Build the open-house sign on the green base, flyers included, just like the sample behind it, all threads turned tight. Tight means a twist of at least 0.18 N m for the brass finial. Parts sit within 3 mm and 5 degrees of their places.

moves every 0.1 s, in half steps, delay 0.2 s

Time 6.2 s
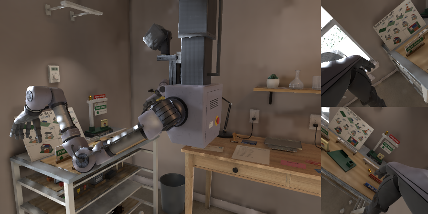C510 R481576639500600500414500551096t515488623i526605624m505606625r484606622l460602603e548594617 L356576478500600500586500449096t515512623i526395624m505394625r484394622l460398603e426588449

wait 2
Lr501511501l500502501
Lr504542494l505524507
Lr505563467l511553495
Lr503550448l512560467
Ll507538454
Lr500504479l501510466
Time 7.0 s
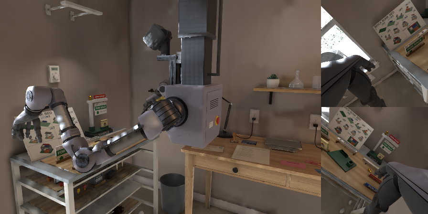C510 R481576639500600500414500551096t515488623i526605624m505606625r484606622l460602603e548594617 L356576478500600500586500449096t515512623i526395624m505394625r489450603l469439606e426588449

Lr500501493l499499485
Lr500500495l500499494
Ll500500496
Rr501490501l500498501
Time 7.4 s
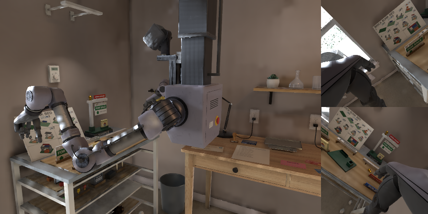C510 R481576639500600500414500551096t515488623i526605624m505606625r484606622l460602603e548594617 L356576478500600500586500449096t515512623i526395624m505394625r489461569l473462563e426588449

Rr504458494l505476507
Rr505437467l511447495
Rr503449447l512440467
Rr501478457l507462454
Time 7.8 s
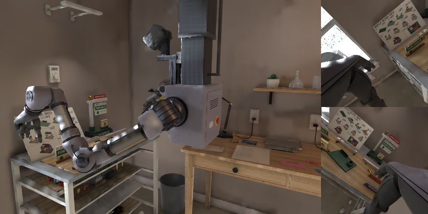C510 R481576639500600500414500551096t515488623i526605624m505606625r487577620l464587609e548594617 L356576478500600500586500449096t515512623i526395624m505394625r489460566l473462560e426588449

Rr500496479l501490466
Rr500499493l499501485
Rr500500495l500501494
Rl500500496 B499498503
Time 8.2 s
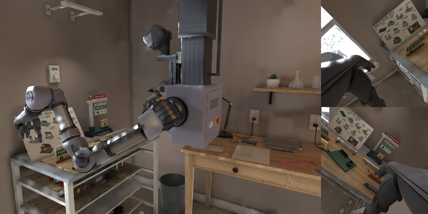C510 R481576639500600500414500551096t515488623i526605624m505606625r489539570l473537565e548594617 L356576478500600500586500449096t515512623i526395624m505394625r489460566l473462560e426588449

B497492511
B493484523
B490476536
B487468548
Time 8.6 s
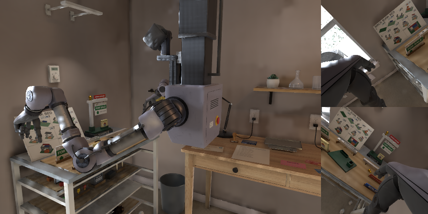C510 R480576639500600500413500549096t515488623i526605624m505606625r489540566l473538560e547594619 L357576476500600500587500451096t515512623i526395624m505394625r489460566l473462560e430588448

B484460558
B482455565
B481450572
B480446578
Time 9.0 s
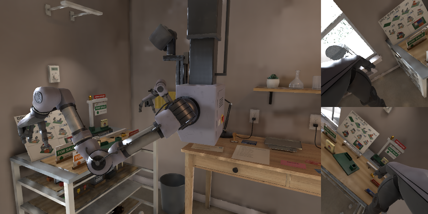C510 R472576639500600500407500537096t515488623i526605624m505606625r489540566l473538560e540594629 L373576460500600500593500463096t515512623i526395624m505394625r489460566l473462560e451588442

B479443583
B479443582
B480443582
B480444581
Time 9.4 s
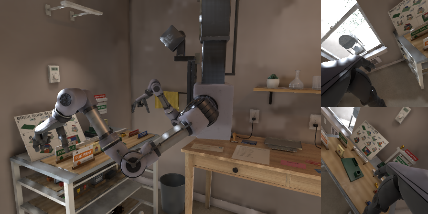C510 R459576636500600500401500515096t515488623i526605624m505606625r489540566l473538560e527594642 L403576440500600500599500485096t515512623i526395624m505394625r489460566l473462560e484588439

B481448577
B481451571
B483456564
B485463554
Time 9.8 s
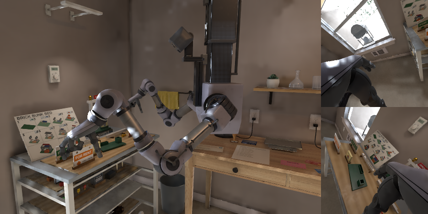C510 R447576631500600500400500492096t515488623i526605624m505606625r489540566l473538560e512594652 L437576427500600500600500508096t515512623i526395624m505394625r489460566l473462560e514588444

B488470544
B491478533
B494486521
B497494509
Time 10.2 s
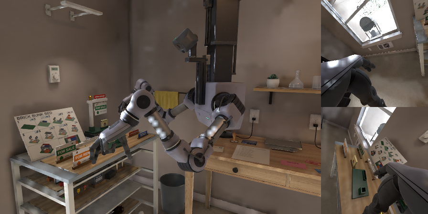C510 R440576626500600500402500478096t515488623i526605624m505606625r489540566l473538560e503594656 L460576423500600500598500522096t515512623i526395624m505394625r489460566l473462560e532588450

hold
hold
hold
hold
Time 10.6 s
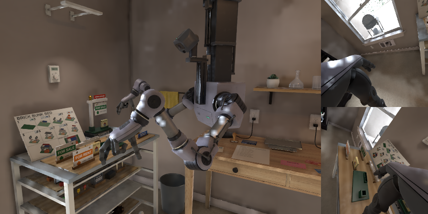C510 R439576625500600500403500475096t515488623i526605624m505606625r489540566l473538560e502594657 L464576422500600500597500525096t515512623i526395624m505394625r489460566l473462560e534588451

hold
R497504508500502500500t500503501i500497501m500497500
R491512520499506501500t500507501i499493501m500493500
R484524541496510501500t500510501i499491501m500490500
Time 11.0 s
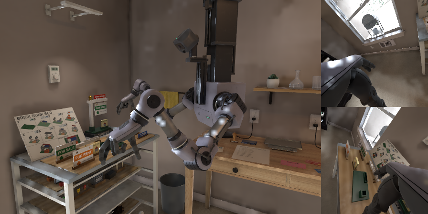C510 R439576625500600500403500475096t515488623i526605624m505606625r489540566l473538560e502594657 L463576422500600500597500525096t515512623i526395624m505394625r489460566l473462560e534588451

R476534559494514503500t500510501i499490500m500489500
R470542573494520503500t500510500i499490500m500489500
R464548581493524504500t500510500i499490500m500489500
R463550585491526505500t500511500i499490500m500489500
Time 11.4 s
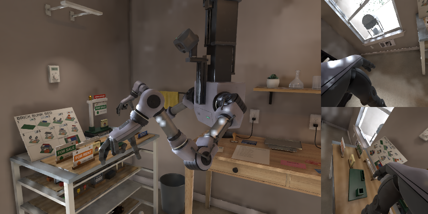C510 R435581634499600498401499483080t515499625i525593626m505594625r489540566l473538560e513588673 L464576422500600500597500525096t515512623i526395624m505394625r489460566l473462560e534588451

R463550588491528508500t500511500i499490500m500489500
R463550591491530508500t500511500i499490500m500490500
R461552590491530508500t500503500i500496500m500495500
R463552588490530510500t500502500i500496500m500497500
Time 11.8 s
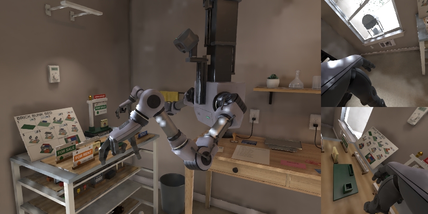C510 R427592651495600493400495502053t515512625i524581626m505580625r489540566l473538560e525575687 L464576422500600500597500525096t515512623i526395624m505394625r489460566l473462560e534588451

R464552587490532510500t500499500
R466552591489534508500t500508499i500494499m500495499r500500499l500500499
R464554587489532508500t500501500i500499500m500499500r500501500l500499500
R466554583490530510500t500503500i500499500m500499500r500501500l500499500
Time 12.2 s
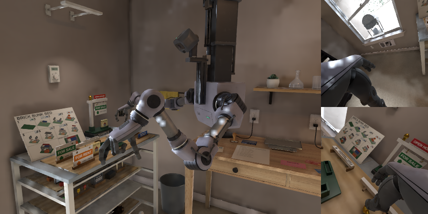C510 R420602669487598487403491524045t515515625i523575626m505576625r489540566l473538560e529573689 L464576422500600500597500525096t515512623i526395624m505394625r489460566l473462560e534588451

R470556573491526508500t500499500i500502500m500502500r500500501l500500501
R478552555493520507500m500501500
R484546535497514506500
R491532517500508503500i500501500
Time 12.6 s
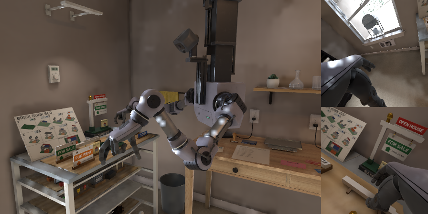C510 R413612685480596483410488543041t515519624i523574625m505575625r489540566l473537560e527583684 L464576422500600500597500525096t515512623i526395624m505394625r489460566l473462560e534588451

R494520506
R497510500
hold
hold
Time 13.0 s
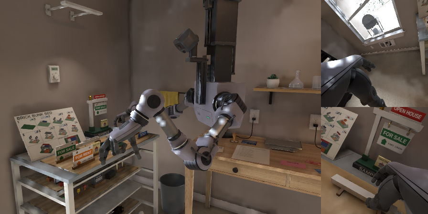C510 R411618688477596483413487547042t515518624i523575625m505575625r489540567l473537560e525587681 L464576422500600500597500525096t515512623i526395624m505394625r489460566l473462560e534588451

R500500500
hold
R499508499
R499518499
R496530498499500499500
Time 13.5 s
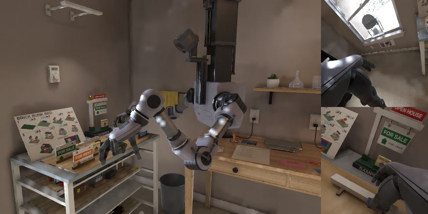C510 R411619688477596484413487547042t515518624i523575625m505575625r489540567l473537560e525588681 L463576422500600500597500525096t515512623i526395624m505394625r489460566l473462560e534588451

R494536497t500502500i500498500m500499500
R493536496t500501500i500499500m500500501
R496534496t500510498i500495499m500495499r500500498l500500499
R497524497t500501500i500499500m500499500r500500499
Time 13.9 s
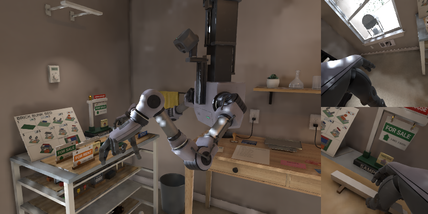C510 R410625687478596483413488547040t515519624i523574625m505575625r489540567l473537560e524592677 L463576422500600500597500525096t515512623i526395624m505394625r489460566l473462560e534588451

R500516500t500503500i500496500m500496500
R499506501t500501501i500497501m500496501r500500501
Ri500496500m500495500
Rt500503500i500495500m500495500
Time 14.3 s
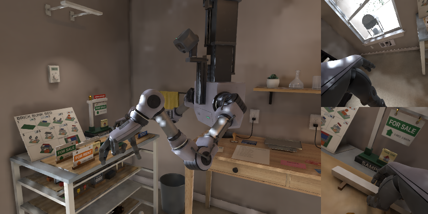C510 R410629687478596483413488547033t515523624i523571625m505572625r489540566l473537559e524595675 L464576422500600500597500525096t515512623i526395624m505394625r489460566l473462560e534588451

Rt500504500i499495500m500494500
Rt500504500i500495500m500495500
Rt500504500i500495500m500494500
Rt500504500i499494500m500494500
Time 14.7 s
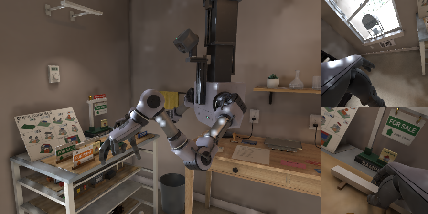C510 R409629687478596483413488547023t515527624i522565625m505565626r489540566l473537559e524595675 L464576422500600500597500525096t515512623i526395624m505394625r489460566l473462560e534588451

Rt500504499i500498499m500498499
Rt502519494i499492497m500492496r500500498l500500499
Rt503533486i499485494m500486492r500500497l500500497
Rt504537483i499482493m500483491
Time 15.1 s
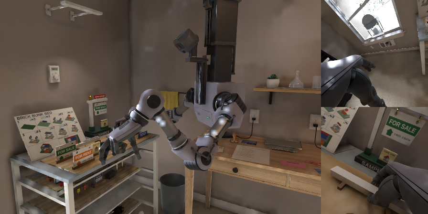C510 R409629687478596483413488547019t515528625i522562625m505561626r489540566l473537559e524595675 L463576422500600500597500525096t515512623i526395624m505394625r489460566l473462560e534588451

R500498500i498481493r500500497
R500494500t505536483i498480492m500481490r500500497l500500498
R500486500l500500498
R500474500r500500497l500500498
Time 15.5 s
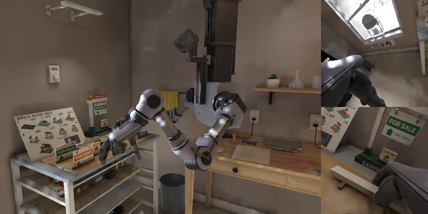C510 R410629687478596483413488547015t515531624i522562625m505561625r489540562l473537556e524595675 L464576422500600500597500525096t515512623i526395624m505394625r489460566l473462560e534588451

R499462499l500501498
R496454493503494503500
R490448481504488507500r500501497l500501498
R484448463510478513500
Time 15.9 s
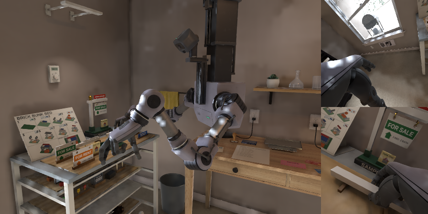C510 R409624687477596483413488547015t515531624i522562625m505561625r489540559l473538554e524592677 L464576422500600500597500525096t515512623i526395624m505394625r489460566l473462560e534588451

R476450446517468520500
R473452434521458527500r500501499l500501499
R473454429522452532500
R479456434523452533500
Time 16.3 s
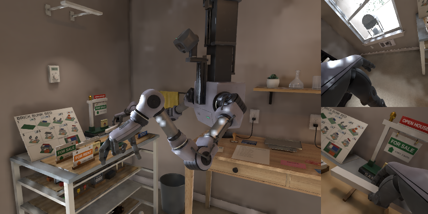C510 R405613679470594487408474529015t515531624i522562625m505561625r488541556l473539552e523591678 L464576422500600500597500525096t515512623i526395624m505394625r489460566l473462560e534588451

R484458443522452534500
R490460449522452534500
R494462456520452536500
R498462458522452537500
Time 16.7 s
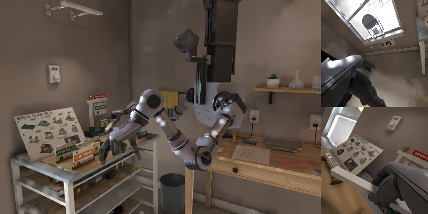C510 R401604666452587489413451492015t515531624i522562625m505561625r488542556l472540551e525590679 L464576422500600500597500525096t515512623i526395624m505394625r489460566l473462560e534588451

R502464465520452536500
R506470469519454534500
R508472473518460533500
R509474475518460533500
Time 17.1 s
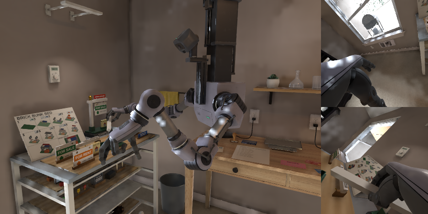C510 R400596657436575482437436457015t515531624i522562625m505561625r488542556l472540551e526582685 L464576422500600500597500525096t515512623i526395624m505394625r489460566l473462560e534588451

R512472472519456534500
R515470472520454536500
R520474472520454539500
R523478472522452540500
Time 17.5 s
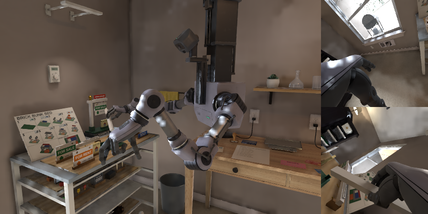C510 R401591651426562472468432434015t515531624i522562625m505561625r488542556l472540551e523576686 L464576422500600500597500525096t515512623i526395624m505394625r489460566l473462560e534588451

R525480474522452540500
R525482474522454540500
R527486474522454540500
R530488471525454540500
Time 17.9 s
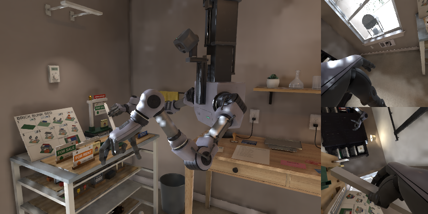C510 R406585645423546456510440420015t515531624i522562625m505561625r488542556l472540551e518578682 L464576422500600500597500525096t515512623i526395624m505394625r489460566l473462560e534588451

R532490472525454540500
R532494472525456537500
R536494471526456539500
R536498471525458537500
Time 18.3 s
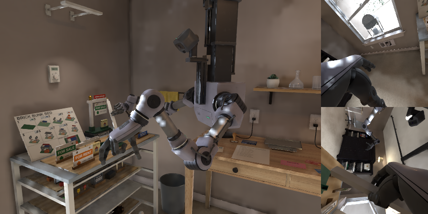C510 R412582639428532439550463422015t515531624i522562625m505561625r488542556l472540551e511579677 L464576422500600500597500525096t515512623i526395624m505394625r489460566l473462560e534588451

R536504471525460537500
R530512477521466530500t506536483r500501500l500501499
R523518481515474522500
R514522489510484513500
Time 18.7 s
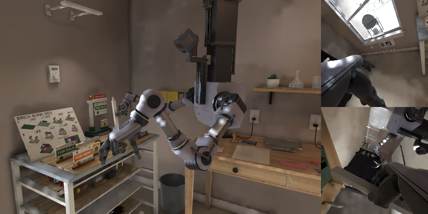C510 R420582632439526425576492436015t515531624i522562625m505561625r488542556l472540551e507580673 L463576422500600500597500525096t515512623i526395624m505394625r489460566l473462560e534588451

R506518494
R501514499
R500506500
hold
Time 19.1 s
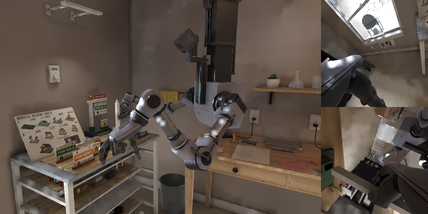C510 R422586630445526421582503443015t515531624i522562625m505561625r488543556l472540550e506582672 L464576422500600500597500525096t515512623i526395624m505394625r489460566l473462560e534588451

hold
hold
R500502500
R500506503501502501500
R500510503503502500500
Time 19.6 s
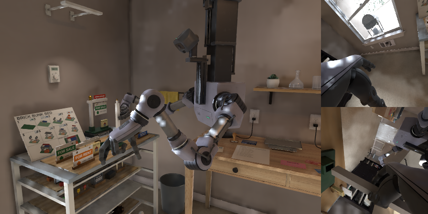C510 R422587630445526421582502443015t515531624i522562625m505561625r488543556l472540550e506582672 L464576422500600500597500525096t515512623i526395624m505394625r489460566l473462560e534588451

R500510503
R501510501
R501510501503502500500
R501510501
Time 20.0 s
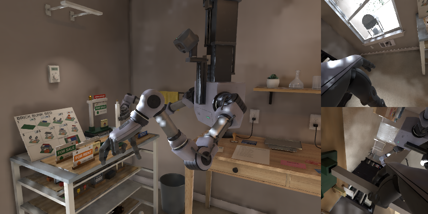C510 R422589631444527422582503442015t515531624i522562625m505561625r488543556l472540550e507582672 L464576422500600500597500525096t515512623i526395624m505394625r489460566l473462560e534588451

R500512500
R500512500
R500500500
hold
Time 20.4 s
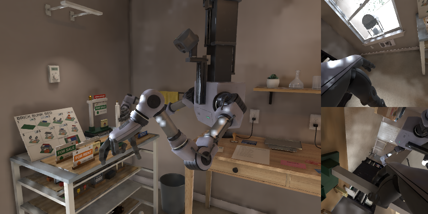C510 R422590631443527422581504442015t515531624i522562625m505561625r488543556l472540550e508583673 L463576422500600500597500525096t515512623i526395624m505394625r489460566l473462560e534588451

R501500501500500500500
hold
hold
hold
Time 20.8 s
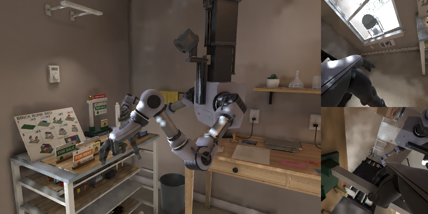C510 R422590631443527422581504442015t515531624i522562625m505561625r488543556l472540550e508582673 L463576422500600500597500525096t515512623i526395624m505394625r489460566l473462560e534588451

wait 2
R500498497
R500498497499500501500
R499496496
R499500499
R499504499
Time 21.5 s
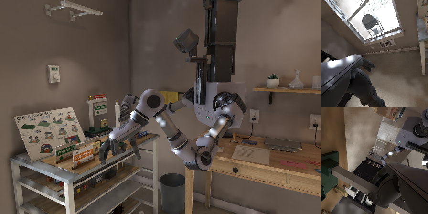C510 R423590630443527422581504442015t515531624i522562625m505561625r488543556l472540550e508583673 L464576422500600500597500525096t515512623i526395624m505394625r489460566l473462560e534588451

R500508500
R500510500
R500510500
R500512500
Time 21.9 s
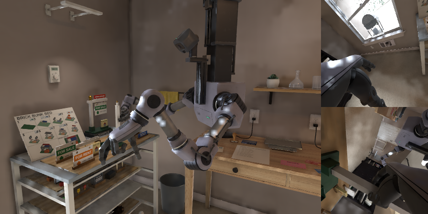C510 R422591630443527422581504442015t515531624i522562625m505561625r488543556l472540550e508583672 L464576422500600500597500525096t515512623i526395624m505394625r489460566l473462560e534588451

R500512500
R500512500
R500510500
R500510500
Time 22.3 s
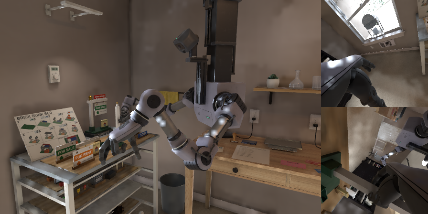C510 R422593630443527422581504442015t515531624i522562625m505561625r488543556l472540550e508584672 L464576422500600500597500525096t515512623i526395624m505394625r489460566l473462560e534588451

R500510500m500482491
R500512500
R500512500
R500512500
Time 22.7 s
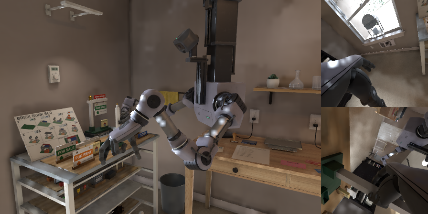C510 R422595630443527422581504442015t515531624i522562625m505561625r488543556l472540550e508585671 L464576422500600500597500525096t515512623i526395624m505394625r489460566l473462560e534588451

R500510500
R500510500
R500510500
R500512500
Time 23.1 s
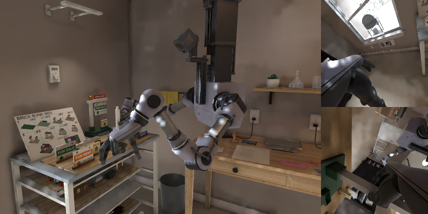C510 R422598630443527422581504442015t515531624i522562625m505561625r488543556l472540550e508585671 L464576422500600500597500525096t515512623i526395624m505394625r489460566l473462560e534588451

R500510500
R500508500
hold
hold
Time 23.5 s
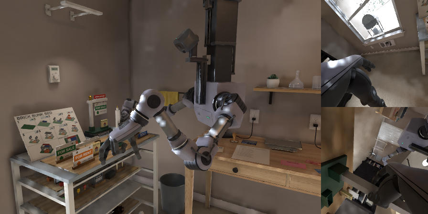C510 R422600630443527422581504442015t515531624i522562625m505561625r488543556l472540550e508586670 L464576422500600500597500525096t515512623i526395624m505394625r489460566l473462560e534588451

R500502500t503527490i499486495m500487495
Rt501508498i500496499m500496499
Rt500499500i500501500m500501500
hold
Ri500501500
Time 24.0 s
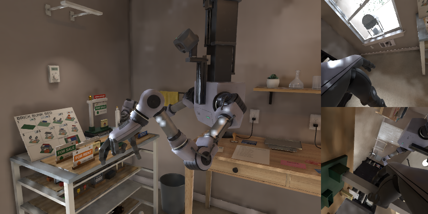C510 R422600630443527422581504442018t515529624i522563625m505562626r488543556l472540550e508586670 L463576422500600500597500525096t515512623i526395624m505394625r489460566l473462560e534588451

Rt501500500i500501500m500501500
Rt501498500i500503500m500503500
Rt500494500i501507500m500508500r500499503l500499503
Rt500493500m500508500r500498506l500499504
R500500500t500496500m500505500r500497507l500499504
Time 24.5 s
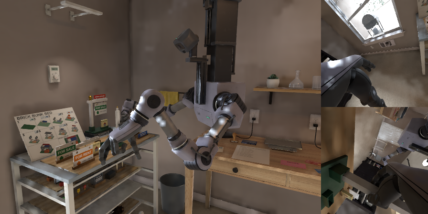C510 R422600630443527422581504442023t516527624i522566625m505565626r488543556l472540550e508586670 L464576422500600500597500525096t515512623i526395624m505394625r489460566l473462560e534588451

Rt500499500r500499506l500499505
hold
Rt500499500i500502500m500502500r500500502l500499504
R504498504t500495500i500505500m500505500l500499502
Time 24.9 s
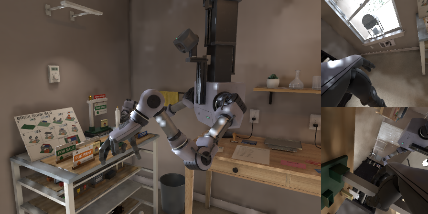C510 R422600630443527422581504442034t515522624i523571626m505571626r489540564l473539556e508586670 L464576422500600500597500525096t515512623i526395624m505394625r489460566l473462560e534588451

R507496510r500500501
R514494520r500500501
R521492527
R526488536
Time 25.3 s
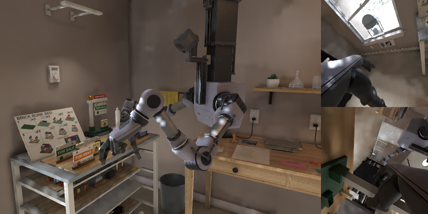C510 R423600631443527422581504442042t515518624i523576626m505576626r489540566l473538559e509585672 L464576422500600500597500525096t515512623i526395624m505394625r489460566l473462560e534588451

R526482542503502497500t500503500i500497500m500497500
R523472550507506490500t500502500
R516462554512508486500t500511498i500494499m500495498r500500499
R509452553515510483500t500501500i500498500m500498500r500499500
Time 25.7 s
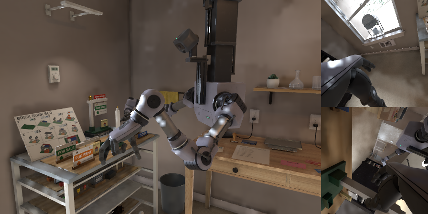C510 R428597639442529423580504441041t515519624i523575626m505575626r489540566l473538559e515580680 L464576422500600500597500525096t515512623i526395624m505394625r489460566l473462560e534588451

R502450542515510483500t500500501r500500501
R499458528513508488500t501511498i499493499m500493499r500500499l500500499
R500472517509504492500t500500501i500499500m500499500r500501500l500500501
R501488507503502497500t500506499i500497499m500497499l500500501
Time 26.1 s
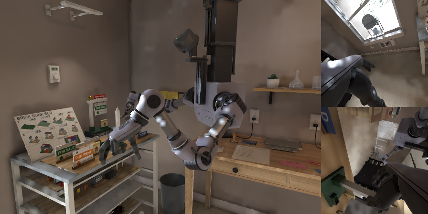C510 R430588649441542431576501436035t515522624i523572625m505572625r489540566l473538559e516572684 L464576422500600500597500525096t515512623i526395624m505394625r489460566l473462560e534588451

Rt499495501i500503501m500503501r500500501
hold
hold
R499498499 L500498500
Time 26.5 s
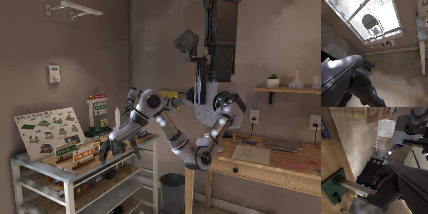C510 R430586651441545433576501434028t515526624i522569625m505569625r489540566l473538560e516571684 L464576422500600500597500525096t515512623i526395624m505394625r489460566l473462560e534588451

R500492500t500499500e499492499 L500492500e500492500
R500480500e500480500 L500480500e500480500
R500468500e500466500 L500466500e500466500
R500456500e500458500 L500456500e500458500
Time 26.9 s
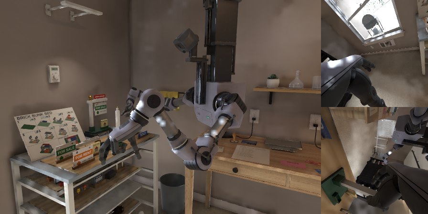C510 R430585651441545433576501435032t515524624i523571626m505571625r489540566l473538560e516569684 L464575422500600500597500525096t515512623i526395624m505394625r489460566l473462560e534587451

R500446500e499452501 L500446500e494450500
R500444500e499452501 L500446500e494450500
R500454500e499456499 L499454501e497456500
R500458500e499458499 L500458500e500458500
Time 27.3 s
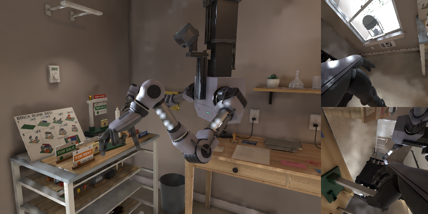C510 R430575651441545433576501435032t515524624i523571626m505571625r489540566l473538560e516560684 L464565422500600500597500525096t515512623i526395624m505394625r489460566l473462560e533577451

R500460500e499458499 L500460500e500458500
R500460500e500458500 L499460499e501458499
R500456500e500456500 L500458500e500456500
R500456500e500456500 L500456500e500456500
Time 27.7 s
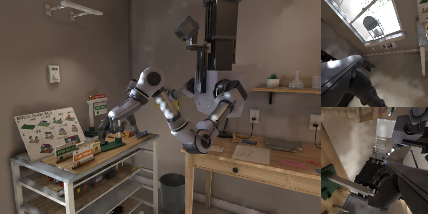C510 R430566651441545433576501435032t515524624i523571626m505571625r489540566l473538560e516551684 L464556422500600500597500525096t515512623i526395624m505394625r489460566l473462560e533568451

R500458500e500458500 L500458500e500458500
R500458500e500458500 L500458500e500458500
R500460500e500460500 L500460500e500460500
R500460500e500458500 L500460500e501460499
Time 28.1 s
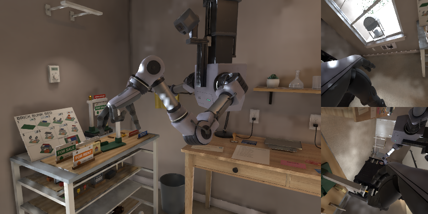C510 R430557651441545433576501435032t515524624i523571626m505571625r489540566l473538560e516543684 L463547422500600500597500525096t515512623i526395624m505394625r489460566l473462560e533559451

R500458500e500458500 L500458500e501458499
R500462500e500458500 L500462500e503460500
R500470500e501462499 L500470500e507466499
R500484500e501476499 L500484500e506480500
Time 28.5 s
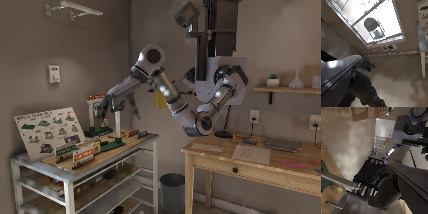C510 R430549651441545433576501435032t515524624i523571626m505571625r489540566l473538560e516534684 L464539422500600500597500525096t515512623i526395624m505394625r489460566l473462560e533551451

hold
hold
hold
hold
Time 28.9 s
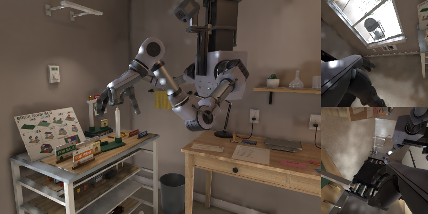C510 R430546651441545433576501434032t515524624i523571626m505571625r489540566l473538560e516531684 L463536422500600500597500525096t515512623i526395624m505394625r489460566l473462560e534549451

hold
B501501504
B504502514
B507504529
B511507545
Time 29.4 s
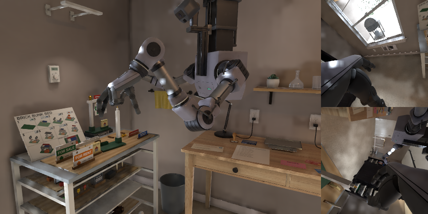C510 R429546650442545432576501435032t515524624i523571626m505571625r489540566l473538560e514531683 L464536421500600500597500525096t515512623i526395624m505394625r489460566l473462560e535548450

B514509557
B516511566
B518512574
B519512578
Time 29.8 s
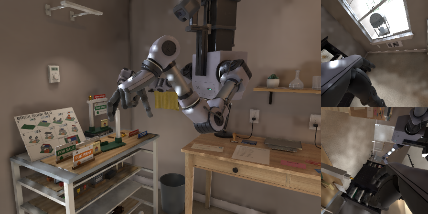C510 R415546625451545425584501446032t515524624i523571626m505571625r489540566l473538560e492531667 L480536403500600500593500538096t515512623i526395624m505394625r489460566l473462560e548548440

B519512579
B519512577
B517512570
B515510563
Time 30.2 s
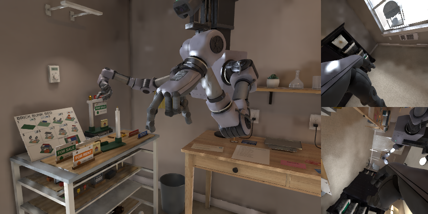C510 R399546580469545416594501465032t515524624i523571626m505571625r489540566l473538560e465531638 L511536378500600500582500557096t515512623i526395624m505394625r489460566l473462560e570548429

B512508550
B509505537
B506503523
hold
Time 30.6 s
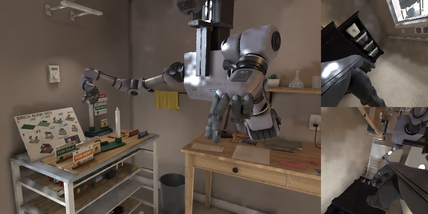C510 R395546544483545412598501482032t515524624i523571626m505571625r489540566l473538560e451531614 L539536363500600500571500570096t515512623i526395624m505394625r489460566l473462560e586548423

hold
hold
hold
hold
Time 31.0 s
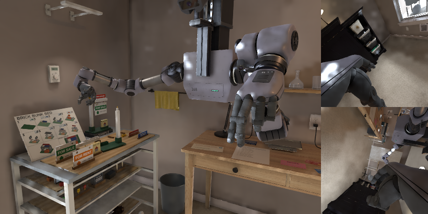C510 R394546538485545412599501484032t515524624i523571626m505571625r489540566l473538560e450531612 L543536362500600500569500572096t515512623i526395624m505394625r489460566l473462560e587548423

R500508506503502500500 L500500500
R501518516506502497500
R501538530511504495500
R502552542519506493500
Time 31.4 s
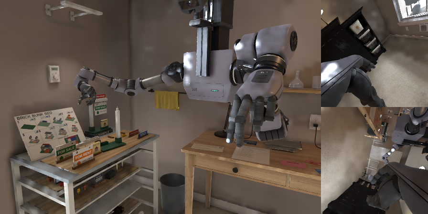C510 R394547539485546413599501483032t515524624i523571626m505571625r489540566l473538560e450531613 L543536362500600500570500572096t515512623i526395624m505394625r489460566l473462560e587548423

R503568552523510492500
R504578560526510489500
R504582562526510489500
R501582562529510489500
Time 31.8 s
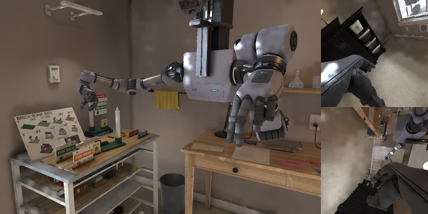C510 R394559548483558420598498478032t515524624i523571626m505571625r489540566l473538560e453530618 L543536362500600500570500572096t515512623i526395624m505394625r489460566l473462560e587548423

R501582562529512489500
R501582562529512489500
R503584564527510491500
R501582562527510491500
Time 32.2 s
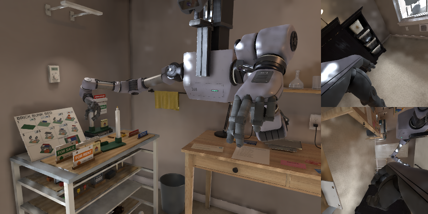C510 R395576562483573434595495470032t515524624i523571626m505571625r489540566l473538560e455531620 L543536362500600500569500572096t515512623i526395624m505394625r489460566l473462560e587548423

R503582561529510489500
R503582558529510489500
R500578547523510492500
R498576535519508493500
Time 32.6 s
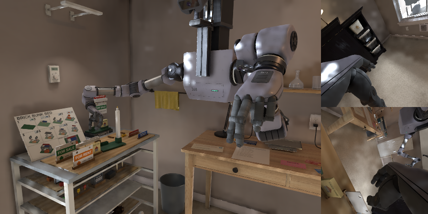C510 R395594575485585450593495463032t515523624i523571626m505571625r489540566l473538560e456538617 L543536362500600500569500572096t515512623i526395624m505394625r489460566l473462560e587548423

R498564521513504496500
R497548506507502499500
R499534499
R499520496
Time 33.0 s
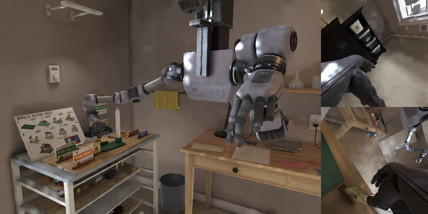C510 R396608582486591460591495458032t515523624i523571626m505571625r489540566l473538560e455545610 L543536361500600500569500572096t515512623i526395624m505394625r489460566l473462560e587548423

R497510497
hold
R500500500
hold
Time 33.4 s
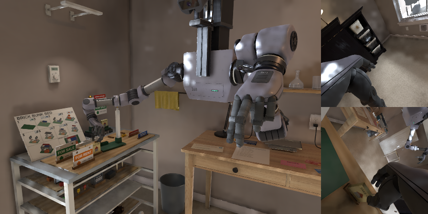C510 R395612582486591461591496458032t515523624i523571626m505571625r489540566l473538560e454546607 L543536362500600500569500572096t515512623i526395624m505394625r489460566l473462560e587548423

hold
R499504499t500502500i500497500m500498500
R499508499t500501500i500498500m500499500
R499514496t501506499i500496499m500497499r500500499l500500499
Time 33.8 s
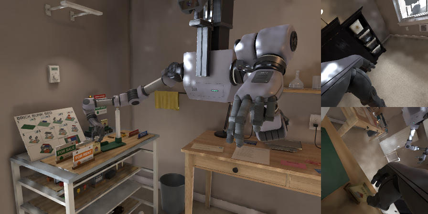C510 R395612582486591461591496458032t515524624i523570626m505571625r489540566l473538560e455546607 L543536362500600500569500572096t515512623i526395624m505394625r489460566l473462560e587548423

R497520497t500501500i500498500m500498500l500499500
R496524496i500498500m500499500
R497524494t500506499i500495499m500497499r500500499l500500499
R499518496t500500501i500500499m500499500r500500501l500501500
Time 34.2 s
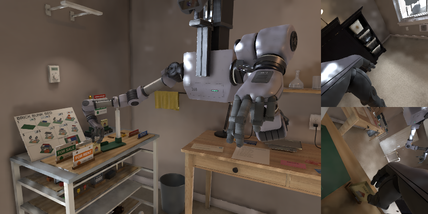C510 R395615581486591461591496458025t515527624i522567625m505568625r489540566l473537559e453547602 L543536362500600500569500572096t515512623i526395624m505394625r489460566l473462560e587548423

R499512499t500502500i500499500m500499500
R499504501501498501500t500498501i500503501r500500501
R500502500t500499500
Ri500501500
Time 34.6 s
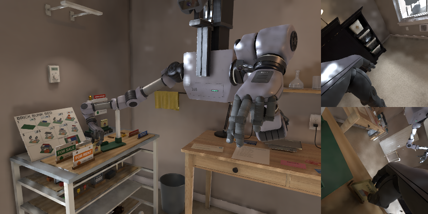C510 R394619580486591461591496458022t515528624i522565625m505567625r489540566l473538559e452548598 L543536362500600500569500572096t515512623i526395624m505394625r489460566l473462560e587548423

Rt500502500i500498500m500499500
Rt500505500i499494500m500496500
Rt500505500
Rt500505500i499494500m500496500
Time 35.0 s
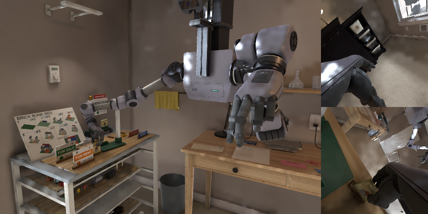C510 R395619580486591461591496459022t515529624i522565625m505566625r489540566l473538560e452548599 L543536362500600500569500572096t515512623i526395624m505394625r489460566l473462560e587548423

Rt500504500i499494500m500496500
Rt500504500i499494500m500496500
Rt500500499i500499500m500496501
Rt500500499m500496500
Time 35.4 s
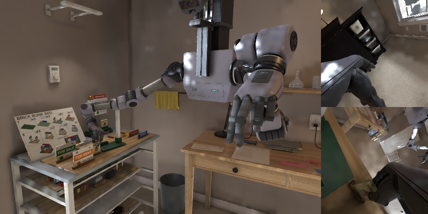C510 R395619580486591461591496459011t515534625i521559626m505561625r489540566l473538560e452548599 L543536362500600500569500572096t515512623i526395624m505394625r489460566l473462560e587548423

Rm500495500
Ri500499499m500494499
Rt501507498i500494498m500497498r500500499l500500499
Rt501515496i499491497m500496497r500500497l500500497
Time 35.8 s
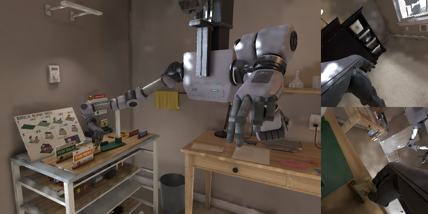C510 R395619580486591462591496459010t515532624i521558626m505556626r489540566l473538560e452548599 L543536362500600500569500572096t515512623i526395624m505394625r489460566l473462560e587548423

Rt502520493i499490497m500494496
R500494500r500500497
R500486500t502518494i499490496m500492496r500500497l500500498
R499474501i499489496l500500498
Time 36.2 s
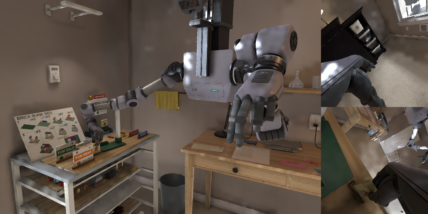C510 R395619580486591461591496459007t515534624i521557626m505556625r489540564l473538557e452548599 L543536362500600500569500572096t515512623i526395624m505394625r489460566l473462560e587548423

R499464501r500500497l500500498
R500458500l500500498
R500460500r500501497l500501498
R500468500
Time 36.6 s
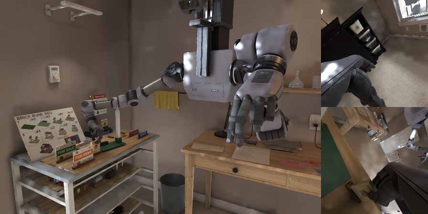C510 R394613580486591462591497459007t514534624i521556626m505556625r489540560l473538555e454546606 L543536362500600500569500572096t515512623i526395624m505394625r489460566l473462560e587548423

R500480500r500501498l500501498
R500492500
R500496500t503518494r500501498l500501498
hold
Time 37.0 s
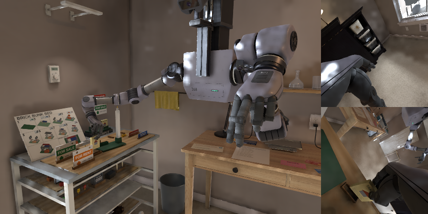C510 R394608580486591462591497459007t514534624i521556626m505556625r488541557l473539552e455544609 L543536362500600500569500572096t515512623i526395624m505394625r489460566l473462560e587548423

hold
hold
hold
R499500501503504500500
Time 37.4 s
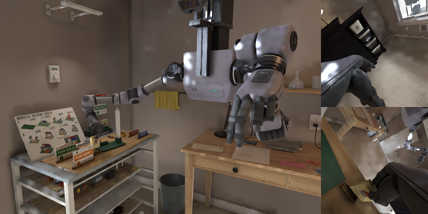C510 R394607580486591462591496459007t515534624i521556626m505556625r488542556l472540551e455544609 L543536362500600500569500572096t515512623i526395624m505394625r489460566l473462560e587548423

R496500504507508502500
R490500510515516505500
R486500514520524506500
R484498515524532508500
R483500514525536509500
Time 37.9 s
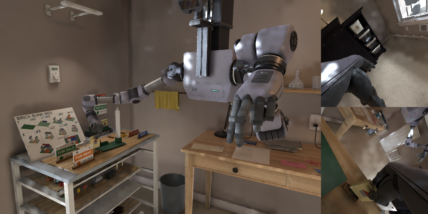C510 R393608582481593470587502451007t515534624i521556626m505556625r488542556l472540551e456543614 L543536362500600500569500572096t515512623i526395624m505394625r489460566l473462560e587548423

R483500511525540509500
R484500510523542506500m500493497r500501500
R487498507520544506500
R487498507518544507500
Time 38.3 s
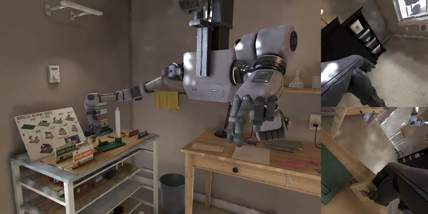C510 R389608586471595493571516432007t515534624i521556626m505556625r488542556l472540551e459539622 L543536362500600500569500572096t515512623i526395624m505394625r489460566l473462560e587548423

R490498504515544507500
R490498501513546507500
R492498500513548507500
R492498500511548506500
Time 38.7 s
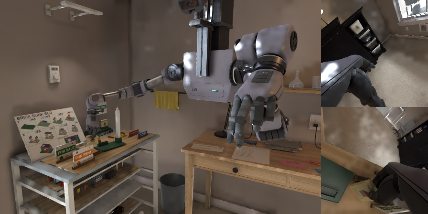C510 R387607588468594515546529416007t515534624i521556626m505556625r488543556l472540551e461533627 L543536362500600500569500572096t515512623i526395624m505394625r489460566l473462560e587548423

R494498500508548506500
R494498500507548507500
R496496501506548506500
R494496500504548507500
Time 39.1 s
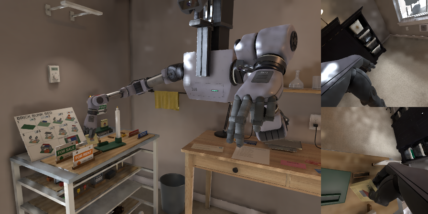C510 R385607588472591532515537408007t515534624i521557626m505556625r488543556l472540551e462530629 L543536361500600500569500572096t515512623i526395624m505394625r489460566l473462560e587548423

R494496500503548506500
R499496501503550506500
R500494500501548507500
R499494501501548507500
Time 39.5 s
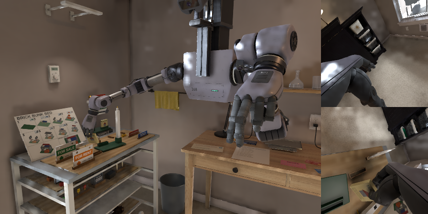C510 R385606589481588543482540410007t515534624i521556626m505556625r488543556l472540551e463530630 L543536362500600500569500572096t515512623i526395624m505394625r489460566l473462560e587548423

R500494503501550507500
R500494503500550508500
R501492504500548508500
R503492506498548507500
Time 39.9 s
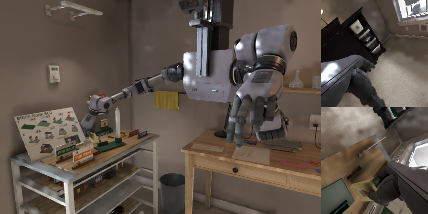C510 R385605590493587548450539422007t515534624i521556626m505556625r488543556l472540551e464532631 L543536362500600500569500572096t515512623i526395624m505394625r489460566l473462560e587548423

R504492507498548507500
R507492507500550508500
R507492507498548510500
R505492509498548510500
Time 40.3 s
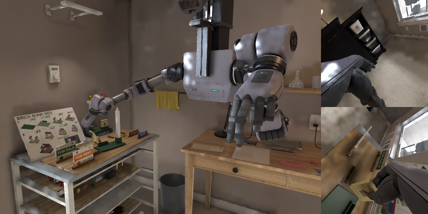C510 R386603591504588548425534443007t515534624i521556626m505556625r488543556l472540551e465533631 L543536362500600500569500572096t515512623i526395624m505394625r489460566l473462560e587548423

R507492513500548511500
R510492513500548511500
R511494514500546511500
R510494519501548510500
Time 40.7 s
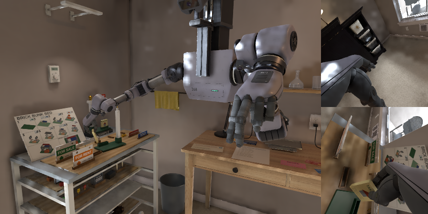C510 R388602593513589544408528472007t515534624i521556626m505556625r488543556l472540551e465535631 L543536362500600500569500572096t515512623i526395624m505394625r489460566l473462560e587548423

R512494521503548511500
R514494523503546514500
R514496529504546516500
R515498533505546514500
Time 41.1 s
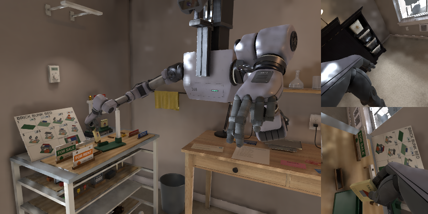C510 R390600596520590539402520504007t515534624i521556626m505556625r488543556l472540551e466537631 L543536361500600500569500572096t515512623i526395624m505394625r489460566l473462560e587548423

R516502537508546514500i499488495m500494497
R516504543508544514500
R515510547508542514500
R513516548508538514500
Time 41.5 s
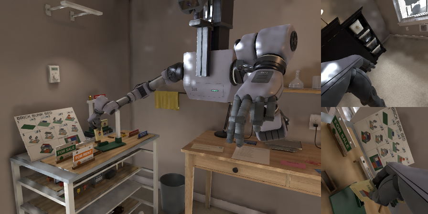C510 R393600603522591535407508537007t515534624i521556625m505556625r488543556l472540551e468540631 L543536362500600500569500572096t515512623i526395624m505394625r489460566l473462560e587548423

R512524541508530511500
R509526530507518507500
R504524516504510504500
R501518504
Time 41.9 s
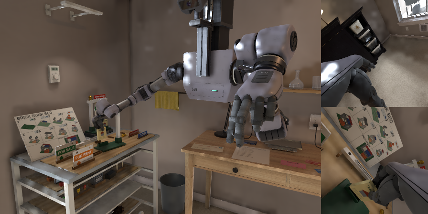C510 R396604612522591535419498558007t515534624i521556625m505556625r488543556l472540551e471546630 L543536362500600500569500572096t515512623i526395624m505394625r489460566l473462560e587548423

hold
R500502500
hold
hold
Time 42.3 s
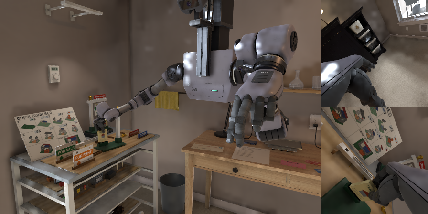C510 R396607613522591535420496560007t515534624i521556625m505556625r488543556l472540551e473549628 L543536361500600500569500572096t515512623i526395624m505394625r489460566l473462560e587548423

hold
R499502501
R500504503
R498506504499502501500
R498508504500502503500
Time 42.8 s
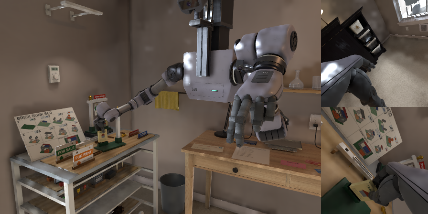C510 R396608613522591535420496560007t515534624i521556625m505556625r488543556l472540551e473550628 L543536362500600500569500572096t515512623i526395624m505394625r489460566l473462560e587548423

R498510504
R501510501
R501510501
R500510500
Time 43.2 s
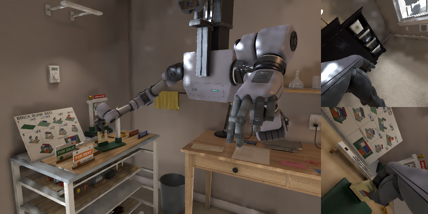C510 R396609614521591535421495561007t515534624i521556625m505556625r488543556l472540551e474551628 L543536362500600500569500572096t515512623i526395624m505394625r489460566l473462560e587548423

R500510500
R500512500
R501514501
R501500501
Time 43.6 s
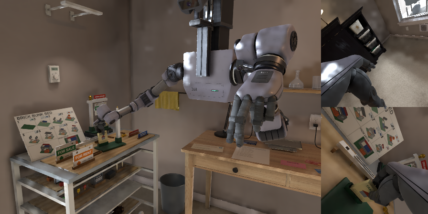C510 R396611614521591535421495561006t515534624i521556625m505556625r488543556l472540551e474553626 L543536362500600500569500572096t515512623i526395624m505394625r489460566l473462560e587548423

hold
hold
hold
hold
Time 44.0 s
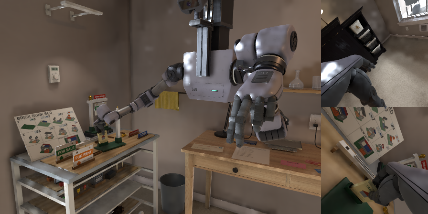C510 R396611614521591535421495561006t515534624i521556625m505556625r488543556l472540551e474553626 L543536362500600500569500572096t515512623i526395624m505394625r489460566l473462560e587548423

Rm500495499
R501500501
hold
R501498501
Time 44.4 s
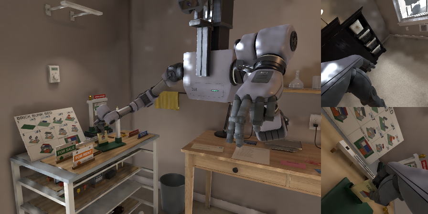C510 R396611614521591535421495561007t515534624i521556625m505556626r488543556l472540551e474553627 L543536362500600500569500572096t515512623i526395624m505394625r489460566l473462560e587548423

R500496500499500501500
R500492500
R500490500
R500492500m500494497
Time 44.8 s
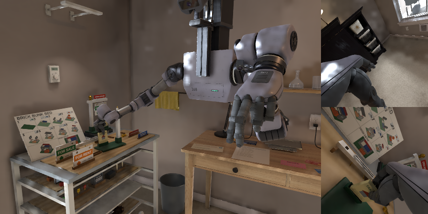C510 R396610614521592534421495561007t515534624i521556625m505556626r488543556l472540551e474551628 L543536362500600500569500572096t515512623i526395624m505394625r489460566l473462560e587548423

R500494500
R500494500
hold
hold
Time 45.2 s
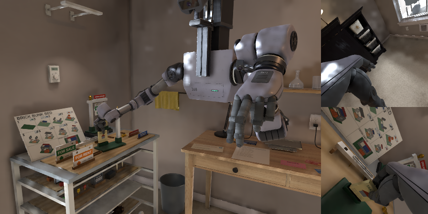C510 R396609614521592534421495561007t515534624i521556625m505556626r488543556l472540551e473549629 L543536362500600500569500572096t515512623i526395624m505394625r489460566l473462560e587548423

hold
R499498499
hold
R500496497503502500500
R500498497
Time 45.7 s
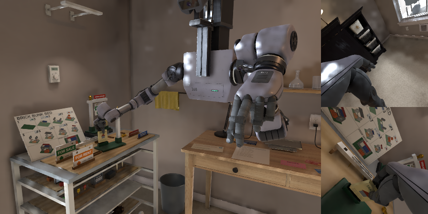C510 R396608614521592534421495561007t515534624i521556625m505556626r488543556l472540551e473549629 L543536362500600500569500572096t515512623i526395624m505394625r489460566l473462560e587548423

R500502497
R499506499
R500508500
R500512500
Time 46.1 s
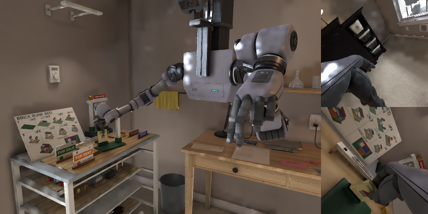C510 R396608614521591535421494561007t515534624i521556625m505556626r488543556l472540551e473552627 L543536362500600500569500572096t515512623i526395624m505394625r489460566l473462560e587548423

R500512500
R500512500
R500510500
R500512500
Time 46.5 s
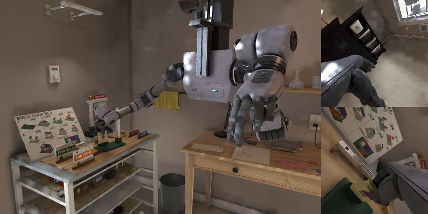C510 R396611614521591535421494561007t515534624i521556625m505556626r488543556l472540551e474554626 L543536362500600500569500572096t515512623i526395624m505394625r489460566l473462560e587548423

R500512500
R500512500
R500510500
R500510500
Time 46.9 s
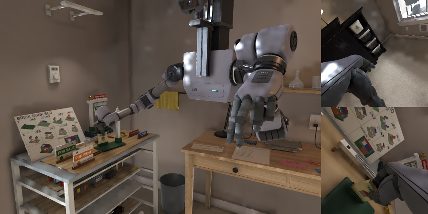C510 R396613614521591535421494561007t515534624i521556625m505556626r488543556l472540551e475557624 L543536362500600500569500572096t515512623i526395624m505394625r489460566l473462560e587548423

R500510500
R500508500
R500506500
hold
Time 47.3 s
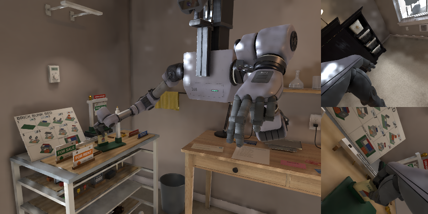C510 R396615614521591535421494561007t515534624i521556625m505556626r488543556l472540551e476558623 L543536362500600500569500572096t515512623i526395624m505394625r489460566l473462560e587548423

hold
hold
Rt502510497i499493497m500496498
Rt500501500i500499500m500499500
Rt500499500i500501500m500501500
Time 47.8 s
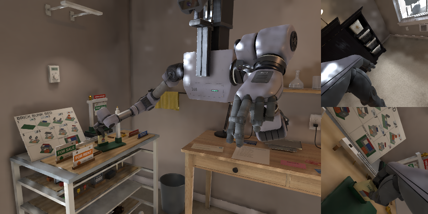C510 R396615614521591535421494561007t514534624i521556625m505556626r488543556l472540551e476559623 L543536362500600500569500572096t515512623i526395624m505394625r489460566l473462560e587548423

hold
Rt500500499i500501500m500501500
Rt500499500i500501500m500501500
Rt500496500i500505500m500505500
Rt501492500i501509499m500509499r500498504l500499504
Rt501494500i501508500r500497506l501498505
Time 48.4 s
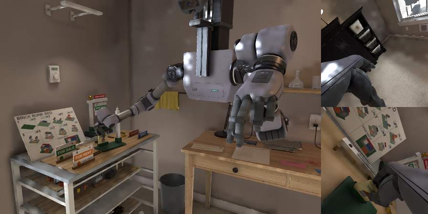C510 R396616614521591535421494561012t514532624i521559626m505558626r488543556l472540551e476559623 L543536362500600500569500572096t515512623i526395624m505394625r489460566l473462560e587548423

Rt501497500r500498507l501498506
Rt500501500r500499506l500499505
Rr500500504
R500498500t500498500i500503500m500503500
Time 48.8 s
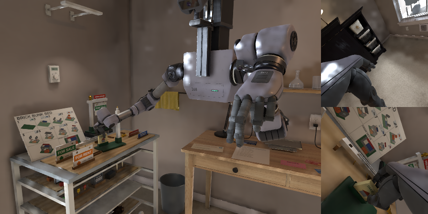C510 R396616614521591535421494561026t515525624i522567625m505567625r489540562l473538557e476559623 L543536362500600500569500572096t515512623i526395624m505394625r489460566l473462560e587548423

R499494499t500495500i500505500m500505500r500500501l500500501
R497486494r500500501
R493476490
R490466487
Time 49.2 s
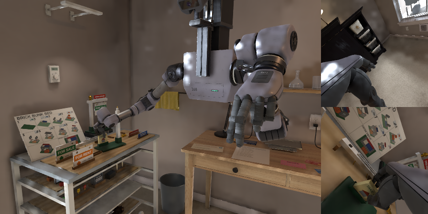C510 R396615614521591535421494561032t515523624i523571626m505571625r489540565l473538559e476558623 L543536362500600500569500572096t515512623i526395624m505394625r489460566l473462560e587548423

R485458484
R475456482498496504500t500497500i500503500m500503500
R459460478496490507500
R441472476493486510500t500497500i500503500m500503500
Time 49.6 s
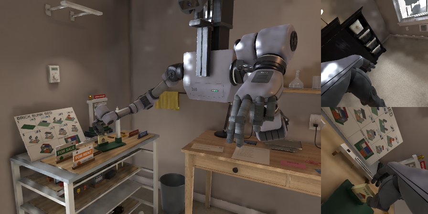C510 R394608611521591535421494561035t515522624i523572626m505572625r489540566l473538559e472556622 L543536362500600500569500572096t515512623i526395624m505394625r489460566l473462560e587548423

R423486474488482514500
R416506473485480517500
R416524476484478518500
R423538480483480517500
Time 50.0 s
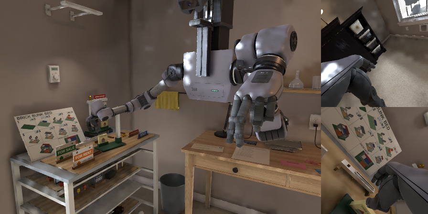C510 R380603606510595531416491553042t515519624i523575626m505575625r489540566l473538559e469557616 L543536361500600500569500572096t515512623i526395624m505394625r489460566l473462560e587548423

R437546486484486515500
R455548493488490511500
R475548497494494508500
R490540501
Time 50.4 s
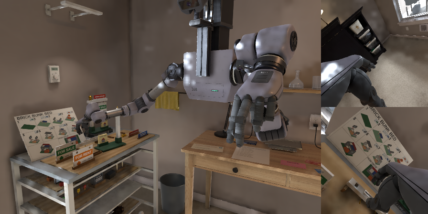C510 R365611601497598521411488544042t515518624i523576626m505576625r489540566l473538559e466562607 L543536362500600500569500572096t515512623i526395624m505394625r489460566l473462560e587548423

R497528503
R499516501
hold
hold
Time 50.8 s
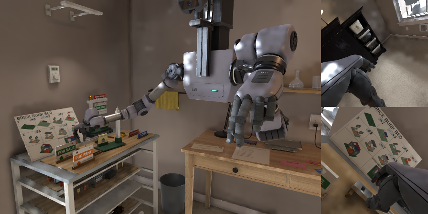C510 R363618602495598519410487543042t515518624i523576626m505576625r489540566l473538559e467564603 L543536362500600500569500572096t515512623i526395624m505394625r489460566l473462560e587548423

hold
R499506501t500502500i500498500m500499500
R499510501t500501500i500499500
R500518503t501510499i500495499m500495499r500500499l500500499
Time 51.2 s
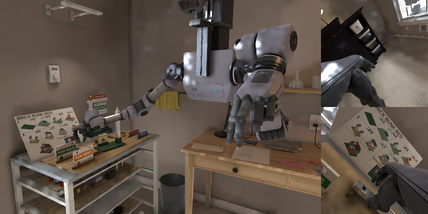C510 R363618601494598519411487543042t515518624i523576626m505576625r489540566l473538559e467564603 L543536362500600500569500572096t515512623i526395624m505394625r489460566l473462560e587548423

R500524503t500501500i500498500m500499500r500499500l500500501
R500530503t500501500m500499500r500499500l500500501
R499528501500498500500t501513498i499493499m500493499r500500499l500500499
R499522501t500499500i500499500m500499500r500501500l500500499
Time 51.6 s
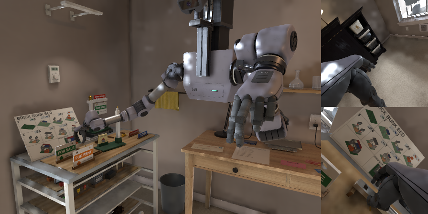C510 R362622602495598519410487543034t515523624i523572625m505573625r489540566l473538560e467565600 L543536362500600500569500572096t515512623i526395624m505394625r489460566l473462560e587548423

R499514501t500504500i500497500m500497500
R500506500t499493502i500503501m500503501r500500501l500500501
Rt500496501i500502500
hold
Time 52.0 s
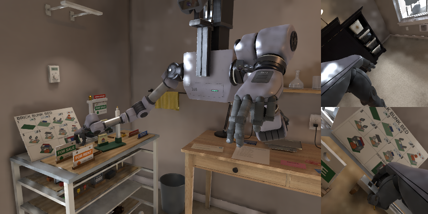C510 R362626602494598519410487542027t515527624i522569625m505570625r489540566l473538559e466566598 L543536362500600500569500572096t515512623i526395624m505394625r489460566l473462560e587548423

Rt500503500i500497500m500498500
Rt500506500i500495500m500495500
Rt500506500m500495500
Rt500505500i499495500m500495500
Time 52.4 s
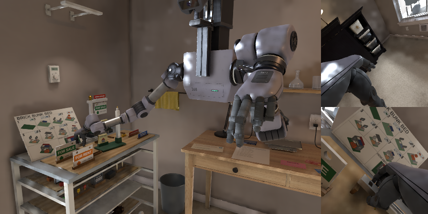C510 R362626602494598519410487542030t515525625i522569625m505570625r489540566l473538560e467566598 L543536362500600500569500572096t515512623i526395624m505394625r489460566l473462560e587548423

Rt500505500i500495500m500495500
Rt500505500i500495500m500495500
Rt500500499i500500499m500495500
Rt501509497i500495498m500497498l500500499
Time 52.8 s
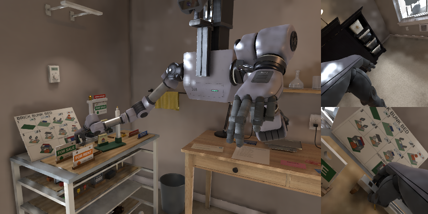C510 R362626602494598519410487542019t515530625i522565626m505564626r489540566l473538560e467566598 L543536362500600500569500572096t515512623i526395624m505394625r489460566l473462560e587548423

Rt503525491i499488496m500490495r500500497l500500498
Rt505537483i499482494m500485492l500500497
Rt505539482i498480493m500483492r500500497
R500494500r500500497l500500498
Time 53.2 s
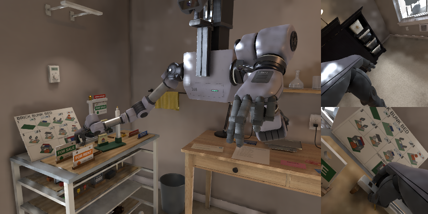C510 R362626602494598519410487542017t515531624i522563625m505563625r489540565l473538558e467566598 L543536362500600500569500572096t515512623i526395624m505394625r489460566l473462560e587548423

R500488500t505537482m500482491r500500497l500500498
R499474501r500500497l500500498
R499462501r500500497l500500498
R500452503500498497500
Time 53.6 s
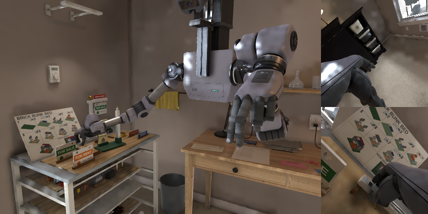C510 R363625602495598519410487542016t514532624i522563625m505563625r489540561l473538556e467565600 L543536362500600500569500572096t515512623i526395624m505394625r489460566l473462560e587548423

R506448503502494493500r500501497l500501498
R508442506502488487500
R514444509503484480500
R517444512503478475500r500501499l500501498
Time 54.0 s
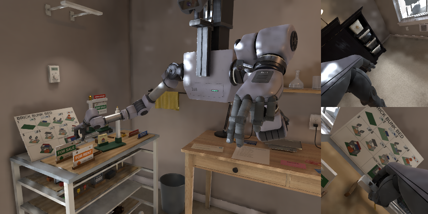C510 R363615603497598519409489539015t514532624i522563625m505563625r488541557l473538553e466561608 L543536362500600500569500572096t515512623i526395624m505394625r489460566l473462560e587548423

R521446510505474470500
R522446512505472470500
R522446512506472469500
R522446512505474470500
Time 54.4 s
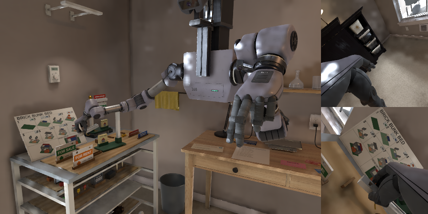C510 R368604605510597523403505524015t514532624i522563625m505563625r488542556l472539551e463550618 L543536362500600500569500572096t515512623i526395624m505394625r489460566l473462560e587548423

R522446512505474470500
R520450512505476473500
R518458510505480476500
R514470506503486483500
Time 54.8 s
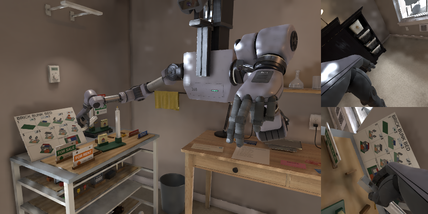C510 R373593608525592530403524506015t514532624i522563625m505563625r488542556l472539551e460537624 L543536362500600500569500572096t515512623i526395624m505394625r489460566l473462560e587548423

R507480504502492490500
R503490503500496494500
hold
hold
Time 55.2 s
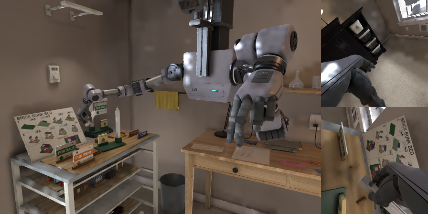C510 R375587609531589534406534498015t514532624i522563625m505563625r488542556l472539551e459533625 L543536362500600500569500572096t515512623i526395624m505394625r489460566l473462560e587548423

hold
R500496500 L500496500
R500484500t507537482r500501500l500501500e500484500 L500484500e500484500
R500466500e500468500 L500466500e500466500
R500450500e500452500 L500450500e499452499
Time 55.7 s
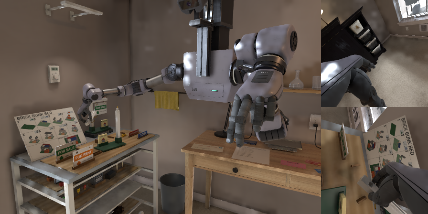C510 R375587609532589534406534498015t514532624i522563625m505563625r488542556l472539551e459532625 L543535362500600500569500572096t515512623i526395624m505394625r489460566l473462560e587547423

R500448500e500446503 L500448500e496450498
R500448500e500446503 L500448500e496450498
R500452500e499452501 L500452500e497454500
R500456500e500458500 L500458500e500458500
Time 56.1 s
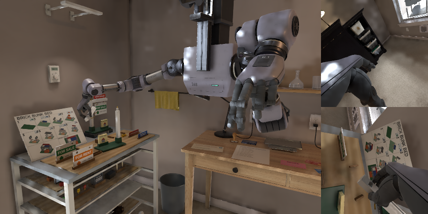C510 R375577609531589534406534498015t515532624i522563625m505563625r488543556l472540551e459521625 L543525362500600500569500572096t515512623i526395624m505394625r489460566l473462560e587537423

R501462501e501464499 L500464500e501462501
R501472501e502474493 L500472500e507466504
R500484500
L500498500
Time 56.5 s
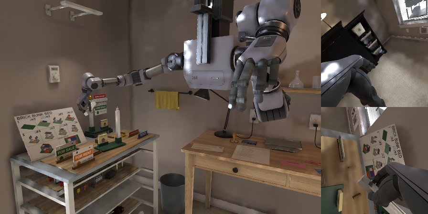C510 R375568609532588534406534498015t515532624i522563625m505563625r488543556l472540551e459513625 L543517362500600500569500572096t515512623i526395624m505394625r489460566l473462560e587529423

hold
hold
hold
R500500500 B499500500
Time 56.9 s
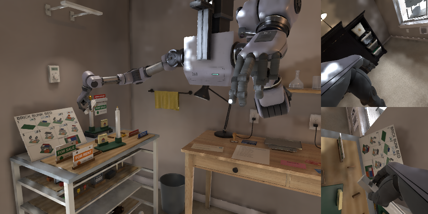C510 R375567609532589534406534498015t515532624i522563625m505563625r488543556l472540551e459512625 L543516362500600500569500572096t515512623i526395624m505394625r489460566l473462560e588528423

B491498497
B477494492
B460489487
B450486483
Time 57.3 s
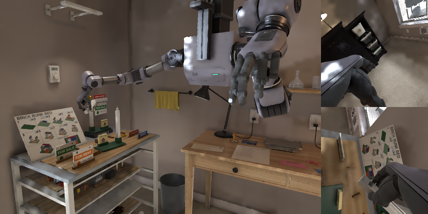C510 R376567611532589534406534498015t515532624i522563625m505563625r488543556l472540551e462513629 L543515363500600500570500572096t515512623i526395624m505394625r489460566l473462560e588528426

B447486482
B452488484
B464491489
B480495494
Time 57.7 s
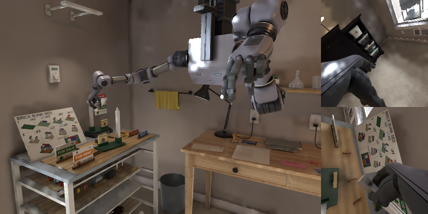C510 R390567639533588533406534503015t515532624i522563625m505563625r488543556l472540551e476513652 L545516383500600500573500568096t515512623i526395624m505394625r489460566l473462560e593528444

hold
hold
hold
hold
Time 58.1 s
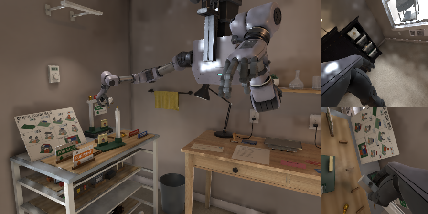C510 R395567648534589532406534504015t515532624i522563625m505563625r488543556l472540551e480513658 L546516390500600500574500567096t515512623i526395624m505394625r489460566l473462560e595528448

hold
hold
R500500497500496500500
R500500494499492499500
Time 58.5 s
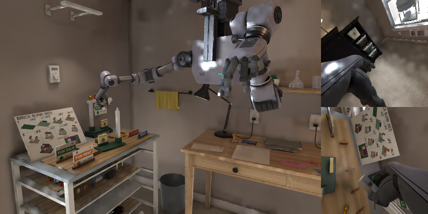C510 R395567647534589532406534504015t515532624i522563625m505563625r488543556l472540551e480513658 L546516389500600500574500567096t515512623i526395624m505394625r489460566l473462560e595528448

R500500492496484496500
R499498487494476494500
R499496482493468493500
R498496477493464493500
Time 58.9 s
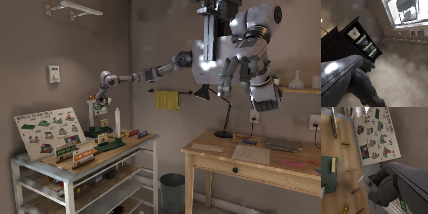C510 R395567646533589533407536496015t515532624i522563625m505563625r488543556l472540551e480511658 L546516389500600500574500567096t515512623i526395624m505394625r489460566l473462560e595528448

R498492474490462493500
R496490476489462494500
R498488477489462494500
R498488477487464495500
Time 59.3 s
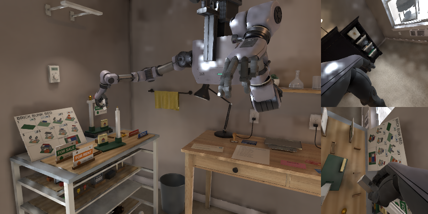C510 R395566641529589536413540470015t515532624i522563625m505563625r488543556l472540551e479509658 L546516389500600500574500567096t515512623i526395624m505394625r489460566l473462560e595528448

R499488476489464497500
R499486476489464497500
R500484477486462497500
R502484479486462497500
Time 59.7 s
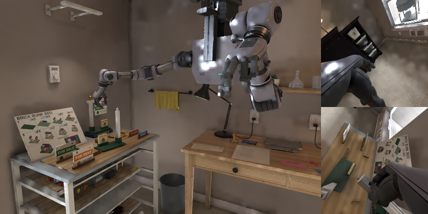C510 R394564637522591535425539446015t515532624i522563625m505563625r488543556l472540551e478507658 L546516389500600500574500567096t515512623i526395624m505394625r489460566l473462560e595528448

R502484482487464498500
R503488480487464498500
R505486482487464498500
R506486483486464500500
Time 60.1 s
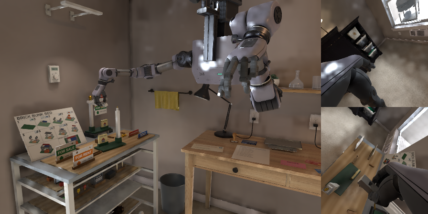C510 R394561632515594531443534425015t515532624i522563625m505563625r488543556l472540551e477505658 L546516389500600500574500567096t515512623i526395624m505394625r489460566l473462560e595528448

R509486486486462500500
R510486487486464500500
R510486487486464500500
R512488489486464500500
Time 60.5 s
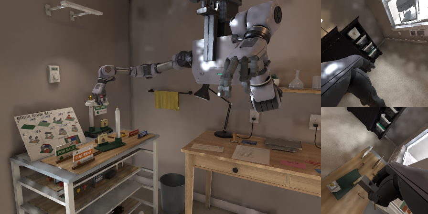C510 R396559629508597525465526410015t515532624i522563625m505563625r488543556l472540551e476504658 L546516389500600500574500567096t515512623i526395624m505394625r489460566l473462560e595528448

R514490489486462500500
R517490492486462500500
R516490493486464500500
R517490495486464500500
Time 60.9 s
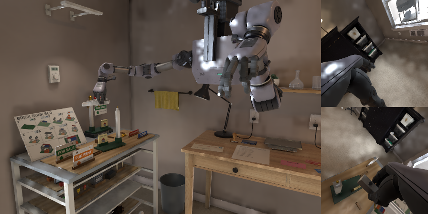C510 R398556626502599516490516402015t515532624i522563625m505563625r488543556l472540551e475504656 L546516389500600500574500567096t515512623i526395624m505394625r489460566l473462560e595528448

R520492495487464501500
R523494498487464501500
R523494500487462501500
R523494500487464501500
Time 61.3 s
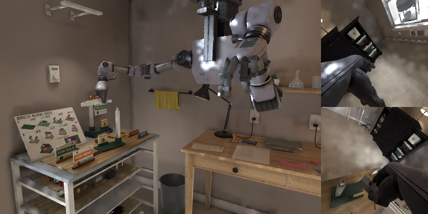C510 R402554624498600507516507402015t515532624i522563625m505563625r488543556l472540551e474504655 L546516389500600500574500567096t515512623i526395624m505394625r489460566l473462560e595528448

R524494499487464501500
R525496503489464503500
R528498503487462504500
R530498505489462503500
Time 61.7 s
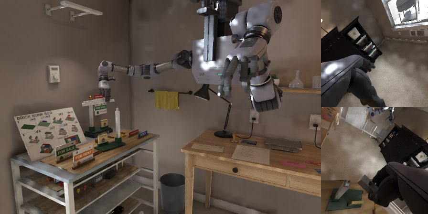C510 R406553624497600497541498409015t515532624i522563625m505563625r488543556l472540551e474505654 L546516389500600500574500567096t515512623i526395624m505394625r489460566l473462560e595528448

R531498506487464501500
R531500506487464501500
R530504508489466503500
R528508506490468504500
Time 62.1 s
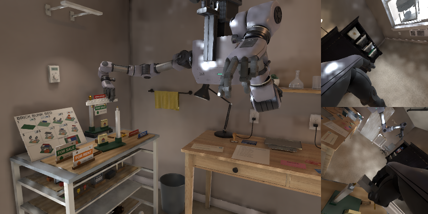C510 R412553625497599487564492423015t515532624i522563625m505563625r488543556l472540551e475503656 L546516389500600500574500567096t515512623i526395624m505394625r489460566l473462560e595528448

R524516505491474503500
R517520506496482501500
R510522502
R503516500
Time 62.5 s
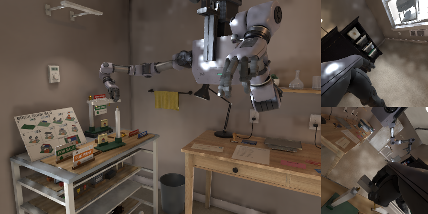C510 R418555626498598480578489439015t515532624i522563625m505563625r488543556l472540551e476503657 L546516389500600500574500567096t515512623i526395624m505394625r489460566l473462560e595528448

R500508500500500500500
hold
hold
hold
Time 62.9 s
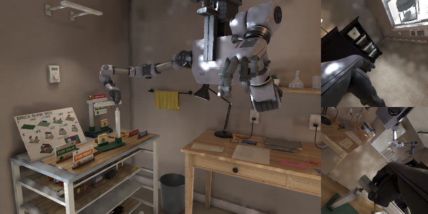C510 R419558626499598480580489440015t515532624i522563625m505563625r488543556l472540551e476504657 L546516389500600500574500567096t515512623i526395624m505394625r489460566l473462560e595528448

R499502499
R499504499501500501500
R499508499
R499510501503500503500
R500512500
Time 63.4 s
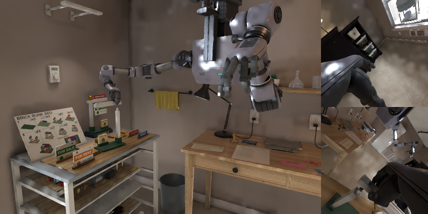C510 R418559626498598480580490440015t515532624i522563625m505563625r488543556l472540551e476505657 L546516389500600500574500567096t515512623i526395624m505394625r489460566l473462560e595528448

R500510500504498502500
R499510499
R499512499
R499512501
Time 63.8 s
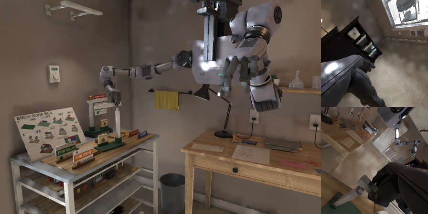C510 R418561626497598482580492441015t515532624i522563625m505563625r488543556l472540551e476506656 L546516389500600500574500567096t515512623i526395624m505394625r489460566l473462560e595528448

R499510501
R500510500
R500510500
R500512500
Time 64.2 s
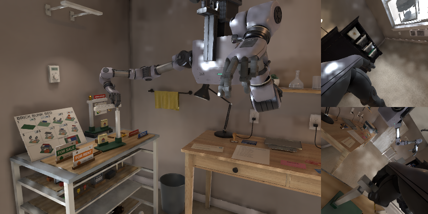C510 R418564626497598482580492441015t515532624i522563625m505563625r488543556l472540551e476508655 L546516389500600500574500567096t515512623i526395624m505394625r489460566l473462560e595528448

R500510500
R500512500
R500512500
R499512499
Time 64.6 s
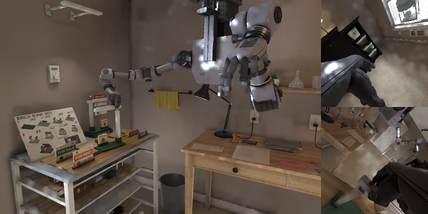C510 R418566626497598483580492441015t515532624i522563625m505563625r488543556l472540551e476510655 L546516389500600500574500567096t515512623i526395624m505394625r489460566l473462560e595528448

R500510500
R500510500
R500510500
R500512500
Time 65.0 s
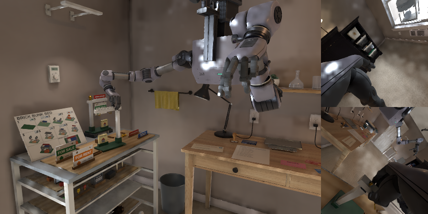C510 R418568626497598483580492441015t515532624i522563625m505563625r488543556l472540551e476512654 L546516389500600500574500567096t515512623i526395624m505394625r489460566l473462560e595528448

R500510500
R500508500
R500500500
hold
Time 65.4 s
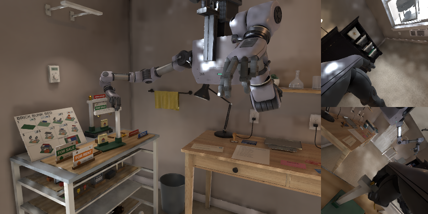C510 R418570626497598482580492441015t515532624i522563625m505562625r488543556l472540551e476513653 L546516389500600500574500567096t515512623i526395624m505394625r489460566l473462560e595528448

hold
hold
hold
hold
Rt503523492i499487496m500489495
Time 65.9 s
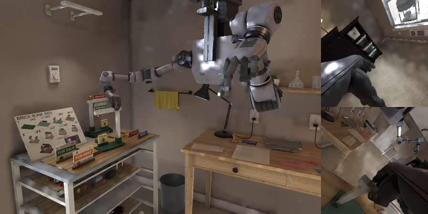C510 R418570626497598483580492441015t515532624i522563625m505562625r488543556l472540551e476513653 L546516389500600500574500567096t515512623i526395624m505394625r489460566l473462560e595528448

Rt500504499i500498499m500498499
Rt500499500i500501500m500501500
hold
Ri500501500m500501500
Rt500500499i500501500
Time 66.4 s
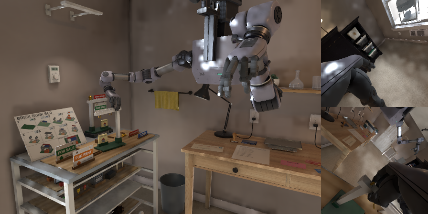C510 R418570626497598482580492441020t515530625i522565625m505565625r488543556l472540551e476513653 L546516389500600500574500567096t515512623i526395624m505394625r489460566l473462560e595528448

Rt500497500i500504500m500504500
Rt500491500i501508500m500508500r500498504l500499503
Rt500492500i501506500r500499505l501498505
Rt500496500i500502500m500503500r500499505l501498506
Rr500499505
Rm500499500r500499505l500499503
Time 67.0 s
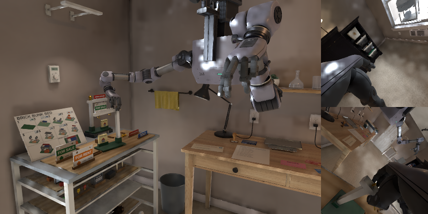C510 R418570626497598482580492441035t515522624i523572625m505572625r488541560l473539555e476513653 L546516389500600500574500567096t515512623i526395624m505394625r489460566l473462560e595528448

R500498500t500498500i500502500m500502500r500499504l500500502
R500494500t500495500i500505500m500505500
R500488500l500500501
R500480503t500497500
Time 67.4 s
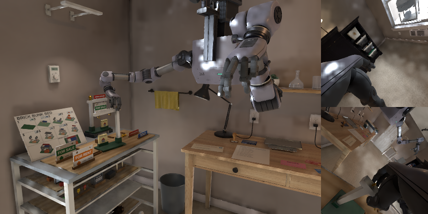C510 R418570626497598482580492441036t515521624i523572626m505573625r489540566l473538559e476512653 L546516389500600500574500567096t515512623i526395624m505394625r489460566l473462560e595528448

R501472504
R501464507
R501460507
R501462507
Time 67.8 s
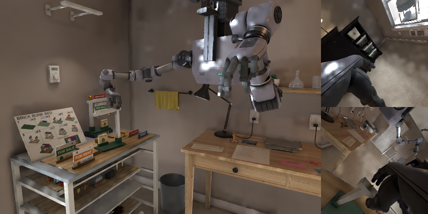C510 R418565626497598483580492441043t515518624i523576626m505576625r489540566l473538559e476508656 L546516389500600500574500567096t515512623i526395624m505394625r489460566l473462560e595528448

R501470504
R501478504
R500486503
R500494503
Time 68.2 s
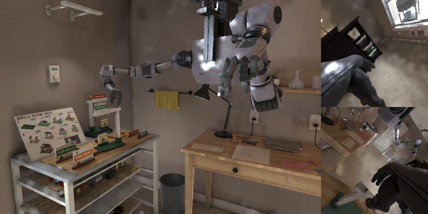C510 R418558628497598483580492441043t515518624i523576626m505576625r489540566l473538559e476502658 L546516389500600500574500567096t515512623i526395624m505394625r489460566l473462560e595528448

R500498500
hold
hold
R501498504506504497500t500498500i500502500m500502500
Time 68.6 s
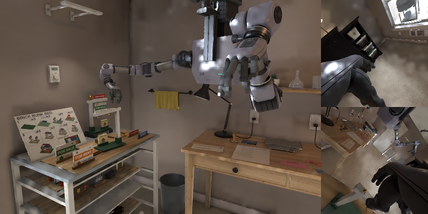C510 R418557628497598482580492441043t515518624i523576626m505576625r489540566l473538559e476501658 L546516389500600500574500567096t515512623i526395624m505394625r489460566l473462560e595528448

R500496511510510496500
R498492521519520490500t500498500
R498488530527528488500i500501500
R499486537536536485500
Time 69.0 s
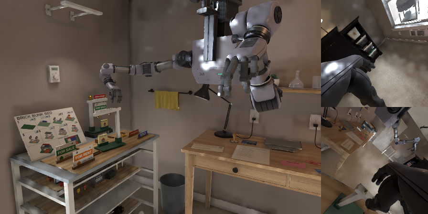C510 R418556630499599489576494435047t515516624i523578626m505578625r489540566l473538559e476500658 L546516389500600500574500567096t515512623i526395624m505394625r489460566l473462560e595528448

R499486545540542484500
R499488548543546484500
R499492548543546484500
R499496548543544487500
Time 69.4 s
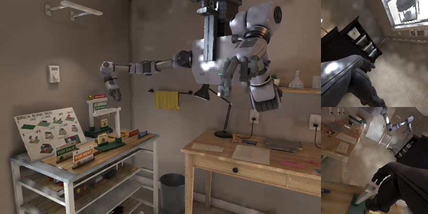C510 R419553640511598515554507416048t515516624i523578625m505578625r489540566l473538559e476498659 L546516389500600500574500567096t515512623i526395624m505394625r489460566l473462560e595528448

R500500547540546490500
R500504550541546491500
R499508551541546494500
R499512548543548495500
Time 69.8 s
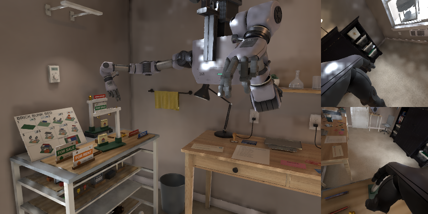C510 R419553651528589536526529408048t515516624i523578625m505578625r489540566l473538559e476499659 L546516389500600500574500567096t515512623i526395624m505394625r489460566l473462560e595528448

R499514551542550498500
R498520549541548499500
R499524551540548501500
R499528548540548504500
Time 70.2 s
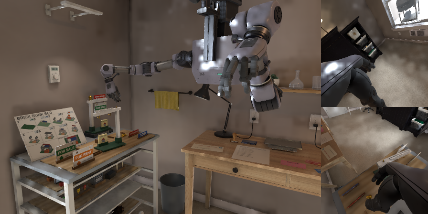C510 R420555662545575548496555417048t515515624i523578625m505578625r489540566l473538559e476501658 L546516389500600500574500567096t515512623i526395624m505394625r489460566l473462560e595528448

R499530548539550507500
R498534547538548511500
R498536547537548512500
R498540547536548515500
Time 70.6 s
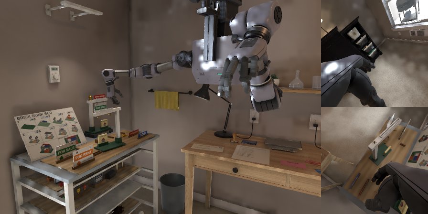C510 R420561672559564549468574441048t515515624i523578625m505578625r489540566l473538559e477505658 L546516389500600500574500567096t515512623i526395624m505394625r489460566l473462560e595528448

R498544544536550518500
R496548542535548522500
R496550540532548525500
R496552537531548526500
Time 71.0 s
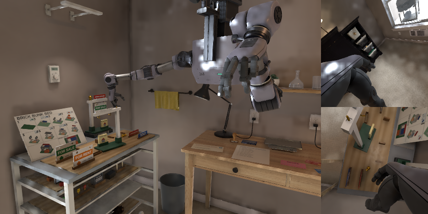C510 R420569681568560542444579477048t515515624i523578625m505578625r489540566l473538559e479507659 L546516389500600500574500567096t515512623i526395624m505394625r489460566l473462560e595528448

R496554534528548529500
R498556530526546533500
R498556527526546536500
R500558523522546537500
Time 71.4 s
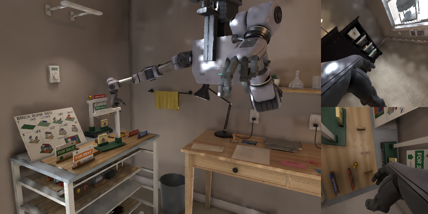C510 R420580687568567531427567515048t515516624i523578625m505578625r489540566l473538559e482508662 L546516389500600500574500567096t515512623i526395624m505394625r489460566l473462560e595528448

R501560516519546540500
R501558510516544543500
R501558504515544547500
R506558494510542548500
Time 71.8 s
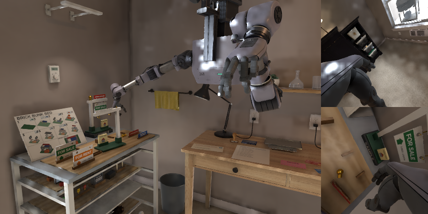C510 R420592691556580522422542547048t515515624i523578625m505578625r489540566l473538559e486507666 L546516389500600500574500567096t515512623i526395624m505394625r489460566l473462560e595528448

R507554487505540548500
R509552478499538551500
R512550469497536552500
R518548458492536552500
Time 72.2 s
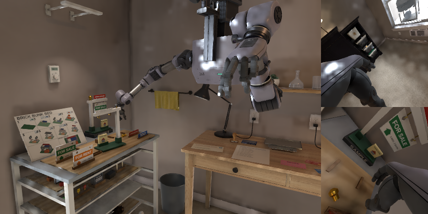C510 R420604688531594513430514570048t515515624i523578625m505578625r489540566l473538559e492508670 L546516389500600500574500567096t515512623i526395624m505394625r489460566l473462560e595528448

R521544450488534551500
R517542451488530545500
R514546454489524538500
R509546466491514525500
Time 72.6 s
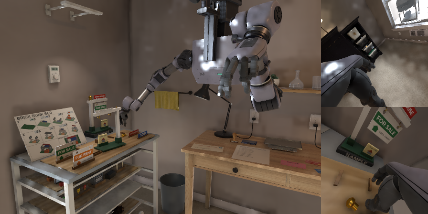C510 R422613679499600503446497584048t515515624i523578625m505578625r489540566l473538559e502517673 L546516389500600500574500567096t515512623i526395624m505394625r489460566l473462560e595528448

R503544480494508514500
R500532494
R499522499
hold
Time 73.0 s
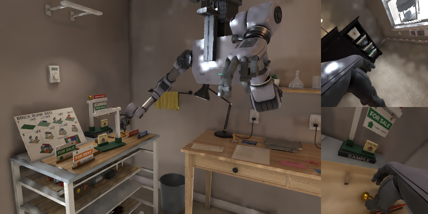C510 R423622674487599499453495588048t515515624i523578625m505578625r489540566l473538559e510532668 L546516389500600500574500567096t515512623i526395624m505394625r489460566l473462560e595528448

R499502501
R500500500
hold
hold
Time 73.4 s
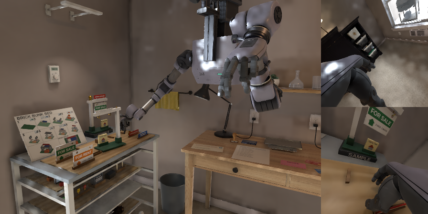C510 R423623674487599499453495588048t515515624i523578625m505578625r489540566l473538559e510534667 L546516389500600500574500567096t515512623i526395624m505394625r489460566l473462560e595528448

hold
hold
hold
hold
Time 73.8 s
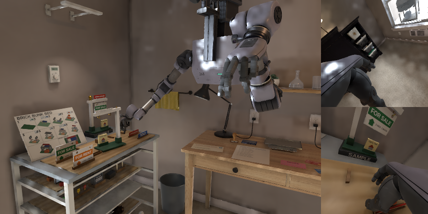C510 R423623674487599499453495588048t515515624i523578625m505578625r489540566l473538559e510534667 L546516389500600500574500567096t515512623i526395624m505394625r489460566l473462560e595528448

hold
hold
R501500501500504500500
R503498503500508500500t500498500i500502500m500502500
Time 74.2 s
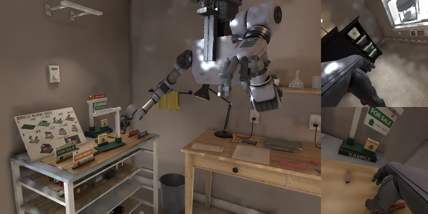C510 R423623674487599499453495588048t515515624i523578625m505578625r489540566l473538559e510534667 L546516389500600500574500567096t515512623i526395624m505394625r489460566l473462560e595528448

R507494507500518500500
R510492510501526499500
R511488517501532499500
R512486519503536497500
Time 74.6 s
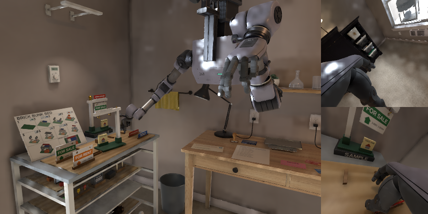C510 R424622675487599501463494593051t515514624i523580625m505580625r489540566l473538559e509533667 L546516389500600500574500567096t515512623i526395624m505394625r489460566l473462560e595528448

R514482526503540497500
R516484526503540497500
R518486527503538497500
R522490529503538494500
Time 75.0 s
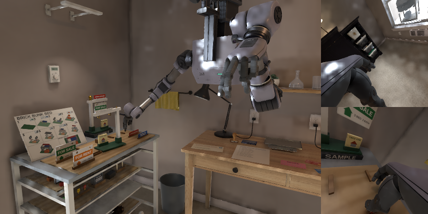C510 R427619680489599506489493599051t515514624i523580625m505580625r489540566l473538559e506532666 L546516389500600500574500567096t515512623i526395624m505394625r489460566l473462560e595528448

R525494529503538494500
R529498528504540496500
R533502526504538496500
R535508525504538496500
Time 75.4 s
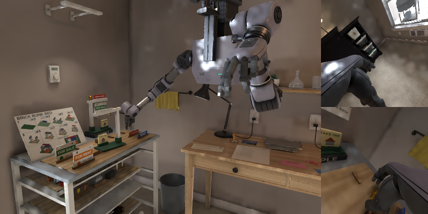C510 R432618686494599510516491598051t515514624i523580625m505580625r489540566l473538559e503533664 L546516389500600500574500567096t515512623i526395624m505394625r489460566l473462560e595528448

R529512522503532497500
R524516516503524497500
R515516510501514499500
R508512506501508499500
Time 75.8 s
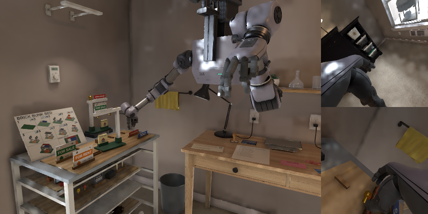C510 R439620690499599513537489592051t515514624i523580625m505580625r489540566l473538559e502536661 L546516389500600500574500567096t515512623i526395624m505394625r489460566l473462560e595528448

hold
R500502500
hold
hold
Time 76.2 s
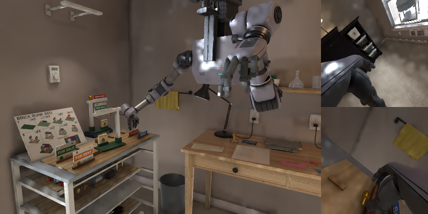C510 R440621691500599513540488591051t515514624i523580625m505580625r489540566l473538559e502538659 L546516389500600500574500567096t515512623i526395624m505394625r489460566l473462560e595528448

R500506500i500499500m500499500
R500516500
R500528497
R499536496t500501500
R499538496499500499500
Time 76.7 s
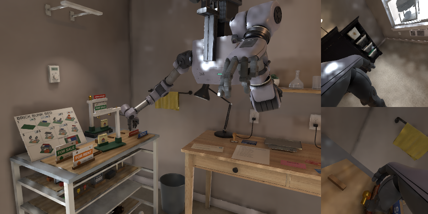C510 R440624691500599513540488591051t515514624i523579626m505580625r489540566l473538559e502541656 L546516389500600500574500567096t515512623i526395624m505394625r489460566l473462560e595528448

R499536499
R500524500
R500516500
hold
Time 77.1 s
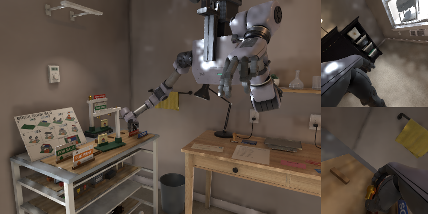C510 R439631691501599512540488591050t515514624i523579626m505579625r489540566l473538559e500546648 L546516389500600500574500567096t515512623i526395624m505394625r489460566l473462560e595528448

R500502500
hold
Rt500502500i500498500m500498500
R500500500t500505500i500495500m500495500
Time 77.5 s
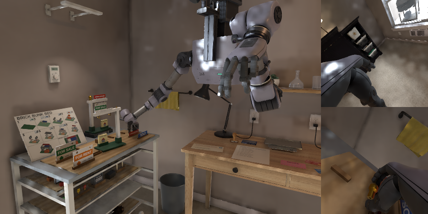C510 R439632690501599513540488591050t515515624i523579626m505579625r489540566l473538559e500547647 L546516389500600500574500567096t515512623i526395624m505394625r489460566l473462560e595528448

Rm500495500
Rt500504500i500495500m500495500
Rt500504500i499495500m500495500
Rt500504500i499495500m500495500
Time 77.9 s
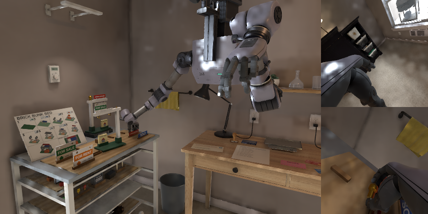C510 R439632691501599513540488591041t515519624i523575626m505575625r489540566l473538559e500547647 L546516389500600500574500567096t515512623i526395624m505394625r489460566l473462560e595528448

Rt500501500i500497500m500495500
Rt500499500i500500499m500495500
Rt501505499i500497499m500498499
Rt501515497i499493499m500496498r500500498l500500498
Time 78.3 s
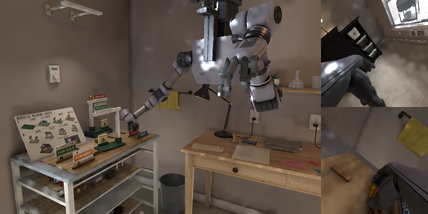C510 R440632691501599513540488591036t515519625i523571626m505569626r489540566l473538559e500547647 L546516389500600500574500567096t515512623i526395624m505394625r489460566l473462560e595528448

Rt501517497i499492499m500496498r500500497
Rm500495498l500500497
Ri499491498m500493498r500500497
R499498501r500500497l500500498
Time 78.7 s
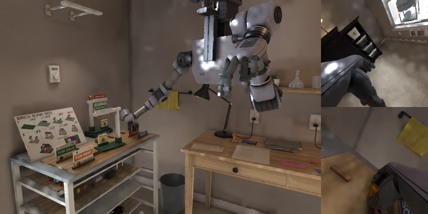C510 R440632690501599513540488591033t514522624i523571626m505569625r489540564l473538558e500547647 L546516389500600500574500567096t515512623i526395624m505394625r489460566l473462560e595528448

R497494503t502515497i499490498l500500498
R494490503r500500497l500500498
R490488501500496500500l500500498
R486486497500492500500t502516497r500501497l500501498
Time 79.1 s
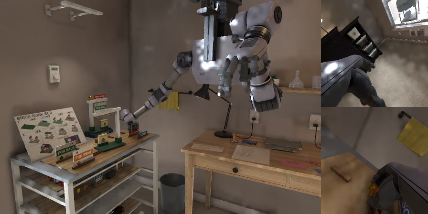C510 R439632691501599513540488591032t515522624i523570625m505569625r489540560l473538555e499546647 L546516389500600500574500567096t515512623i526395624m505394625r489460566l473462560e595528448

R479486492500486500500t502517496i499490498m500492498l500501498
R469490485500478500500t502520495i499489497m500492497r500501498l500501498
R465494481500472500500i499488497m500491497r500501499
R462498475500468500500r500501499l500501499
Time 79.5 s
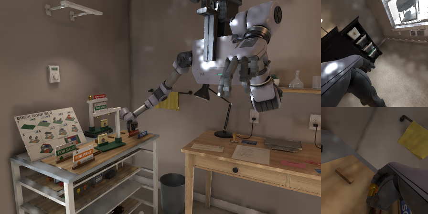C510 R436629690500599513534488593032t515522624i523570626m505569625r488541557l473538552e500546649 L546516389500600500574500567096t515512623i526395624m505394625r489460566l473462560e595528448

R461500477500466500500r500502499
R464502477499470501500
R469504480500474503500
R478508485501482501500
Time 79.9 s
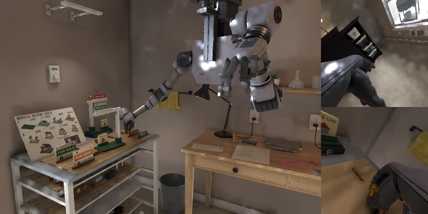C510 R428629685497599512512488599032t515522624i523570625m505568625r488543556l472539551e500547647 L546516389500600500574500567096t515512623i526395624m505394625r489460566l473462560e595528448

R486512491500488500500
R493512496500494500500
R499512499
R500510500
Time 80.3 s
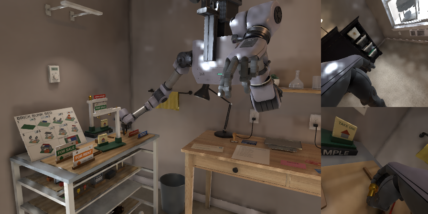C510 R424630682495599512500488599032t515522624i523570625m505568625r488543556l472539551e499548644 L546516389500600500574500567096t515512623i526395624m505394625r489460566l473462560e595528448

hold
R499500501
hold
hold
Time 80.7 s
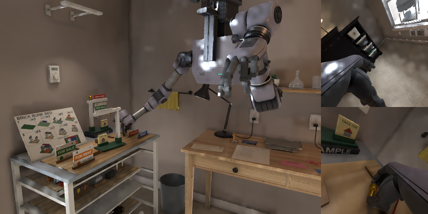C510 R424632682495599512500488599032t515522624i523570625m505568625r488543556l472539551e499549643 L546516389500600500574500567096t515512623i526395624m505394625r489460566l473462560e595528448

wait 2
R500500500
hold
R500502500
hold
Rt501515497i499491498m500494498l500501500
Rt500505499i500497499m500498499
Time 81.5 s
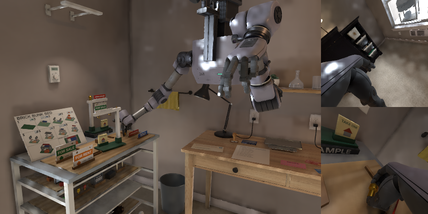C510 R424632682495599512500488599032t515522624i523570625m505568625r488543556l472539551e499549642 L546516389500600500574500567096t515512623i526395624m505394625r489460566l473462560e595528448

Rt500499500i500501500m500501500l500499500
Rl500499500
Ri500501500m500501500
Rt500499500m500501500
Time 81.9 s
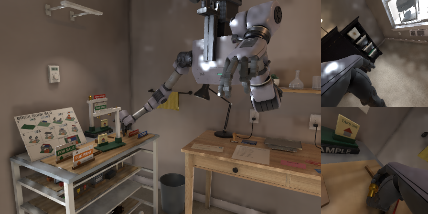C510 R424632682495599512500488599035t514520624i523571625m505570625r488543556l472539551e499549642 L546516389500600500574500567096t515512623i526395624m505394625r489460566l473462560e595528448

Rt500497500i500503500m500503500
Rt500493500i501507500m500509500r500499503l500499502
Rt501491500i501507500m500509500r500497506l500499505
Rt501492500m500506500r500497506l500498505
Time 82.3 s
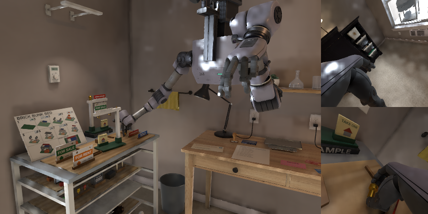C510 R424632682495599512500488599039t515519624i523574625m505572625r488543556l472539551e499549643 L546516389500600500574500567096t515512623i526395624m505394625r489460566l473462560e595528448

Rt501494500r500498506l500499505
Rr500500505l500500504
Rt500497500
R499496499r500500502
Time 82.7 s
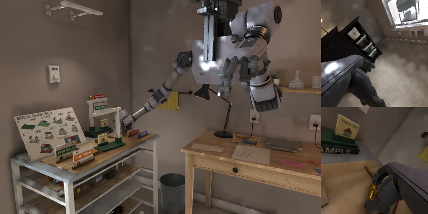C510 R424632683495599512500488599053t516512624i523580625m505580625r489540563l473537557e499549643 L546516389500600500574500567096t515512623i526395624m505394625r489460566l473462560e595528448

R499490499t499498500
R500476500t500501500
R500466503t500504500
R498458504499498499500t500504500
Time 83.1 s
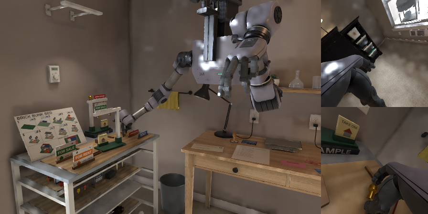C510 R424631682495599512500488599055t515510624i523580625m505580625r489540566l473538559e500548645 L546516389500600500574500567096t515512623i526395624m505394625r489460566l473462560e595528448

R497454506496494498500t500502500i500499500m500499500
R494456511493488496500t500501500
R491462517490482493500t500506500i500496500m500496500r500500499l500500499
R487466521487474490500t500501500i500499500m500499500r500499500l500499500
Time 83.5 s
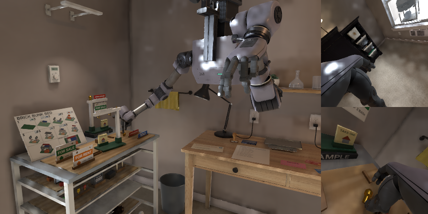C510 R423622683495599511497489599051t515513624i523579625m505579625r489540566l473538559e501541656 L546516389500600500574500567096t515512623i526395624m505394625r489460566l473462560e595528448

R485470522485470487500t500501500r500500501
R485476522482468487500r500500501l500500501
R484478521483470488500m500501500
R485478519485472490500
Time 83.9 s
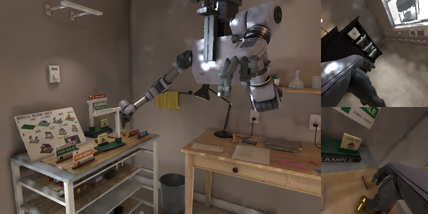C510 R421616687502600501479499598047t515516624i523578625m505578625r489540566l473537559e499528665 L546516389500600500574500567096t515512623i526395624m505394625r489460566l473462560e595528448

R487480518486476491500
R488484514492482494500
R493490510494488497500
R496494504
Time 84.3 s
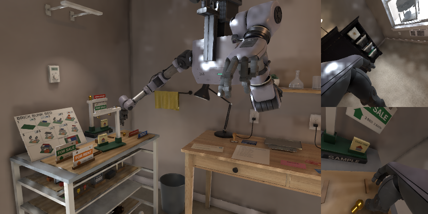C510 R418612690509599492461511591047t515516624i523578625m505578625r489540567l473538560e496519668 L546516389500600500574500567096t515512623i526395624m505394625r489460566l473462560e595528448

hold
hold
hold
hold
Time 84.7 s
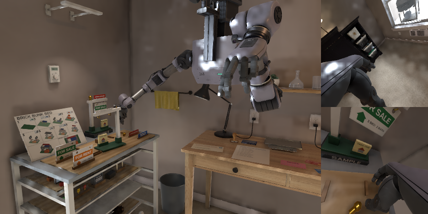C510 R418611691510599491458513590047t515516624i523578625m505578625r489540567l473538560e495517669 L546516389500600500574500567096t515512623i526395624m505394625r489460566l473462560e595528448

B499500499
B491496491
B478491476
B462485459
B452482448
B449481445
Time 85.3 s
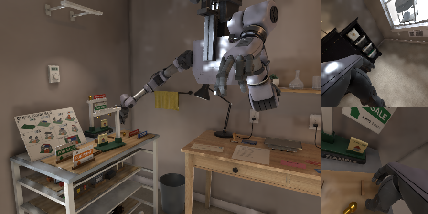C510 R425611703510599490462513592047t515516624i523578625m505578625r489540567l473538560e505518681 L541515396500600500577500564096t515512623i526395624m505394625r489460566l473462560e591528455

B453483450
B464487461
B480493479
R496502493
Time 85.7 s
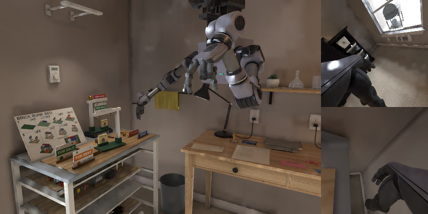C510 R458611745508599489476513596047t515516624i523578625m505578625r489540567l473538560e532518709 L527516424500600500586500552096t515512623i526395624m505394625r489460566l473462560e585528473

hold
hold
hold
hold
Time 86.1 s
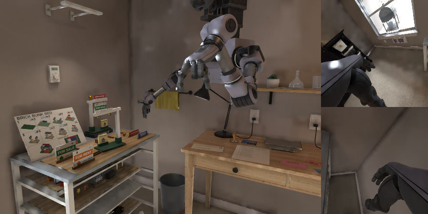C510 R463611750508599488478513597047t515516624i523578625m505578625r489540567l473538560e535518711 L525516427500600500587500550096t515512623i526395624m505394625r489460566l473462560e585528474

hold
R496500493500496500500
R490500484500492503500
R482502470500482503500
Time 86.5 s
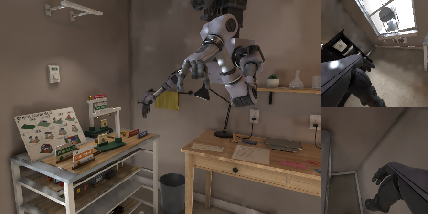C510 R463611749508599489477513596047t515516624i523578625m505578625r489540567l473538560e534518711 L525516427500600500587500550096t515512623i526395624m505394625r489460566l473462560e585528474

R474504458500474506500
R466504444498468507500
R465504440498464507500
R463504436498462507500
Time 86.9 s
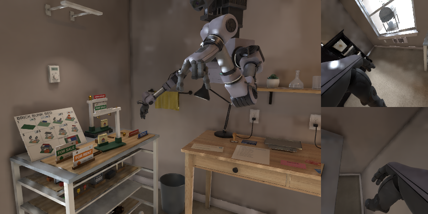C510 R458611741507599490461512591047t515516624i523578625m505578625r489540567l473538560e535518712 L525516427500600500587500550096t515512623i526395624m505394625r489460566l473462560e585528474

R460506433498462510500
R459506434498462510500
R460506435500462508500
R460504435500462508500
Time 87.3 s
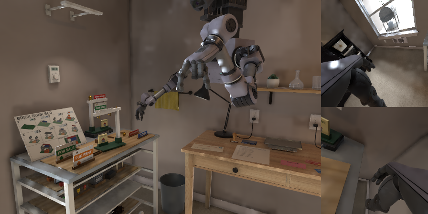C510 R450612728504599490438510578047t515516624i523578625m505578625r489540567l473538560e537522710 L525516428500600500587500550096t515512623i526395624m505394625r489460566l473462560e585528474

R462504434498462507500
R462504434498462507500
R460504435498460510500
R460506435498460510500
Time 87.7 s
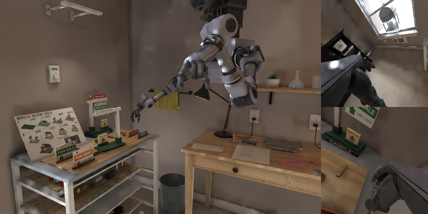C510 R442613715502600491419507558047t515516624i523578625m505578625r489540567l473538560e537529706 L525516428500600500587500550096t515512623i526395624m505394625r489460566l473462560e585528474

R462506437500462508500
R460504435498464507500
R460504435498462507500
R462504437500462508500
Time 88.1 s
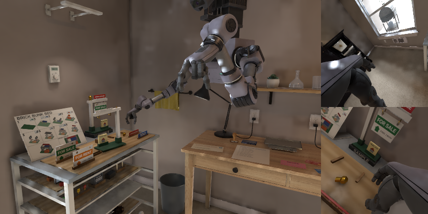C510 R434614701498599490406502534047t515516624i523578625m505578625r489540567l473538560e535536700 L525516427500600500587500550096t515512623i526395624m505394625r489460566l473462560e585528474

R463506438500464508500
R467514446498468507500
R474522456498474504500
R484530471500482503500
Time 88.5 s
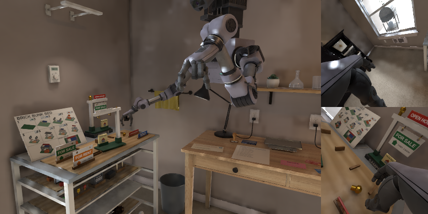C510 R426616689496599488400497509047t515516624i523578625m505578625r489540567l473538560e530542692 L525516427500600500587500550096t515512623i526395624m505394625r489460566l473462560e585528474

R492534483500490503500
R496530493
R499520499
R500510500
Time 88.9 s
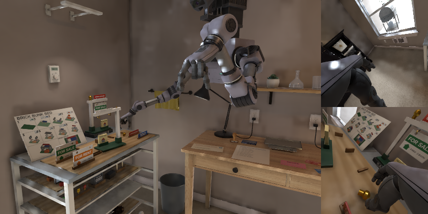C510 R424622684495599488400495500047t515516624i523578625m505578625r489540567l473538560e526546685 L525516427500600500587500550096t515512623i526395624m505394625r489460566l473462560e585528474

hold
hold
hold
R500504500t500503500i500496500m500496500
R500510500t500504500i500498500m500498500r500500499l500500499
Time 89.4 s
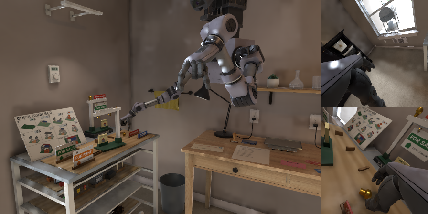C510 R424623684495599488400495500047t515516624i523578625m505578625r489540567l473538560e526547684 L525516428500600500587500550096t515512623i526395624m505394625r489460566l473462560e585528474

R499520499t500511499i500495500m500495499r500500497l500500498
R497528497497498500500t500502500i500499500m500498500r500500499l500500499
R497532497t500505499i500496499m500496499
R497530497t500496500i500501500m500501500r500500502l500500501
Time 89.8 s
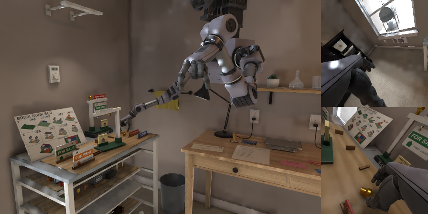C510 R424627684495599487400495500036t515523624i523574625m505574625r489540565l473538558e524548681 L525516427500600500587500550096t515512623i526395624m505394625r489460566l473462560e585528474

R500524497500498500500i500501500m500501500r500500501
R500516497
R499506501
R499502501
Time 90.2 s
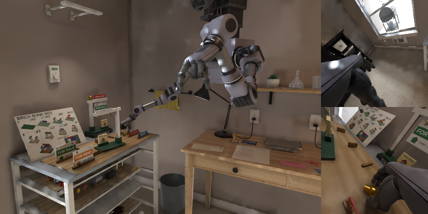C510 R424632683495599486400495498039t515520624i523574625m505574625r489540566l473538559e521548677 L525516427500600500587500550096t515512623i526395624m505394625r489460566l473462560e585528474

hold
Rt500501500i500499500m500499500
Rt500504500i500495500m500496500
hold
Rt500504500i500495500m500496500
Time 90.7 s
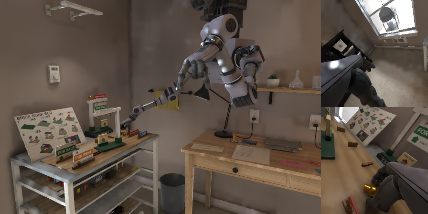C510 R423632683495599486400495498037t515520624i523573625m505573625r489540566l473538559e520548676 L525516428500600500587500550096t515512623i526395624m505394625r489460566l473462560e585528474

Rt500503500i500495500m500496500
Rt500503500i500495500m500496500
Rt500503500i500495500m500496500
Rt500503500i500495500m500496500
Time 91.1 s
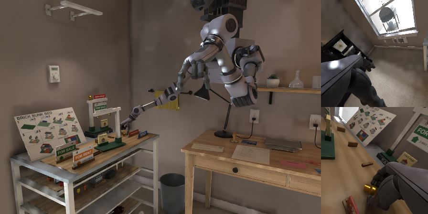C510 R423632683495599486400495498027t515525624i522566625m505568625r489540566l473538559e520548676 L525516427500600500587500550096t515512623i526395624m505394625r489460566l473462560e585528474

Rt500500501i500497500m500496500
Rt500498500i500501500m500496500
Ri500501500m500495500
Rt500510498i500495499m500498499r500500499
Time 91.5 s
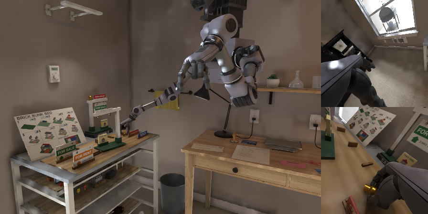C510 R423632683495599486400495498024t515524625i522564626m505563625r489540566l473538559e520548676 L525516427500600500587500550096t515512623i526395624m505394625r489460566l473462560e585528474

Rt501517496i499491497m500495497r500500497l500500497
Rt501512498i499493498m500497498
Rt501512497i499493498m500495497r500500497
R500494500t501514496i499492498m500494497r500500497l500500498
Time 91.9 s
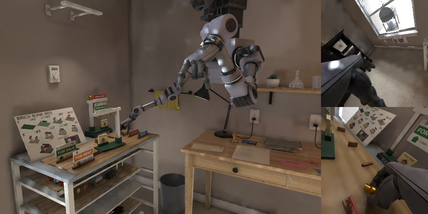C510 R424632683495599486400495498020t515527624i522562625m505562625r489540564l473538557e520548676 L525516427500600500587500550096t515512623i526395624m505394625r489460566l473462560e585528474

R500488500t501516496l500500498
R500474500m500493498r500500497l500500498
R499462499t502516496i499491497r500501497l500501498
R499448493501498501500t502517495l500501498
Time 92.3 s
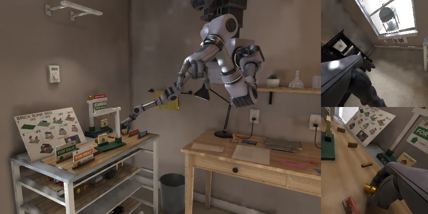C510 R424630683495599486400495498020t515527624i522562625m505562624r489540560l473538555e522548678 L525516427500600500587500550096t515512623i526395624m505394625r489460566l473462560e585528474

R499440484506496503500r500501498l500501498
R498430472511490506500t502519494i499490496m500492496r500501498l500501498
R498424458517484512500t502521493i499489496m500491496
R497416445522480515500t502522493r500501499l500501499
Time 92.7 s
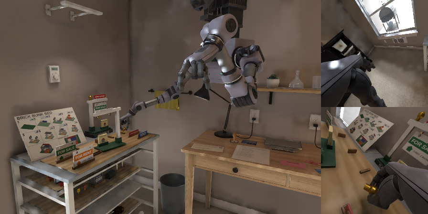C510 R423618681493599490400493495020t515527624i522562625m505562625r488541557l473539552e528546686 L525516428500600500587500550096t515512623i526395624m505394625r489460566l473462560e585528474

R498416441525478518500r500501499l500501499
R497414442525476518500r500501499
R498414443525474518500
R498416449527476516500
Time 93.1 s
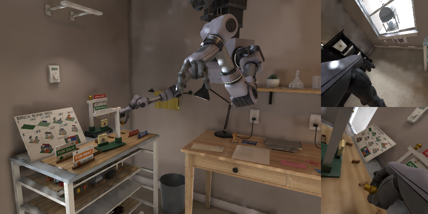C510 R422601670482598506404484478019t515527624i522562625m505562624r488543556l472540551e532543692 L525516427500600500587500550096t515512623i526395624m505394625r489460566l473462560e585528474

R498416449528476518500
R500422453526476519500
R500426456526476519500
R500428456526476519500
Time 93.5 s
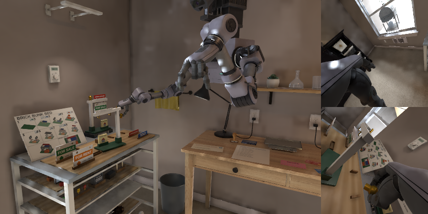C510 R422584660468593520412478459019t515527624i522562625m505562624r488543556l472540551e533541695 L525516427500600500587500550096t515512623i526395624m505394625r489460566l473462560e585528474

R500432456525476518500
R501436458527476516500
R502440459528476518500
R501446460526478519500
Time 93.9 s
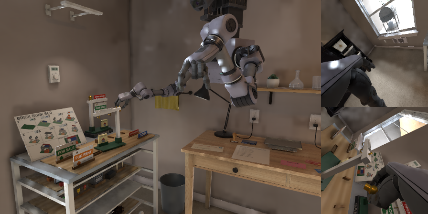C510 R421569652452583530423477440019t515527624i522562625m505562624r488543556l472540551e532541694 L525516428500600500587500550096t515512623i526395624m505394625r489460566l473462560e585528474

R501448460526478519500
R502454459526476519500
R504460460526476519500
R504468460525476518500
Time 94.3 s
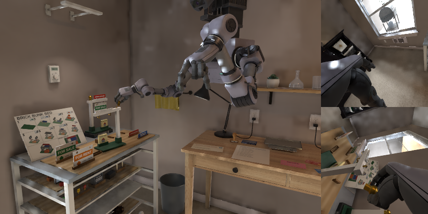C510 R421558644437569535437481425019t515527624i522562625m505562624r488543556l472540551e531544690 L525516427500600500587500550096t515512623i526395624m505394625r489460566l473462560e585528474

R502474459526478519500
R502482459526478519500
R502488459526478519500
R502496462525478518500
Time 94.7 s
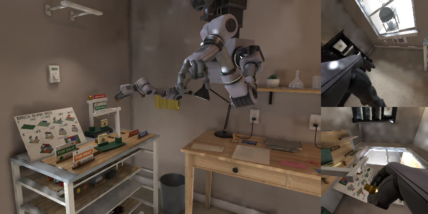C510 R421552635423553535453489413019t515527624i522562625m505562624r488543556l472540551e532551683 L525516427500600500587500550096t515512623i526395624m505394625r489460566l473462560e585528474

R501506463524480516500
R502516470518484513500
R503522480511490509500
R503522492506494503500
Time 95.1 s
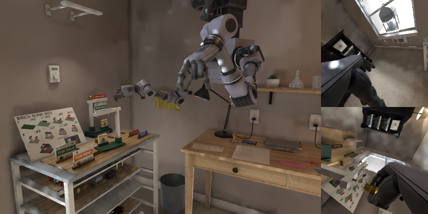C510 R421552628413538531466499406019t515527624i522562625m505562624r488543556l472540551e535557675 L525516427500600500587500550096t515512623i526395624m505394625r489460566l473462560e585528474

R500518497
hold
R500504500
R500500500
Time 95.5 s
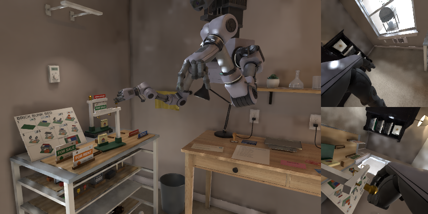C510 R421555627411536530468501405019t515527624i522562625m505562624r488543556l472540551e537559673 L525516428500600500587500550096t515512623i526395624m505394625r489460566l473462560e585528474

Rt503522493i499488496
hold
hold
hold
R499498499
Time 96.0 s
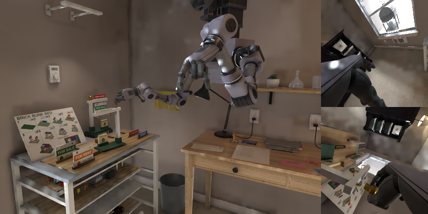C510 R421555627412536530468501405019t515527624i522562625m505562624r488543556l472540551e537558673 L525516427500600500587500550096t515512623i526395624m505394625r489460566l473462560e585528474

hold
hold
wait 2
R500502500503500500500
R500502500506500497500
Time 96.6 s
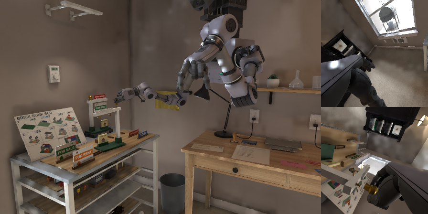C510 R421555626412536530468501405019t515527624i522562625m505562624r488543556l472540551e537559673 L525516427500600500587500550096t515512623i526395624m505394625r489460566l473462560e585528474

R499504501509500495500
R499504501510500493500
R499506501511498492500
R499506501510498493500
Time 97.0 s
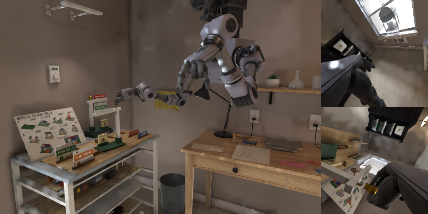C510 R421556627413537532468507405019t515527624i522562625m505562624r488543556l472540551e536559672 L525516428500600500587500550096t515512623i526395624m505394625r489460566l473462560e585528474

R499508501509500495500
R499510501
R500512500m500492497
R500512500
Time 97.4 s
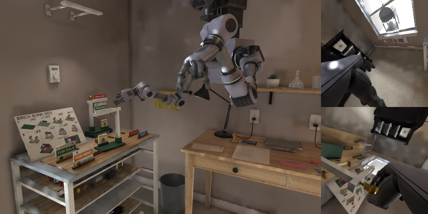C510 R421558627414538533469513406019t515527624i522562625m505562624r488543556l472540551e535559670 L525516427500600500587500550096t515512623i526395624m505394625r489460566l473462560e585528474

R500512500
R500510500
R500508500
R500508500
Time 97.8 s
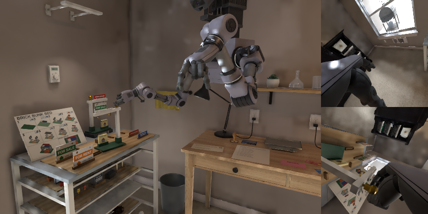C510 R421560627414538533469513406019t515528624i522562625m505562625r488543556l472540551e536560669 L525516427500600500587500550096t515512623i526395624m505394625r489460566l473462560e585528474

hold
hold
R500500500
hold
hold
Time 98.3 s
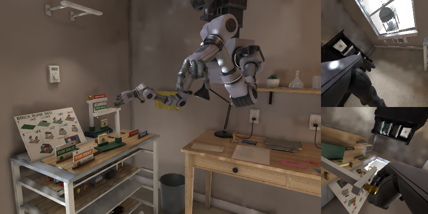C510 R421561627414538534469513406021t515526624i522562625m505563625r488543556l472540551e536560669 L525516427500600500587500550096t515512623i526395624m505394625r489460566l473462560e585528474

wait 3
Rt502515496i499492498m500495498
Rt500503500i500498500m500499500
Rt500499500i500501500m500501500
hold
Rt500500499i500501500m500501500
Rt500500499i500501500m500501500
Rt500497500i500504500m500504500
Rt500493500i501509500m500508500r500499504l500499503
Rm500508500r500499505l500499504
Rt500497500r500499505l500499504
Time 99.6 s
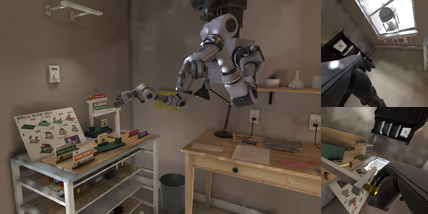C510 R421561627414538534469513406030t515522624i522568625m505568625r488542556l472540551e536560669 L525516427500600500587500550096t515512623i526395624m505394625r489460566l473462560e585528474

Rt500501500i500502500r500499505l500499505
Ri500501500r500499505
R500500500500500497500r500499504l500499504
R500498500500498494500
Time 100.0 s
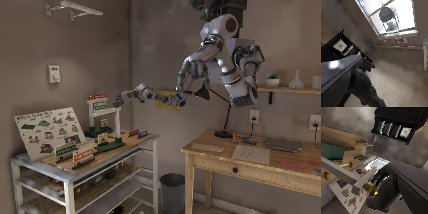C510 R421561627414538534469513406038t515520624i523573625m505573625r489541563l473538557e536560669 L525516427500600500587500550096t515512623i526395624m505394625r489460566l473462560e585528474

R500498500499498490500
R499496501496496484500r500500501
R496496501493494476500
R496494501492494469500
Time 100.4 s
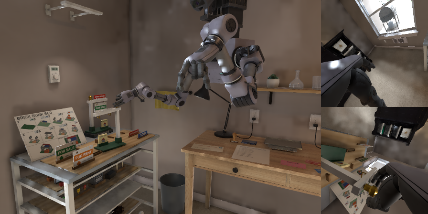C510 R421561627416544532472514405037t515520624i523573625m505573625r489540566l473538560e534558671 L525516427500600500587500550096t515512623i526395624m505394625r489460566l473462560e585528474

R496494501492492463500
R497494503492492463500
R496494504492492460500
R497494503492492460500
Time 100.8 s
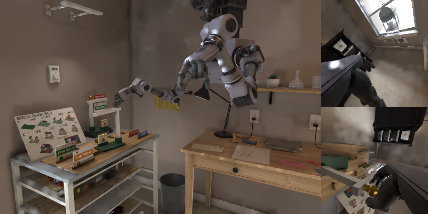C510 R420561627427564525480515403037t515520624i523573625m505573625r489540566l473538560e524551676 L525516427500600500587500550096t515512623i526395624m505394625r489460566l473462560e585528474

R496494501492492463500
R496496501492494463500
R494496503491494462500
R496496501491492462500
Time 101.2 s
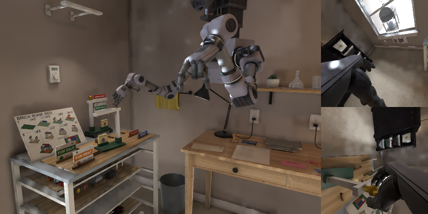C510 R420560627446582518489515402037t515520624i523573625m505573625r489540566l473538560e514543676 L525516428500600500587500550096t515512623i526395624m505394625r489460566l473462560e585528474

R494496503492492463500
R493496501492492463500
R494496500491492464500
R494496503492492463500
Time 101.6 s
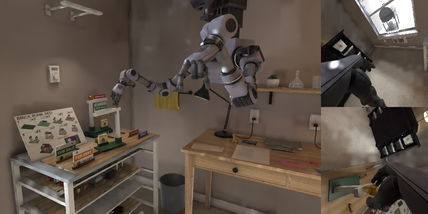C510 R420560627469594511498510401037t515520624i523573625m505573625r489540566l473538560e505538670 L525516428500600500587500550096t515512623i526395624m505394625r489460566l473462560e585528474

R494498503494494465500
R494498500494494467500
R496500501494494473500
R499500501496496482500
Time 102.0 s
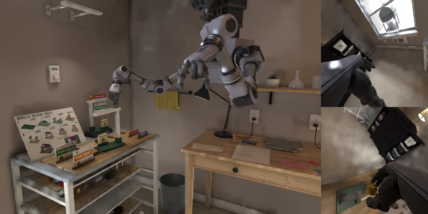C510 R420560627492600504505504400037t515520624i523573625m505573625r489540566l473538560e495532660 L525516427500600500587500550096t515512623i526395624m505394625r489460566l473462560e585528474

R499500501499498487500
hold
hold
R500500500
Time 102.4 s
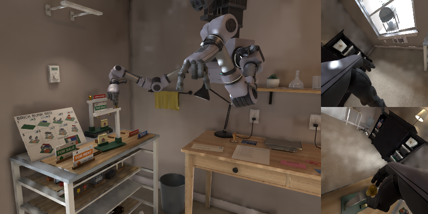C510 R420560627503600502508502400037t515520624i523573625m505573625r489540566l473538560e492528656 L525516427500600500587500550096t515512623i526395624m505394625r489460566l473462560e585528474

hold
Rt500501500i500497500m500498500
Rt500504500i500496500m500496500
hold
R501500501500502500500t500502500m500499500
Rt500498500
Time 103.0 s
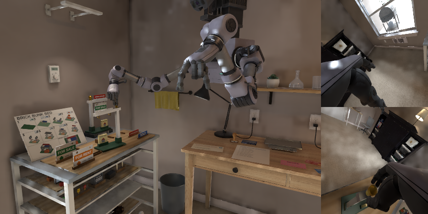C510 R420560627503600502508502400032t515523624i523570625m505570625r489540566l473538560e492528656 L525516427500600500587500550096t515512623i526395624m505394625r489460566l473462560e585528474

Rt500501500i500496500m500497500
Rt500503500i500495500m500496500
Ri500495500m500496500
Rt500504500m500496500
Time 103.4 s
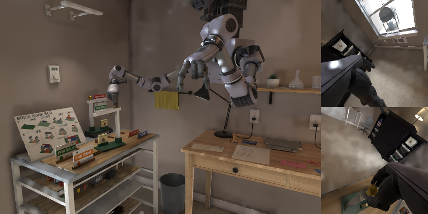C510 R420560628503600502507502400029t515523624i522567625m505568625r489540566l473538560e492528656 L525516427500600500587500550096t515512623i526395624m505394625r489460566l473462560e585528474

hold
Rt500501500i500498499m500499500
Rt501510498i499493498m500496498r500500498l500500498
Rt502518495i499490497m500492497r500500497
Rt502522493i499489497m500491496l500500497
R500500500500510500500t502522493i499488496m500490496r500500497
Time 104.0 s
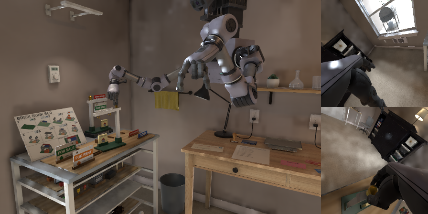C510 R420560628503600502507502400021t515527624i522563625m505564625r489540565l473538559e492528656 L525516427500600500587500550096t515512623i526395624m505394625r489460566l473462560e585528474

R500500500501542501500r500500497l500500498
R500500500501576501500l500500498
R500500500501600501500t503520494r500500497l500500498
R500500500503612503500
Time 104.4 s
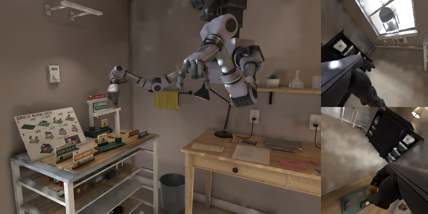C510 R420560628503600503488503401020t514528624i522563625m505563625r489540561l473538556e497533663 L525516427500600500587500550096t515512623i526395624m505394625r489460566l473462560e585528474

R501500499501618504500t503519494i499490497m500492497r500501497l500501498
R501500499501618504500t503518494r500501497l500501498
R499500499501620504500t503517495l500501498
R499500499503620503500i499491497r500501498l500501498
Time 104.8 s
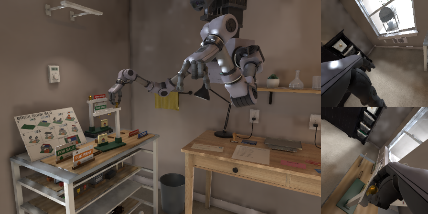C510 R420560628503600502421503438020t514528624i522563625m505563625r488541558l473538554e508543668 L525516428500600500587500550096t515512623i526395624m505394625r489460566l473462560e585528474

R499500499504618502500t503516495m500493497
R500500500504616502500t502511497i500494498m500495498r500501500
R501500499504608502500t500503500i500499500m500499500r500500501l500500501
R501500499506578500500t499500500i500501500m500501500r500499501l500499501
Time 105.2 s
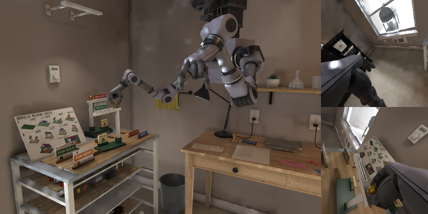C510 R420560628502600501401502516020t515528624i522563625m505563625r488542556l472540551e510551645 L525516428500600500587500550096t515512623i526395624m505394625r489460566l473462560e585528474

R500500497504506499500t500499500
R500500500500442497500i500501500m500501500
R501502504500402497500t501499500i500501500m500501500
R501500501499384496500t500499500i500502500m500502500
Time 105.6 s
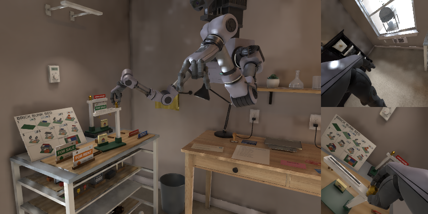C510 R420560627502600502411501546024t514526624i522564625m505565625r488541557l473539552e509551640 L525516427500600500587500550096t515512623i526395624m505394625r489460566l473462560e585528474

R501500499497380497500t500499500
R500498500497378497500
R501500501494380497500i500502500m500501500r500499502l500500502
R500498500494380497500i500501500r500499503
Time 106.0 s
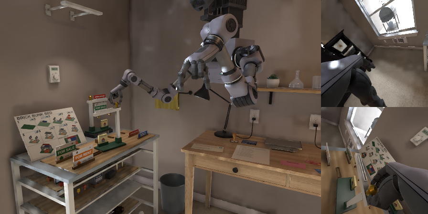C510 R420560628502600503405503470026t514525624i522566625m505567625r488541557l473539552e509546664 L525516427500600500587500550096t515512623i526395624m505394625r489460566l473462560e585528474

R499498501494380497500l500500502
R500498500494384497500t501503500i500498500m500498500r500500508l500499506
R499498499494392497500t501505500i500496500m500496500
R499498499496424498500r500500505
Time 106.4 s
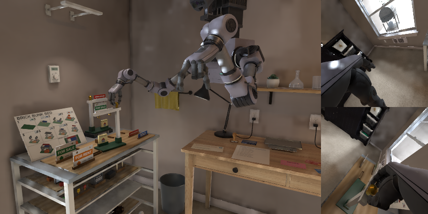C510 R420560628502600503458504409028t514525624i522568625m505567625r489540560l473539554e500535666 L525516428500600500587500550096t515512623i526395624m505394625r489460566l473462560e585528474

R500498497500490500500i500499500m500499500
R503500500503558500500t500512497i500495498m500497498r500500498l500500498
R504502502504600502500t501520493i499492497m500493496r500500497
R500500500503612503500t502522493i499490497m500491496r500500497l500500497
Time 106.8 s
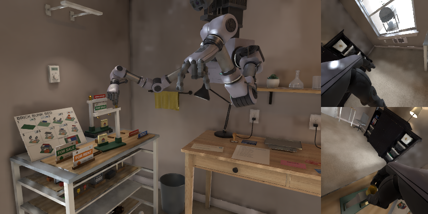C510 R420560628502600502488503401023t515527625i522565626m505565625r489540566l473538560e497533663 L525516427500600500587500550096t515512623i526395624m505394625r489460566l473462560e585528474

R500500497501616504500t503521493i499489497m500490496r500500497l500500498
R500500497501620504500r500500497l500500498
R499500499501618504500r500500497l500500498
R499500499503620503500t504521493m500490497r500500497l500500498
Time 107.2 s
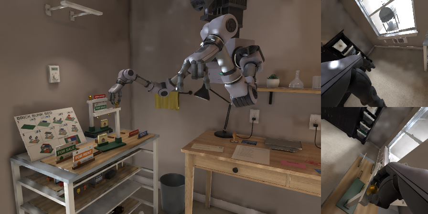C510 R420560628503600502421504438020t514530624i522565625m505564624r489540562l473538556e508543667 L525516428500600500587500550096t515512623i526395624m505394625r489460566l473462560e585528474

R500500500503620503500
R500500500504616502500t503514496i499493498m500493498
R501500499504608502500t500503499i500498499m500499499r500500501
R500500497504586499500t499500500i500501500m500500499l500500501
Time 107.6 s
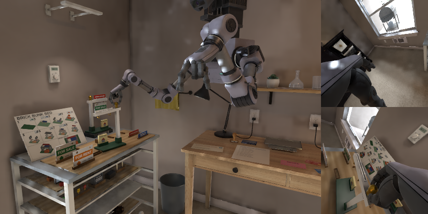C510 R420560628502600501401502517020t514529624i522565625m505564625r489540559l473538554e510551645 L525516427500600500587500550096t515512623i526395624m505394625r489460566l473462560e585528474

R500500497504550499500t500499500m500501499
Ri500501500m500501500
Rt501500500i500501500m500501500
Rt501499500i500501500m500501500
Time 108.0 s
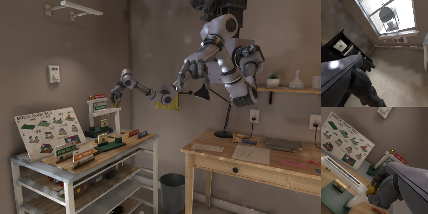C510 R420560627502600502421501562023t513527624i522566625m505566624r489540560l473538555e507550632 L525516427500600500587500550096t515512623i526395624m505394625r489460566l473462560e585528474

R500500500500500500500i500501500
hold
R500500500499476499500r500500502l500500501
R500500500499440499500m500501501r500500504l500500503
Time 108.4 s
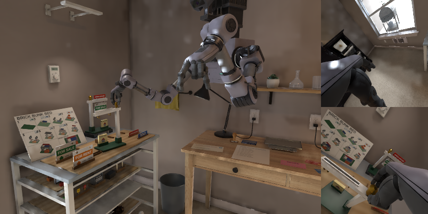C510 R420560628502600502421500562026t514526624i522567625m505567624r489540560l473538555e507550632 L525516427500600500587500550096t515512623i526395624m505394625r489460566l473462560e585528474

R500500503499408499500t501499500r500500504
R501500501497392497500
R500498500496382498500l500500501
R500498500496380498500i500501500r500500501l500500501
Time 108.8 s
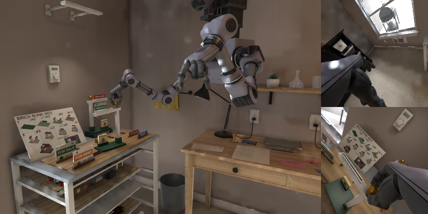C510 R420560628503600503401503512027t515526624i522568625m505568625r489540564l473538558e510551648 L525516427500600500587500550096t515512623i526395624m505394625r489460566l473462560e585528474

R503498500496380498500m500501500r500500502l500500501
R501498499494382497500l500500501
R500498500494380497500
R499498501494380497500m500499500
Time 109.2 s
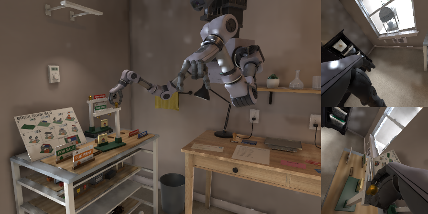C510 R420560628503600503425504434028t515525624i522568625m505568625r489540566l473538559e507541669 L525516428500600500587500550096t515512623i526395624m505394625r489460566l473462560e585528474

R497498500494390497500t500503500i500497500m500496500
R499498499494402497500t500504500i500496500m500495500
R500498497499458499500t500504500i500496500
R501498499500528500500i500500499m500499500
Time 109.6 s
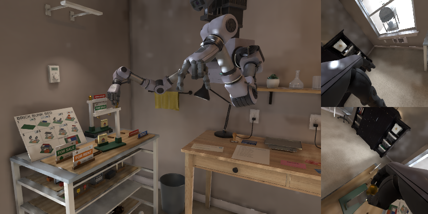C510 R420560628502600502493502400024t515527624i522567625m505565625r489540566l473538559e495531660 L525516428500600500587500550096t515512623i526395624m505394625r489460566l473462560e585528474

R501502501504582502500t501512497i500497499m500496498r500500498l500500498
R501502501503608503500t502520494i499493498m500492496r500500497
R500500497503618503500t503520493i499490498m500491496l500500497
R501500499501620504500t503521493i499488497m500490496r500500497
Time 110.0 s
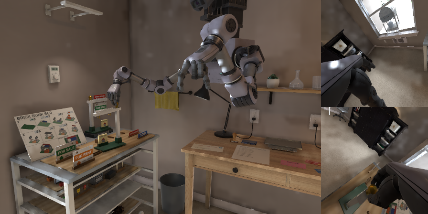C510 R420560628503600503454504412020t514530624i522566625m505564625r489540564l473538558e502536668 L525516428500600500587500550096t515512623i526395624m505394625r489460566l473462560e585528474

R500500497501618504500r500500497l500500498
R499500499501620504500l500500498
R499500499503622503500r500500497l500500498
R499500499504620502500t504518494i499490497m500492497l500500498
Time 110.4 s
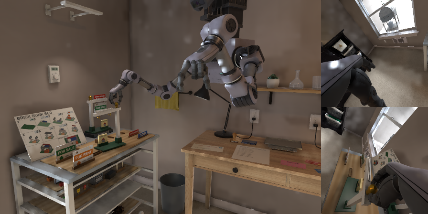C510 R420560628503600501403503475019t514530624i522565625m505563625r489540561l473538555e510547661 L525516428500600500587500550096t515512623i526395624m505394625r489460566l473462560e585528474

R500500497504612502500t502508498i500496499m500496499r500500499l500501500
R501500499504598502500t500499500i500501500m500500499r500500502l500500501
R501500499504542499500m500501500
R499500499503474497500i500501500
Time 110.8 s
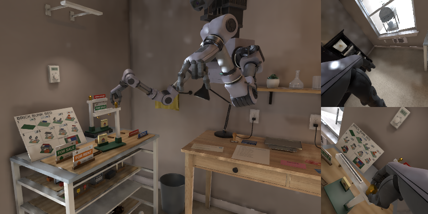C510 R420560628502600500413501550021t514529624i522566625m505564625r489540559l473538554e509551637 L525516427500600500587500550096t515512623i526395624m505394625r489460566l473462560e585528474

R499500501501418499500t501500500i500501500m500501500
R501500501499392499500t500499500i500502500m500502500
R503500500497382497500
R500498500497380497500i500501500
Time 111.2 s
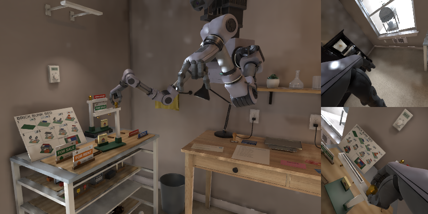C510 R420560628502600502401502512024t514527624i522568625m505566625r489540561l473538555e510551648 L525516427500600500587500550096t515512623i526395624m505394625r489460566l473462560e585528474

R500498500497380497500i500499500
R500498500494378497500l500500501
R499498501494380497500
R499498501494382497500t501500500r500500505l500500504
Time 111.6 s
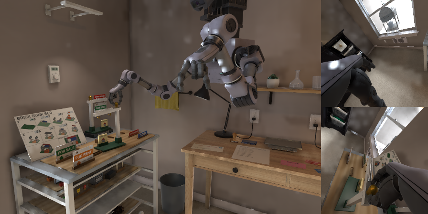C510 R420560628503600503425504434026t514526624i522568625m505567625r489540561l473538555e507541668 L525516428500600500587500550096t515512623i526395624m505394625r489460566l473462560e585528474

R499498499494388497500t502504500i500497500m500497500l500500504
R499498499494404497500t502505500i500498500m500499500
R500498497499458499500t502513497i500494499m500495499r500500499l500500499
R501498499500528500500t501521493i499491497m500492496r500500497l500500497
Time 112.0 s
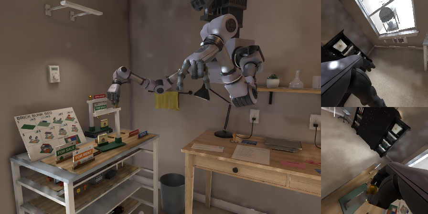C510 R420560628502600502493502400023t515528624i522566625m505565625r489540566l473538559e495531660 L525516428500600500587500550096t515512623i526395624m505394625r489460566l473462560e585528474

R501502501503582500500i499491497m500491496
R501500501503608503500t501515496i499492498m500493498r500500497l500500498
R500500497503618503500t502516495m500492498r500500497l500500498
R500500497501618504500t502519494i499491498m500491497l500500498
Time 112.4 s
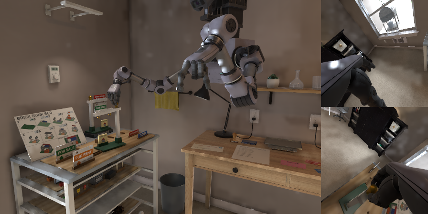C510 R420560628503600503453504412020t514530624i522565625m505565624r489540562l473538556e502536668 L525516428500600500587500550096t515512623i526395624m505394625r489460566l473462560e585528474

R499500499503618503500t503521493i499490497m500490496r500500497l500500498
R499500499503620503500l500501498
R500500500503618503500t503520493r500501497l500501498
R500500500504620502500t503518495i499492498m500491497
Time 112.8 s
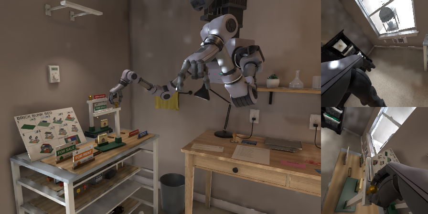C510 R420560628502600502403503475020t514530624i522565625m505565625r489540559l473538554e510547661 L525516427500600500587500550096t515512623i526395624m505394625r489460566l473462560e585528474

R501500499504610502500t501508498i500496499m500496499r500500499
R500500497503598500500t500499500i500501500m500501500r500499502l500499501
R501500499504568499500
R500500497504532499500i500501500
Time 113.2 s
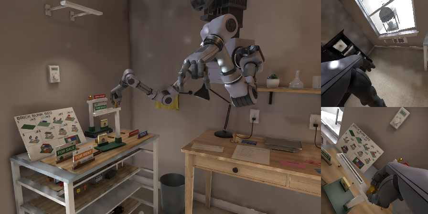C510 R420560628501600501414501550021t514529624i522565625m505565625r488541558l473538553e509551637 L525516427500600500587500550096t515512623i526395624m505394625r489460566l473462560e585528474

Rt501500500i500501500m500501500
Rt500499500i500502500m500502500
hold
Rt500499500m500500499
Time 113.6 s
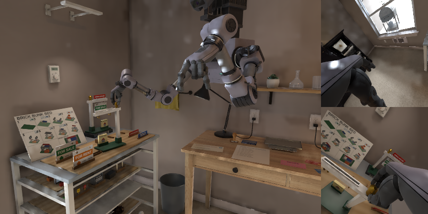C510 R420560627502600502421500562026t514527624i522568625m505568625r489540559l473538553e508550632 L525516428500600500587500550096t515512623i526395624m505394625r489460566l473462560e585528474

Rt500499500m500499500r500500502l500500502
R501502501t501499500m500500501r500500504l500500504
Rt501499500m500501501r500500505l500500504
Rt501499500r500500504l500500503
Rr500500503l500500502
hold
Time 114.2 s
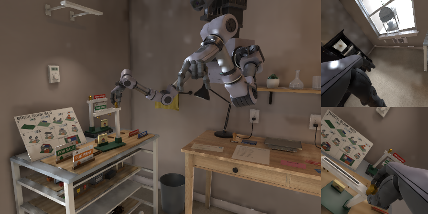C510 R420560628502600502421500562027t515526624i522568625m505568625r489540564l473538557e508550632 L525516428500600500587500550096t515512623i526395624m505394625r489460566l473462560e585528474

R500500500499490499500l500500501
R500500500499458499500
R499500501499424499500
R500500503499400499500
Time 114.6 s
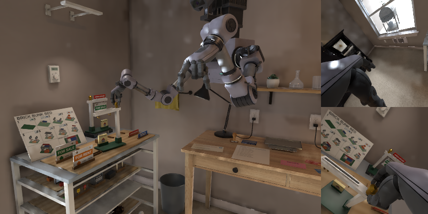C510 R420560627503600502418501558027t515526624i522568625m505568625r489540566l473538559e508551635 L525516427500600500587500550096t515512623i526395624m505394625r489460566l473462560e585528474

R501500501496386498500
R500498500496380498500
R501498499494378497500
R501498499494380497500
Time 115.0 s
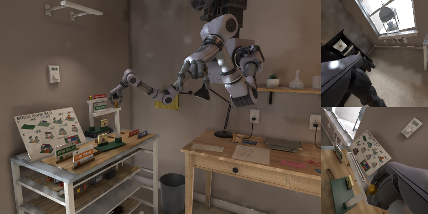C510 R420560628503600503401503490027t515526624i522568625m505568625r489540566l473538559e510549659 L525516427500600500587500550096t515512623i526395624m505394625r489460566l473462560e585528474

R500498500494380497500
R499496501494382497500
R497496500494384497500t500502500i500498500m500497500
R497496500496394498500t500505500i500496500m500495500
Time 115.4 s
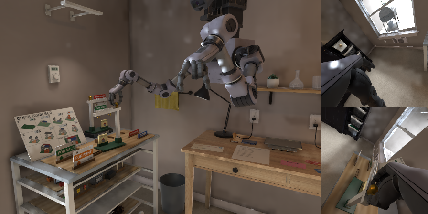C510 R421560628503600503441504420027t515526624i522568625m505568625r489540566l473538559e503537668 L525516428500600500587500550096t515512623i526395624m505394625r489460566l473462560e585528474

R500498497496426498500i500496500
R501500499500494500500t500504499i500498500m500498499
R501500501501558501500t501513496i500495498m500495497r500500498l500500498
R503502503503598503500t502521493i499491497m500492496r500500497
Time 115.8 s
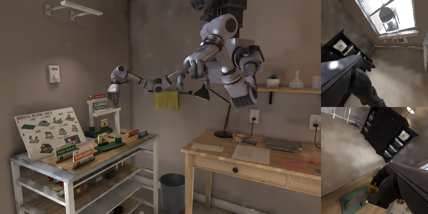C510 R420560627502600502498502400023t515527625i522566625m505565626r489540566l473538559e495531660 L525516427500600500587500550096t515512623i526395624m505394625r489460566l473462560e585528474

R501500499501612501500t503521493m500491496l500500497
R500500497501616501500t503521493i499490497m500490496r500500497
R500500497501620504500r500500497l500500498
R499500499503622506500l500500498
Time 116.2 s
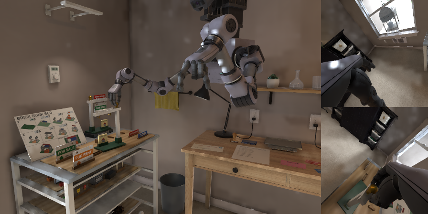C510 R420560628503600502437504423020t515530624i522565625m505565625r489540563l473538557e506540669 L525516428500600500587500550096t515512623i526395624m505394625r489460566l473462560e585528474

R499500499504620504500r500500497l500500498
R499498499504620502500
R501500499504616502500t502514496i499493498m500493498
R501500499504606502500t500503500i500498500m500498500r500500501
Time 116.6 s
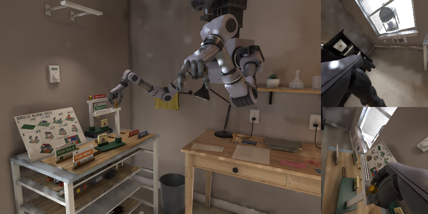C510 R420560628502600501400502496020t514530624i522565625m505565625r489540559l473538554e510551651 L525516427500600500587500550096t515512623i526395624m505394625r489460566l473462560e585528474

R501498499504572502500t500499500i500501500m500501500r500500502l500500501
R500500500503508500500
R500500500501444499500i500501500
R500500503500402497500t501500500i500501500m500501500
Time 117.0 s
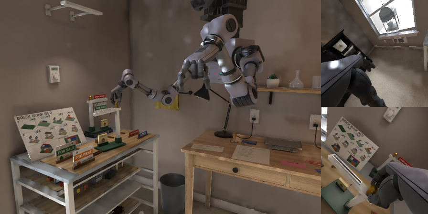C510 R420560627502600501416501555023t514528624i522566625m505566625r489540560l473538554e509551636 L525516427500600500587500550096t515512623i526395624m505394625r489460566l473462560e585528474

R500500500497386497500i500501500
R500500500497380497500t500499500m500501500
R503498500497378497500
R501498499496378498500
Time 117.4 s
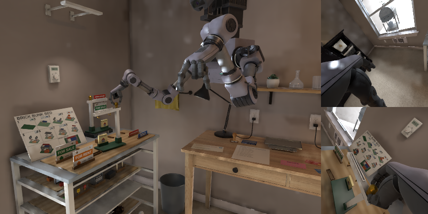C510 R420560628503600502400503491025t515527624i522568625m505567625r489540560l473538555e510549658 L525516427500600500587500550096t515512623i526395624m505394625r489460566l473462560e585528474

R500498500494380497500
R499498501494382497500r500500501l500500501
R499496501494384497500t500502500i500499500m500498500r500500506l500500505
R499496499494394497500t500504500i500496500m500496500
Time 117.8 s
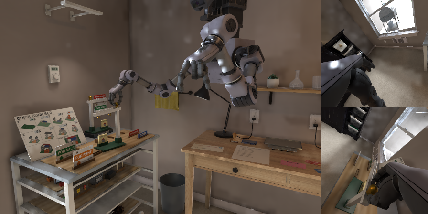C510 R421560628503600503441504420026t515527624i522568625m505567625r489540560l473538555e503537668 L525516428500600500587500550096t515512623i526395624m505394625r489460566l473462560e585528474

R500498497496422498500r500500504
R500500497499490501500t501505499i500499499m500499499
R501502501501558501500t501514496i500495498m500496498r500500497l500500498
R503502503503600500500t502522492i499491497m500492496
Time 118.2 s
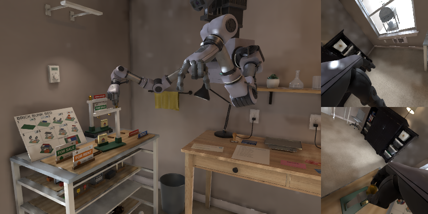C510 R420560627502600502499502400022t515528625i522566625m505564625r489540566l473538560e495531660 L525516427500600500587500550096t515512623i526395624m505394625r489460566l473462560e585528474

R501500499501614501500t502520493r500500497l500500497
R500500497503618503500t503520493i499489497m500490496r500500497
R500500497503618503500r500500497l500500498
R499500499503622503500r500500497l500500498
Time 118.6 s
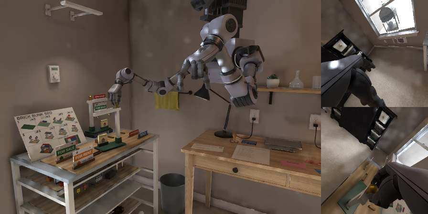C510 R420560628503600502436504423019t514531623i522566625m505565624r489540563l473538557e506540670 L525516428500600500587500550096t515512623i526395624m505394625r489460566l473462560e585528474

R499500499504620504500r500501497l500500498
R499500499504620504500
R500500497503616503500t502513496i499493498m500494498r500500499l500500499
R501498499504606502500t500503500i500498500m500498500r500499501l500500501
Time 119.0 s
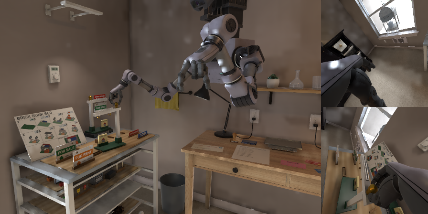C510 R420560628503600501400503496019t514531624i522566625m505564624r488541559l473538555e510551651 L525516428500600500587500550096t515512623i526395624m505394625r489460566l473462560e585528474

R501498499504586502500t500499500i500501500m500501500
R501498499504550502500
R500500500t501500500i500501500m500501500r500500501
Ri500501500m500501500
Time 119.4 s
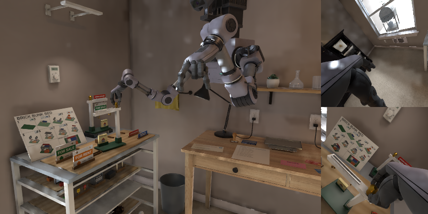C510 R420560628502600501419501559023t513528624i522567625m505566625r489540559l473538555e508550633 L525516427500600500587500550096t515512623i526395624m505394625r489460566l473462560e585528474

Rt501500500
R500500500500490497500
R500500500499458499500t500501499
R500500500499424499500
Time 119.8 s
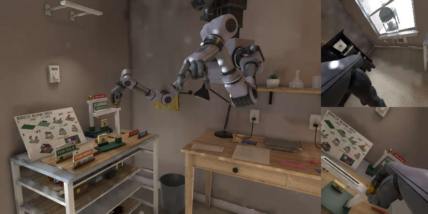C510 R420560628502600502421500562025t514528624i522568625m505567625r489540560l473538555e508550633 L525516427500600500587500550096t515512623i526395624m505394625r489460566l473462560e585528474

R501500501499400499500
R500500500497386497500i500499500
R500498500496382498500
R500498500494380497500i500498500
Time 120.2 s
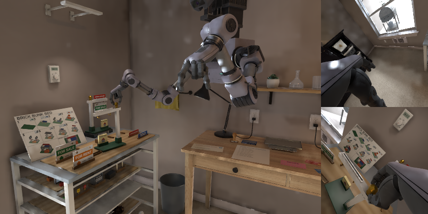C510 R420560628503600503401502511024t514528623i522568625m505567625r489540560l473538555e510551652 L525516427500600500587500550096t515512623i526395624m505394625r489460566l473462560e585528474

R500498500494380497500
R500498500494380497500
R499498501494382497500m500499499
R499498501494384497500t501497501m500501500r500500506l500500504
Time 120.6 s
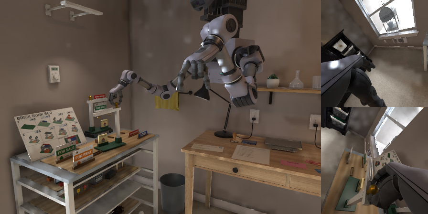C510 R420560628503600503425504434024t514528623i522567625m505567625r489540560l473538555e506540669 L525516428500600500587500550096t515512623i526395624m505394625r489460566l473462560e585528474

R499496499494394497500t501499501i500501501
R500498497496426498500t501508498i500497499m500497499r500500503l500500502
R501498499499492501500t502518495i499492498m500492498r500501498l500500498
R501500501501558501500t502522493i499490497m500490497r500500497
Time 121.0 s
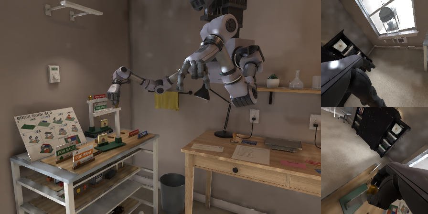C510 R420560628503600502492502400026t515526624i522567625m505568625r489540565l473538559e494530659 L525516428500600500587500550096t515512623i526395624m505394625r489460566l473462560e585528474

R501502501504600502500r500500497l500500497
R500500497503614503500i499490498m500491497r500500497
R500500497503618503500t502519494l500500498
R501500499501616504500r500500497l500500498
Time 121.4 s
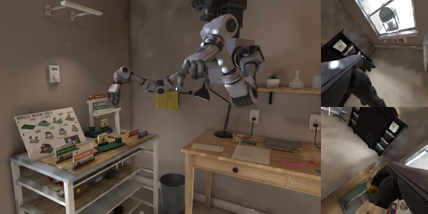C510 R420560628503600503452504412020t515530623i522565625m505565624r489540562l473538556e504538669 L525516428500600500587500550096t515512623i526395624m505394625r489460566l473462560e585528474

R500500500503620503500t503520493i499491497r500501497l500501498
R500502500503622503500
R499500499503620503500r500501498l500501498
R500500500504618502500t502513496i500494498m500494498l500500499
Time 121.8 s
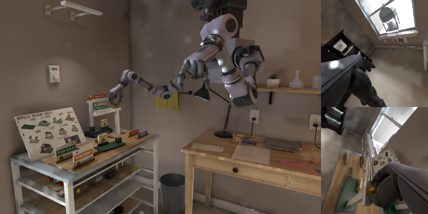C510 R420560628503600501403503475019t514530624i522564625m505565624r488541558l473538553e510549658 L525516428500600500587500550096t515512623i526395624m505394625r489460566l473462560e585528474

R501500499506606500500t500503500i500498500m500498500r500500501l500499500
R501500499506576500500t500499500i500500501m500501500r500499501l500499501
R501500499503506500500i500501500l500500501
R500502500500442497500t500500499m500501500
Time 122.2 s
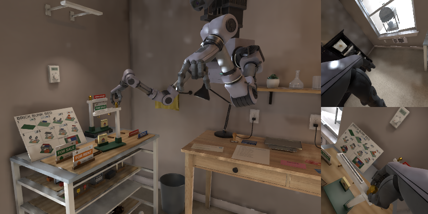C510 R420560628502600501413501550021t514529624i522565625m505566625r488541558l473538553e508551636 L525516427500600500587500550096t515512623i526395624m505394625r489460566l473462560e585528474

R500502503499402496500t500499500i500501500m500501500
R500500500499388496500t500499500i500502500m500501500
R501498499497380497500i500501500m500501500
R503500500496380498500m500500499
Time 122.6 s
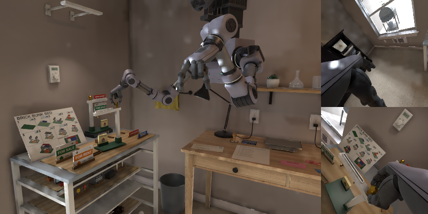C510 R420560628503600502401502512024t514527624i522566625m505567625r488541558l473538553e510550652 L525516428500600500587500550096t515512623i526395624m505394625r489460566l473462560e585528474

R501498501496378498500m500499500
R500498500494378497500i500501500r500500502l500500501
R497498500494378497500
R499498501494384497500t501501501i500498500m500500501r500499508l500499506
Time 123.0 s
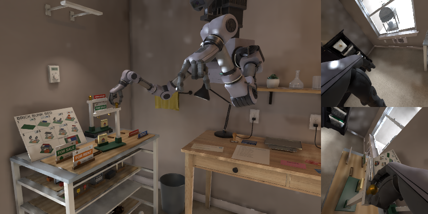C510 R421560628502600503425504434025t514527624i522567625m505567624r488541558l473538553e506540669 L525516428500600500587500550096t515512623i526395624m505394625r489460566l473462560e585528474

R500498500496396498500t501503501i500496500m500497501
R500496497496424498500t501506499i500497499m500498499r500500504
R500498497499490499500t501515496i499493498m500493497r500501498l500501499
R500500500503556500500t501522492i499491497m500491496r500500497l500500497
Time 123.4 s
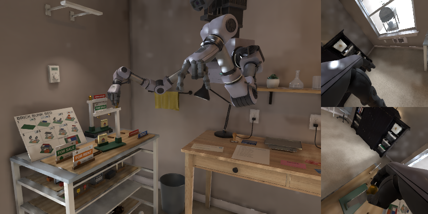C510 R420560628502600502492502400023t515527625i522566625m505566626r489540566l473537559e494530660 L525516428500600500587500550096t515512623i526395624m505394625r489460566l473462560e585528474

R501500501504598502500r500500497
R500500500503614503500t502522493i499490498m500490497r500500497l500500498
R501500499501620504500t503521493i499490497l500500498
R501500499501618504500m500489496r500500497l500500498
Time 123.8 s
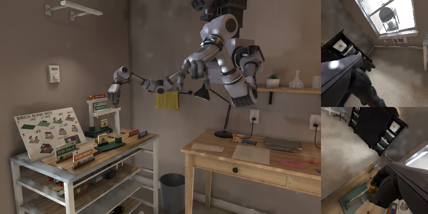C510 R420560628503600503453504412019t514530624i522564625m505565625r489540562l473537556e504538669 L525516428500600500587500550096t515512623i526395624m505394625r489460566l473462560e585528474

R499500499503618503500t503519493i499491497m500490496r500501497l500500498
R499500499503618503500t503518494i499493498m500491497l500501498
R499500499504620502500r500501498l500501498
R500500500504614502500t502512497i500495499m500494498l500500499
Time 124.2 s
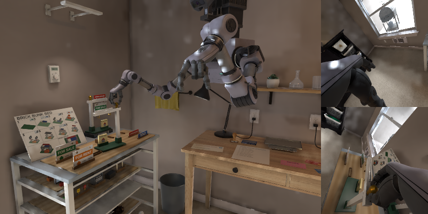C510 R420560628503600501403503476019t514530624i522563625m505565625r488541559l473538554e510549658 L525516428500600500587500550096t515512623i526395624m505394625r489460566l473462560e585528474

R501500499504608502500t500503500i500499500m500499500r500500501l500499501
R503500497506588500500t500499500i500500499m500501500r500499501
R501500499504550499500i500501500
Rt501500500i500501500
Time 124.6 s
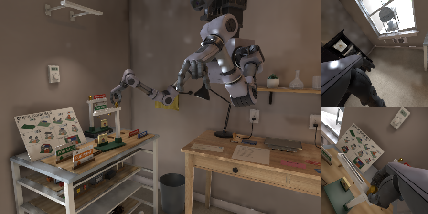C510 R420560628501600501413501550021t514528625i522564625m505566625r488541558l473538553e508551635 L525516427500600500587500550096t515512623i526395624m505394625r489460566l473462560e585528474

R500500500501502499500t501500499i500502500m500501499
Rt500499500i500502500m500502500
R501500499500498500500
R500502500499472499500t500499500
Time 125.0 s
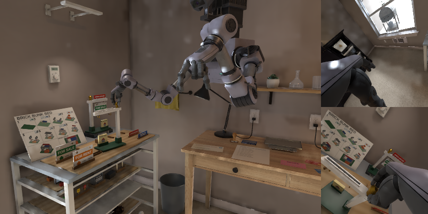C510 R420560628502600502421500562024t514527624i522566625m505567625r488540558l473537554e508550633 L525516428500600500587500550096t515512623i526395624m505394625r489460566l473462560e585528474

R500502503499438499500t500499500m500499500r500500502l500500501
R500500503499408499500m500499500r500500503l500500502
R500500500497392497500r500500504l500500503
R500498500497382497500i500501500r500500503l500500503
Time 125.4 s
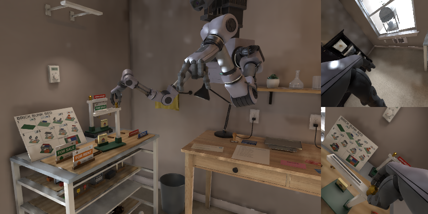C510 R420560628502600502407501537026t514526624i522567625m505568625r489540559l473537554e510552643 L525516427500600500587500550096t515512623i526395624m505394625r489460566l473462560e585528474

R500498500497378497500t501500500m500501500r500500503
R501498501494380497500l500500502
R501500499494382497500r500500502
R500498500494378497500
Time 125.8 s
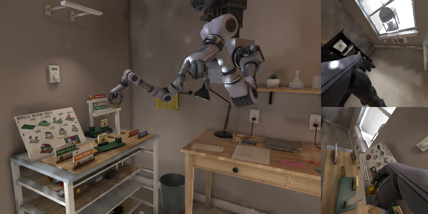C510 R420560628503600504409504459027t515526624i522568625m505568625r489540564l473537558e508544666 L525516428500600500587500550096t515512623i526395624m505394625r489460566l473462560e585528474

R499498501494380497500t500501500i500501500m500499500r500500502l500500501
R497496500494392497500t500504500i500497500m500496500
R499496499496404498500m500495500
R500498497497464500500t500503500
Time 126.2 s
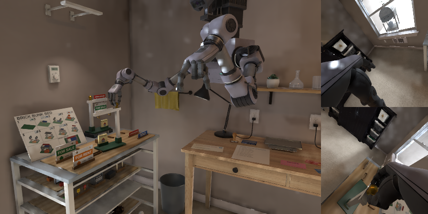C510 R420560628502600503470503405027t515526624i522568625m505568625r489540566l473537559e498533664 L525516427500600500587500550096t515512623i526395624m505394625r489460566l473462560e585528474

R501500499500532500500i500501500m500499499
R503502503503586500500t501512497i500497499m500497498r500500498l500501498
R503502500504610502500t502520494i499492498m500493497r500500497l500500497
R500500497503616503500t503521493i499489497m500491497
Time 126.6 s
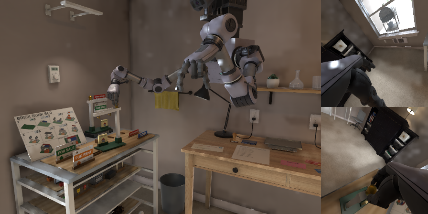C510 R420560628503600502479503402023t514528625i522567625m505565625r489540566l473537559e499534666 L525516428500600500587500550096t515512623i526395624m505394625r489460566l473462560e585528474

R500500497501618504500t503520493i499487497m500490497r500500497l500500498
R499500499501620504500r500500497l500500498
R499500499501618504500m500492497l500500498
R499500499503618503500m500493497r500500497l500500498
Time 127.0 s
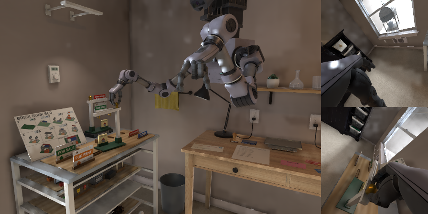C510 R420560628503600502414504449018t514531624i522566625m505562624r489540562l473538556e509545665 L525516428500600500587500550096t515512623i526395624m505394625r489460566l473462560e585528474

R500500497504620502500t503516495i499491497m500495498
R500500497504610502500t502507498i500496499m500498499r500500499
R500500497506594500500t501500500i500501500m500499500r500500502l500500501
R501500499506536500500t500499500m500501500
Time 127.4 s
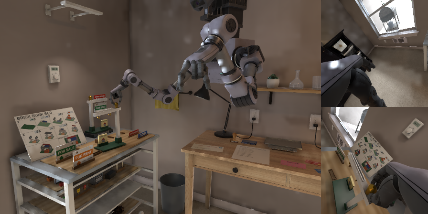C510 R420560628502600500404502529019t514530624i522566625m505563624r489540559l473538554e509552642 L525516428500600500587500550096t515512623i526395624m505394625r489460566l473462560e585528474

R500500497501466499500i500501500
R501500501499414499500i500501500m500501500
R499500501499388499500t500498500i500502500m500502500
R500500500499382499500
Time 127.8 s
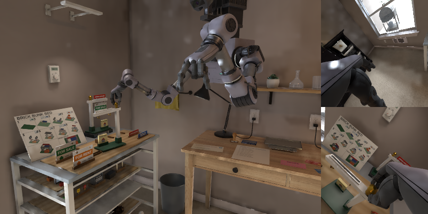C510 R420560628502600501407502538023t513528624i522568625m505564625r489540561l473538555e510552643 L525516427500600500587500550096t515512623i526395624m505394625r489460566l473462560e585528474

R500498500497378497500i500501500m500502500
R500498500496382496500i500499500m500501500
R500498500494380497500
R500498500494382497500m500499500
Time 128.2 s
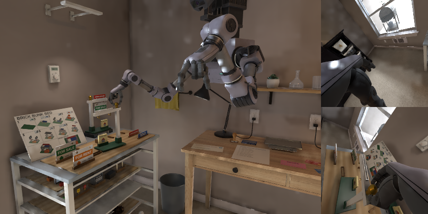C510 R420560628502600503409504458026t513526624i522569625m505566625r489540561l473538555e508544666 L525516428500600500587500550096t515512623i526395624m505394625r489460566l473462560e585528474

R499498501494382497500t502501500i500499500m500500501r500500505l500500505
R497498500494390497500t502504500i500496500m500497500
R499498499496404498500i500498499m500499499l500500503
R501498499499464499500t501512497i500494498m500495498r500500499l500500499
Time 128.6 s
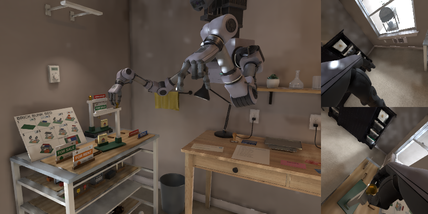C510 R420560628502600503470503405025t514527624i522568625m505566625r489540564l473537558e498533664 L525516428500600500587500550096t515512623i526395624m505394625r489460566l473462560e585528474

R500500500500534500500t501520494i499491498m500492497r500500497l500500497
R501502501503588500500t501521493i499491498m500491497
R500500500504610502500t502519494m500492497r500500497l500500498
R501502499503620503500t503520493i499491497m500491496r500500497l500500498
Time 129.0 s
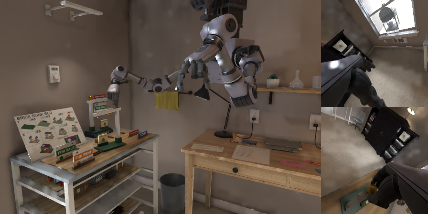C510 R420560628502600502480502402020t514530624i522565625m505565624r489540564l473538557e499534665 L525516428500600500587500550096t515512623i526395624m505394625r489460566l473462560e585528474

R501500499501620504500l500500498
R501500499501618504500m500491497r500500497l500500498
R499500499503618503500l500501498
R499500499504620502500r500501497l500501498
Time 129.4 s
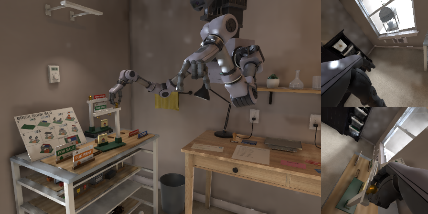C510 R420560628503600502414503449019t514530624i522565625m505564624r489540560l473538555e509545666 L525516428500600500587500550096t515512623i526395624m505394625r489460566l473462560e585528474

R499500499504618502500t503517494i499492498m500492497
R501500499504612502500t501507498i500497499m500497499r500500499
R501500499506598500500t500499500i500501500m500500499r500499502l500499501
R501500499506564500500m500501500
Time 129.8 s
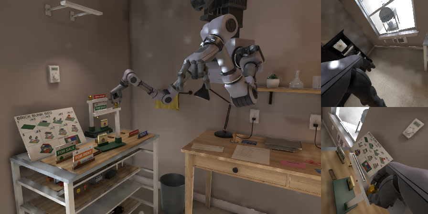C510 R420560628502600500404502529020t514530624i522565625m505565625r488541557l473538553e509551641 L525516427500600500587500550096t515512623i526395624m505394625r489460566l473462560e585528474

Ri500501500m500501500
R500500500503506500500t501500500i500501500m500501500
Rt501499500i500502500m500501500
hold
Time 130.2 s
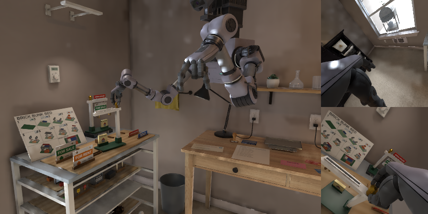C510 R420560628502600502421501562023t514528624i522566625m505567625r489540559l473537554e508550633 L525516427500600500587500550096t515512623i526395624m505394625r489460566l473462560e585528474

R500500500500486500500
R501500501499454499500i500499500
R501500501497422497500t500499500i500499500r500500503l500500503
R500500503497398497500r500500504l500500504
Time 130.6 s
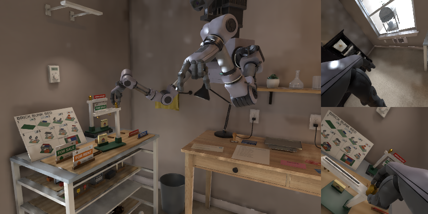C510 R420560627502600502417501556025t514527624i522568625m505567625r489540559l473537554e508551636 L525516427500600500587500550096t515512623i526395624m505394625r489460566l473462560e585528474

R500500500497384497500r500500504
R500498500496382498500t500499500i500501500
R501498499496380498500m500501500l500500501
R500498500494380497500r500500501
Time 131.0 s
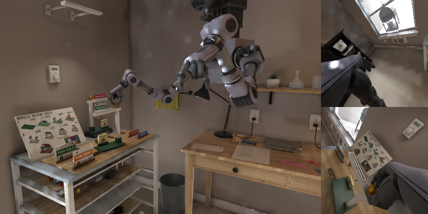C510 R420560628503600503401503488026t514526624i522567625m505567625r489540563l473537557e510548659 L525516428500600500587500550096t515512623i526395624m505394625r489460566l473462560e585528474

R500498500494382497500r500500502l500500501
R499496501494380497500m500500501l500500501
R499498501494384497500t501502501i500499501m500498501l500500501
R499498499494394497500t501504500i500497500m500496500
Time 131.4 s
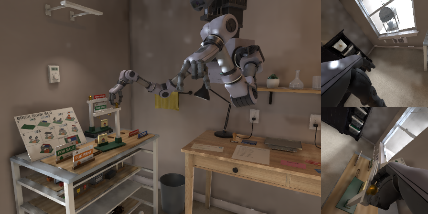C510 R420560628503600503442504419027t514526624i522568625m505568625r489540565l473537558e503537668 L525516428500600500587500550096t515512623i526395624m505394625r489460566l473462560e585528474

R500498497496432498500i500496500m500496500
R501498499500500500500t500504499i500498499m500498499
R501500501501562501500t501512497i500495499m500495498r500500498l500500499
R501500501503602503500t501520494i499492498m500492497r500500497l500500497
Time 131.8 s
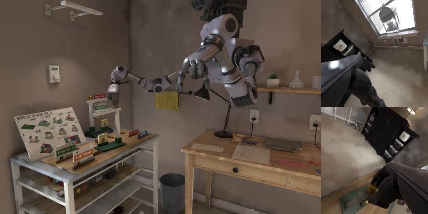C510 R420560627502600502498502400023t515528624i522566625m505565625r489540566l473537559e495531660 L525516427500600500587500550096t515512623i526395624m505394625r489460566l473462560e585528474

R500500500503614503500t503522493i499490497m500490496
R500500497503620503500i499489497m500489496r500500497
R500500497501620504500t504521493r500500497l500500498
R500500497501618504500l500500498
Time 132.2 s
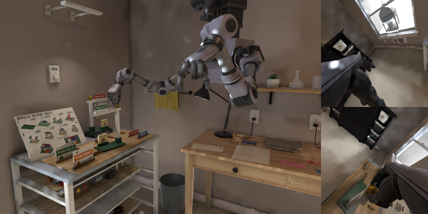C510 R420560628503600503434504425019t514530624i522565625m505564625r489540563l473537556e506540669 L525516428500600500587500550096t515512623i526395624m505394625r489460566l473462560e585528474

R500500500503620503500m500490496r500500497l500500498
R500500500504620502500t503520493i499490497m500491496l500501498
R500500500504618502500t502512497i500494499m500495498r500500499l500500499
R500500497504606502500t500502500i500499500m500499500r500500501l500500501
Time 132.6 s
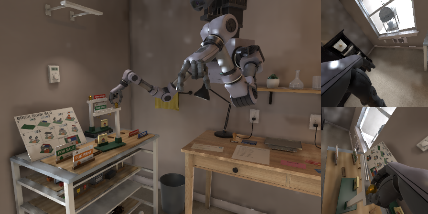C510 R420560628503600501400503498019t514530624i522565625m505564625r489540559l473538554e510551651 L525516428500600500587500550096t515512623i526395624m505394625r489460566l473462560e585528474

R501500499504570502500t500499500i500501500m500501500r500500502
R501500499503500500500
R501502501501438499500t501500500i500501500m500501500
R500500503500400497500t501500500i500501500
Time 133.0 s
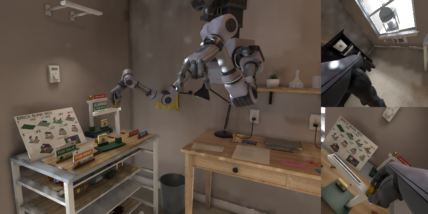C510 R420560627502600501416501555023t514528624i522566625m505565625r489540560l473538555e509551637 L525516427500600500587500550096t515512623i526395624m505394625r489460566l473462560e585528474

R500500500499384496500t500499500i500502500m500502500
R500498500497378497500
R501498499496378498500
R500498500494380497500t500499500i500499500r500500501l500500501
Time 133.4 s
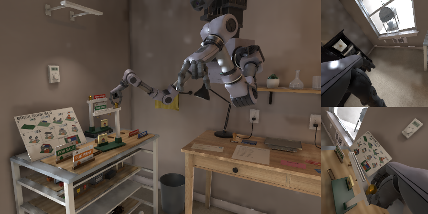C510 R420560628503600503401503489025t515527624i522568625m505567625r489540561l473538555e510548659 L525516427500600500587500550096t515512623i526395624m505394625r489460566l473462560e585528474

R500498500494378497500i500499500m500501500r500500503l500500503
R499498501494380497500t500499500r500500504
R500498500494384497500t500503500i500498500m500497500r500500504l500500504
R499498499494396497500t500501500i500499500m500499500r500500503l500500502
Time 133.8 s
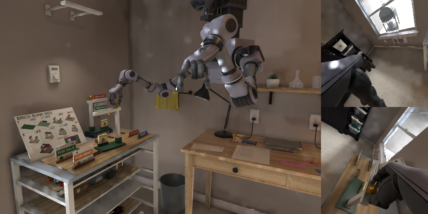C510 R420560628503600503442504418026t515526624i522568625m505568625r489540562l473538557e503537668 L525516428500600500587500550096t515512623i526395624m505394625r489460566l473462560e585528474

R499496499496432498500t501508498i500496499m500497499r500500501
R500498497500500500500t502516495i499492498m500494497r500500497l500500498
R501500501504562502500t502523492i499489497m500490496
R503502500503600503500t502521493r500500497l500500497
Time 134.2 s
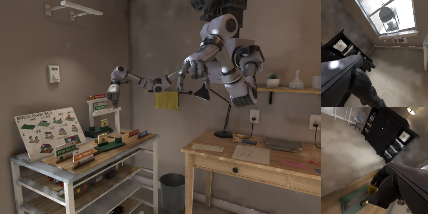C510 R420560628503600501498502400022t515529624i522566625m505566625r489540566l473538559e495531660 L525516427500600500587500550096t515512623i526395624m505394625r489460566l473462560e585528474

R500500500503614503500i499489497r500500497
R500500497501618504500l500500498
R500500497501618504500r500500497l500500498
R501500499501620504500t504520493r500501497l500500498
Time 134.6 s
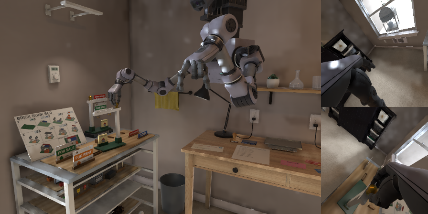C510 R420560628503600503435504425019t514530624i522565625m505564624r489540561l473538556e506540669 L525516428500600500587500550096t515512623i526395624m505394625r489460566l473462560e585528474

R500500500503620503500
R499500499504620502500r500501498l500501498
R499500499504616502500t503512497i499494499m500495499l500500499
R500500497504606502500t500502500i500499500m500499500r500500501l500500501
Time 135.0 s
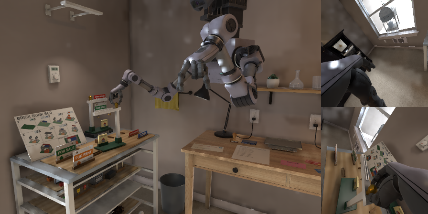C510 R420560628502600501400502498019t514531623i522565625m505564624r488541558l473538554e510551651 L525516428500600500587500550096t515512623i526395624m505394625r489460566l473462560e585528474

R501500499506584500500t500499500i500500499m500501500r500499501
R501500499504544499500i500501500
Rt500500499i500501500m500501500
R501500501501502499500t500500499i500501500
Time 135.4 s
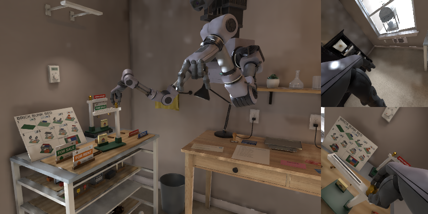C510 R420560628502600501420501560022t513528624i522566625m505566624r488541558l473538554e508550633 L525516427500600500587500550096t515512623i526395624m505394625r489460566l473462560e585528474

Ri500501500m500501500
R500500500500498500500
R500502500500472500500
R500502500499438499500m500499500
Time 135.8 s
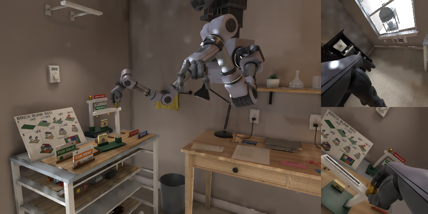C510 R420560628502600502421501562024t513528623i522568625m505567624r488541558l473538555e508550633 L525516427500600500587500550096t515512623i526395624m505394625r489460566l473462560e585528474

R500500503499408499500i500499500
R499498501497390497500
R500498500497382497500
R501498499496380498500t500500501
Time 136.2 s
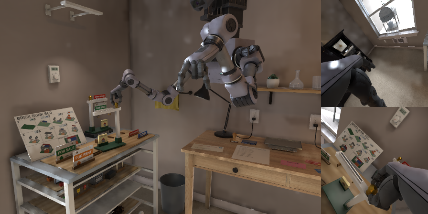C510 R420560628502600502402502520024t513528623i522568625m505566624r488541558l473538555e510551649 L525516427500600500587500550096t515512623i526395624m505394625r489460566l473462560e585528474

R501498499494380497500
R500500500494378497500
R499498501494382497500
R499498501494380497500t502500500m500501501r500499508l500500505
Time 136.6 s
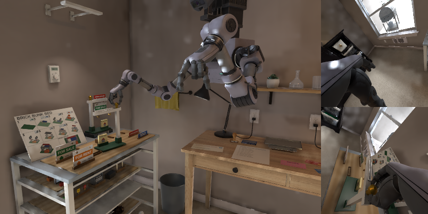C510 R420560628503600503419504441024t513527624i522567625m505566624r488541558l473538555e507541669 L525516428500600500587500550096t515512623i526395624m505394625r489460566l473462560e585528474

R497496500494390497500i500496500m500497501
R499496499494406497500t502510498i500496499m500497499r500500505l500500503
R501498499497464500500t503522493i499490497m500491496r500501499l500500498
R501500499501534501500t503533487i499485495m500486494r500500497
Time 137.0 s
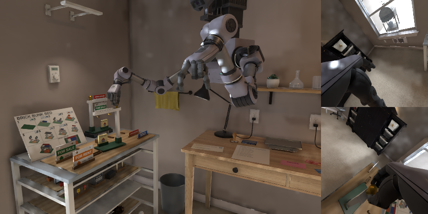C510 R420560628502600502487503401023t515527624i522566625m505565625r489539565l473538559e495531660 L525516428500600500587500550096t515512623i526395624m505394625r489460566l473462560e585528474

R501500501504586502500t503531487m500487494r500500497
R500500500501608501500i499485495m500486494r500500497l500500498
R501500499503616503500t504528489i499486495m500487494r500500497l500500498
R501500499503618503500t504525490i499487496m500488495r500500497l500500498
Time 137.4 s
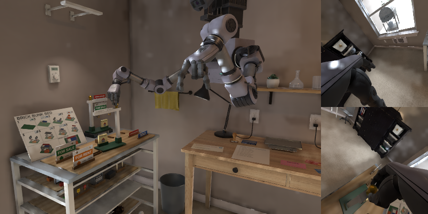C510 R420560628503600503460504409019t514531624i522565625m505564624r489540562l473538556e503537669 L525516428500600500587500550096t515512623i526395624m505394625r489460566l473462560e585528474

R500500497501620504500t504523492i499489497m500489496r500501497l500501498
R499500499501618504500t504520493i499490497m500491496r500501497l500501498
R499500499503620503500t503518494i499491498m500492497l500501498
R499500499504618502500t503515496i499493498m500493498r500501499
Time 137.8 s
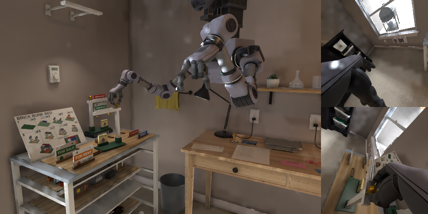C510 R420560628502600501405503468019t514531624i522565625m505565625r488541558l473538554e510548661 L525516428500600500587500550096t515512623i526395624m505394625r489460566l473462560e585528474

R501500499506610500500t501506498i500497499m500497499
R501500499506594500500t500499500i500500499m500500499r500500501l500500501
R501500499503530500500i500501500m500501500r500499501
R499500499500452497500i500501500
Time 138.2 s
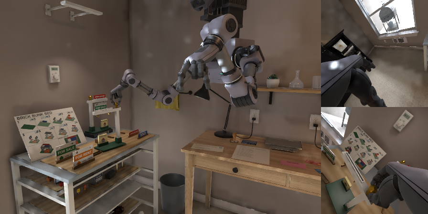C510 R420560628502600501410501544021t514529624i522565625m505565625r488542557l473539552e509551637 L525516427500600500587500550096t515512623i526395624m505394625r489460566l473462560e585528474

R500502503500402497500t501500500i500501500m500501500
R501500501500390497500t500498500i500502500m500503500
R501500499497386497500i500503500
R501500499496386496500i500502500m500501500
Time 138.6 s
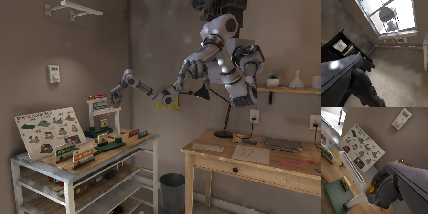C510 R420560628502600502401502513024t514528624i522567625m505566625r488541558l473539553e510551651 L525516428500600500587500550096t515512623i526395624m505394625r489460566l473462560e585528474

R500498500496386496500t500498500r500500503l500499502
R500498500496388498500t501500500r500499508l500499506
R500500500494422500500t501504500i500497500m500497500
R500502500496466498500i499493500m500496500r500500505
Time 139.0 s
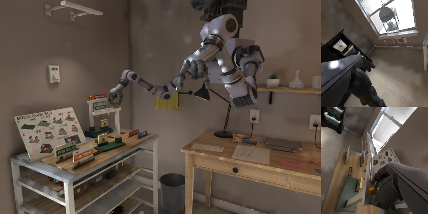C510 R420560628503600503421504439028t514526624i523570625m505568625r489540560l473538554e507541669 L525516428500600500587500550096t515512623i526395624m505394625r489460566l473462560e585528474

R500504500
R500502500500498500500t500498500m500501500
Rt501509498i500498499m500497499r500500499
R500502500500500500500t502523493i499493498m500491497r500500497l500500498
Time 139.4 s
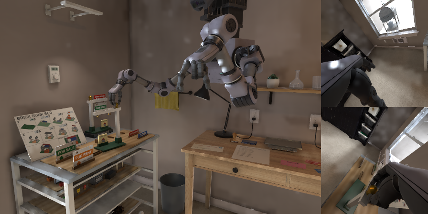C510 R420560628502600502438503422022t515528624i522565625m505565625r489540566l473538559e505539670 L525516427500600500587500550096t515512623i526395624m505394625r489460566l473462560e585528474

Rt503527491i499490497m500488496
R500500500500514500500t502520493i499491497m500491496r500500497l500500497
R500500500500532500500t502523492i499489497m500489496r500500497
R501502499500542500500t503523491i499489496m500489495l500500498
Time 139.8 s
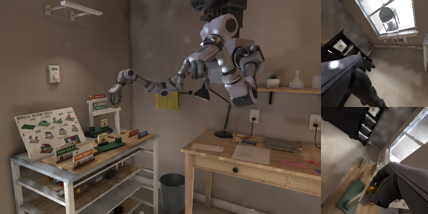C510 R420560628502600502438503422019t515530624i522565625m505565625r489540563l473538557e505539670 L525516428500600500587500550096t515512623i526395624m505394625r489460566l473462560e585528474

R500500500501544501500t504525490i499488496m500488495r500500497l500500498
R500500500501544501500t505527489m500487494l500500498
R500500500501544501500t505529488i499487495m500486494r500501497l500501498
R499500499501546501500i499486495m500485494l500501498
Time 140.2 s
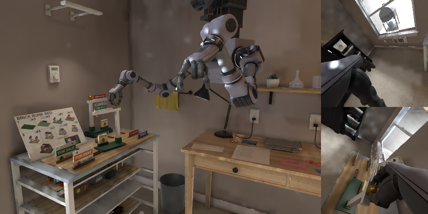C510 R420560628502600502418503443019t514531624i522564625m505565625r489540560l473538555e508543668 L525516428500600500587500550096t515512623i526395624m505394625r489460566l473462560e585528474

R499500499503546500500t506530487r500501498l500501498
R501500499503544500500m500485493r500501498l500501498
R500500500501544501500
R500500500501544501500
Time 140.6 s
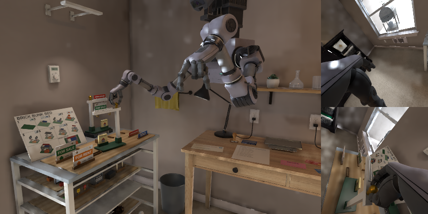C510 R420560628502600502404503471018t513531624i522564625m505565625r488541557l472539552e510548661 L525516427500600500587500550096t515512623i526395624m505394625r489460566l473462560e585528474

R499500499501544501500
R500500500501536499500
R500500500501526499500
R499500501501518499500t510530487m500484493r500501500
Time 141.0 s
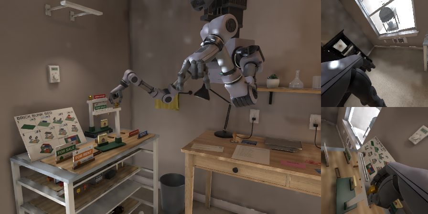C510 R420560628502600502400502501018t512531623i522564624m505566625r488542556l472540551e510551652 L525516427500600500587500550096t515512623i526395624m505394625r489460566l473462560e585528474

R499500499501514501500
R500500500501514501500
R500500500500516500500
R500500500500516500500
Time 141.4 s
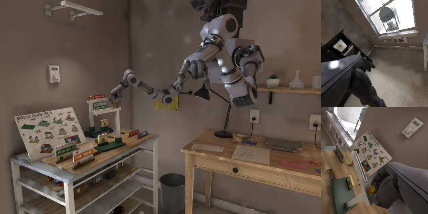C510 R420560628502600502401502513018t512531623i522564624m505566625r488543556l472540551e510552648 L525516428500600500587500550096t515512623i526395624m505394625r489460566l473462560e585528474

R499500499500516500500
R500500500500516500500t511530487
R499500499500516500500
R500500500500494500500
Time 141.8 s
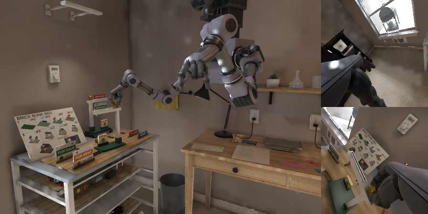C510 R420560628502600501403502523018t512531623i522563624m505566625r488543556l472540551e510552645 L525516428500600500587500550096t515512623i526395624m505394625r489460566l473462560e585528474

hold
hold
hold
hold
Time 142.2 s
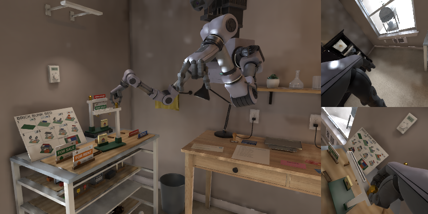C510 R420560628502600502402502521018t513531624i522564624m505565625r488543556l472540551e510552646 L525516428500600500587500550096t515512623i526395624m505394625r489460566l473462560e585528474

R500500500500500500500t508522492i499490497m500488495
R499500499500496500500t502507498i500497499m500497499
R499500499500494500500t500499500i500501500m500501500
R500500500500494500500
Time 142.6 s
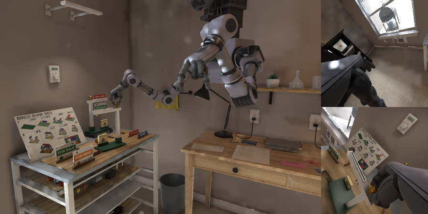C510 R420560628502600501402502520019t513530624i522564625m505565625r488543556l472540551e510552647 L525516428500600500587500550096t515512623i526395624m505394625r489460566l473462560e585528474

Rt501500500i500501500m500501500
Rt501500500i500501500m500501500
Rt500497500i500503500m500503500
Rt501493500i501507500m500506500r500499503l500499503
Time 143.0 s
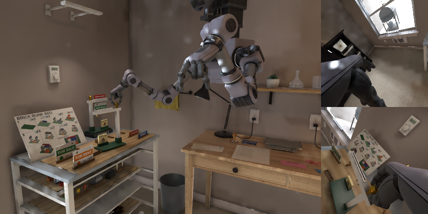C510 R420560628502600502401502517023t513528624i522566625m505567625r488543556l472540551e510552647 L525516428500600500587500550096t515512623i526395624m505394625r489460566l473462560e585528474

Rm500505500r500498506l500499504
Rt502499500i500501500m500499500r500497507l501498505
R497496500i500497500r500499506l500499505
R497496500500480497500
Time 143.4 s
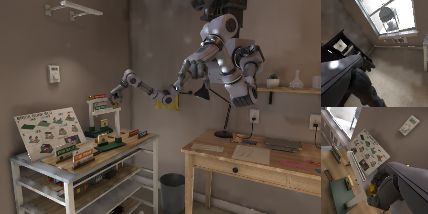C510 R420560628502600502401502517035t514522624i523572625m505573625r488541560l473539554e510552647 L525516427500600500587500550096t515512623i526395624m505394625r489460566l473462560e585528474

R499496501500442497500r500500503
R500500503499434499500t500502500m500498500l500500501
R501502501497460500500t500505501i500496501m500496501l500500501
R500504497t500503500i499493500
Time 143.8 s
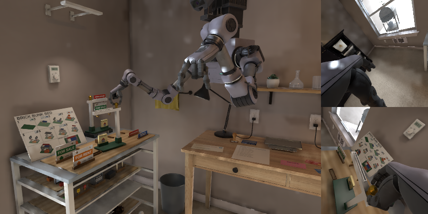C510 R420560628503600503400503493029t515524624i522569625m505569625r489540565l473538559e510549656 L525516427500600500587500550096t515512623i526395624m505394625r489460566l473462560e585528474

R501502499500498500500t500504500i500496500m500495500
Rt500501500i500499500
Rt501514497i500495499m500494498r500500499l500500499
Rt502525491i499489496m500490495r500500497l500500497
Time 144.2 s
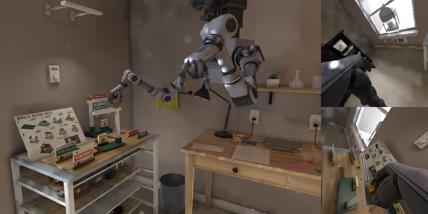C510 R420560628503600502402503482023t515527625i522565625m505565626r489540566l473538559e510549658 L525516427500600500587500550096t515512623i526395624m505394625r489460566l473462560e585528474

R500500500500506500500i499488496m500490495
R500500500500518500500t503524492i499487496m500488495r500500497
R500500500500526500500t503523492r500500497l500500498
R500500500501530501500l500500498
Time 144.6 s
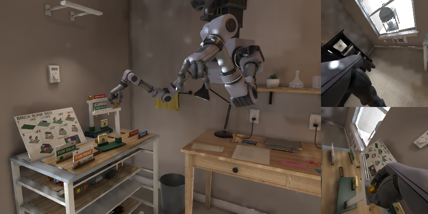C510 R420560628503600502401503488019t514530624i522564625m505565625r489540563l473538557e510549657 L525516428500600500587500550096t515512623i526395624m505394625r489460566l473462560e585528474

R500500500501530501500t505527490i499486495m500486494r500500497l500500498
R499500499501530501500t507530488i499485495m500484493l500501498
R499500499500530500500t509533486i499484494m500483492r500501497l500501498
R500500500500530500500l500501498
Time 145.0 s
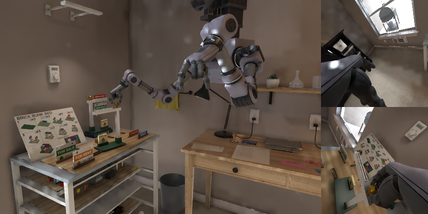C510 R420560628502600502400502508019t510530624i522563625m505565625r489540559l473538554e510551650 L525516427500600500587500550096t515512623i526395624m505394625r489460566l473462560e585528474

R500500500503526500500t512533486i499485495r500501498l500501498
R500500500503518500500r500501498
R500500500500500500500
hold
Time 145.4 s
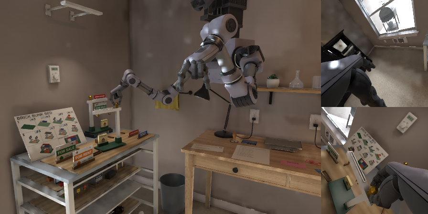C510 R420560628503600502403502525018t509530624i522562625m505565625r488541557l472540552e510552644 L525516427500600500587500550096t515512623i526395624m505394625r489460566l473462560e585528474

Rt514534485i499487495r500501499l500501499
hold
Rt514534485i499486495r500501500
Rt514532487i499487495m500483493
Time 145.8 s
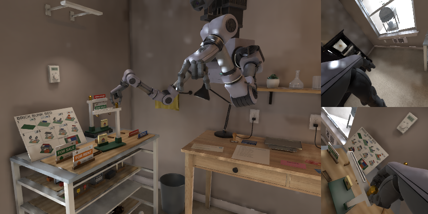C510 R420560628503600502402502522018t510530624i522562625m505565625r488543555l472541551e510552646 L525516428500600500587500550096t515512623i526395624m505394625r489460566l473462560e585528474

R500500500500500500500t507516496i499494498m500492497
R500500500500498500500t499500500i500501500m500500501
R500500500500494500500t498500500m500501500
R500500500500494500500t499500500i500501500
R500500500500496500500t500500499i500501500m500501499
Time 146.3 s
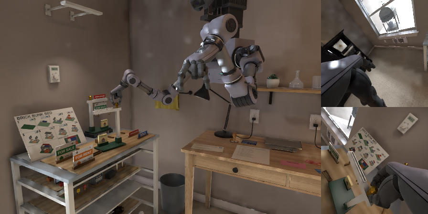C510 R420560628503600502402502520022t510528624i522563625m505566626r488543556l472541551e510551646 L525516427500600500587500550096t515512623i526395624m505394625r489460566l473462560e585528474

Rt500499499i500502500
Rt501495499i501506500m500505499r500499501l500499501
Rt503493500i501508500m500507500r500498504l500499504
Rt504495500i500505500m500505500r500497506l500499504
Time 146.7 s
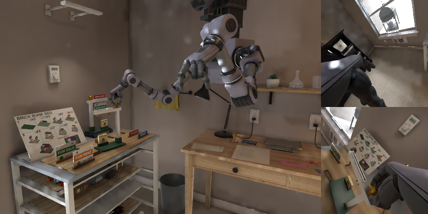C510 R420560628503600502402502518026t510526623i522566625m505568625r488543556l472540551e510551647 L525516427500600500587500550096t515512623i526395624m505394625r489460566l473462560e585528474

Rt503499501m500501501r500498507l500499505
R500498500t502498500i500503500m500502500r500499506l500499504
R500494500t501495500i501506500m500505500l500499504
R500484500t501495500l500499503
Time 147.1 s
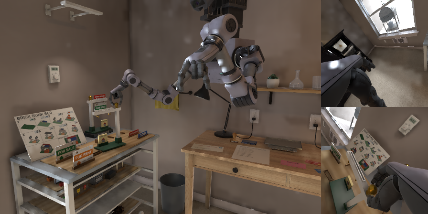C510 R420560628503600502402502518036t514521624i523572625m505573626r489540564l473539557e510551647 L525516427500600500587500550096t515512623i526395624m505394625r489460566l473462560e585528474

R499470499r500500501
R498462504
R498458513501500501500
R502468531504500502500t500504500i500498500m500497500
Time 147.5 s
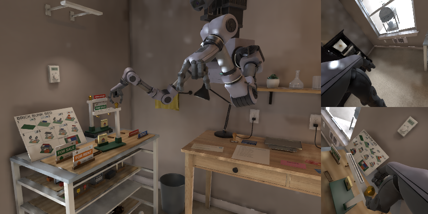C510 R420555628503600502402502518046t515517624i523577625m505578625r489540566l473538559e508550647 L525516427500600500587500550096t515512623i526395624m505394625r489460566l473462560e585528474

R509492550508500503500t500506500i500496500m500495500
R517524564511502503500m500495500
R527552571513504502500t500504500i500496500m500495500
R532572569514506500500t500503500i500496500m500496500
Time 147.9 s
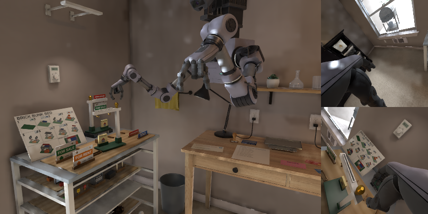C510 R422553637500600507402499518037t515521624i523574625m505574625r489540566l473538559e509549656 L525516427500600500587500550096t515512623i526395624m505394625r489460566l473462560e585528474

R535584566514508497500i500499500m500499500
R535590563514508497500t501512497i500495499m500494498r500501498l500500498
R533592563514508497500t500501500i500499500m500499500r500501500l500499500
R534594562511508497500t501506499i500497500m500496499r500500499l500500499
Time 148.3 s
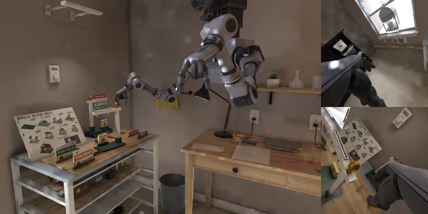C510 R428569651502599516403498523029t515526624i523570625m505570625r489540565l473538559e520551670 L525516427500600500587500550096t515512623i526395624m505394625r489460566l473462560e585528474

R530592560511510497500t500494502i500501501m500502501r500500501l500500501
R528592561513510496500t500496501
R528594561513508496500r500500501
R527594563513508496500
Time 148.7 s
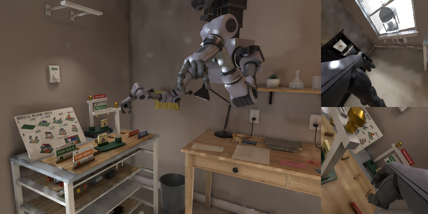C510 R435588664505597525404498529028t515526624i522569625m505569625r489540565l473538559e530553677 L525516428500600500587500550096t515512623i526395624m505394625r489460566l473462560e585528474

R524594566513510496500
R521588560513508496500
R517584553510506496500
R516576543507506499500
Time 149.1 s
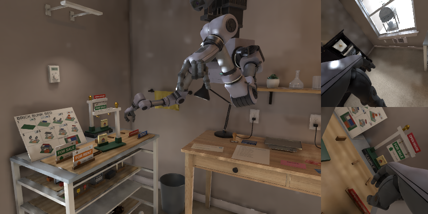C510 R440607677510594533406498535030t515525624i522570625m505569625r489540566l473538559e536556678 L525516427500600500587500550096t515512623i526395624m505394625r489460566l473462560e585528474

R509564530504504499500
R507548516
R501530507
R500516503
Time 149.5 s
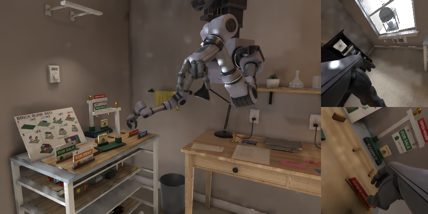C510 R442620684513592536407499537030t515525624i522570625m505569625r489540566l473538559e538558674 L525516427500600500587500550096t515512623i526395624m505394625r489460566l473462560e585528474

hold
hold
hold
hold
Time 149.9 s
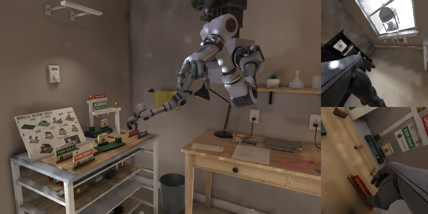C510 R442622685512593536407498537030t515525624i522570625m505569625r489540566l473538559e538558673 L525516428500600500587500550096t515512623i526395624m505394625r489460566l473462560e585528474

hold
R500498500
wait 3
R499504501t500503500i500496500m500497500
R500508503t500505500i499495500m500495500
R501514501m500495500
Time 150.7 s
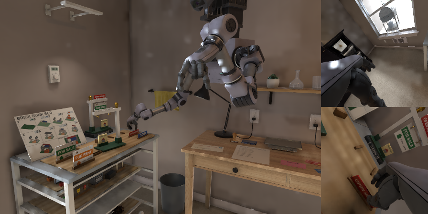C510 R442622685512593536407498537030t515525624i522569625m505569625r489540566l473538559e537558674 L525516427500600500587500550096t515512623i526395624m505394625r489460566l473462560e585528474

R503520503t500507499i500497499m500497499
R504524504t500500501i500499500m500499500
R503524506t500503499i500497499m500498499
R503518503t501511496i499493498m500494498r500500497l500500498
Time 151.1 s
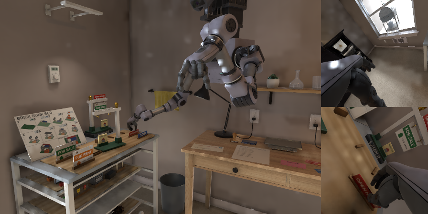C510 R443625685513592536407498537018t515531624i522564625m505564625r489540566l473538559e537559672 L525516427500600500587500550096t515512623i526395624m505394625r489460566l473462560e585528474

R500512500t500499500i500501500m500500501r500499500l500500501
R500506500501502501500i500503501m500502501r500500501l500500501
Rl500500501
hold
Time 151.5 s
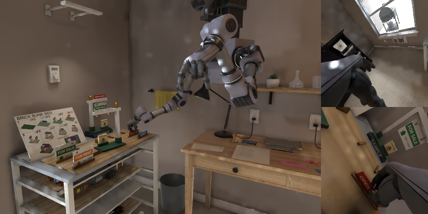C510 R443629686513593536407498537012t515535623i522561624m505561625r489540565l473537559e537560671 L525516427500600500587500550096t515512623i526395624m505394625r489460566l473462560e585528474

Rt500501500i500499500m500498500
Rt500505500i500496500m500495500
Ri500495500
Rt500505500i500495500m500495500
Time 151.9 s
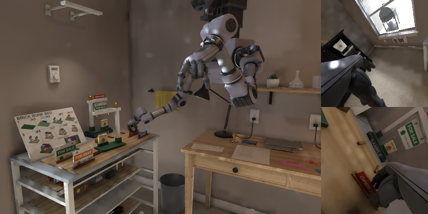C510 R443629686512592536407497538017t515531624i522563625m505563625r489540566l473538560e537560670 L525516428500600500587500550096t515512623i526395624m505394625r489460566l473462560e585528474

Rt500504500i500495500m500495500
Rt500504500i500495500m500495500
Rt500504500i500495500m500495500
Rt500504500i500495500m500495500
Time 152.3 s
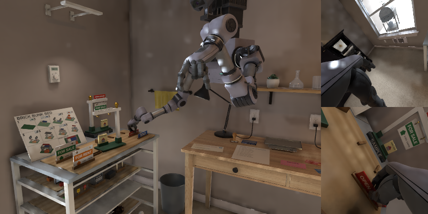C510 R443629686512592536407497538005t515537624i521557625m505556625r489540566l473538560e537560670 L525516427500600500587500550096t515512623i526395624m505394625r489460566l473462560e585528474

Rt501505498i500497499m500498499
Rt502516493i499493496m500494496r500500497l500500498
R501500501t503526488i499489494m500490493
Rt503527487i499487494m500489493r500500497l500500497
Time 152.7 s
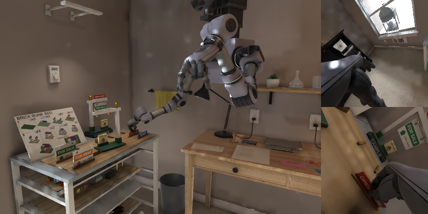C510 R443629686512592536407497538001t515538625i521554626m505553625r489540566l473538560e537560670 L525516427500600500587500550096t515512623i526395624m505394625r489460566l473462560e585528474

Rt503525488m500488493r500500497
R500494500r500500497l500500498
R500488500r500500497l500500498
R500476500i499486494r500500497l500500498
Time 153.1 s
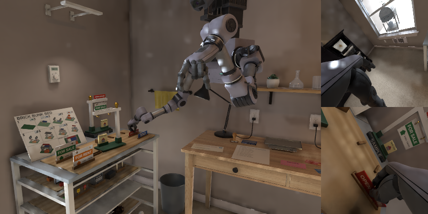C510 R443629686512592536407498538000t515540623i521554625m505553624r489540562l473538556e537560671 L525516427500600500587500550096t515512623i526395624m505394625r489460566l473462560e585528474

R500466500
R500458500500496497500t503524489r500501497l500501498
R499456501499492496500
R500464506497484494500
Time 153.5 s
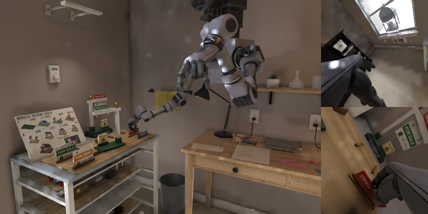C510 R443623686512592536407497538000t515541623i521554625m505553624r489540559l473538554e538558675 L525516427500600500587500550096t515512623i526395624m505394625r489460566l473462560e585528474

R501472507497478491500r500501499l500501498
R503482509496472487500
R501484510495466486500
R501486516493464487500
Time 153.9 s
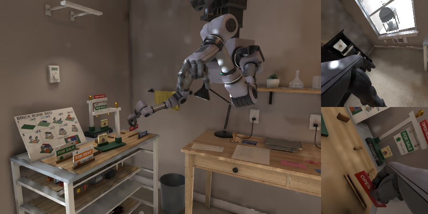C510 R443616687512592537403502526000t515540623i521554625m505553624r488542556l473539552e539553683 L525516428500600500587500550096t515512623i526395624m505394625r489460566l473462560e585528474

R501486516493464487500
R501484516493464487500
R501482516495462486500
R501482518495464486500
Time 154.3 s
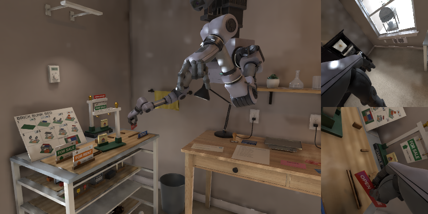C510 R443613690512593536401513501000t515540623i521554625m505553624r488542556l472539551e539544694 L525516428500600500587500550096t515512623i526395624m505394625r489460566l473462560e585528474

R500482520495464486500
R500480520493464487500
R500476523493464487500
R499474525493464487500
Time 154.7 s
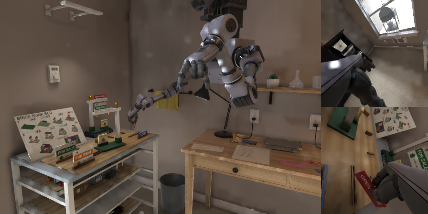C510 R444610693512593536406522474000t515540623i521554625m505553624r488542556l472539551e535532703 L525516427500600500587500550096t515512623i526395624m505394625r489460566l473462560e585528474

R498474527495464486500
R499474525495466486500
R501472527495464486500
R501470530493464484500
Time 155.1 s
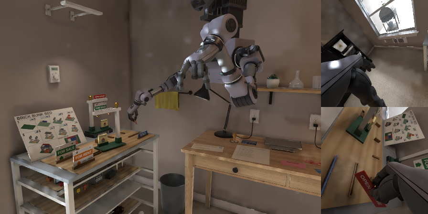C510 R443605698511593535418529451000t515540623i521554625m505553624r488542556l472539551e530518709 L525516428500600500587500550096t515512623i526395624m505394625r489460566l473462560e585528474

R499468531493464484500
R499466531493464487500
R502464534493464487500
R503462538495464486500
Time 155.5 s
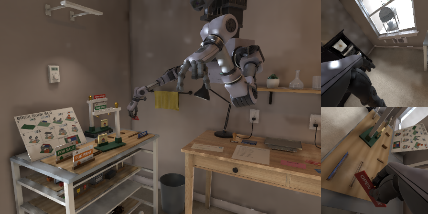C510 R443599705512593534436534431000t515540623i521554625m505553624r488542556l472539551e524509710 L525516427500600500587500550096t515512623i526395624m505394625r489460566l473462560e585528474

R503460538495464486500
R506458541495462486500
R509456541495464486500
R513450546495464486500
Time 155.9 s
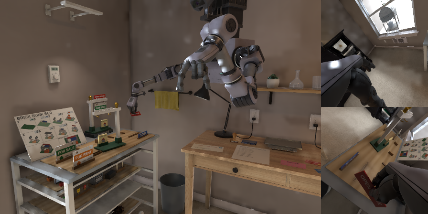C510 R444591712511594533459535416000t515540623i521554625m505553624r488542556l472539551e520508707 L525516427500600500587500550096t515512623i526395624m505394625r489460566l473462560e585528474

R516446548495464486500
R520446547495466486500
R520454539495472489500
R518464530497480491500
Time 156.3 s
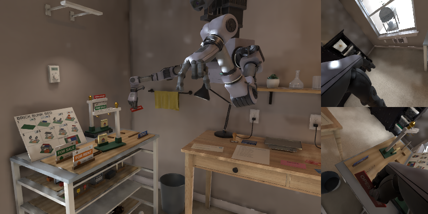C510 R446580721511594532485533407000t515540623i521554625m505553624r488542556l472539551e514510703 L525516428500600500587500550096t515512623i526395624m505394625r489460566l473462560e585528474

R514476520500488494500
R507490510502494496500
hold
R500500500
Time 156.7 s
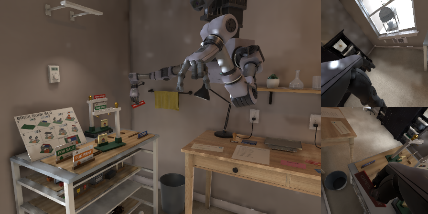C510 R450574727512594531499532405000t515540623i521554625m505553624r488542556l472539551e512509701 L525516427500600500587500550096t515512623i526395624m505394625r489460566l473462560e585528474

hold
hold
R499500499 B500500501
B504501509
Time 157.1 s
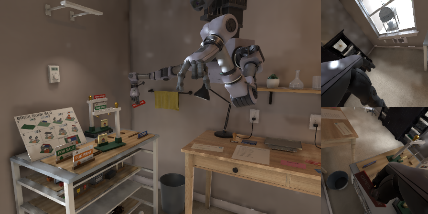C510 R450574727512594532500532405000t515540623i521554625m505553624r488542556l472539551e511509701 L525516428500600500587500550096t515512623i526395624m505394625r489460566l473462560e585528474

B511504525
B518507543
B524510558
B528511567
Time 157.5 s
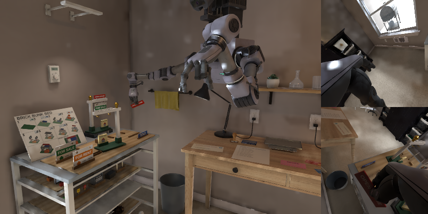C510 R442574719511594532504532405000t515540623i521554625m505553624r488542556l472539551e502509692 L531516423500600500584500554096t515512623i526395624m505394625r489460566l473462560e590528471

B530512571
B529511569
B526510561
B520507547
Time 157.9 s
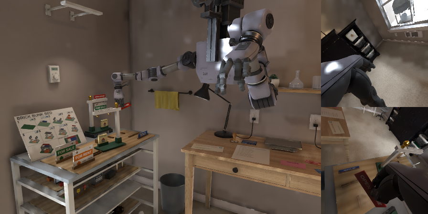C510 R414574676505594534522532408000t515540623i521554625m505553624r488542556l472539551e477509661 L557516402500600500573500569096t515512623i526395624m505394625r489460566l473462560e607528461

B513505531
B505502513
hold
hold
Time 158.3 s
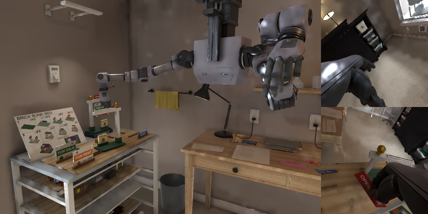C510 R400574646501594534533532411000t515540623i521554625m505553624r488542556l472539551e467509643 L575515392500600500564500577096t515512623i526395624m505394625r489460566l473462560e616528457

hold
hold
hold
hold
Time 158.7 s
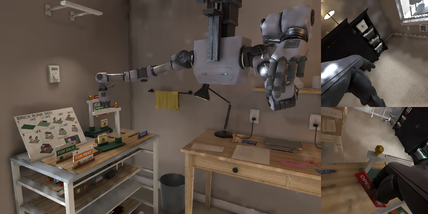C510 R401574647501594534533532411000t515540623i521554625m505553624r488542556l472539551e468509644 L575516392500600500564500577096t515512623i526395624m505394625r489460566l473462560e615528457

R497498497499498501500
R494498494494494503500
R489492486489486505500
R486488477483480508500
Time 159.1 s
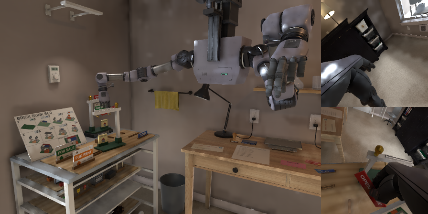C510 R400573647499595533534531411000t515540623i521554625m505553624r488542556l472539551e468509644 L575516392500600500564500577096t515512623i526395624m505394625r489460566l473462560e615528457

R484476463479476509500
R481468452477474511500
R480458439474470511500
R484452432474470511500
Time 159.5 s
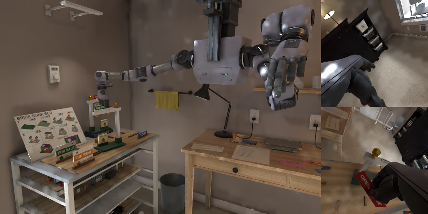C510 R397569639489598518546521414000t515540623i521554625m505553624r488542556l472539551e466508642 L575516392500600500564500577096t515512623i526395624m505394625r489460566l473462560e615528457

R492446428474470508500
R497446428476470507500
R506450428474470505500
R516456432473470506500
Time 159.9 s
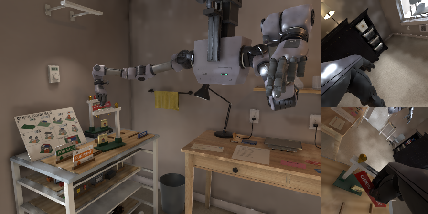C510 R394559624481598498563510423000t515540623i521554625m505553624r488542556l472539551e465507640 L575516392500600500564500577096t515512623i526395624m505394625r489460566l473462560e615528457

R525472448474472505500i499485493m500489494r500501500l500501500
R533488460479474504500
R532506472482480501500
R527518485487488501500
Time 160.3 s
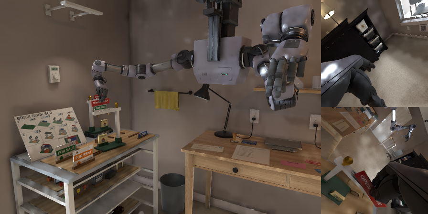C510 R398552611480595477577501437000t515540623i521554625m505553624r488543556l472540551e466503644 L575516392500600500564500577096t515512623i526395624m505394625r489460566l473462560e615528457

R516522493492494500500
R507516499
R500510500
hold
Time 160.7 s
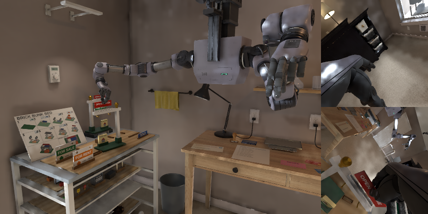C510 R402556609481593470581497441000t515540623i521554625m505553624r488543556l472540551e467502647 L575516392500600500564500577096t515512623i526395624m505394625r489460566l473462560e615528457

hold
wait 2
R501502501499498499500
R500506503497498497500
R498508504496498498500
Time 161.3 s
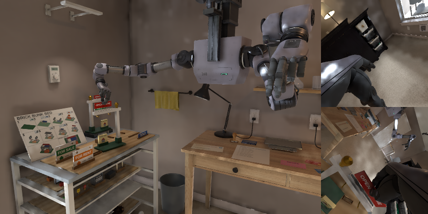C510 R402556609481593470581497441000t515540623i521554625m505553624r488543556l472540551e467503647 L575516392500600500564500577096t515512623i526395624m505394625r489460566l473462560e615528457

R500508503496498498500
R500508503
R501508501
R500508500
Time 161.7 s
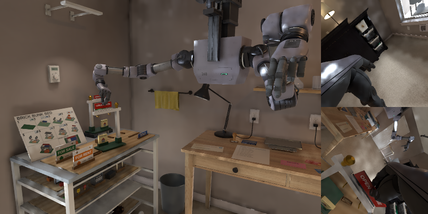C510 R402558610483593467582494443000t515540623i521554625m505553624r488543556l472540551e467505644 L575516392500600500564500577096t515512623i526395624m505394625r489460566l473462560e615528457

R500508500
R500508500
R500510500
R500500500
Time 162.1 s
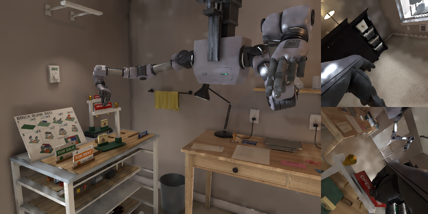C510 R402559610483593467582494443000t515540623i521554625m505553624r488543556l472540551e467506644 L575516392500600500564500577096t515512623i526395624m505394625r489460566l473462560e615528457

hold
R501500501
hold
hold
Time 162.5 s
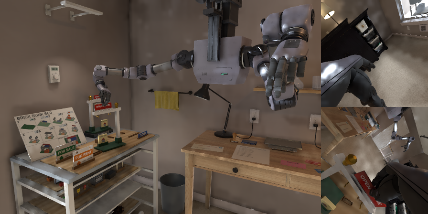C510 R402559610483593467582494443000t515540623i521554625m505553624r488543556l472540551e467506644 L575516392500600500564500577096t515512623i526395624m505394625r489460566l473462560e615528457

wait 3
R501498499499502499500
R501496499499504499500
R501498499500504500500
R501502499
R500506500
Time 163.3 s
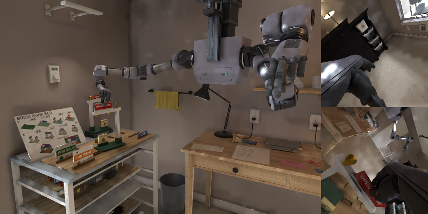C510 R402559610483593467581494441000t515540623i521554625m505553624r488543556l472540551e467505645 L575516392500600500564500577096t515512623i526395624m505394625r489460566l473462560e615528457

R500508500
R500510500
R500510500
R500508500
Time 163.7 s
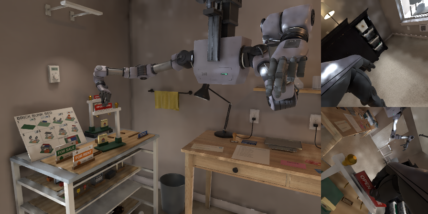C510 R402560610483593467581494441000t515540623i521554625m505553624r488543556l472540551e467506645 L575516392500600500564500577096t515512623i526395624m505394625r489460566l473462560e615528457

hold
Rt504523490
hold
hold
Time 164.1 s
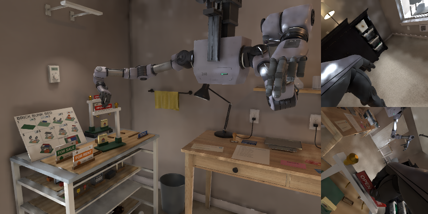C510 R402561610483593467581494441000t515540624i521554625m505553624r488543556l472540551e467506645 L575516392500600500564500577096t515512623i526395624m505394625r489460566l473462560e615528457

Rt502514495i499492497m500494497
Rt500501500i500499500m500499500
Rt500499500i500501500m500501500
hold
Rt500500499i500501499m500501499
Rt500500499i500501500m500501500
Rt500496500i500505500m500505500
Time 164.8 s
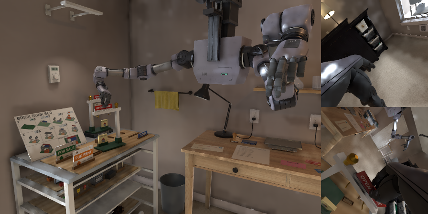C510 R402561610483593467581494441002t515538624i521556625m505554625r488543556l472540551e467506645 L575516392500600500564500577096t515512623i526395624m505394625r489460566l473462560e615528457

Rt500491500i501509500m500510500r500498504l500498504
Rt500492501r500499505l501498505
Ri500504501m500505501r500499505l501498506
Rr500499505l500499504
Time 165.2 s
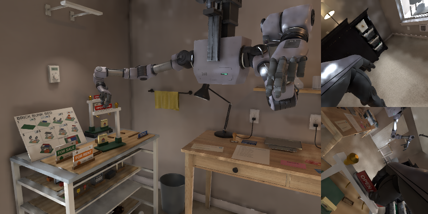C510 R402561610483593467581494441017t515531624i522564625m505563624r488542559l473538554e467507645 L575516392500600500564500577096t515512623i526395624m505394625r489460566l473462560e615528457

Rr500499504l500500503
R500498500t500497500i500503500m500503500r500499504
R501494501t500495500i501505500m500505500l500500501
R503484506m500505500
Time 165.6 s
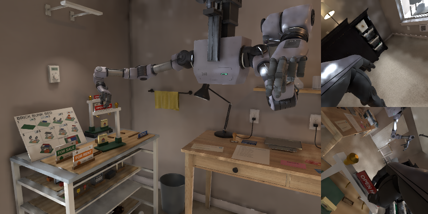C510 R402561610483593467581494441021t515529624i522565626m505565625r489541565l473538559e467506645 L575516392500600500564500577096t515512623i526395624m505394625r489460566l473462560e615528457

R505472511
R504462516500502500500
R501456518503506500500
R490454521506510500500
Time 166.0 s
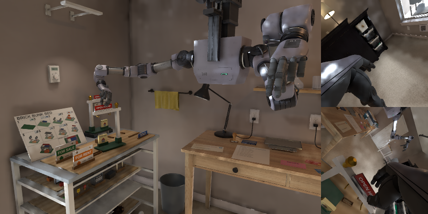C510 R403556612483593467580494441030t515524624i522569626m505570625r489540566l473538559e468501648 L575516392500600500564500577096t515512623i526395624m505394625r489460566l473462560e615528457

R477454525508518500500
R466460525510526499500
R457466527516532499500
R454472524516536499500
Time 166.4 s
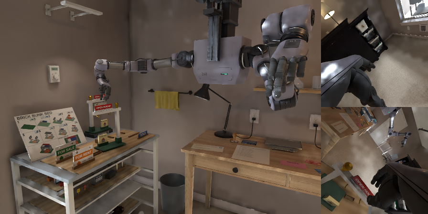C510 R399547617479595475572498431030t515524624i522569626m505570625r489540566l473538559e468494650 L575516392500600500564500577096t515512623i526395624m505394625r489460566l473462560e615528457

R456474523517538500500
R458476523517538500500
R463480519518536502500
R467482518517536500500
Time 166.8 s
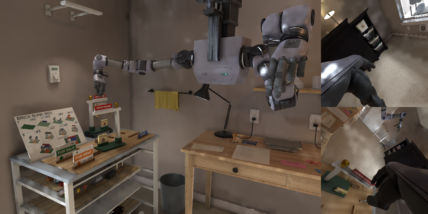C510 R390542622475597492553506415030t515524624i522569626m505570625r489540566l473538559e466497646 L575516392500600500564500577096t515512623i526395624m505394625r489460566l473462560e615528457

R471484516517536500500
R473488515517536500500
R477492511518536502500
R480492508518536502500
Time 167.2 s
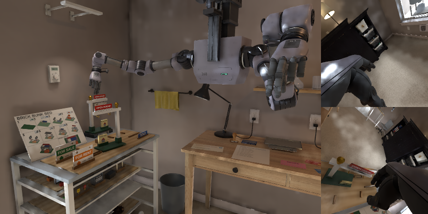C510 R384539626476597510529517406030t515524624i522569626m505570625r489540566l473538559e464498643 L575516392500600500564500577096t515512623i526395624m505394625r489460566l473462560e615528457

R484494510518536502500
R487498507516534502500
R490500507518536502500
R491502505518536502500
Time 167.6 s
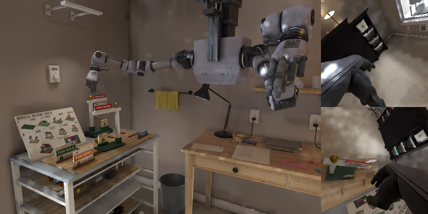C510 R381538629480594527505529404030t515524624i522569626m505570625r489540566l473538559e465499644 L575516392500600500564500577096t515512623i526395624m505394625r489460566l473462560e615528457

R496504504516536502500
R500504503516536502500
R501506504517536503500
R504510502516536502500
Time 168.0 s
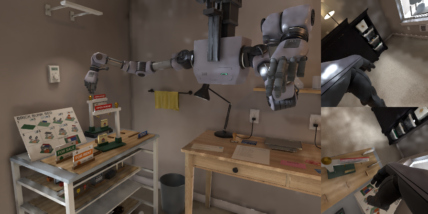C510 R380538631488590543480540411030t515524624i522569626m505570625r489540566l473538559e466499645 L575516392500600500564500577096t515512623i526395624m505394625r489460566l473462560e615528457

R506510503516536502500
R507508504516536502500
R508508506517536503500
R510510507517536503500
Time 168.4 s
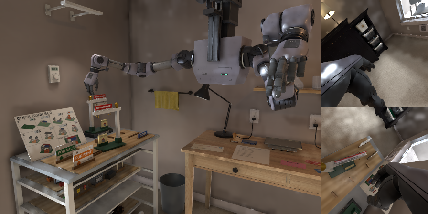C510 R382539632499584554458549424030t515524624i522569626m505570625r489540566l473538559e466502644 L575516392500600500564500577096t515512623i526395624m505394625r489460566l473462560e615528457

R511510509516536502500
R511506512516536502500
R511504514516538502500
R510502519516538502500
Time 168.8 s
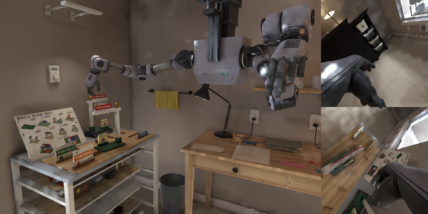C510 R384541634513578562440556443030t515524624i522569626m505570625r489540566l473538559e466508641 L575516392500600500564500577096t515512623i526395624m505394625r489460566l473462560e615528457

R508498523516536502500
R504492530514536503500
R501488538515538505500
R495482544514536503500
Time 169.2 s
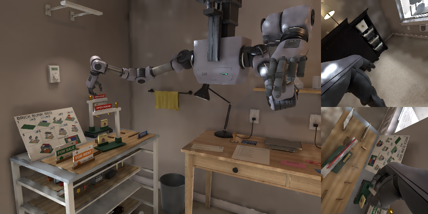C510 R386540639528572564427559466030t515524624i522569626m505570625r489540566l473538559e464512635 L575516392500600500564500577096t515512623i526395624m505394625r489460566l473462560e615528457

R492478544513532502500
R492478538510526502500
R494484528507516502500
R497492517506508500500
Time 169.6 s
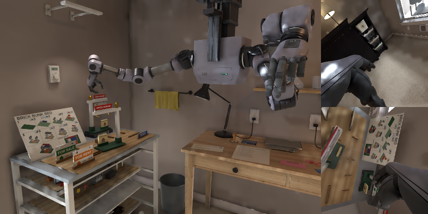C510 R386536647542567561420559490030t515524624i522569626m505570625r489540566l473538559e460511624 L575516392500600500564500577096t515512623i526395624m505394625r489460566l473462560e615528457

hold
R499500501
hold
hold
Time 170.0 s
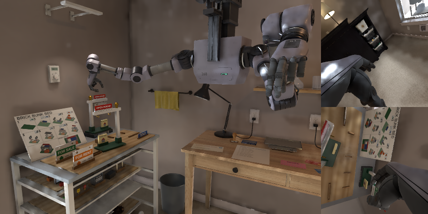C510 R385535649544566561420559494030t515524624i522569626m505570625r489540566l473538559e459509622 L575516392500600500564500577096t515512623i526395624m505394625r489460566l473462560e615528457

B502500500
B509501500
B520503500
B532506500
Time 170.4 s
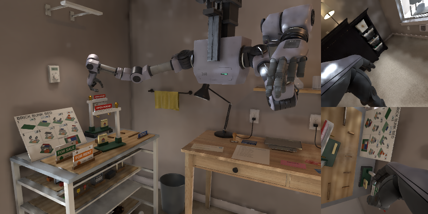C510 R385535649544566561420559494030t515524624i522569626m505570625r489540566l473538559e458509621 L575516392500600500564500577096t515512623i526395624m505394625r489460566l473462560e614528456

B543507499
B552508499
B559509499
B565511499
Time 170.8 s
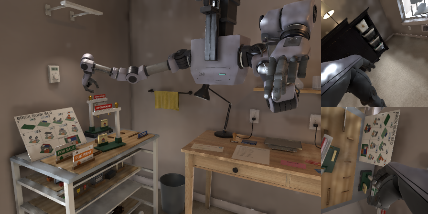C510 R376535635544566561420559494030t515524624i522569626m505570625r489540566l473538559e450509607 L566516377500600500564500577096t515512623i526395624m505394625r489460566l473462560e606528442

B569511499
B570511499
B570511499
B566511499
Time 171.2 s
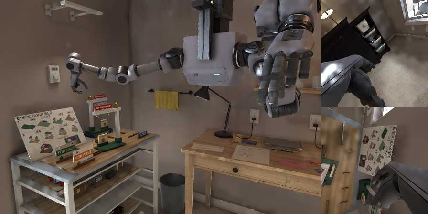C510 R362535611544566561420559494030t515524624i522569626m505570625r489540566l473538559e436509583 L551516353500600500564500577096t515512623i526395624m505394625r489460566l473462560e591528418

B562510499
B556509500
B547508500
B536506500
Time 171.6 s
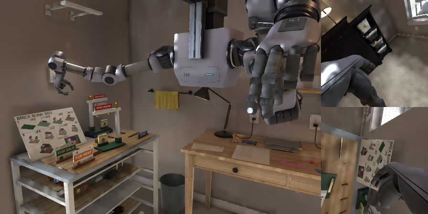C510 R349535589545566561420559495030t515524624i522569626m505570625r489540566l473538559e422509561 L537516331500600500564500576096t515512623i526395624m505394625r489460566l473462560e578528395

B525504499
B514502499
hold
hold
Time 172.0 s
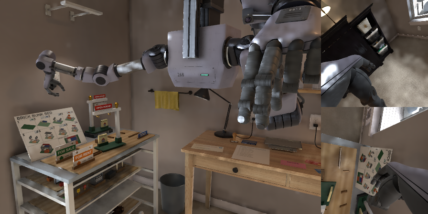C510 R343535579545566561420559495030t515524624i522569626m505570625r489540566l473538559e416509551 L531515321500600500565500576096t515512623i526395624m505394625r489460566l473462560e571528385

hold
hold
hold
hold
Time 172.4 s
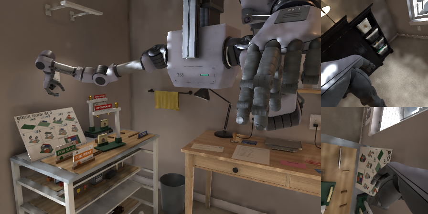C510 R343535579545566561420559495030t515524624i522569626m505570625r489540566l473538559e417509551 L531516321500600500565500576096t515512623i526395624m505394625r489460566l473462560e572528386

R500504500 L500504500
R500516500e500516500 L500516500e500516500
R500534500e500534500 L500534500e500534500
R500548500e500546500 L500548500e501546501
R500552500e503548503 L500552500e503548503
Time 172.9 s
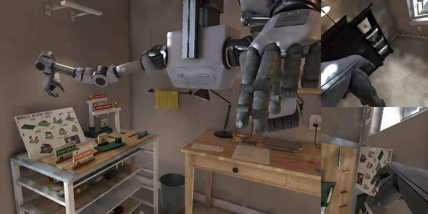C510 R343539579545566561420559495030t515524624i522569626m505570625r489540566l473538559e417513551 L531519321500600500565500576096t515512623i526395624m505394625r489460566l473462560e572532386

R500548500e501546501 L500548500e503546503
R500546500e501544501 L500546500e501546501
R500542500e500542500 L500542500e500544500
R500540500e500542500 L500540500e499542499
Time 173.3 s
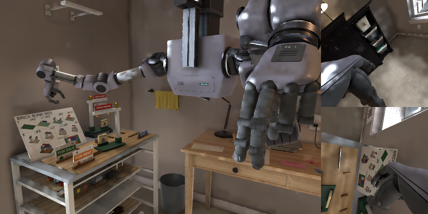C510 R343549579545566561420559495030t515524624i522569626m505570625r489540566l473538559e417522552 L531529321500600500565500576096t515512623i526395624m505394625r489460566l473462560e572541386

R500532500e497540497 L500532500e496536496
Re497524497 Le496520496
hold
hold
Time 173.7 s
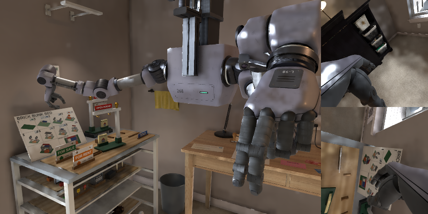C510 R343555579545566561420559495030t515524624i522569626m505570625r489540566l473538559e417530551 L531536321500600500565500576096t515512623i526395624m505394625r489460566l473462560e572549385

hold
hold
R502508496500502503500
R502516490501504507500
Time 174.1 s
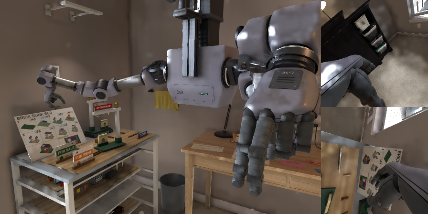C510 R343555579545566561420559495030t515524624i522569626m505570625r489540566l473538559e416529551 L531536321500600500565500576096t515512623i526395624m505394625r489460566l473462560e572548385

R505530482504510513500
R508542473504514518500
R511554465504516524500
R511562462504518527500
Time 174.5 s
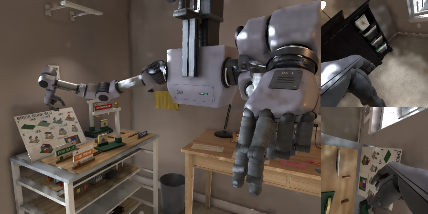C510 R344560576543568559415552501030t515524624i522569626m505570625r489540566l473538559e420535557 L531536321500600500565500576096t515512623i526395624m505394625r489460566l473462560e571548385

R512568458505520528500
R511568456504520530500
R511566456504520530500
R511566459505520528500
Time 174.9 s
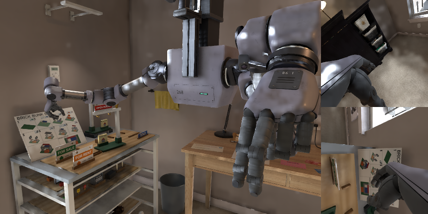C510 R346574567536574557407534514030t515524624i522569626m505570625r489540566l473538559e426543564 L531536321500600500565500576096t515512623i526395624m505394625r489460566l473462560e571548385

R511566459505520528500
R512568458505520528500
R511566459505520528500
R511566462504518527500
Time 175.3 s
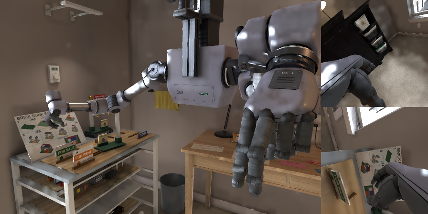C510 R348587559528579555405514528030t515524624i522569626m505570625r489540566l473538559e432554559 L531536321500600500565500576096t515512623i526395624m505394625r489460566l473462560e571548385

R509564469504516524500
R509560480502512517500
R507552493501506510500
R504544502501502504500
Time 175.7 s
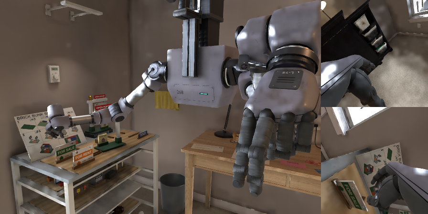C510 R350600553521582554408498539030t515524624i522569626m505570625r489540566l473538559e437564551 L531536321500600500565500576096t515512623i526395624m505394625r489460566l473462560e571548385

R503530506
R501520504
hold
hold
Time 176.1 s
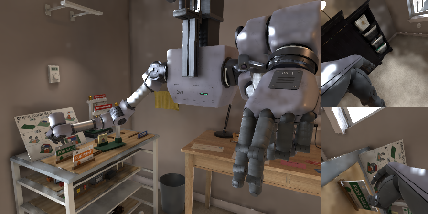C510 R350607553520582554409496540030t515524624i522569626m505570625r489540566l473538559e439566549 L531536321500600500565500576096t515512623i526395624m505394625r489460566l473462560e571548385

R500500500
hold
Rt500502500i500497500m500498500
R501504501t500506500i499495500m500495500
R501508501m500495500
R503518506t501509498i500495498m500496498r500500499
R501522507t501500500i500499500m500499500r500499500
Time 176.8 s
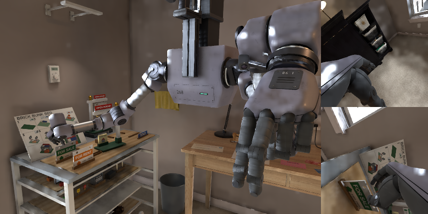C510 R351608553520582554409496540023t515528624i522566626m505567626r489540566l473538559e439566549 L531536321500600500565500576096t515512623i526395624m505394625r489460566l473462560e571548385

R503526509t501504499i500497499m500497499r500499500
R503526506t501512496i499493498m500493498r500500498l500500498
R501522504t499498500i500501500m500500501r500501500l500500501
R501514501l500500501
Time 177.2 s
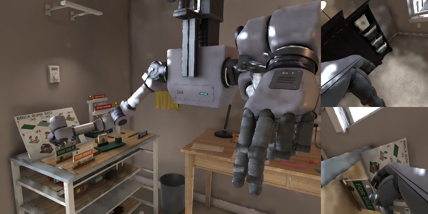C510 R351613555520581554409496540015t516533623i522562625m505563625r489540566l473538559e440567549 L531536321500600500565500576096t515512623i526395624m505394625r489460566l473462560e571548385

Rt499492503l500500501
Rm500501500r500500501
R500500500i500500501m500497500
Rt500504500i500496500m500494499
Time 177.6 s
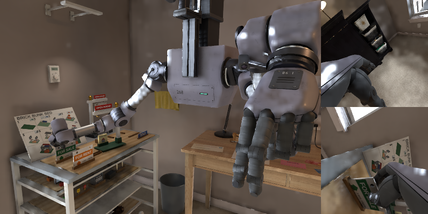C510 R351615555520582554409496540018t515530624i522564625m505564626r489541566l473538560e440568548 L531536321500600500565500576096t515512623i526395624m505394625r489460566l473462560e571548385

Rt500506500i500495500
Rt500506500i499494500m500495500
Rt500505500i500495500m500496500
Rt500505500i499495500m500496500
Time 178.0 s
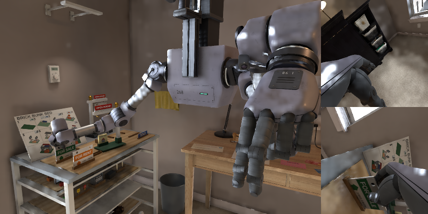C510 R351615555520582554409496540010t515534625i522560625m505558625r489540566l473538560e440568548 L531536321500600500565500576096t515512623i526395624m505394625r489460566l473462560e571548385

Rt500505500i499494500m500495500
Rt500505500i499494500m500495500
Rt502514495i499493497m500494497r500500499l500500499
Rt504528486i499488493m500489492r500500497l500500497
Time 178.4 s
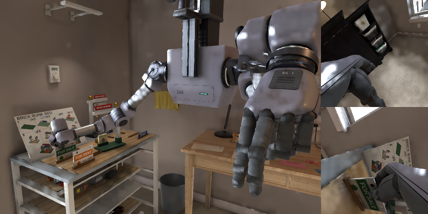C510 R351615555520582554408496540001t514538625i521555626m505554626r489540566l473538560e440568548 L531536321500600500565500576096t515512623i526395624m505394625r489460566l473462560e571548385

R501500501t506539477i499482490m500484489
R500494500t506536479r500500497l500500497
R499486501i498480490m500482489r500500497l500500498
R500474500l500500498
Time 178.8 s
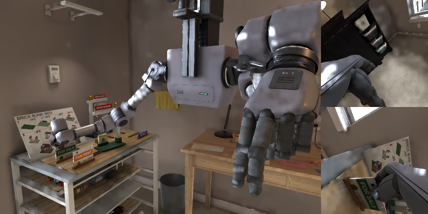C510 R351615555520582554408496540000t514541624i521554625m505554625r489540564l473538557e440568549 L531536321500600500565500576096t515512623i526395624m505394625r489460566l473462560e571548385

R500464500r500500497l500500498
R500458500
R500458500r500501497l500501498
R500470500
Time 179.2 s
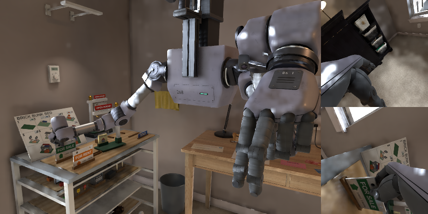C510 R351609555520582554408496540000t515541624i521554625m505553625r489540560l473538554e439566552 L531536321500600500565500576096t515512623i526395624m505394625r489460566l473462560e571548385

R499480501
R500492500r500501498l500501498
hold
hold
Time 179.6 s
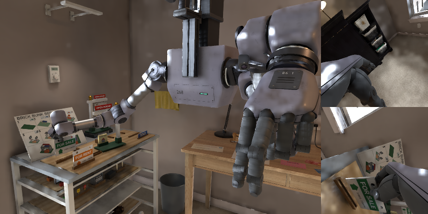C510 R351604555520582554408496540000t515541624i521554625m505553625r488541558l473539553e439564554 L531536321500600500565500576096t515512623i526395624m505394625r489460566l473462560e571548385

hold
R505492487499496501500
R508482470496490501500
R518468444490478501500
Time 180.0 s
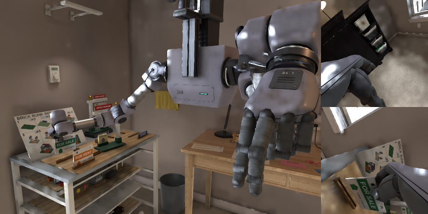C510 R352603554519582554408496539000t515541624i521554625m505553625r488542556l472539551e439564554 L531536321500600500565500576096t515512623i526395624m505394625r489460566l473462560e571548385

R524454421487468501500
R532442403484458501500
R536436393484450501500
R541434392486446500500
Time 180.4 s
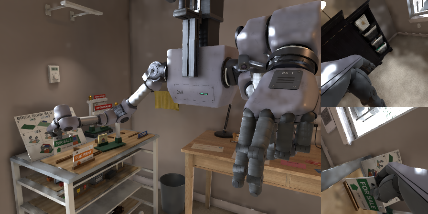C510 R356595540507586550402497520000t515541624i521554625m505553625r488542556l472539551e441564559 L531536321500600500565500576096t515512623i526395624m505394625r489460566l473462560e571548385

R540440398490446498500
R537442403492444500500
R537444409494444500500
R539444416497442500500
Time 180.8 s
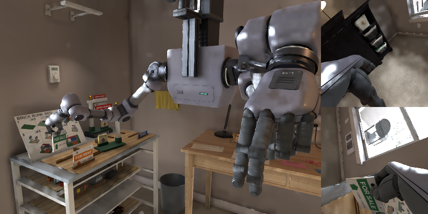C510 R363582518489590543402497482000t515542624i521554625m505553625r488542556l472539551e442564562 L531536321500600500565500576096t515512623i526395624m505394625r489460566l473462560e571548385

R536448422500444500500
R536448424501444501500
R536450427501444501500
R538452433503442503500
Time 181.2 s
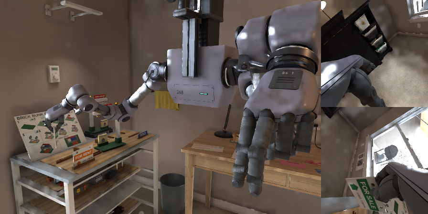C510 R370572502473590535416496445000t515542624i521554625m505553625r488542556l472539551e442564561 L531536321500600500565500576096t515512623i526395624m505394625r489460566l473462560e571548385

R538452439506442503500
R538454441507444504500
R535454444507444504500
R535454447508444506500
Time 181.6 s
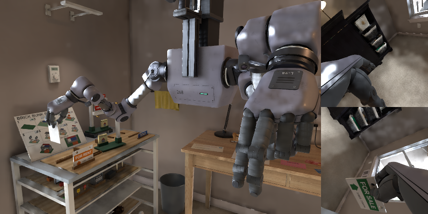C510 R377562489459588525444497417000t515542624i521554625m505553625r488542556l472539551e439563558 L531536321500600500565500576096t515512623i526395624m505394625r489460566l473462560e571548385

R536454451510444507500
R538458453508446509500
R539456457508444509500t506534481i498479490m500481489r500501500l500501500
R538456461508446509500
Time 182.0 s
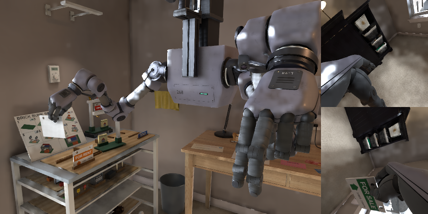C510 R385553478447584511481501402000t515542624i521554625m505553625r488542556l472539551e436561555 L531536321500600500565500576096t515512623i526395624m505394625r489460566l473462560e571548385

R536456463508446509500
R538456464505446509500
R539456465505444509500
R539454471505444511500
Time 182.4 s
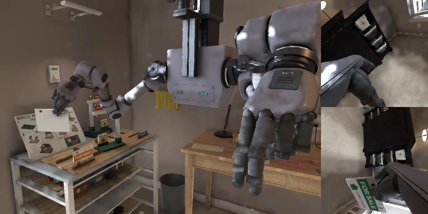C510 R392544469440580494519507402000t515541624i521554625m505553625r488543556l472540551e431556553 L531536321500600500565500576096t515512623i526395624m505394625r489460566l473462560e571548385

R539456471505446511500
R540454473503446511500
R540454473501446510500
R540454475500446511500
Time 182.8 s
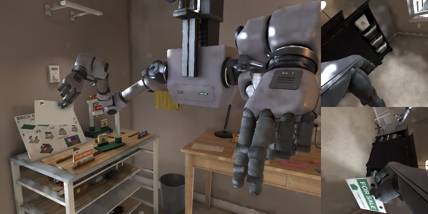C510 R401534463440575473554513417000t515541624i521554625m505553625r488543556l472540551e426550550 L531536321500600500565500576096t515512623i526395624m505394625r489460566l473462560e571548385

R540454475498444513500
R542454477497446511500
R540452478494446511500
R541450480491446511500
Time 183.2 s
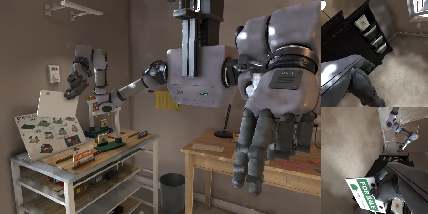C510 R410525457448570450580519443000t515541624i521554625m505553625r488543556l472540551e422546544 L531536321500600500565500576096t515512623i526395624m505394625r489460566l473462560e571548385

R543450481491446511500
R541452483488448511500
R540452481484448510500
R540450481481448510500
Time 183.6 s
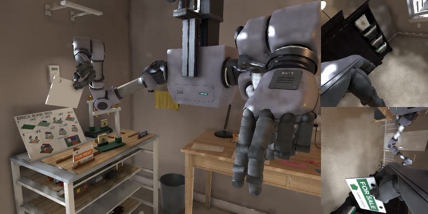C510 R419514452466562429594524475000t515541624i521554625m505553625r488543556l472540551e419541536 L531536321500600500565500576096t515512623i526395624m505394625r489460566l473462560e571548385

R543450481480448508500
R539454482480454508500
R531462487481462507500
R523472489486472505500
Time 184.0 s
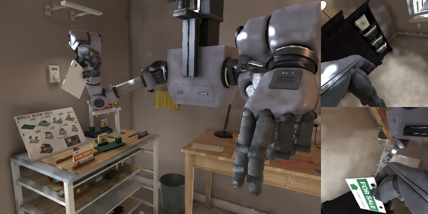C510 R428504448491550414596529506000t515541624i521554625m505553625r488543556l472540551e417538527 L531536321500600500565500576096t515512623i526395624m505394625r489460566l473462560e571548385

R513482493491484503500
R507492496494492500500
R501498499
hold
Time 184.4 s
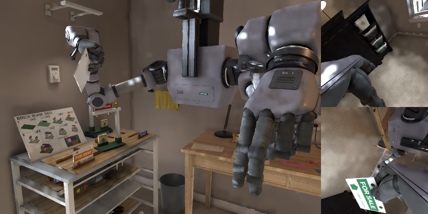C510 R432499446502543410593532517000t515541624i521554625m505553625r488543556l472540551e417537523 L531536321500600500565500576096t515512623i526395624m505394625r489460566l473462560e571548385

hold
hold
B499500497
B499500491
B500499484
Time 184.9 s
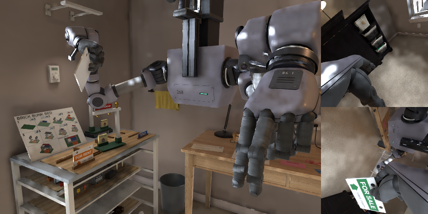C510 R432499446502542409593532517000t515541624i521554625m505553625r488543556l472540551e417537524 L531536321500600500565500576096t515512623i526395624m505394625r489460566l473462560e571548385

B500499477
B500499471
B499499465
B499499458
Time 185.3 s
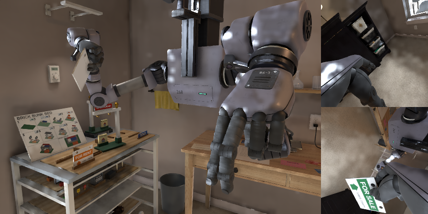C510 R429499453497542410594532511000t515541624i521554625m505553625r488543556l472540551e418537532 L520536323500600500569500572096t515512623i526395624m505394625r489460566l473462560e564548384

B499499452
B499498447
B498498442
B498498437
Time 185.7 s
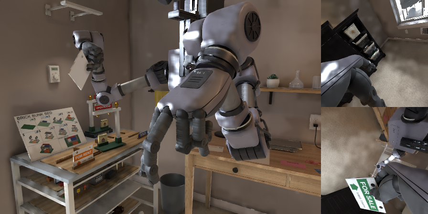C510 R423499470485542411595532499000t515541624i521554625m505553625r488543556l472540551e423537549 L496536328500600500578500562096t515512623i526395624m505394625r489460566l473462560e548548384

B498498431
B499498428
B499498424
B498498420
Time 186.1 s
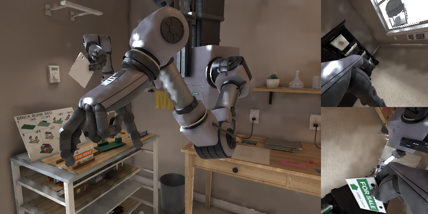C510 R419499495468542415593532481000t515541624i521554625m505553625r488543556l472540551e434537573 L464536342500600500589500547096t515512623i526395624m505394625r489460566l473462560e525548387

B498497416
Rt506533482m500481488 B498497414
B498497412
B498498412
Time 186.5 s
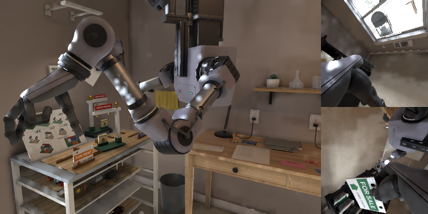C510 R420499526449542425586532460000t515541624i521554625m505553625r488543556l472540551e453537598 L428536367500600500597500524096t515512623i526395624m505394625r489460566l473462560e498548396

B498498409
B498497409
B498497409
B498497411
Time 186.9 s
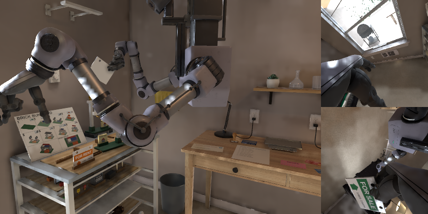C510 R430499559432542440573532439000t515541624i521554625m505553625r488543556l472540551e480537620 L397536403500600500600500499096t515512623i526395624m505394625r489460566l473462560e472548413

B497497410
R500500500501500499500 B498497412
B498498414
B498498416
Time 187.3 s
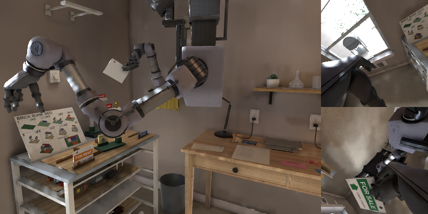C510 R448499588419543460555532423000t515541624i521554625m505553625r488543556l472540551e511537634 L377536445500600500597500474096t515512623i526395624m505394625r489460566l473462560e452548436

B498498419
B498498423
B498498425
B498498432
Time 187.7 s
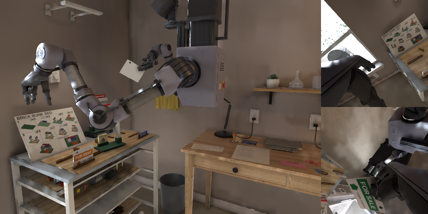C510 R470499609412543480536532412000t515541624i521554625m505553625r488543556l472540551e542537639 L367536487500600500588500452096t515512623i526395624m505394625r489460566l473462560e439548460

B499498437
B499498441
B499498446
B499498452
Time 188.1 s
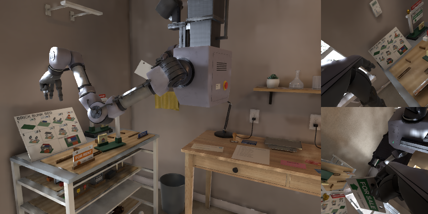C510 R491499622410543496519532407000t515541624i521554625m505553625r488543556l472540551e567537639 L367536521500600500578500437096t515512623i526395624m505394625r489460566l473462560e433548482

B499499458
B499499464
B499499469
B500499476
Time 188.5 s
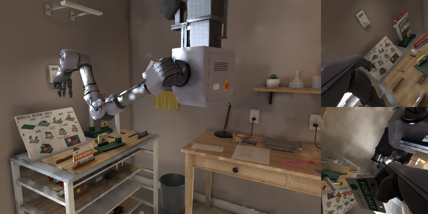C510 R506499629410543507507532405000t515541624i521554625m505553625r488543556l472540551e584537636 L371536544500600500569500428096t515512623i526395624m505394625r489460566l473462560e431548497

B500500483
B500500490
hold
hold
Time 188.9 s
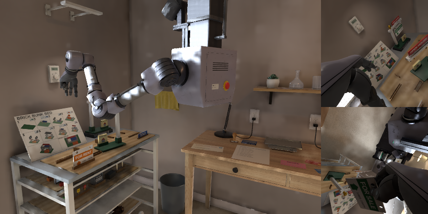C510 R512499631411543512502532405000t515541624i521554625m505553625r488543556l472540551e591537634 L373536553500600500565500424096t515512623i526395624m505394625r489460566l473462560e430548503

hold
hold
hold
R494510503 L505502509501502499500t500499500i500501500m500501500
R487522504 L514504520504506499500t500496501i500504501m500504500
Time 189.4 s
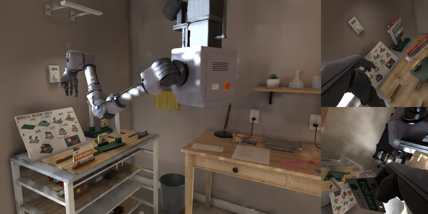C510 R513499631411543512502532405000t515541624i521554625m505553625r488543556l472540551e591537634 L373536554500600500565500424096t515512623i526395624m505394625r489460566l473462560e430548503

R476546509 L529506539510512496500t500493501i499507501m500508500
R466566513500500503500 L543510556514516495500t500491501i499509501m500510500
R460586519 L554514570516520493500t500490500i499510500m500511500
R456598523 L562516582519524493500t500489500i499510500m500510500
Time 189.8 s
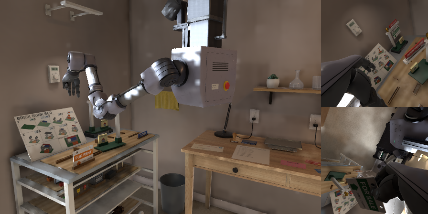C510 R509506633411543512502532405000t515541624i521554625m505553625r488543556l472540551e588543631 L377537559502600505561502421091t515507624i525401626m505400625r489460566l473462560e433550506

R454602524 L565514585520526492500t500489500i499510500m500511500
R454604524 L565514585520526492500t500489500i499510500m500511500
R456604523 L565516585517526492500t500489500i499510500m500511500
R456602523 L566518583517526492500t500489500i499510500m500511500
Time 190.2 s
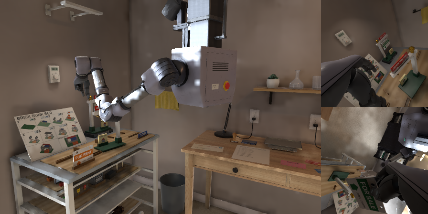C510 R500525637410542512502531405000t515541624i521554625m505553625r488543556l472540551e581557622 L390539576508598516547510412065t515493624i524414626m505413625r489460566l473462560e439555514

R450602523 L567518585517526492500t500490500i499510500m500507500
R446604521 L569518584517526492500t500497500i500505500m500505500
R443600521 L567516585516526490500t500498500i500504500m500504500
R442596520 L567518585516526490500t500501500m500501500
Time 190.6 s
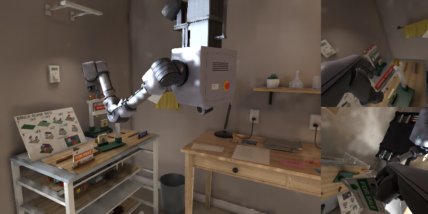C510 R490547642410542512502531405000t515541624i521554625m505553625r488543556l472540551e571567612 L404543594517595525531519407040t515481624i523426626m505425625r489460566l473462560e448558523

R446584519 L566518583516524490500t500492499i500506499m500504499r500500499l500500499
R453572515501502499500t505533483 L566520581514524492500t500499500i500500499m500501500r500499500l500501500
R466552511 L566520583513524490500t500498500i500500499m500501500l500501500
R476532507 L567522585513524490500i500497500l500500501
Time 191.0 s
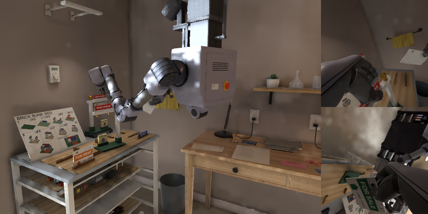C510 R479566645410542512502531405000t515541624i521554625m505553625r488543556l472540551e561570604 L418547611529591531516527405032t515477624i522431625m505429625r489460566l473462559e456558532

L566524586513524490500
R497504500 L565526585513524490500r500501500
L559530579510522490500
L556532573509520492500
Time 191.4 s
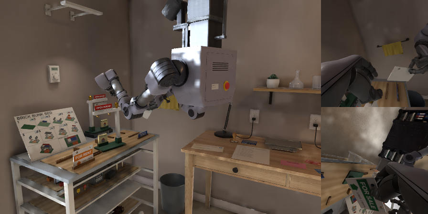C510 R475572646410542512502532405000t515540624i521554625m505552625r488543556l472540551e558570603 L432551629540586532501535406034t515478624i523429625m505429625r489459566l473463560e463554541

L545532559506514494500
L536530543504508496500
L522524523
L513518510
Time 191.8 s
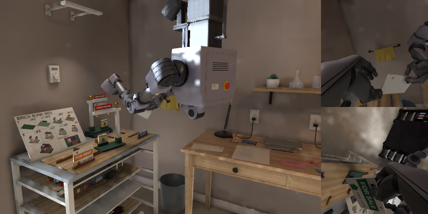C510 R475572646410543513502532405000t515540624i521554625m505552625r488543556l472540551e558570602 L443557643549582531491540409034t515478624i523428625m505429625r489460566l473463560e466548547

L503508503500500500500
hold
hold
L500500500
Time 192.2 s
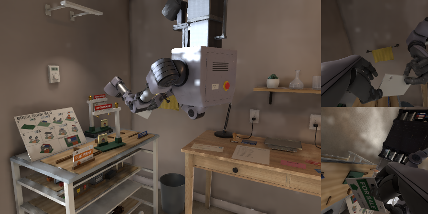C510 R475572646410543513502532405000t515540624i521554625m505552625r488543556l472540551e558570602 L445560645550581531491540409034t515478624i523428625m505429625r489460566l473463560e466548547

hold
L504506502500502500500
L508512506497502500500t500499500i500501500m500501500
L515522510497502500500t500495500i500504500m500505500
L518530513497502500500
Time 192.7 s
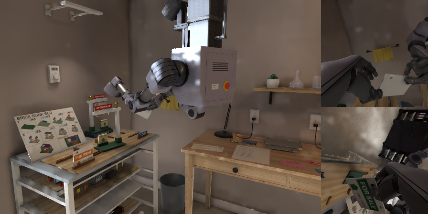C510 R475572646410543513502532405000t515540624i521554625m505552625r488543556l472540551e558570602 L446561645550581530490540409034t515478624i523428625m505429625r489460566l473463560e467548547

L520534512499502499500t500496500i500504500m500505500
L520532512t500496500i500504500m500503500
L517524509i500504500
L511516506t500492498i500503499m500504498r500500499l500500499
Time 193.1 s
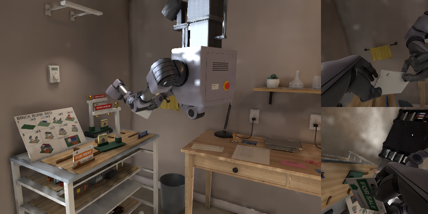C510 R475572646410543513502532405000t515540624i521554625m505552625r488543556l472540551e558570602 L449567647551581528489539409024t515473624i522433625m505435625r489460566l473463560e469548548

Lt499500500i500500501m500501500r500499500
L500502500t500497499i500501500m500501500
Lt501490497i500505499m500505499r500499498l500500498
Lt500500501i500502500m500502501r500501500l500500501
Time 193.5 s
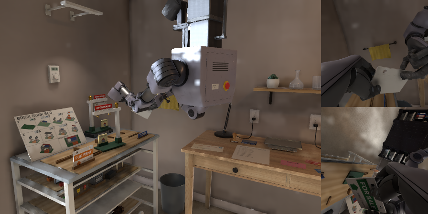C510 R475572646410543513502532405000t515540624i521554625m505552625r488543556l472540551e558570602 L451570648551581528489539409017t515468624i522435625m505437624r489460566l473462559e470548549

Lt500500502i500503501m500503501r500501500l500500501
Lt499502502i500502501m500503501
Lt500497500i500505500m500505500
Lt500495500i499506500m500505500
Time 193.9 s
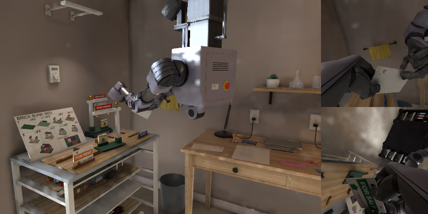C510 R475572646410543513502532405000t515540624i521554625m505552625r488543556l472540551e558570602 L451570648551581528489539409011t515466624i522439626m505440625r489460566l473463560e470548549

Li499506500m500505500
Lt500496500i499506500m500505500
Lt501493498i500504498m500503498
Lt503478491i499510495m500509494r500499498l500500498
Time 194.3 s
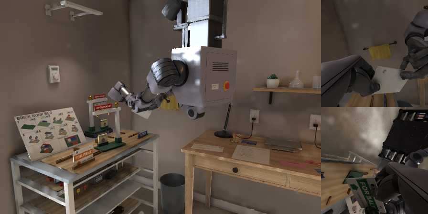C510 R475572646410543513502532405000t515540624i521554625m505552625r488543556l472540551e558570602 L451570648551581528489539409002t515462625i521445626m505446626r489460566l473462560e470548549

Lt505466481i499516491m500515490r500500497
Lt505464480i498519491m500517490r500500497l500500497
Li498520491m500518490r500500497
Lr500500497l500500498
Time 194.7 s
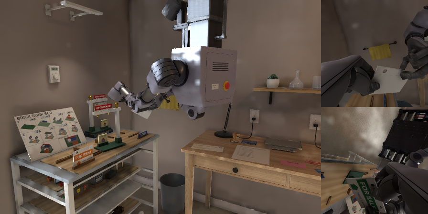C510 R475572646410542513502532405000t515540624i521554625m505552624r488543556l472540551e558570603 L451570648551581528489539409000t515459624i521446625m505447625r489460563l473462558e470548549

Lr500500497l500500498
Lr500499497l500500498
Rt502518493i499489496m500490495
Rt500501500i500499500m500499500 Lr500499498l500499498
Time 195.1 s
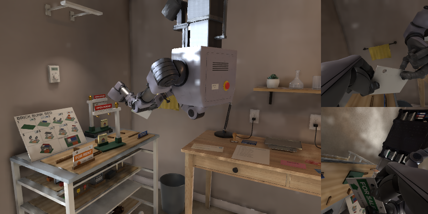C510 R475572646410542513502532405000t515540624i521554625m505552624r488543556l472540551e558570602 L451570648551581529489539409000t515459624i521446625m505447625r489460560l473462555e470548549

Rt500499500i500501500m500501500
Lr500499498l500499498
Rt500500499i500501499m500501499
Rt500500499
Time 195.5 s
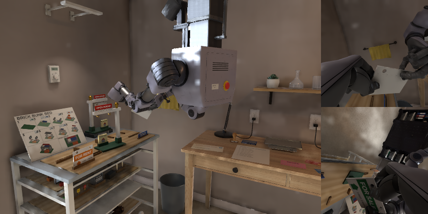C510 R475572646410542513502532405002t515538625i521556626m505554625r488543556l472540551e558570602 L451570648551581529489539409000t515459624i521446625m505448625r488458557l473461552e470548549

Rt500496500i500505500m500505500 Lr500499499l500499499
Rt500492500i501509500m500509500r500498504l500499504
Ri501507500r500497507l501497505
Rt500496500m500505501l501498506
Rr500499505l500499504
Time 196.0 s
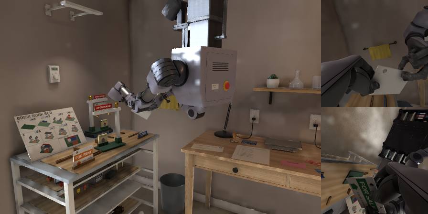C510 R475572646410542513502532405014t515533624i522562625m505561625r488542558l472539553e558570602 L451570648551581528489539409000t515459624i521446625m505448625r488457555l472460551e470548549

Rr500500503l500500503
R508496500t500497500i500503500m500503500r500500503l500500502
R526488498t500494500i501505500m500506500
R537482495
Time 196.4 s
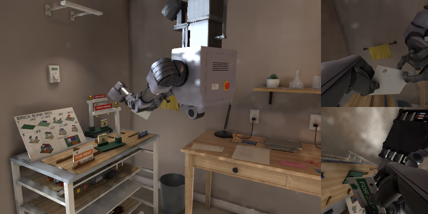C510 R475572646410542513502532405019t515530624i522564625m505564626r489540565l473538558e559570603 L451570648551581528489539409000t515459624i521446625m505448625r488457555l472460551e470548549

R541480494m500503500
R534484495497500500500i500502500m500501500 L496496501499498499500
R524492499496504501500t501496500i500505500m500504500 L490490504499494499500
R520500503493510501500t501495500i500505500m500505500 L477474508500488497500
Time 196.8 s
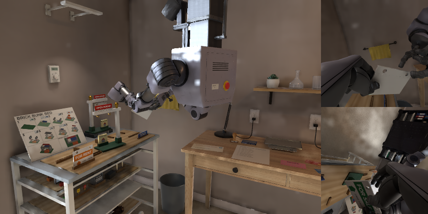C510 R482568646410543513501532405029t514524624i522569625m505569626r489540566l473538559e566572604 L451570648551581528489539409000t515459624i521446625m505448625r488457555l472460551e470548549

R523502506487518501500 L464456509502482493500
R531502509480524502500 L450438512503478492500
R538504511476528504500 L437426513503476489500
R541504511476530504500 L429416510503474489500
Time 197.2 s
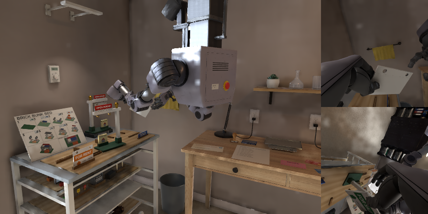C510 R487568646412543518493525404039t515520624i523574625m505574626r489540566l473538559e575573605 L446563650551580533499539408000t515459624i521446625m505448625r488457555l472460551e467546549

R537502509476530504500 L426418504503476489500
R535502508476532504500 L426416501503478489500
R535504508476532504500 L422418497502480487500
R532504508476532504500 L421422493503480486500
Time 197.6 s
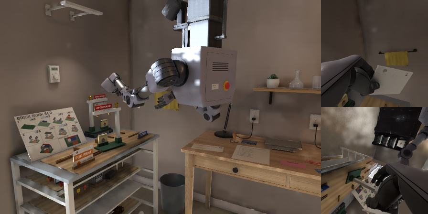C510 R495569649416546529472508404039t515520624i523574625m505574626r489540566l473538559e590575604 L432547652550575543517540410000t515459624i521446625m505448625r488457555l472460551e460538549

R530502508474532505500 L417426488503480486500
R528500506476532507500 L414434483502480484500
R527502508477530505500 L411442474502480484500
R525502506476530504500 L407460467502478482500
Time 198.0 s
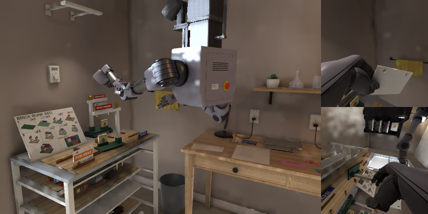C510 R501569651422549539450491414039t515520624i523574625m505574626r489540566l473538559e604574602 L415531650551569552534539414000t515459624i521446625m505448625r488457555l472460551e450526547

R524502505474532502500 L405478458500478480500
R524500505476532504500 L411506450499480479500
R521502505476530504500 L422532445500482480500
R520502506476532504500 L435558443500482480500
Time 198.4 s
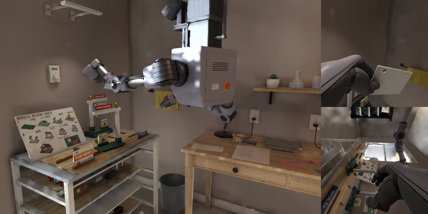C510 R507570653431555546433476430039t515520624i523574625m505574626r489540566l473538559e613574598 L396523643551562560551534421000t515459624i521446625m505448625r488457555l472460551e442520542

R518500505476532504500 L445576442499484482500
R517500503476532504500 L459586445500488483500
R517500506476532504500 L467596448499490484500
R517500506476532504500 L478600451499492487500
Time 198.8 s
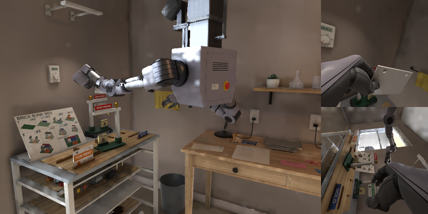C510 R511570654440562550421463451039t515520624i523574625m505574626r489540566l473538559e617575594 L383535632552555565564526427000t515459624i521446625m505448625r488457555l472460551e437530533

R517500506476532504500 L483602453499492487500
R515500505476532504500 L488604456500492489500
R515502505477532502500 L492602457499494490500
R514500506474532502500 L495606457499494490500
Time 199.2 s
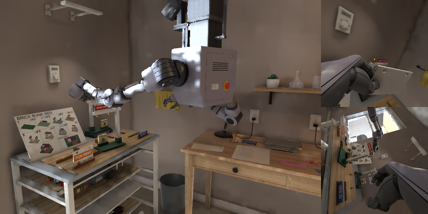C510 R515570655450570551414455477039t515520624i523574625m505574626r489540566l473538559e617578589 L379555622553550568570519431000t515459624i521446625m505448625r488457555l472460551e437542525

R514500506474532502500 L497606459499496490500
R515498507476532504500 L502600462497496491500
R517498509477532502500 L511580465499496493500
R520500509474532502500 L522564468
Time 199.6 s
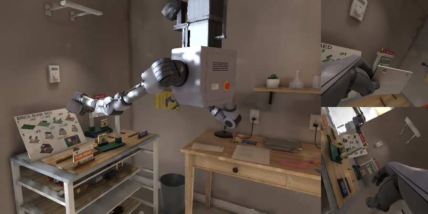C510 R519571656460578548413452505039t515520624i523574625m505574626r489540566l473538559e612581585 L378577614554547570574514434000t515459624i521446625m505448625r488457555l472460551e438549519

R522500509474532502500 L529540472500498497500
R524502510476532504500 L526516481
R527500510477532502500 L521504488
R529502511476532501500 L513500496
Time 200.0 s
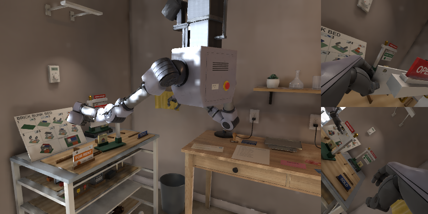C510 R523571658468585542418453533039t515520624i523574625m505574626r489540566l473538559e609583583 L383588607554546571575511435000t515459624i521446625m505448625r488457555l472460551e443560512

R535500513474532502500 L507500499
R536500515477530502500
R536500515480528502500 L500498500
R529502511484522501500
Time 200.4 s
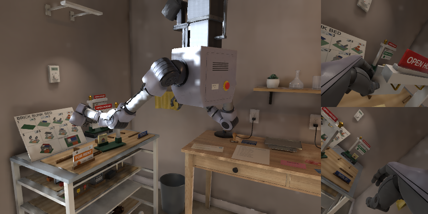C510 R530571660475591533429460558039t515520624i523574625m505574626r489540566l473538559e611581586 L385588606554546571575511435000t515459624i521446625m505448625r488457555l472460551e444562510

R521502508489514500500
R513500505494508500500
hold
hold
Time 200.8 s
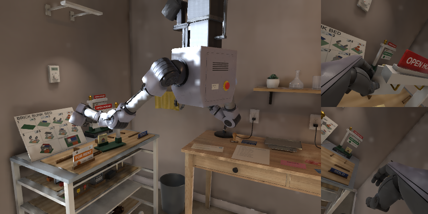C510 R535572662478594526438466571039t515520624i523574625m505574626r489540566l473538559e615579589 L385588606554546571575511435000t515459624i521446625m505448625r488457555l472460551e444562510

hold
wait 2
L501500499
hold
L504502496500500503500
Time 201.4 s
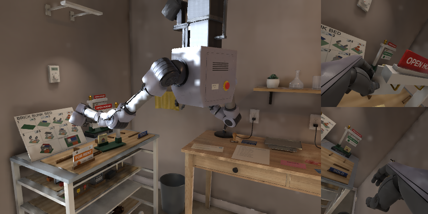C510 R536571662478594526439466571039t515520624i523574625m505574626r489540566l473538559e615579589 L385588606554546571575511435000t515459624i521446625m505448625r488457555l472460551e444562510

L506500494
L507500493500498503500
L506500494
L506500494501500501500
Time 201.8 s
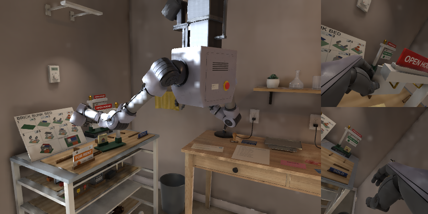C510 R536571662478594526439466571039t515520624i523574625m505574626r489540566l473538559e615579589 L386588606553547571575512435000t515459624i521446625m505448625r488457555l472460551e445564508

L507500493501500501500
L506500492
L509502492
L509502492
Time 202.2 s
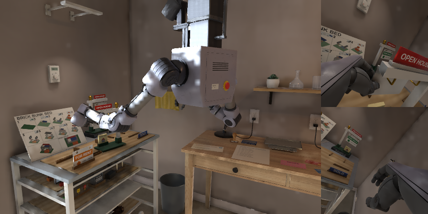C510 R536571662478594526439466571039t515520624i523574625m505574626r489540566l473538559e615579589 L387588604552547571576514436000t515459624i521446625m505448625r488457555l472460551e447567506

L507500493
L507502493
L507504493
L507504493
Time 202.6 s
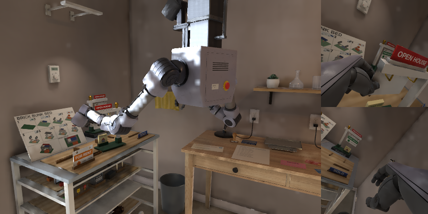C510 R536571662478594526439466571039t515520624i523574625m505574626r489540566l473538559e615579589 L389588603552547571576514436000t515459624i521446625m505448625r488457555l472460551e448569504

L507504493
L507504493
L507504493
L507504493
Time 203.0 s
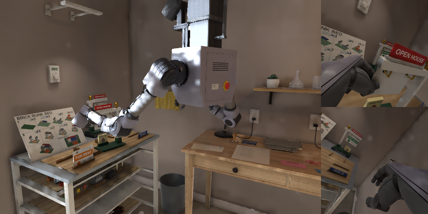C510 R536571662478594526439466571039t515520624i523574625m505574626r489540566l473538559e615579589 L390589601552547571576514436000t515459624i521446625m505448625r488457555l472460551e449570502

L506504494
L504504496499500501500
L501504499
hold
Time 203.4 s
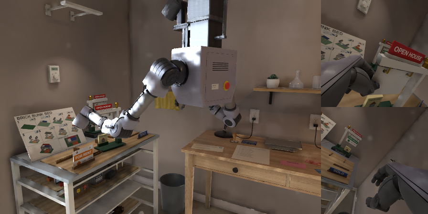C510 R536572662478594526439466571039t515520624i523574625m505574626r489540566l473538559e615579589 L392590600552547571576514436000t515459624i521446625m505448625r488457555l472460551e450571500

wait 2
Lt503482492i499511495m500509495
Lt500499500i500501500m500501500
Lt500501500i500499500m500499500
hold
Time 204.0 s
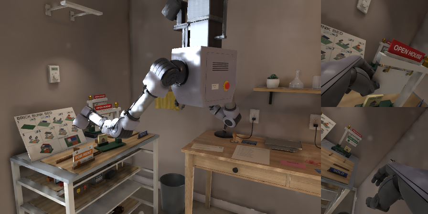C510 R536571662478594526439466571039t515520624i523574625m505574626r489540566l473538559e615579589 L392591600552548571576514436000t515460624i521446625m505447625r488457555l472460551e450572500

Lt500500499i500499499m500499499
Li500499500m500499500
Lt500504500i501495500m500495500r500500501
Lt500509500i501492500m500490500r500502505l500501504
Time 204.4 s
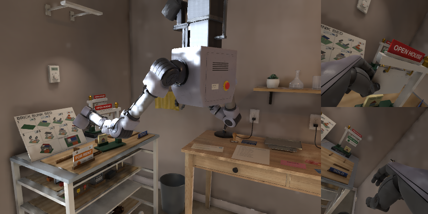C510 R536571662478594526439466571039t515520624i523574625m505574626r489540566l473538559e615579589 L392591600552548571576514436002t515462624i521444625m505445625r488457555l472460551e450572500

Lm500492500r500501505l501502505
Lt500504500r500501505l501502506
Lr500501505l500501504
Lr500501505l500500503
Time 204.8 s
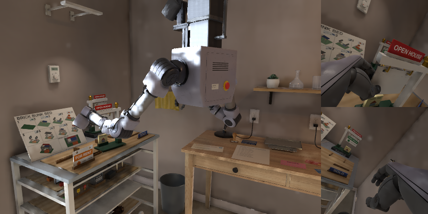C510 R536571662478594526439466571039t515520624i523574625m505574626r489540566l473538559e615579589 L392591600552548571576514436018t515470624i522437625m505437625r488458560l473462555e450572500

L499500499t500504500i500496500m500496500r500501504
L496496496t500505500i500495500m500495500
L493492490
L488488481
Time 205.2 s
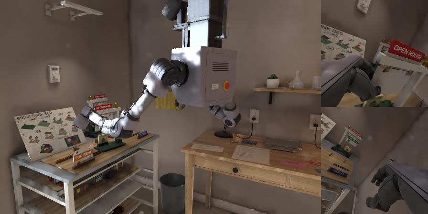C510 R536571662478594526439466571039t515520624i523574625m505574626r489540566l473538559e615579589 L392591600552548571576514436023t515472624i522434625m505434625r489460566l473462559e450571500

L482484476
L477480470
L472478465
L466478458
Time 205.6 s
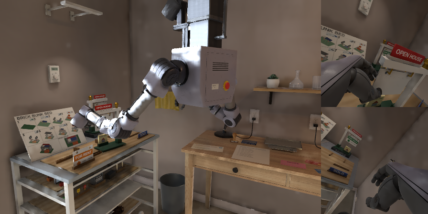C510 R536572662478594526439466571039t515520624i523574625m505574626r489540566l473538559e615579589 L389588596551548571576514436028t515475624i522431625m505431625r489460566l473462559e448570496

L456482454t500504501i500496500m500496500
L445488448t500508501i501493500m500492500
L440494446t500510500i501490500m500490500
L442498448t500511500i501489500m500489500
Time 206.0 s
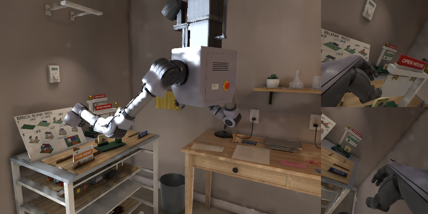C510 R536571662478594526439466571039t515520624i523574625m505574626r489540566l473538559e615579589 L381584587552548571576514436032t515477624i523429625m505429625r489460566l473462559e441566491

L451500458t500511500i501489500m500489500
L468498472t500511500i501490500m500490500
L483500485
hold
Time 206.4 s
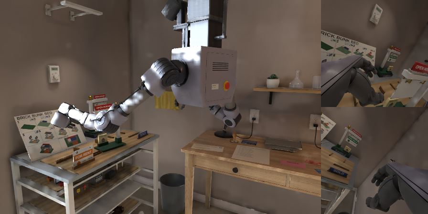C510 R536572662478594526439466571039t515520624i523574625m505574626r489540566l473538559e615579589 L370583577552548571576514436059t515490625i524416625m505415625r489460566l473462559e435559489

hold
hold
hold
hold
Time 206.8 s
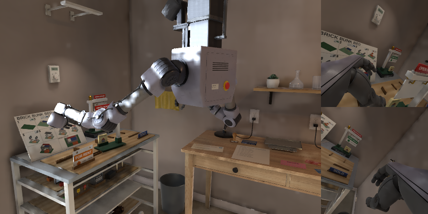C510 R536571662478594526439466571039t515520624i523574625m505574626r489540566l473538559e615579589 L369583576552548571576514436069t515496624i524411625m505411625r489460566l473462559e434558489

hold
hold
hold
hold
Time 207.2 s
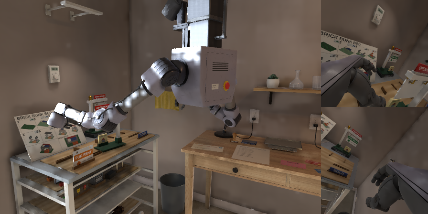C510 R536571662478594526439466571039t515520624i523574625m505574626r489540566l473538559e615579589 L369583576552548571576514436069t515496624i524411625m505411625r489460566l473462559e434558489

hold
hold
hold
hold
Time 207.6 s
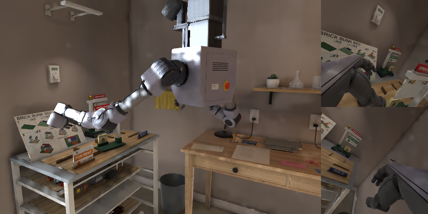C510 R536571662478594526439466571039t515520624i523574625m505574626r489540566l473538559e615579589 L369583576552548571576514436069t515496624i524411625m505411625r489460566l473462559e434558489

done
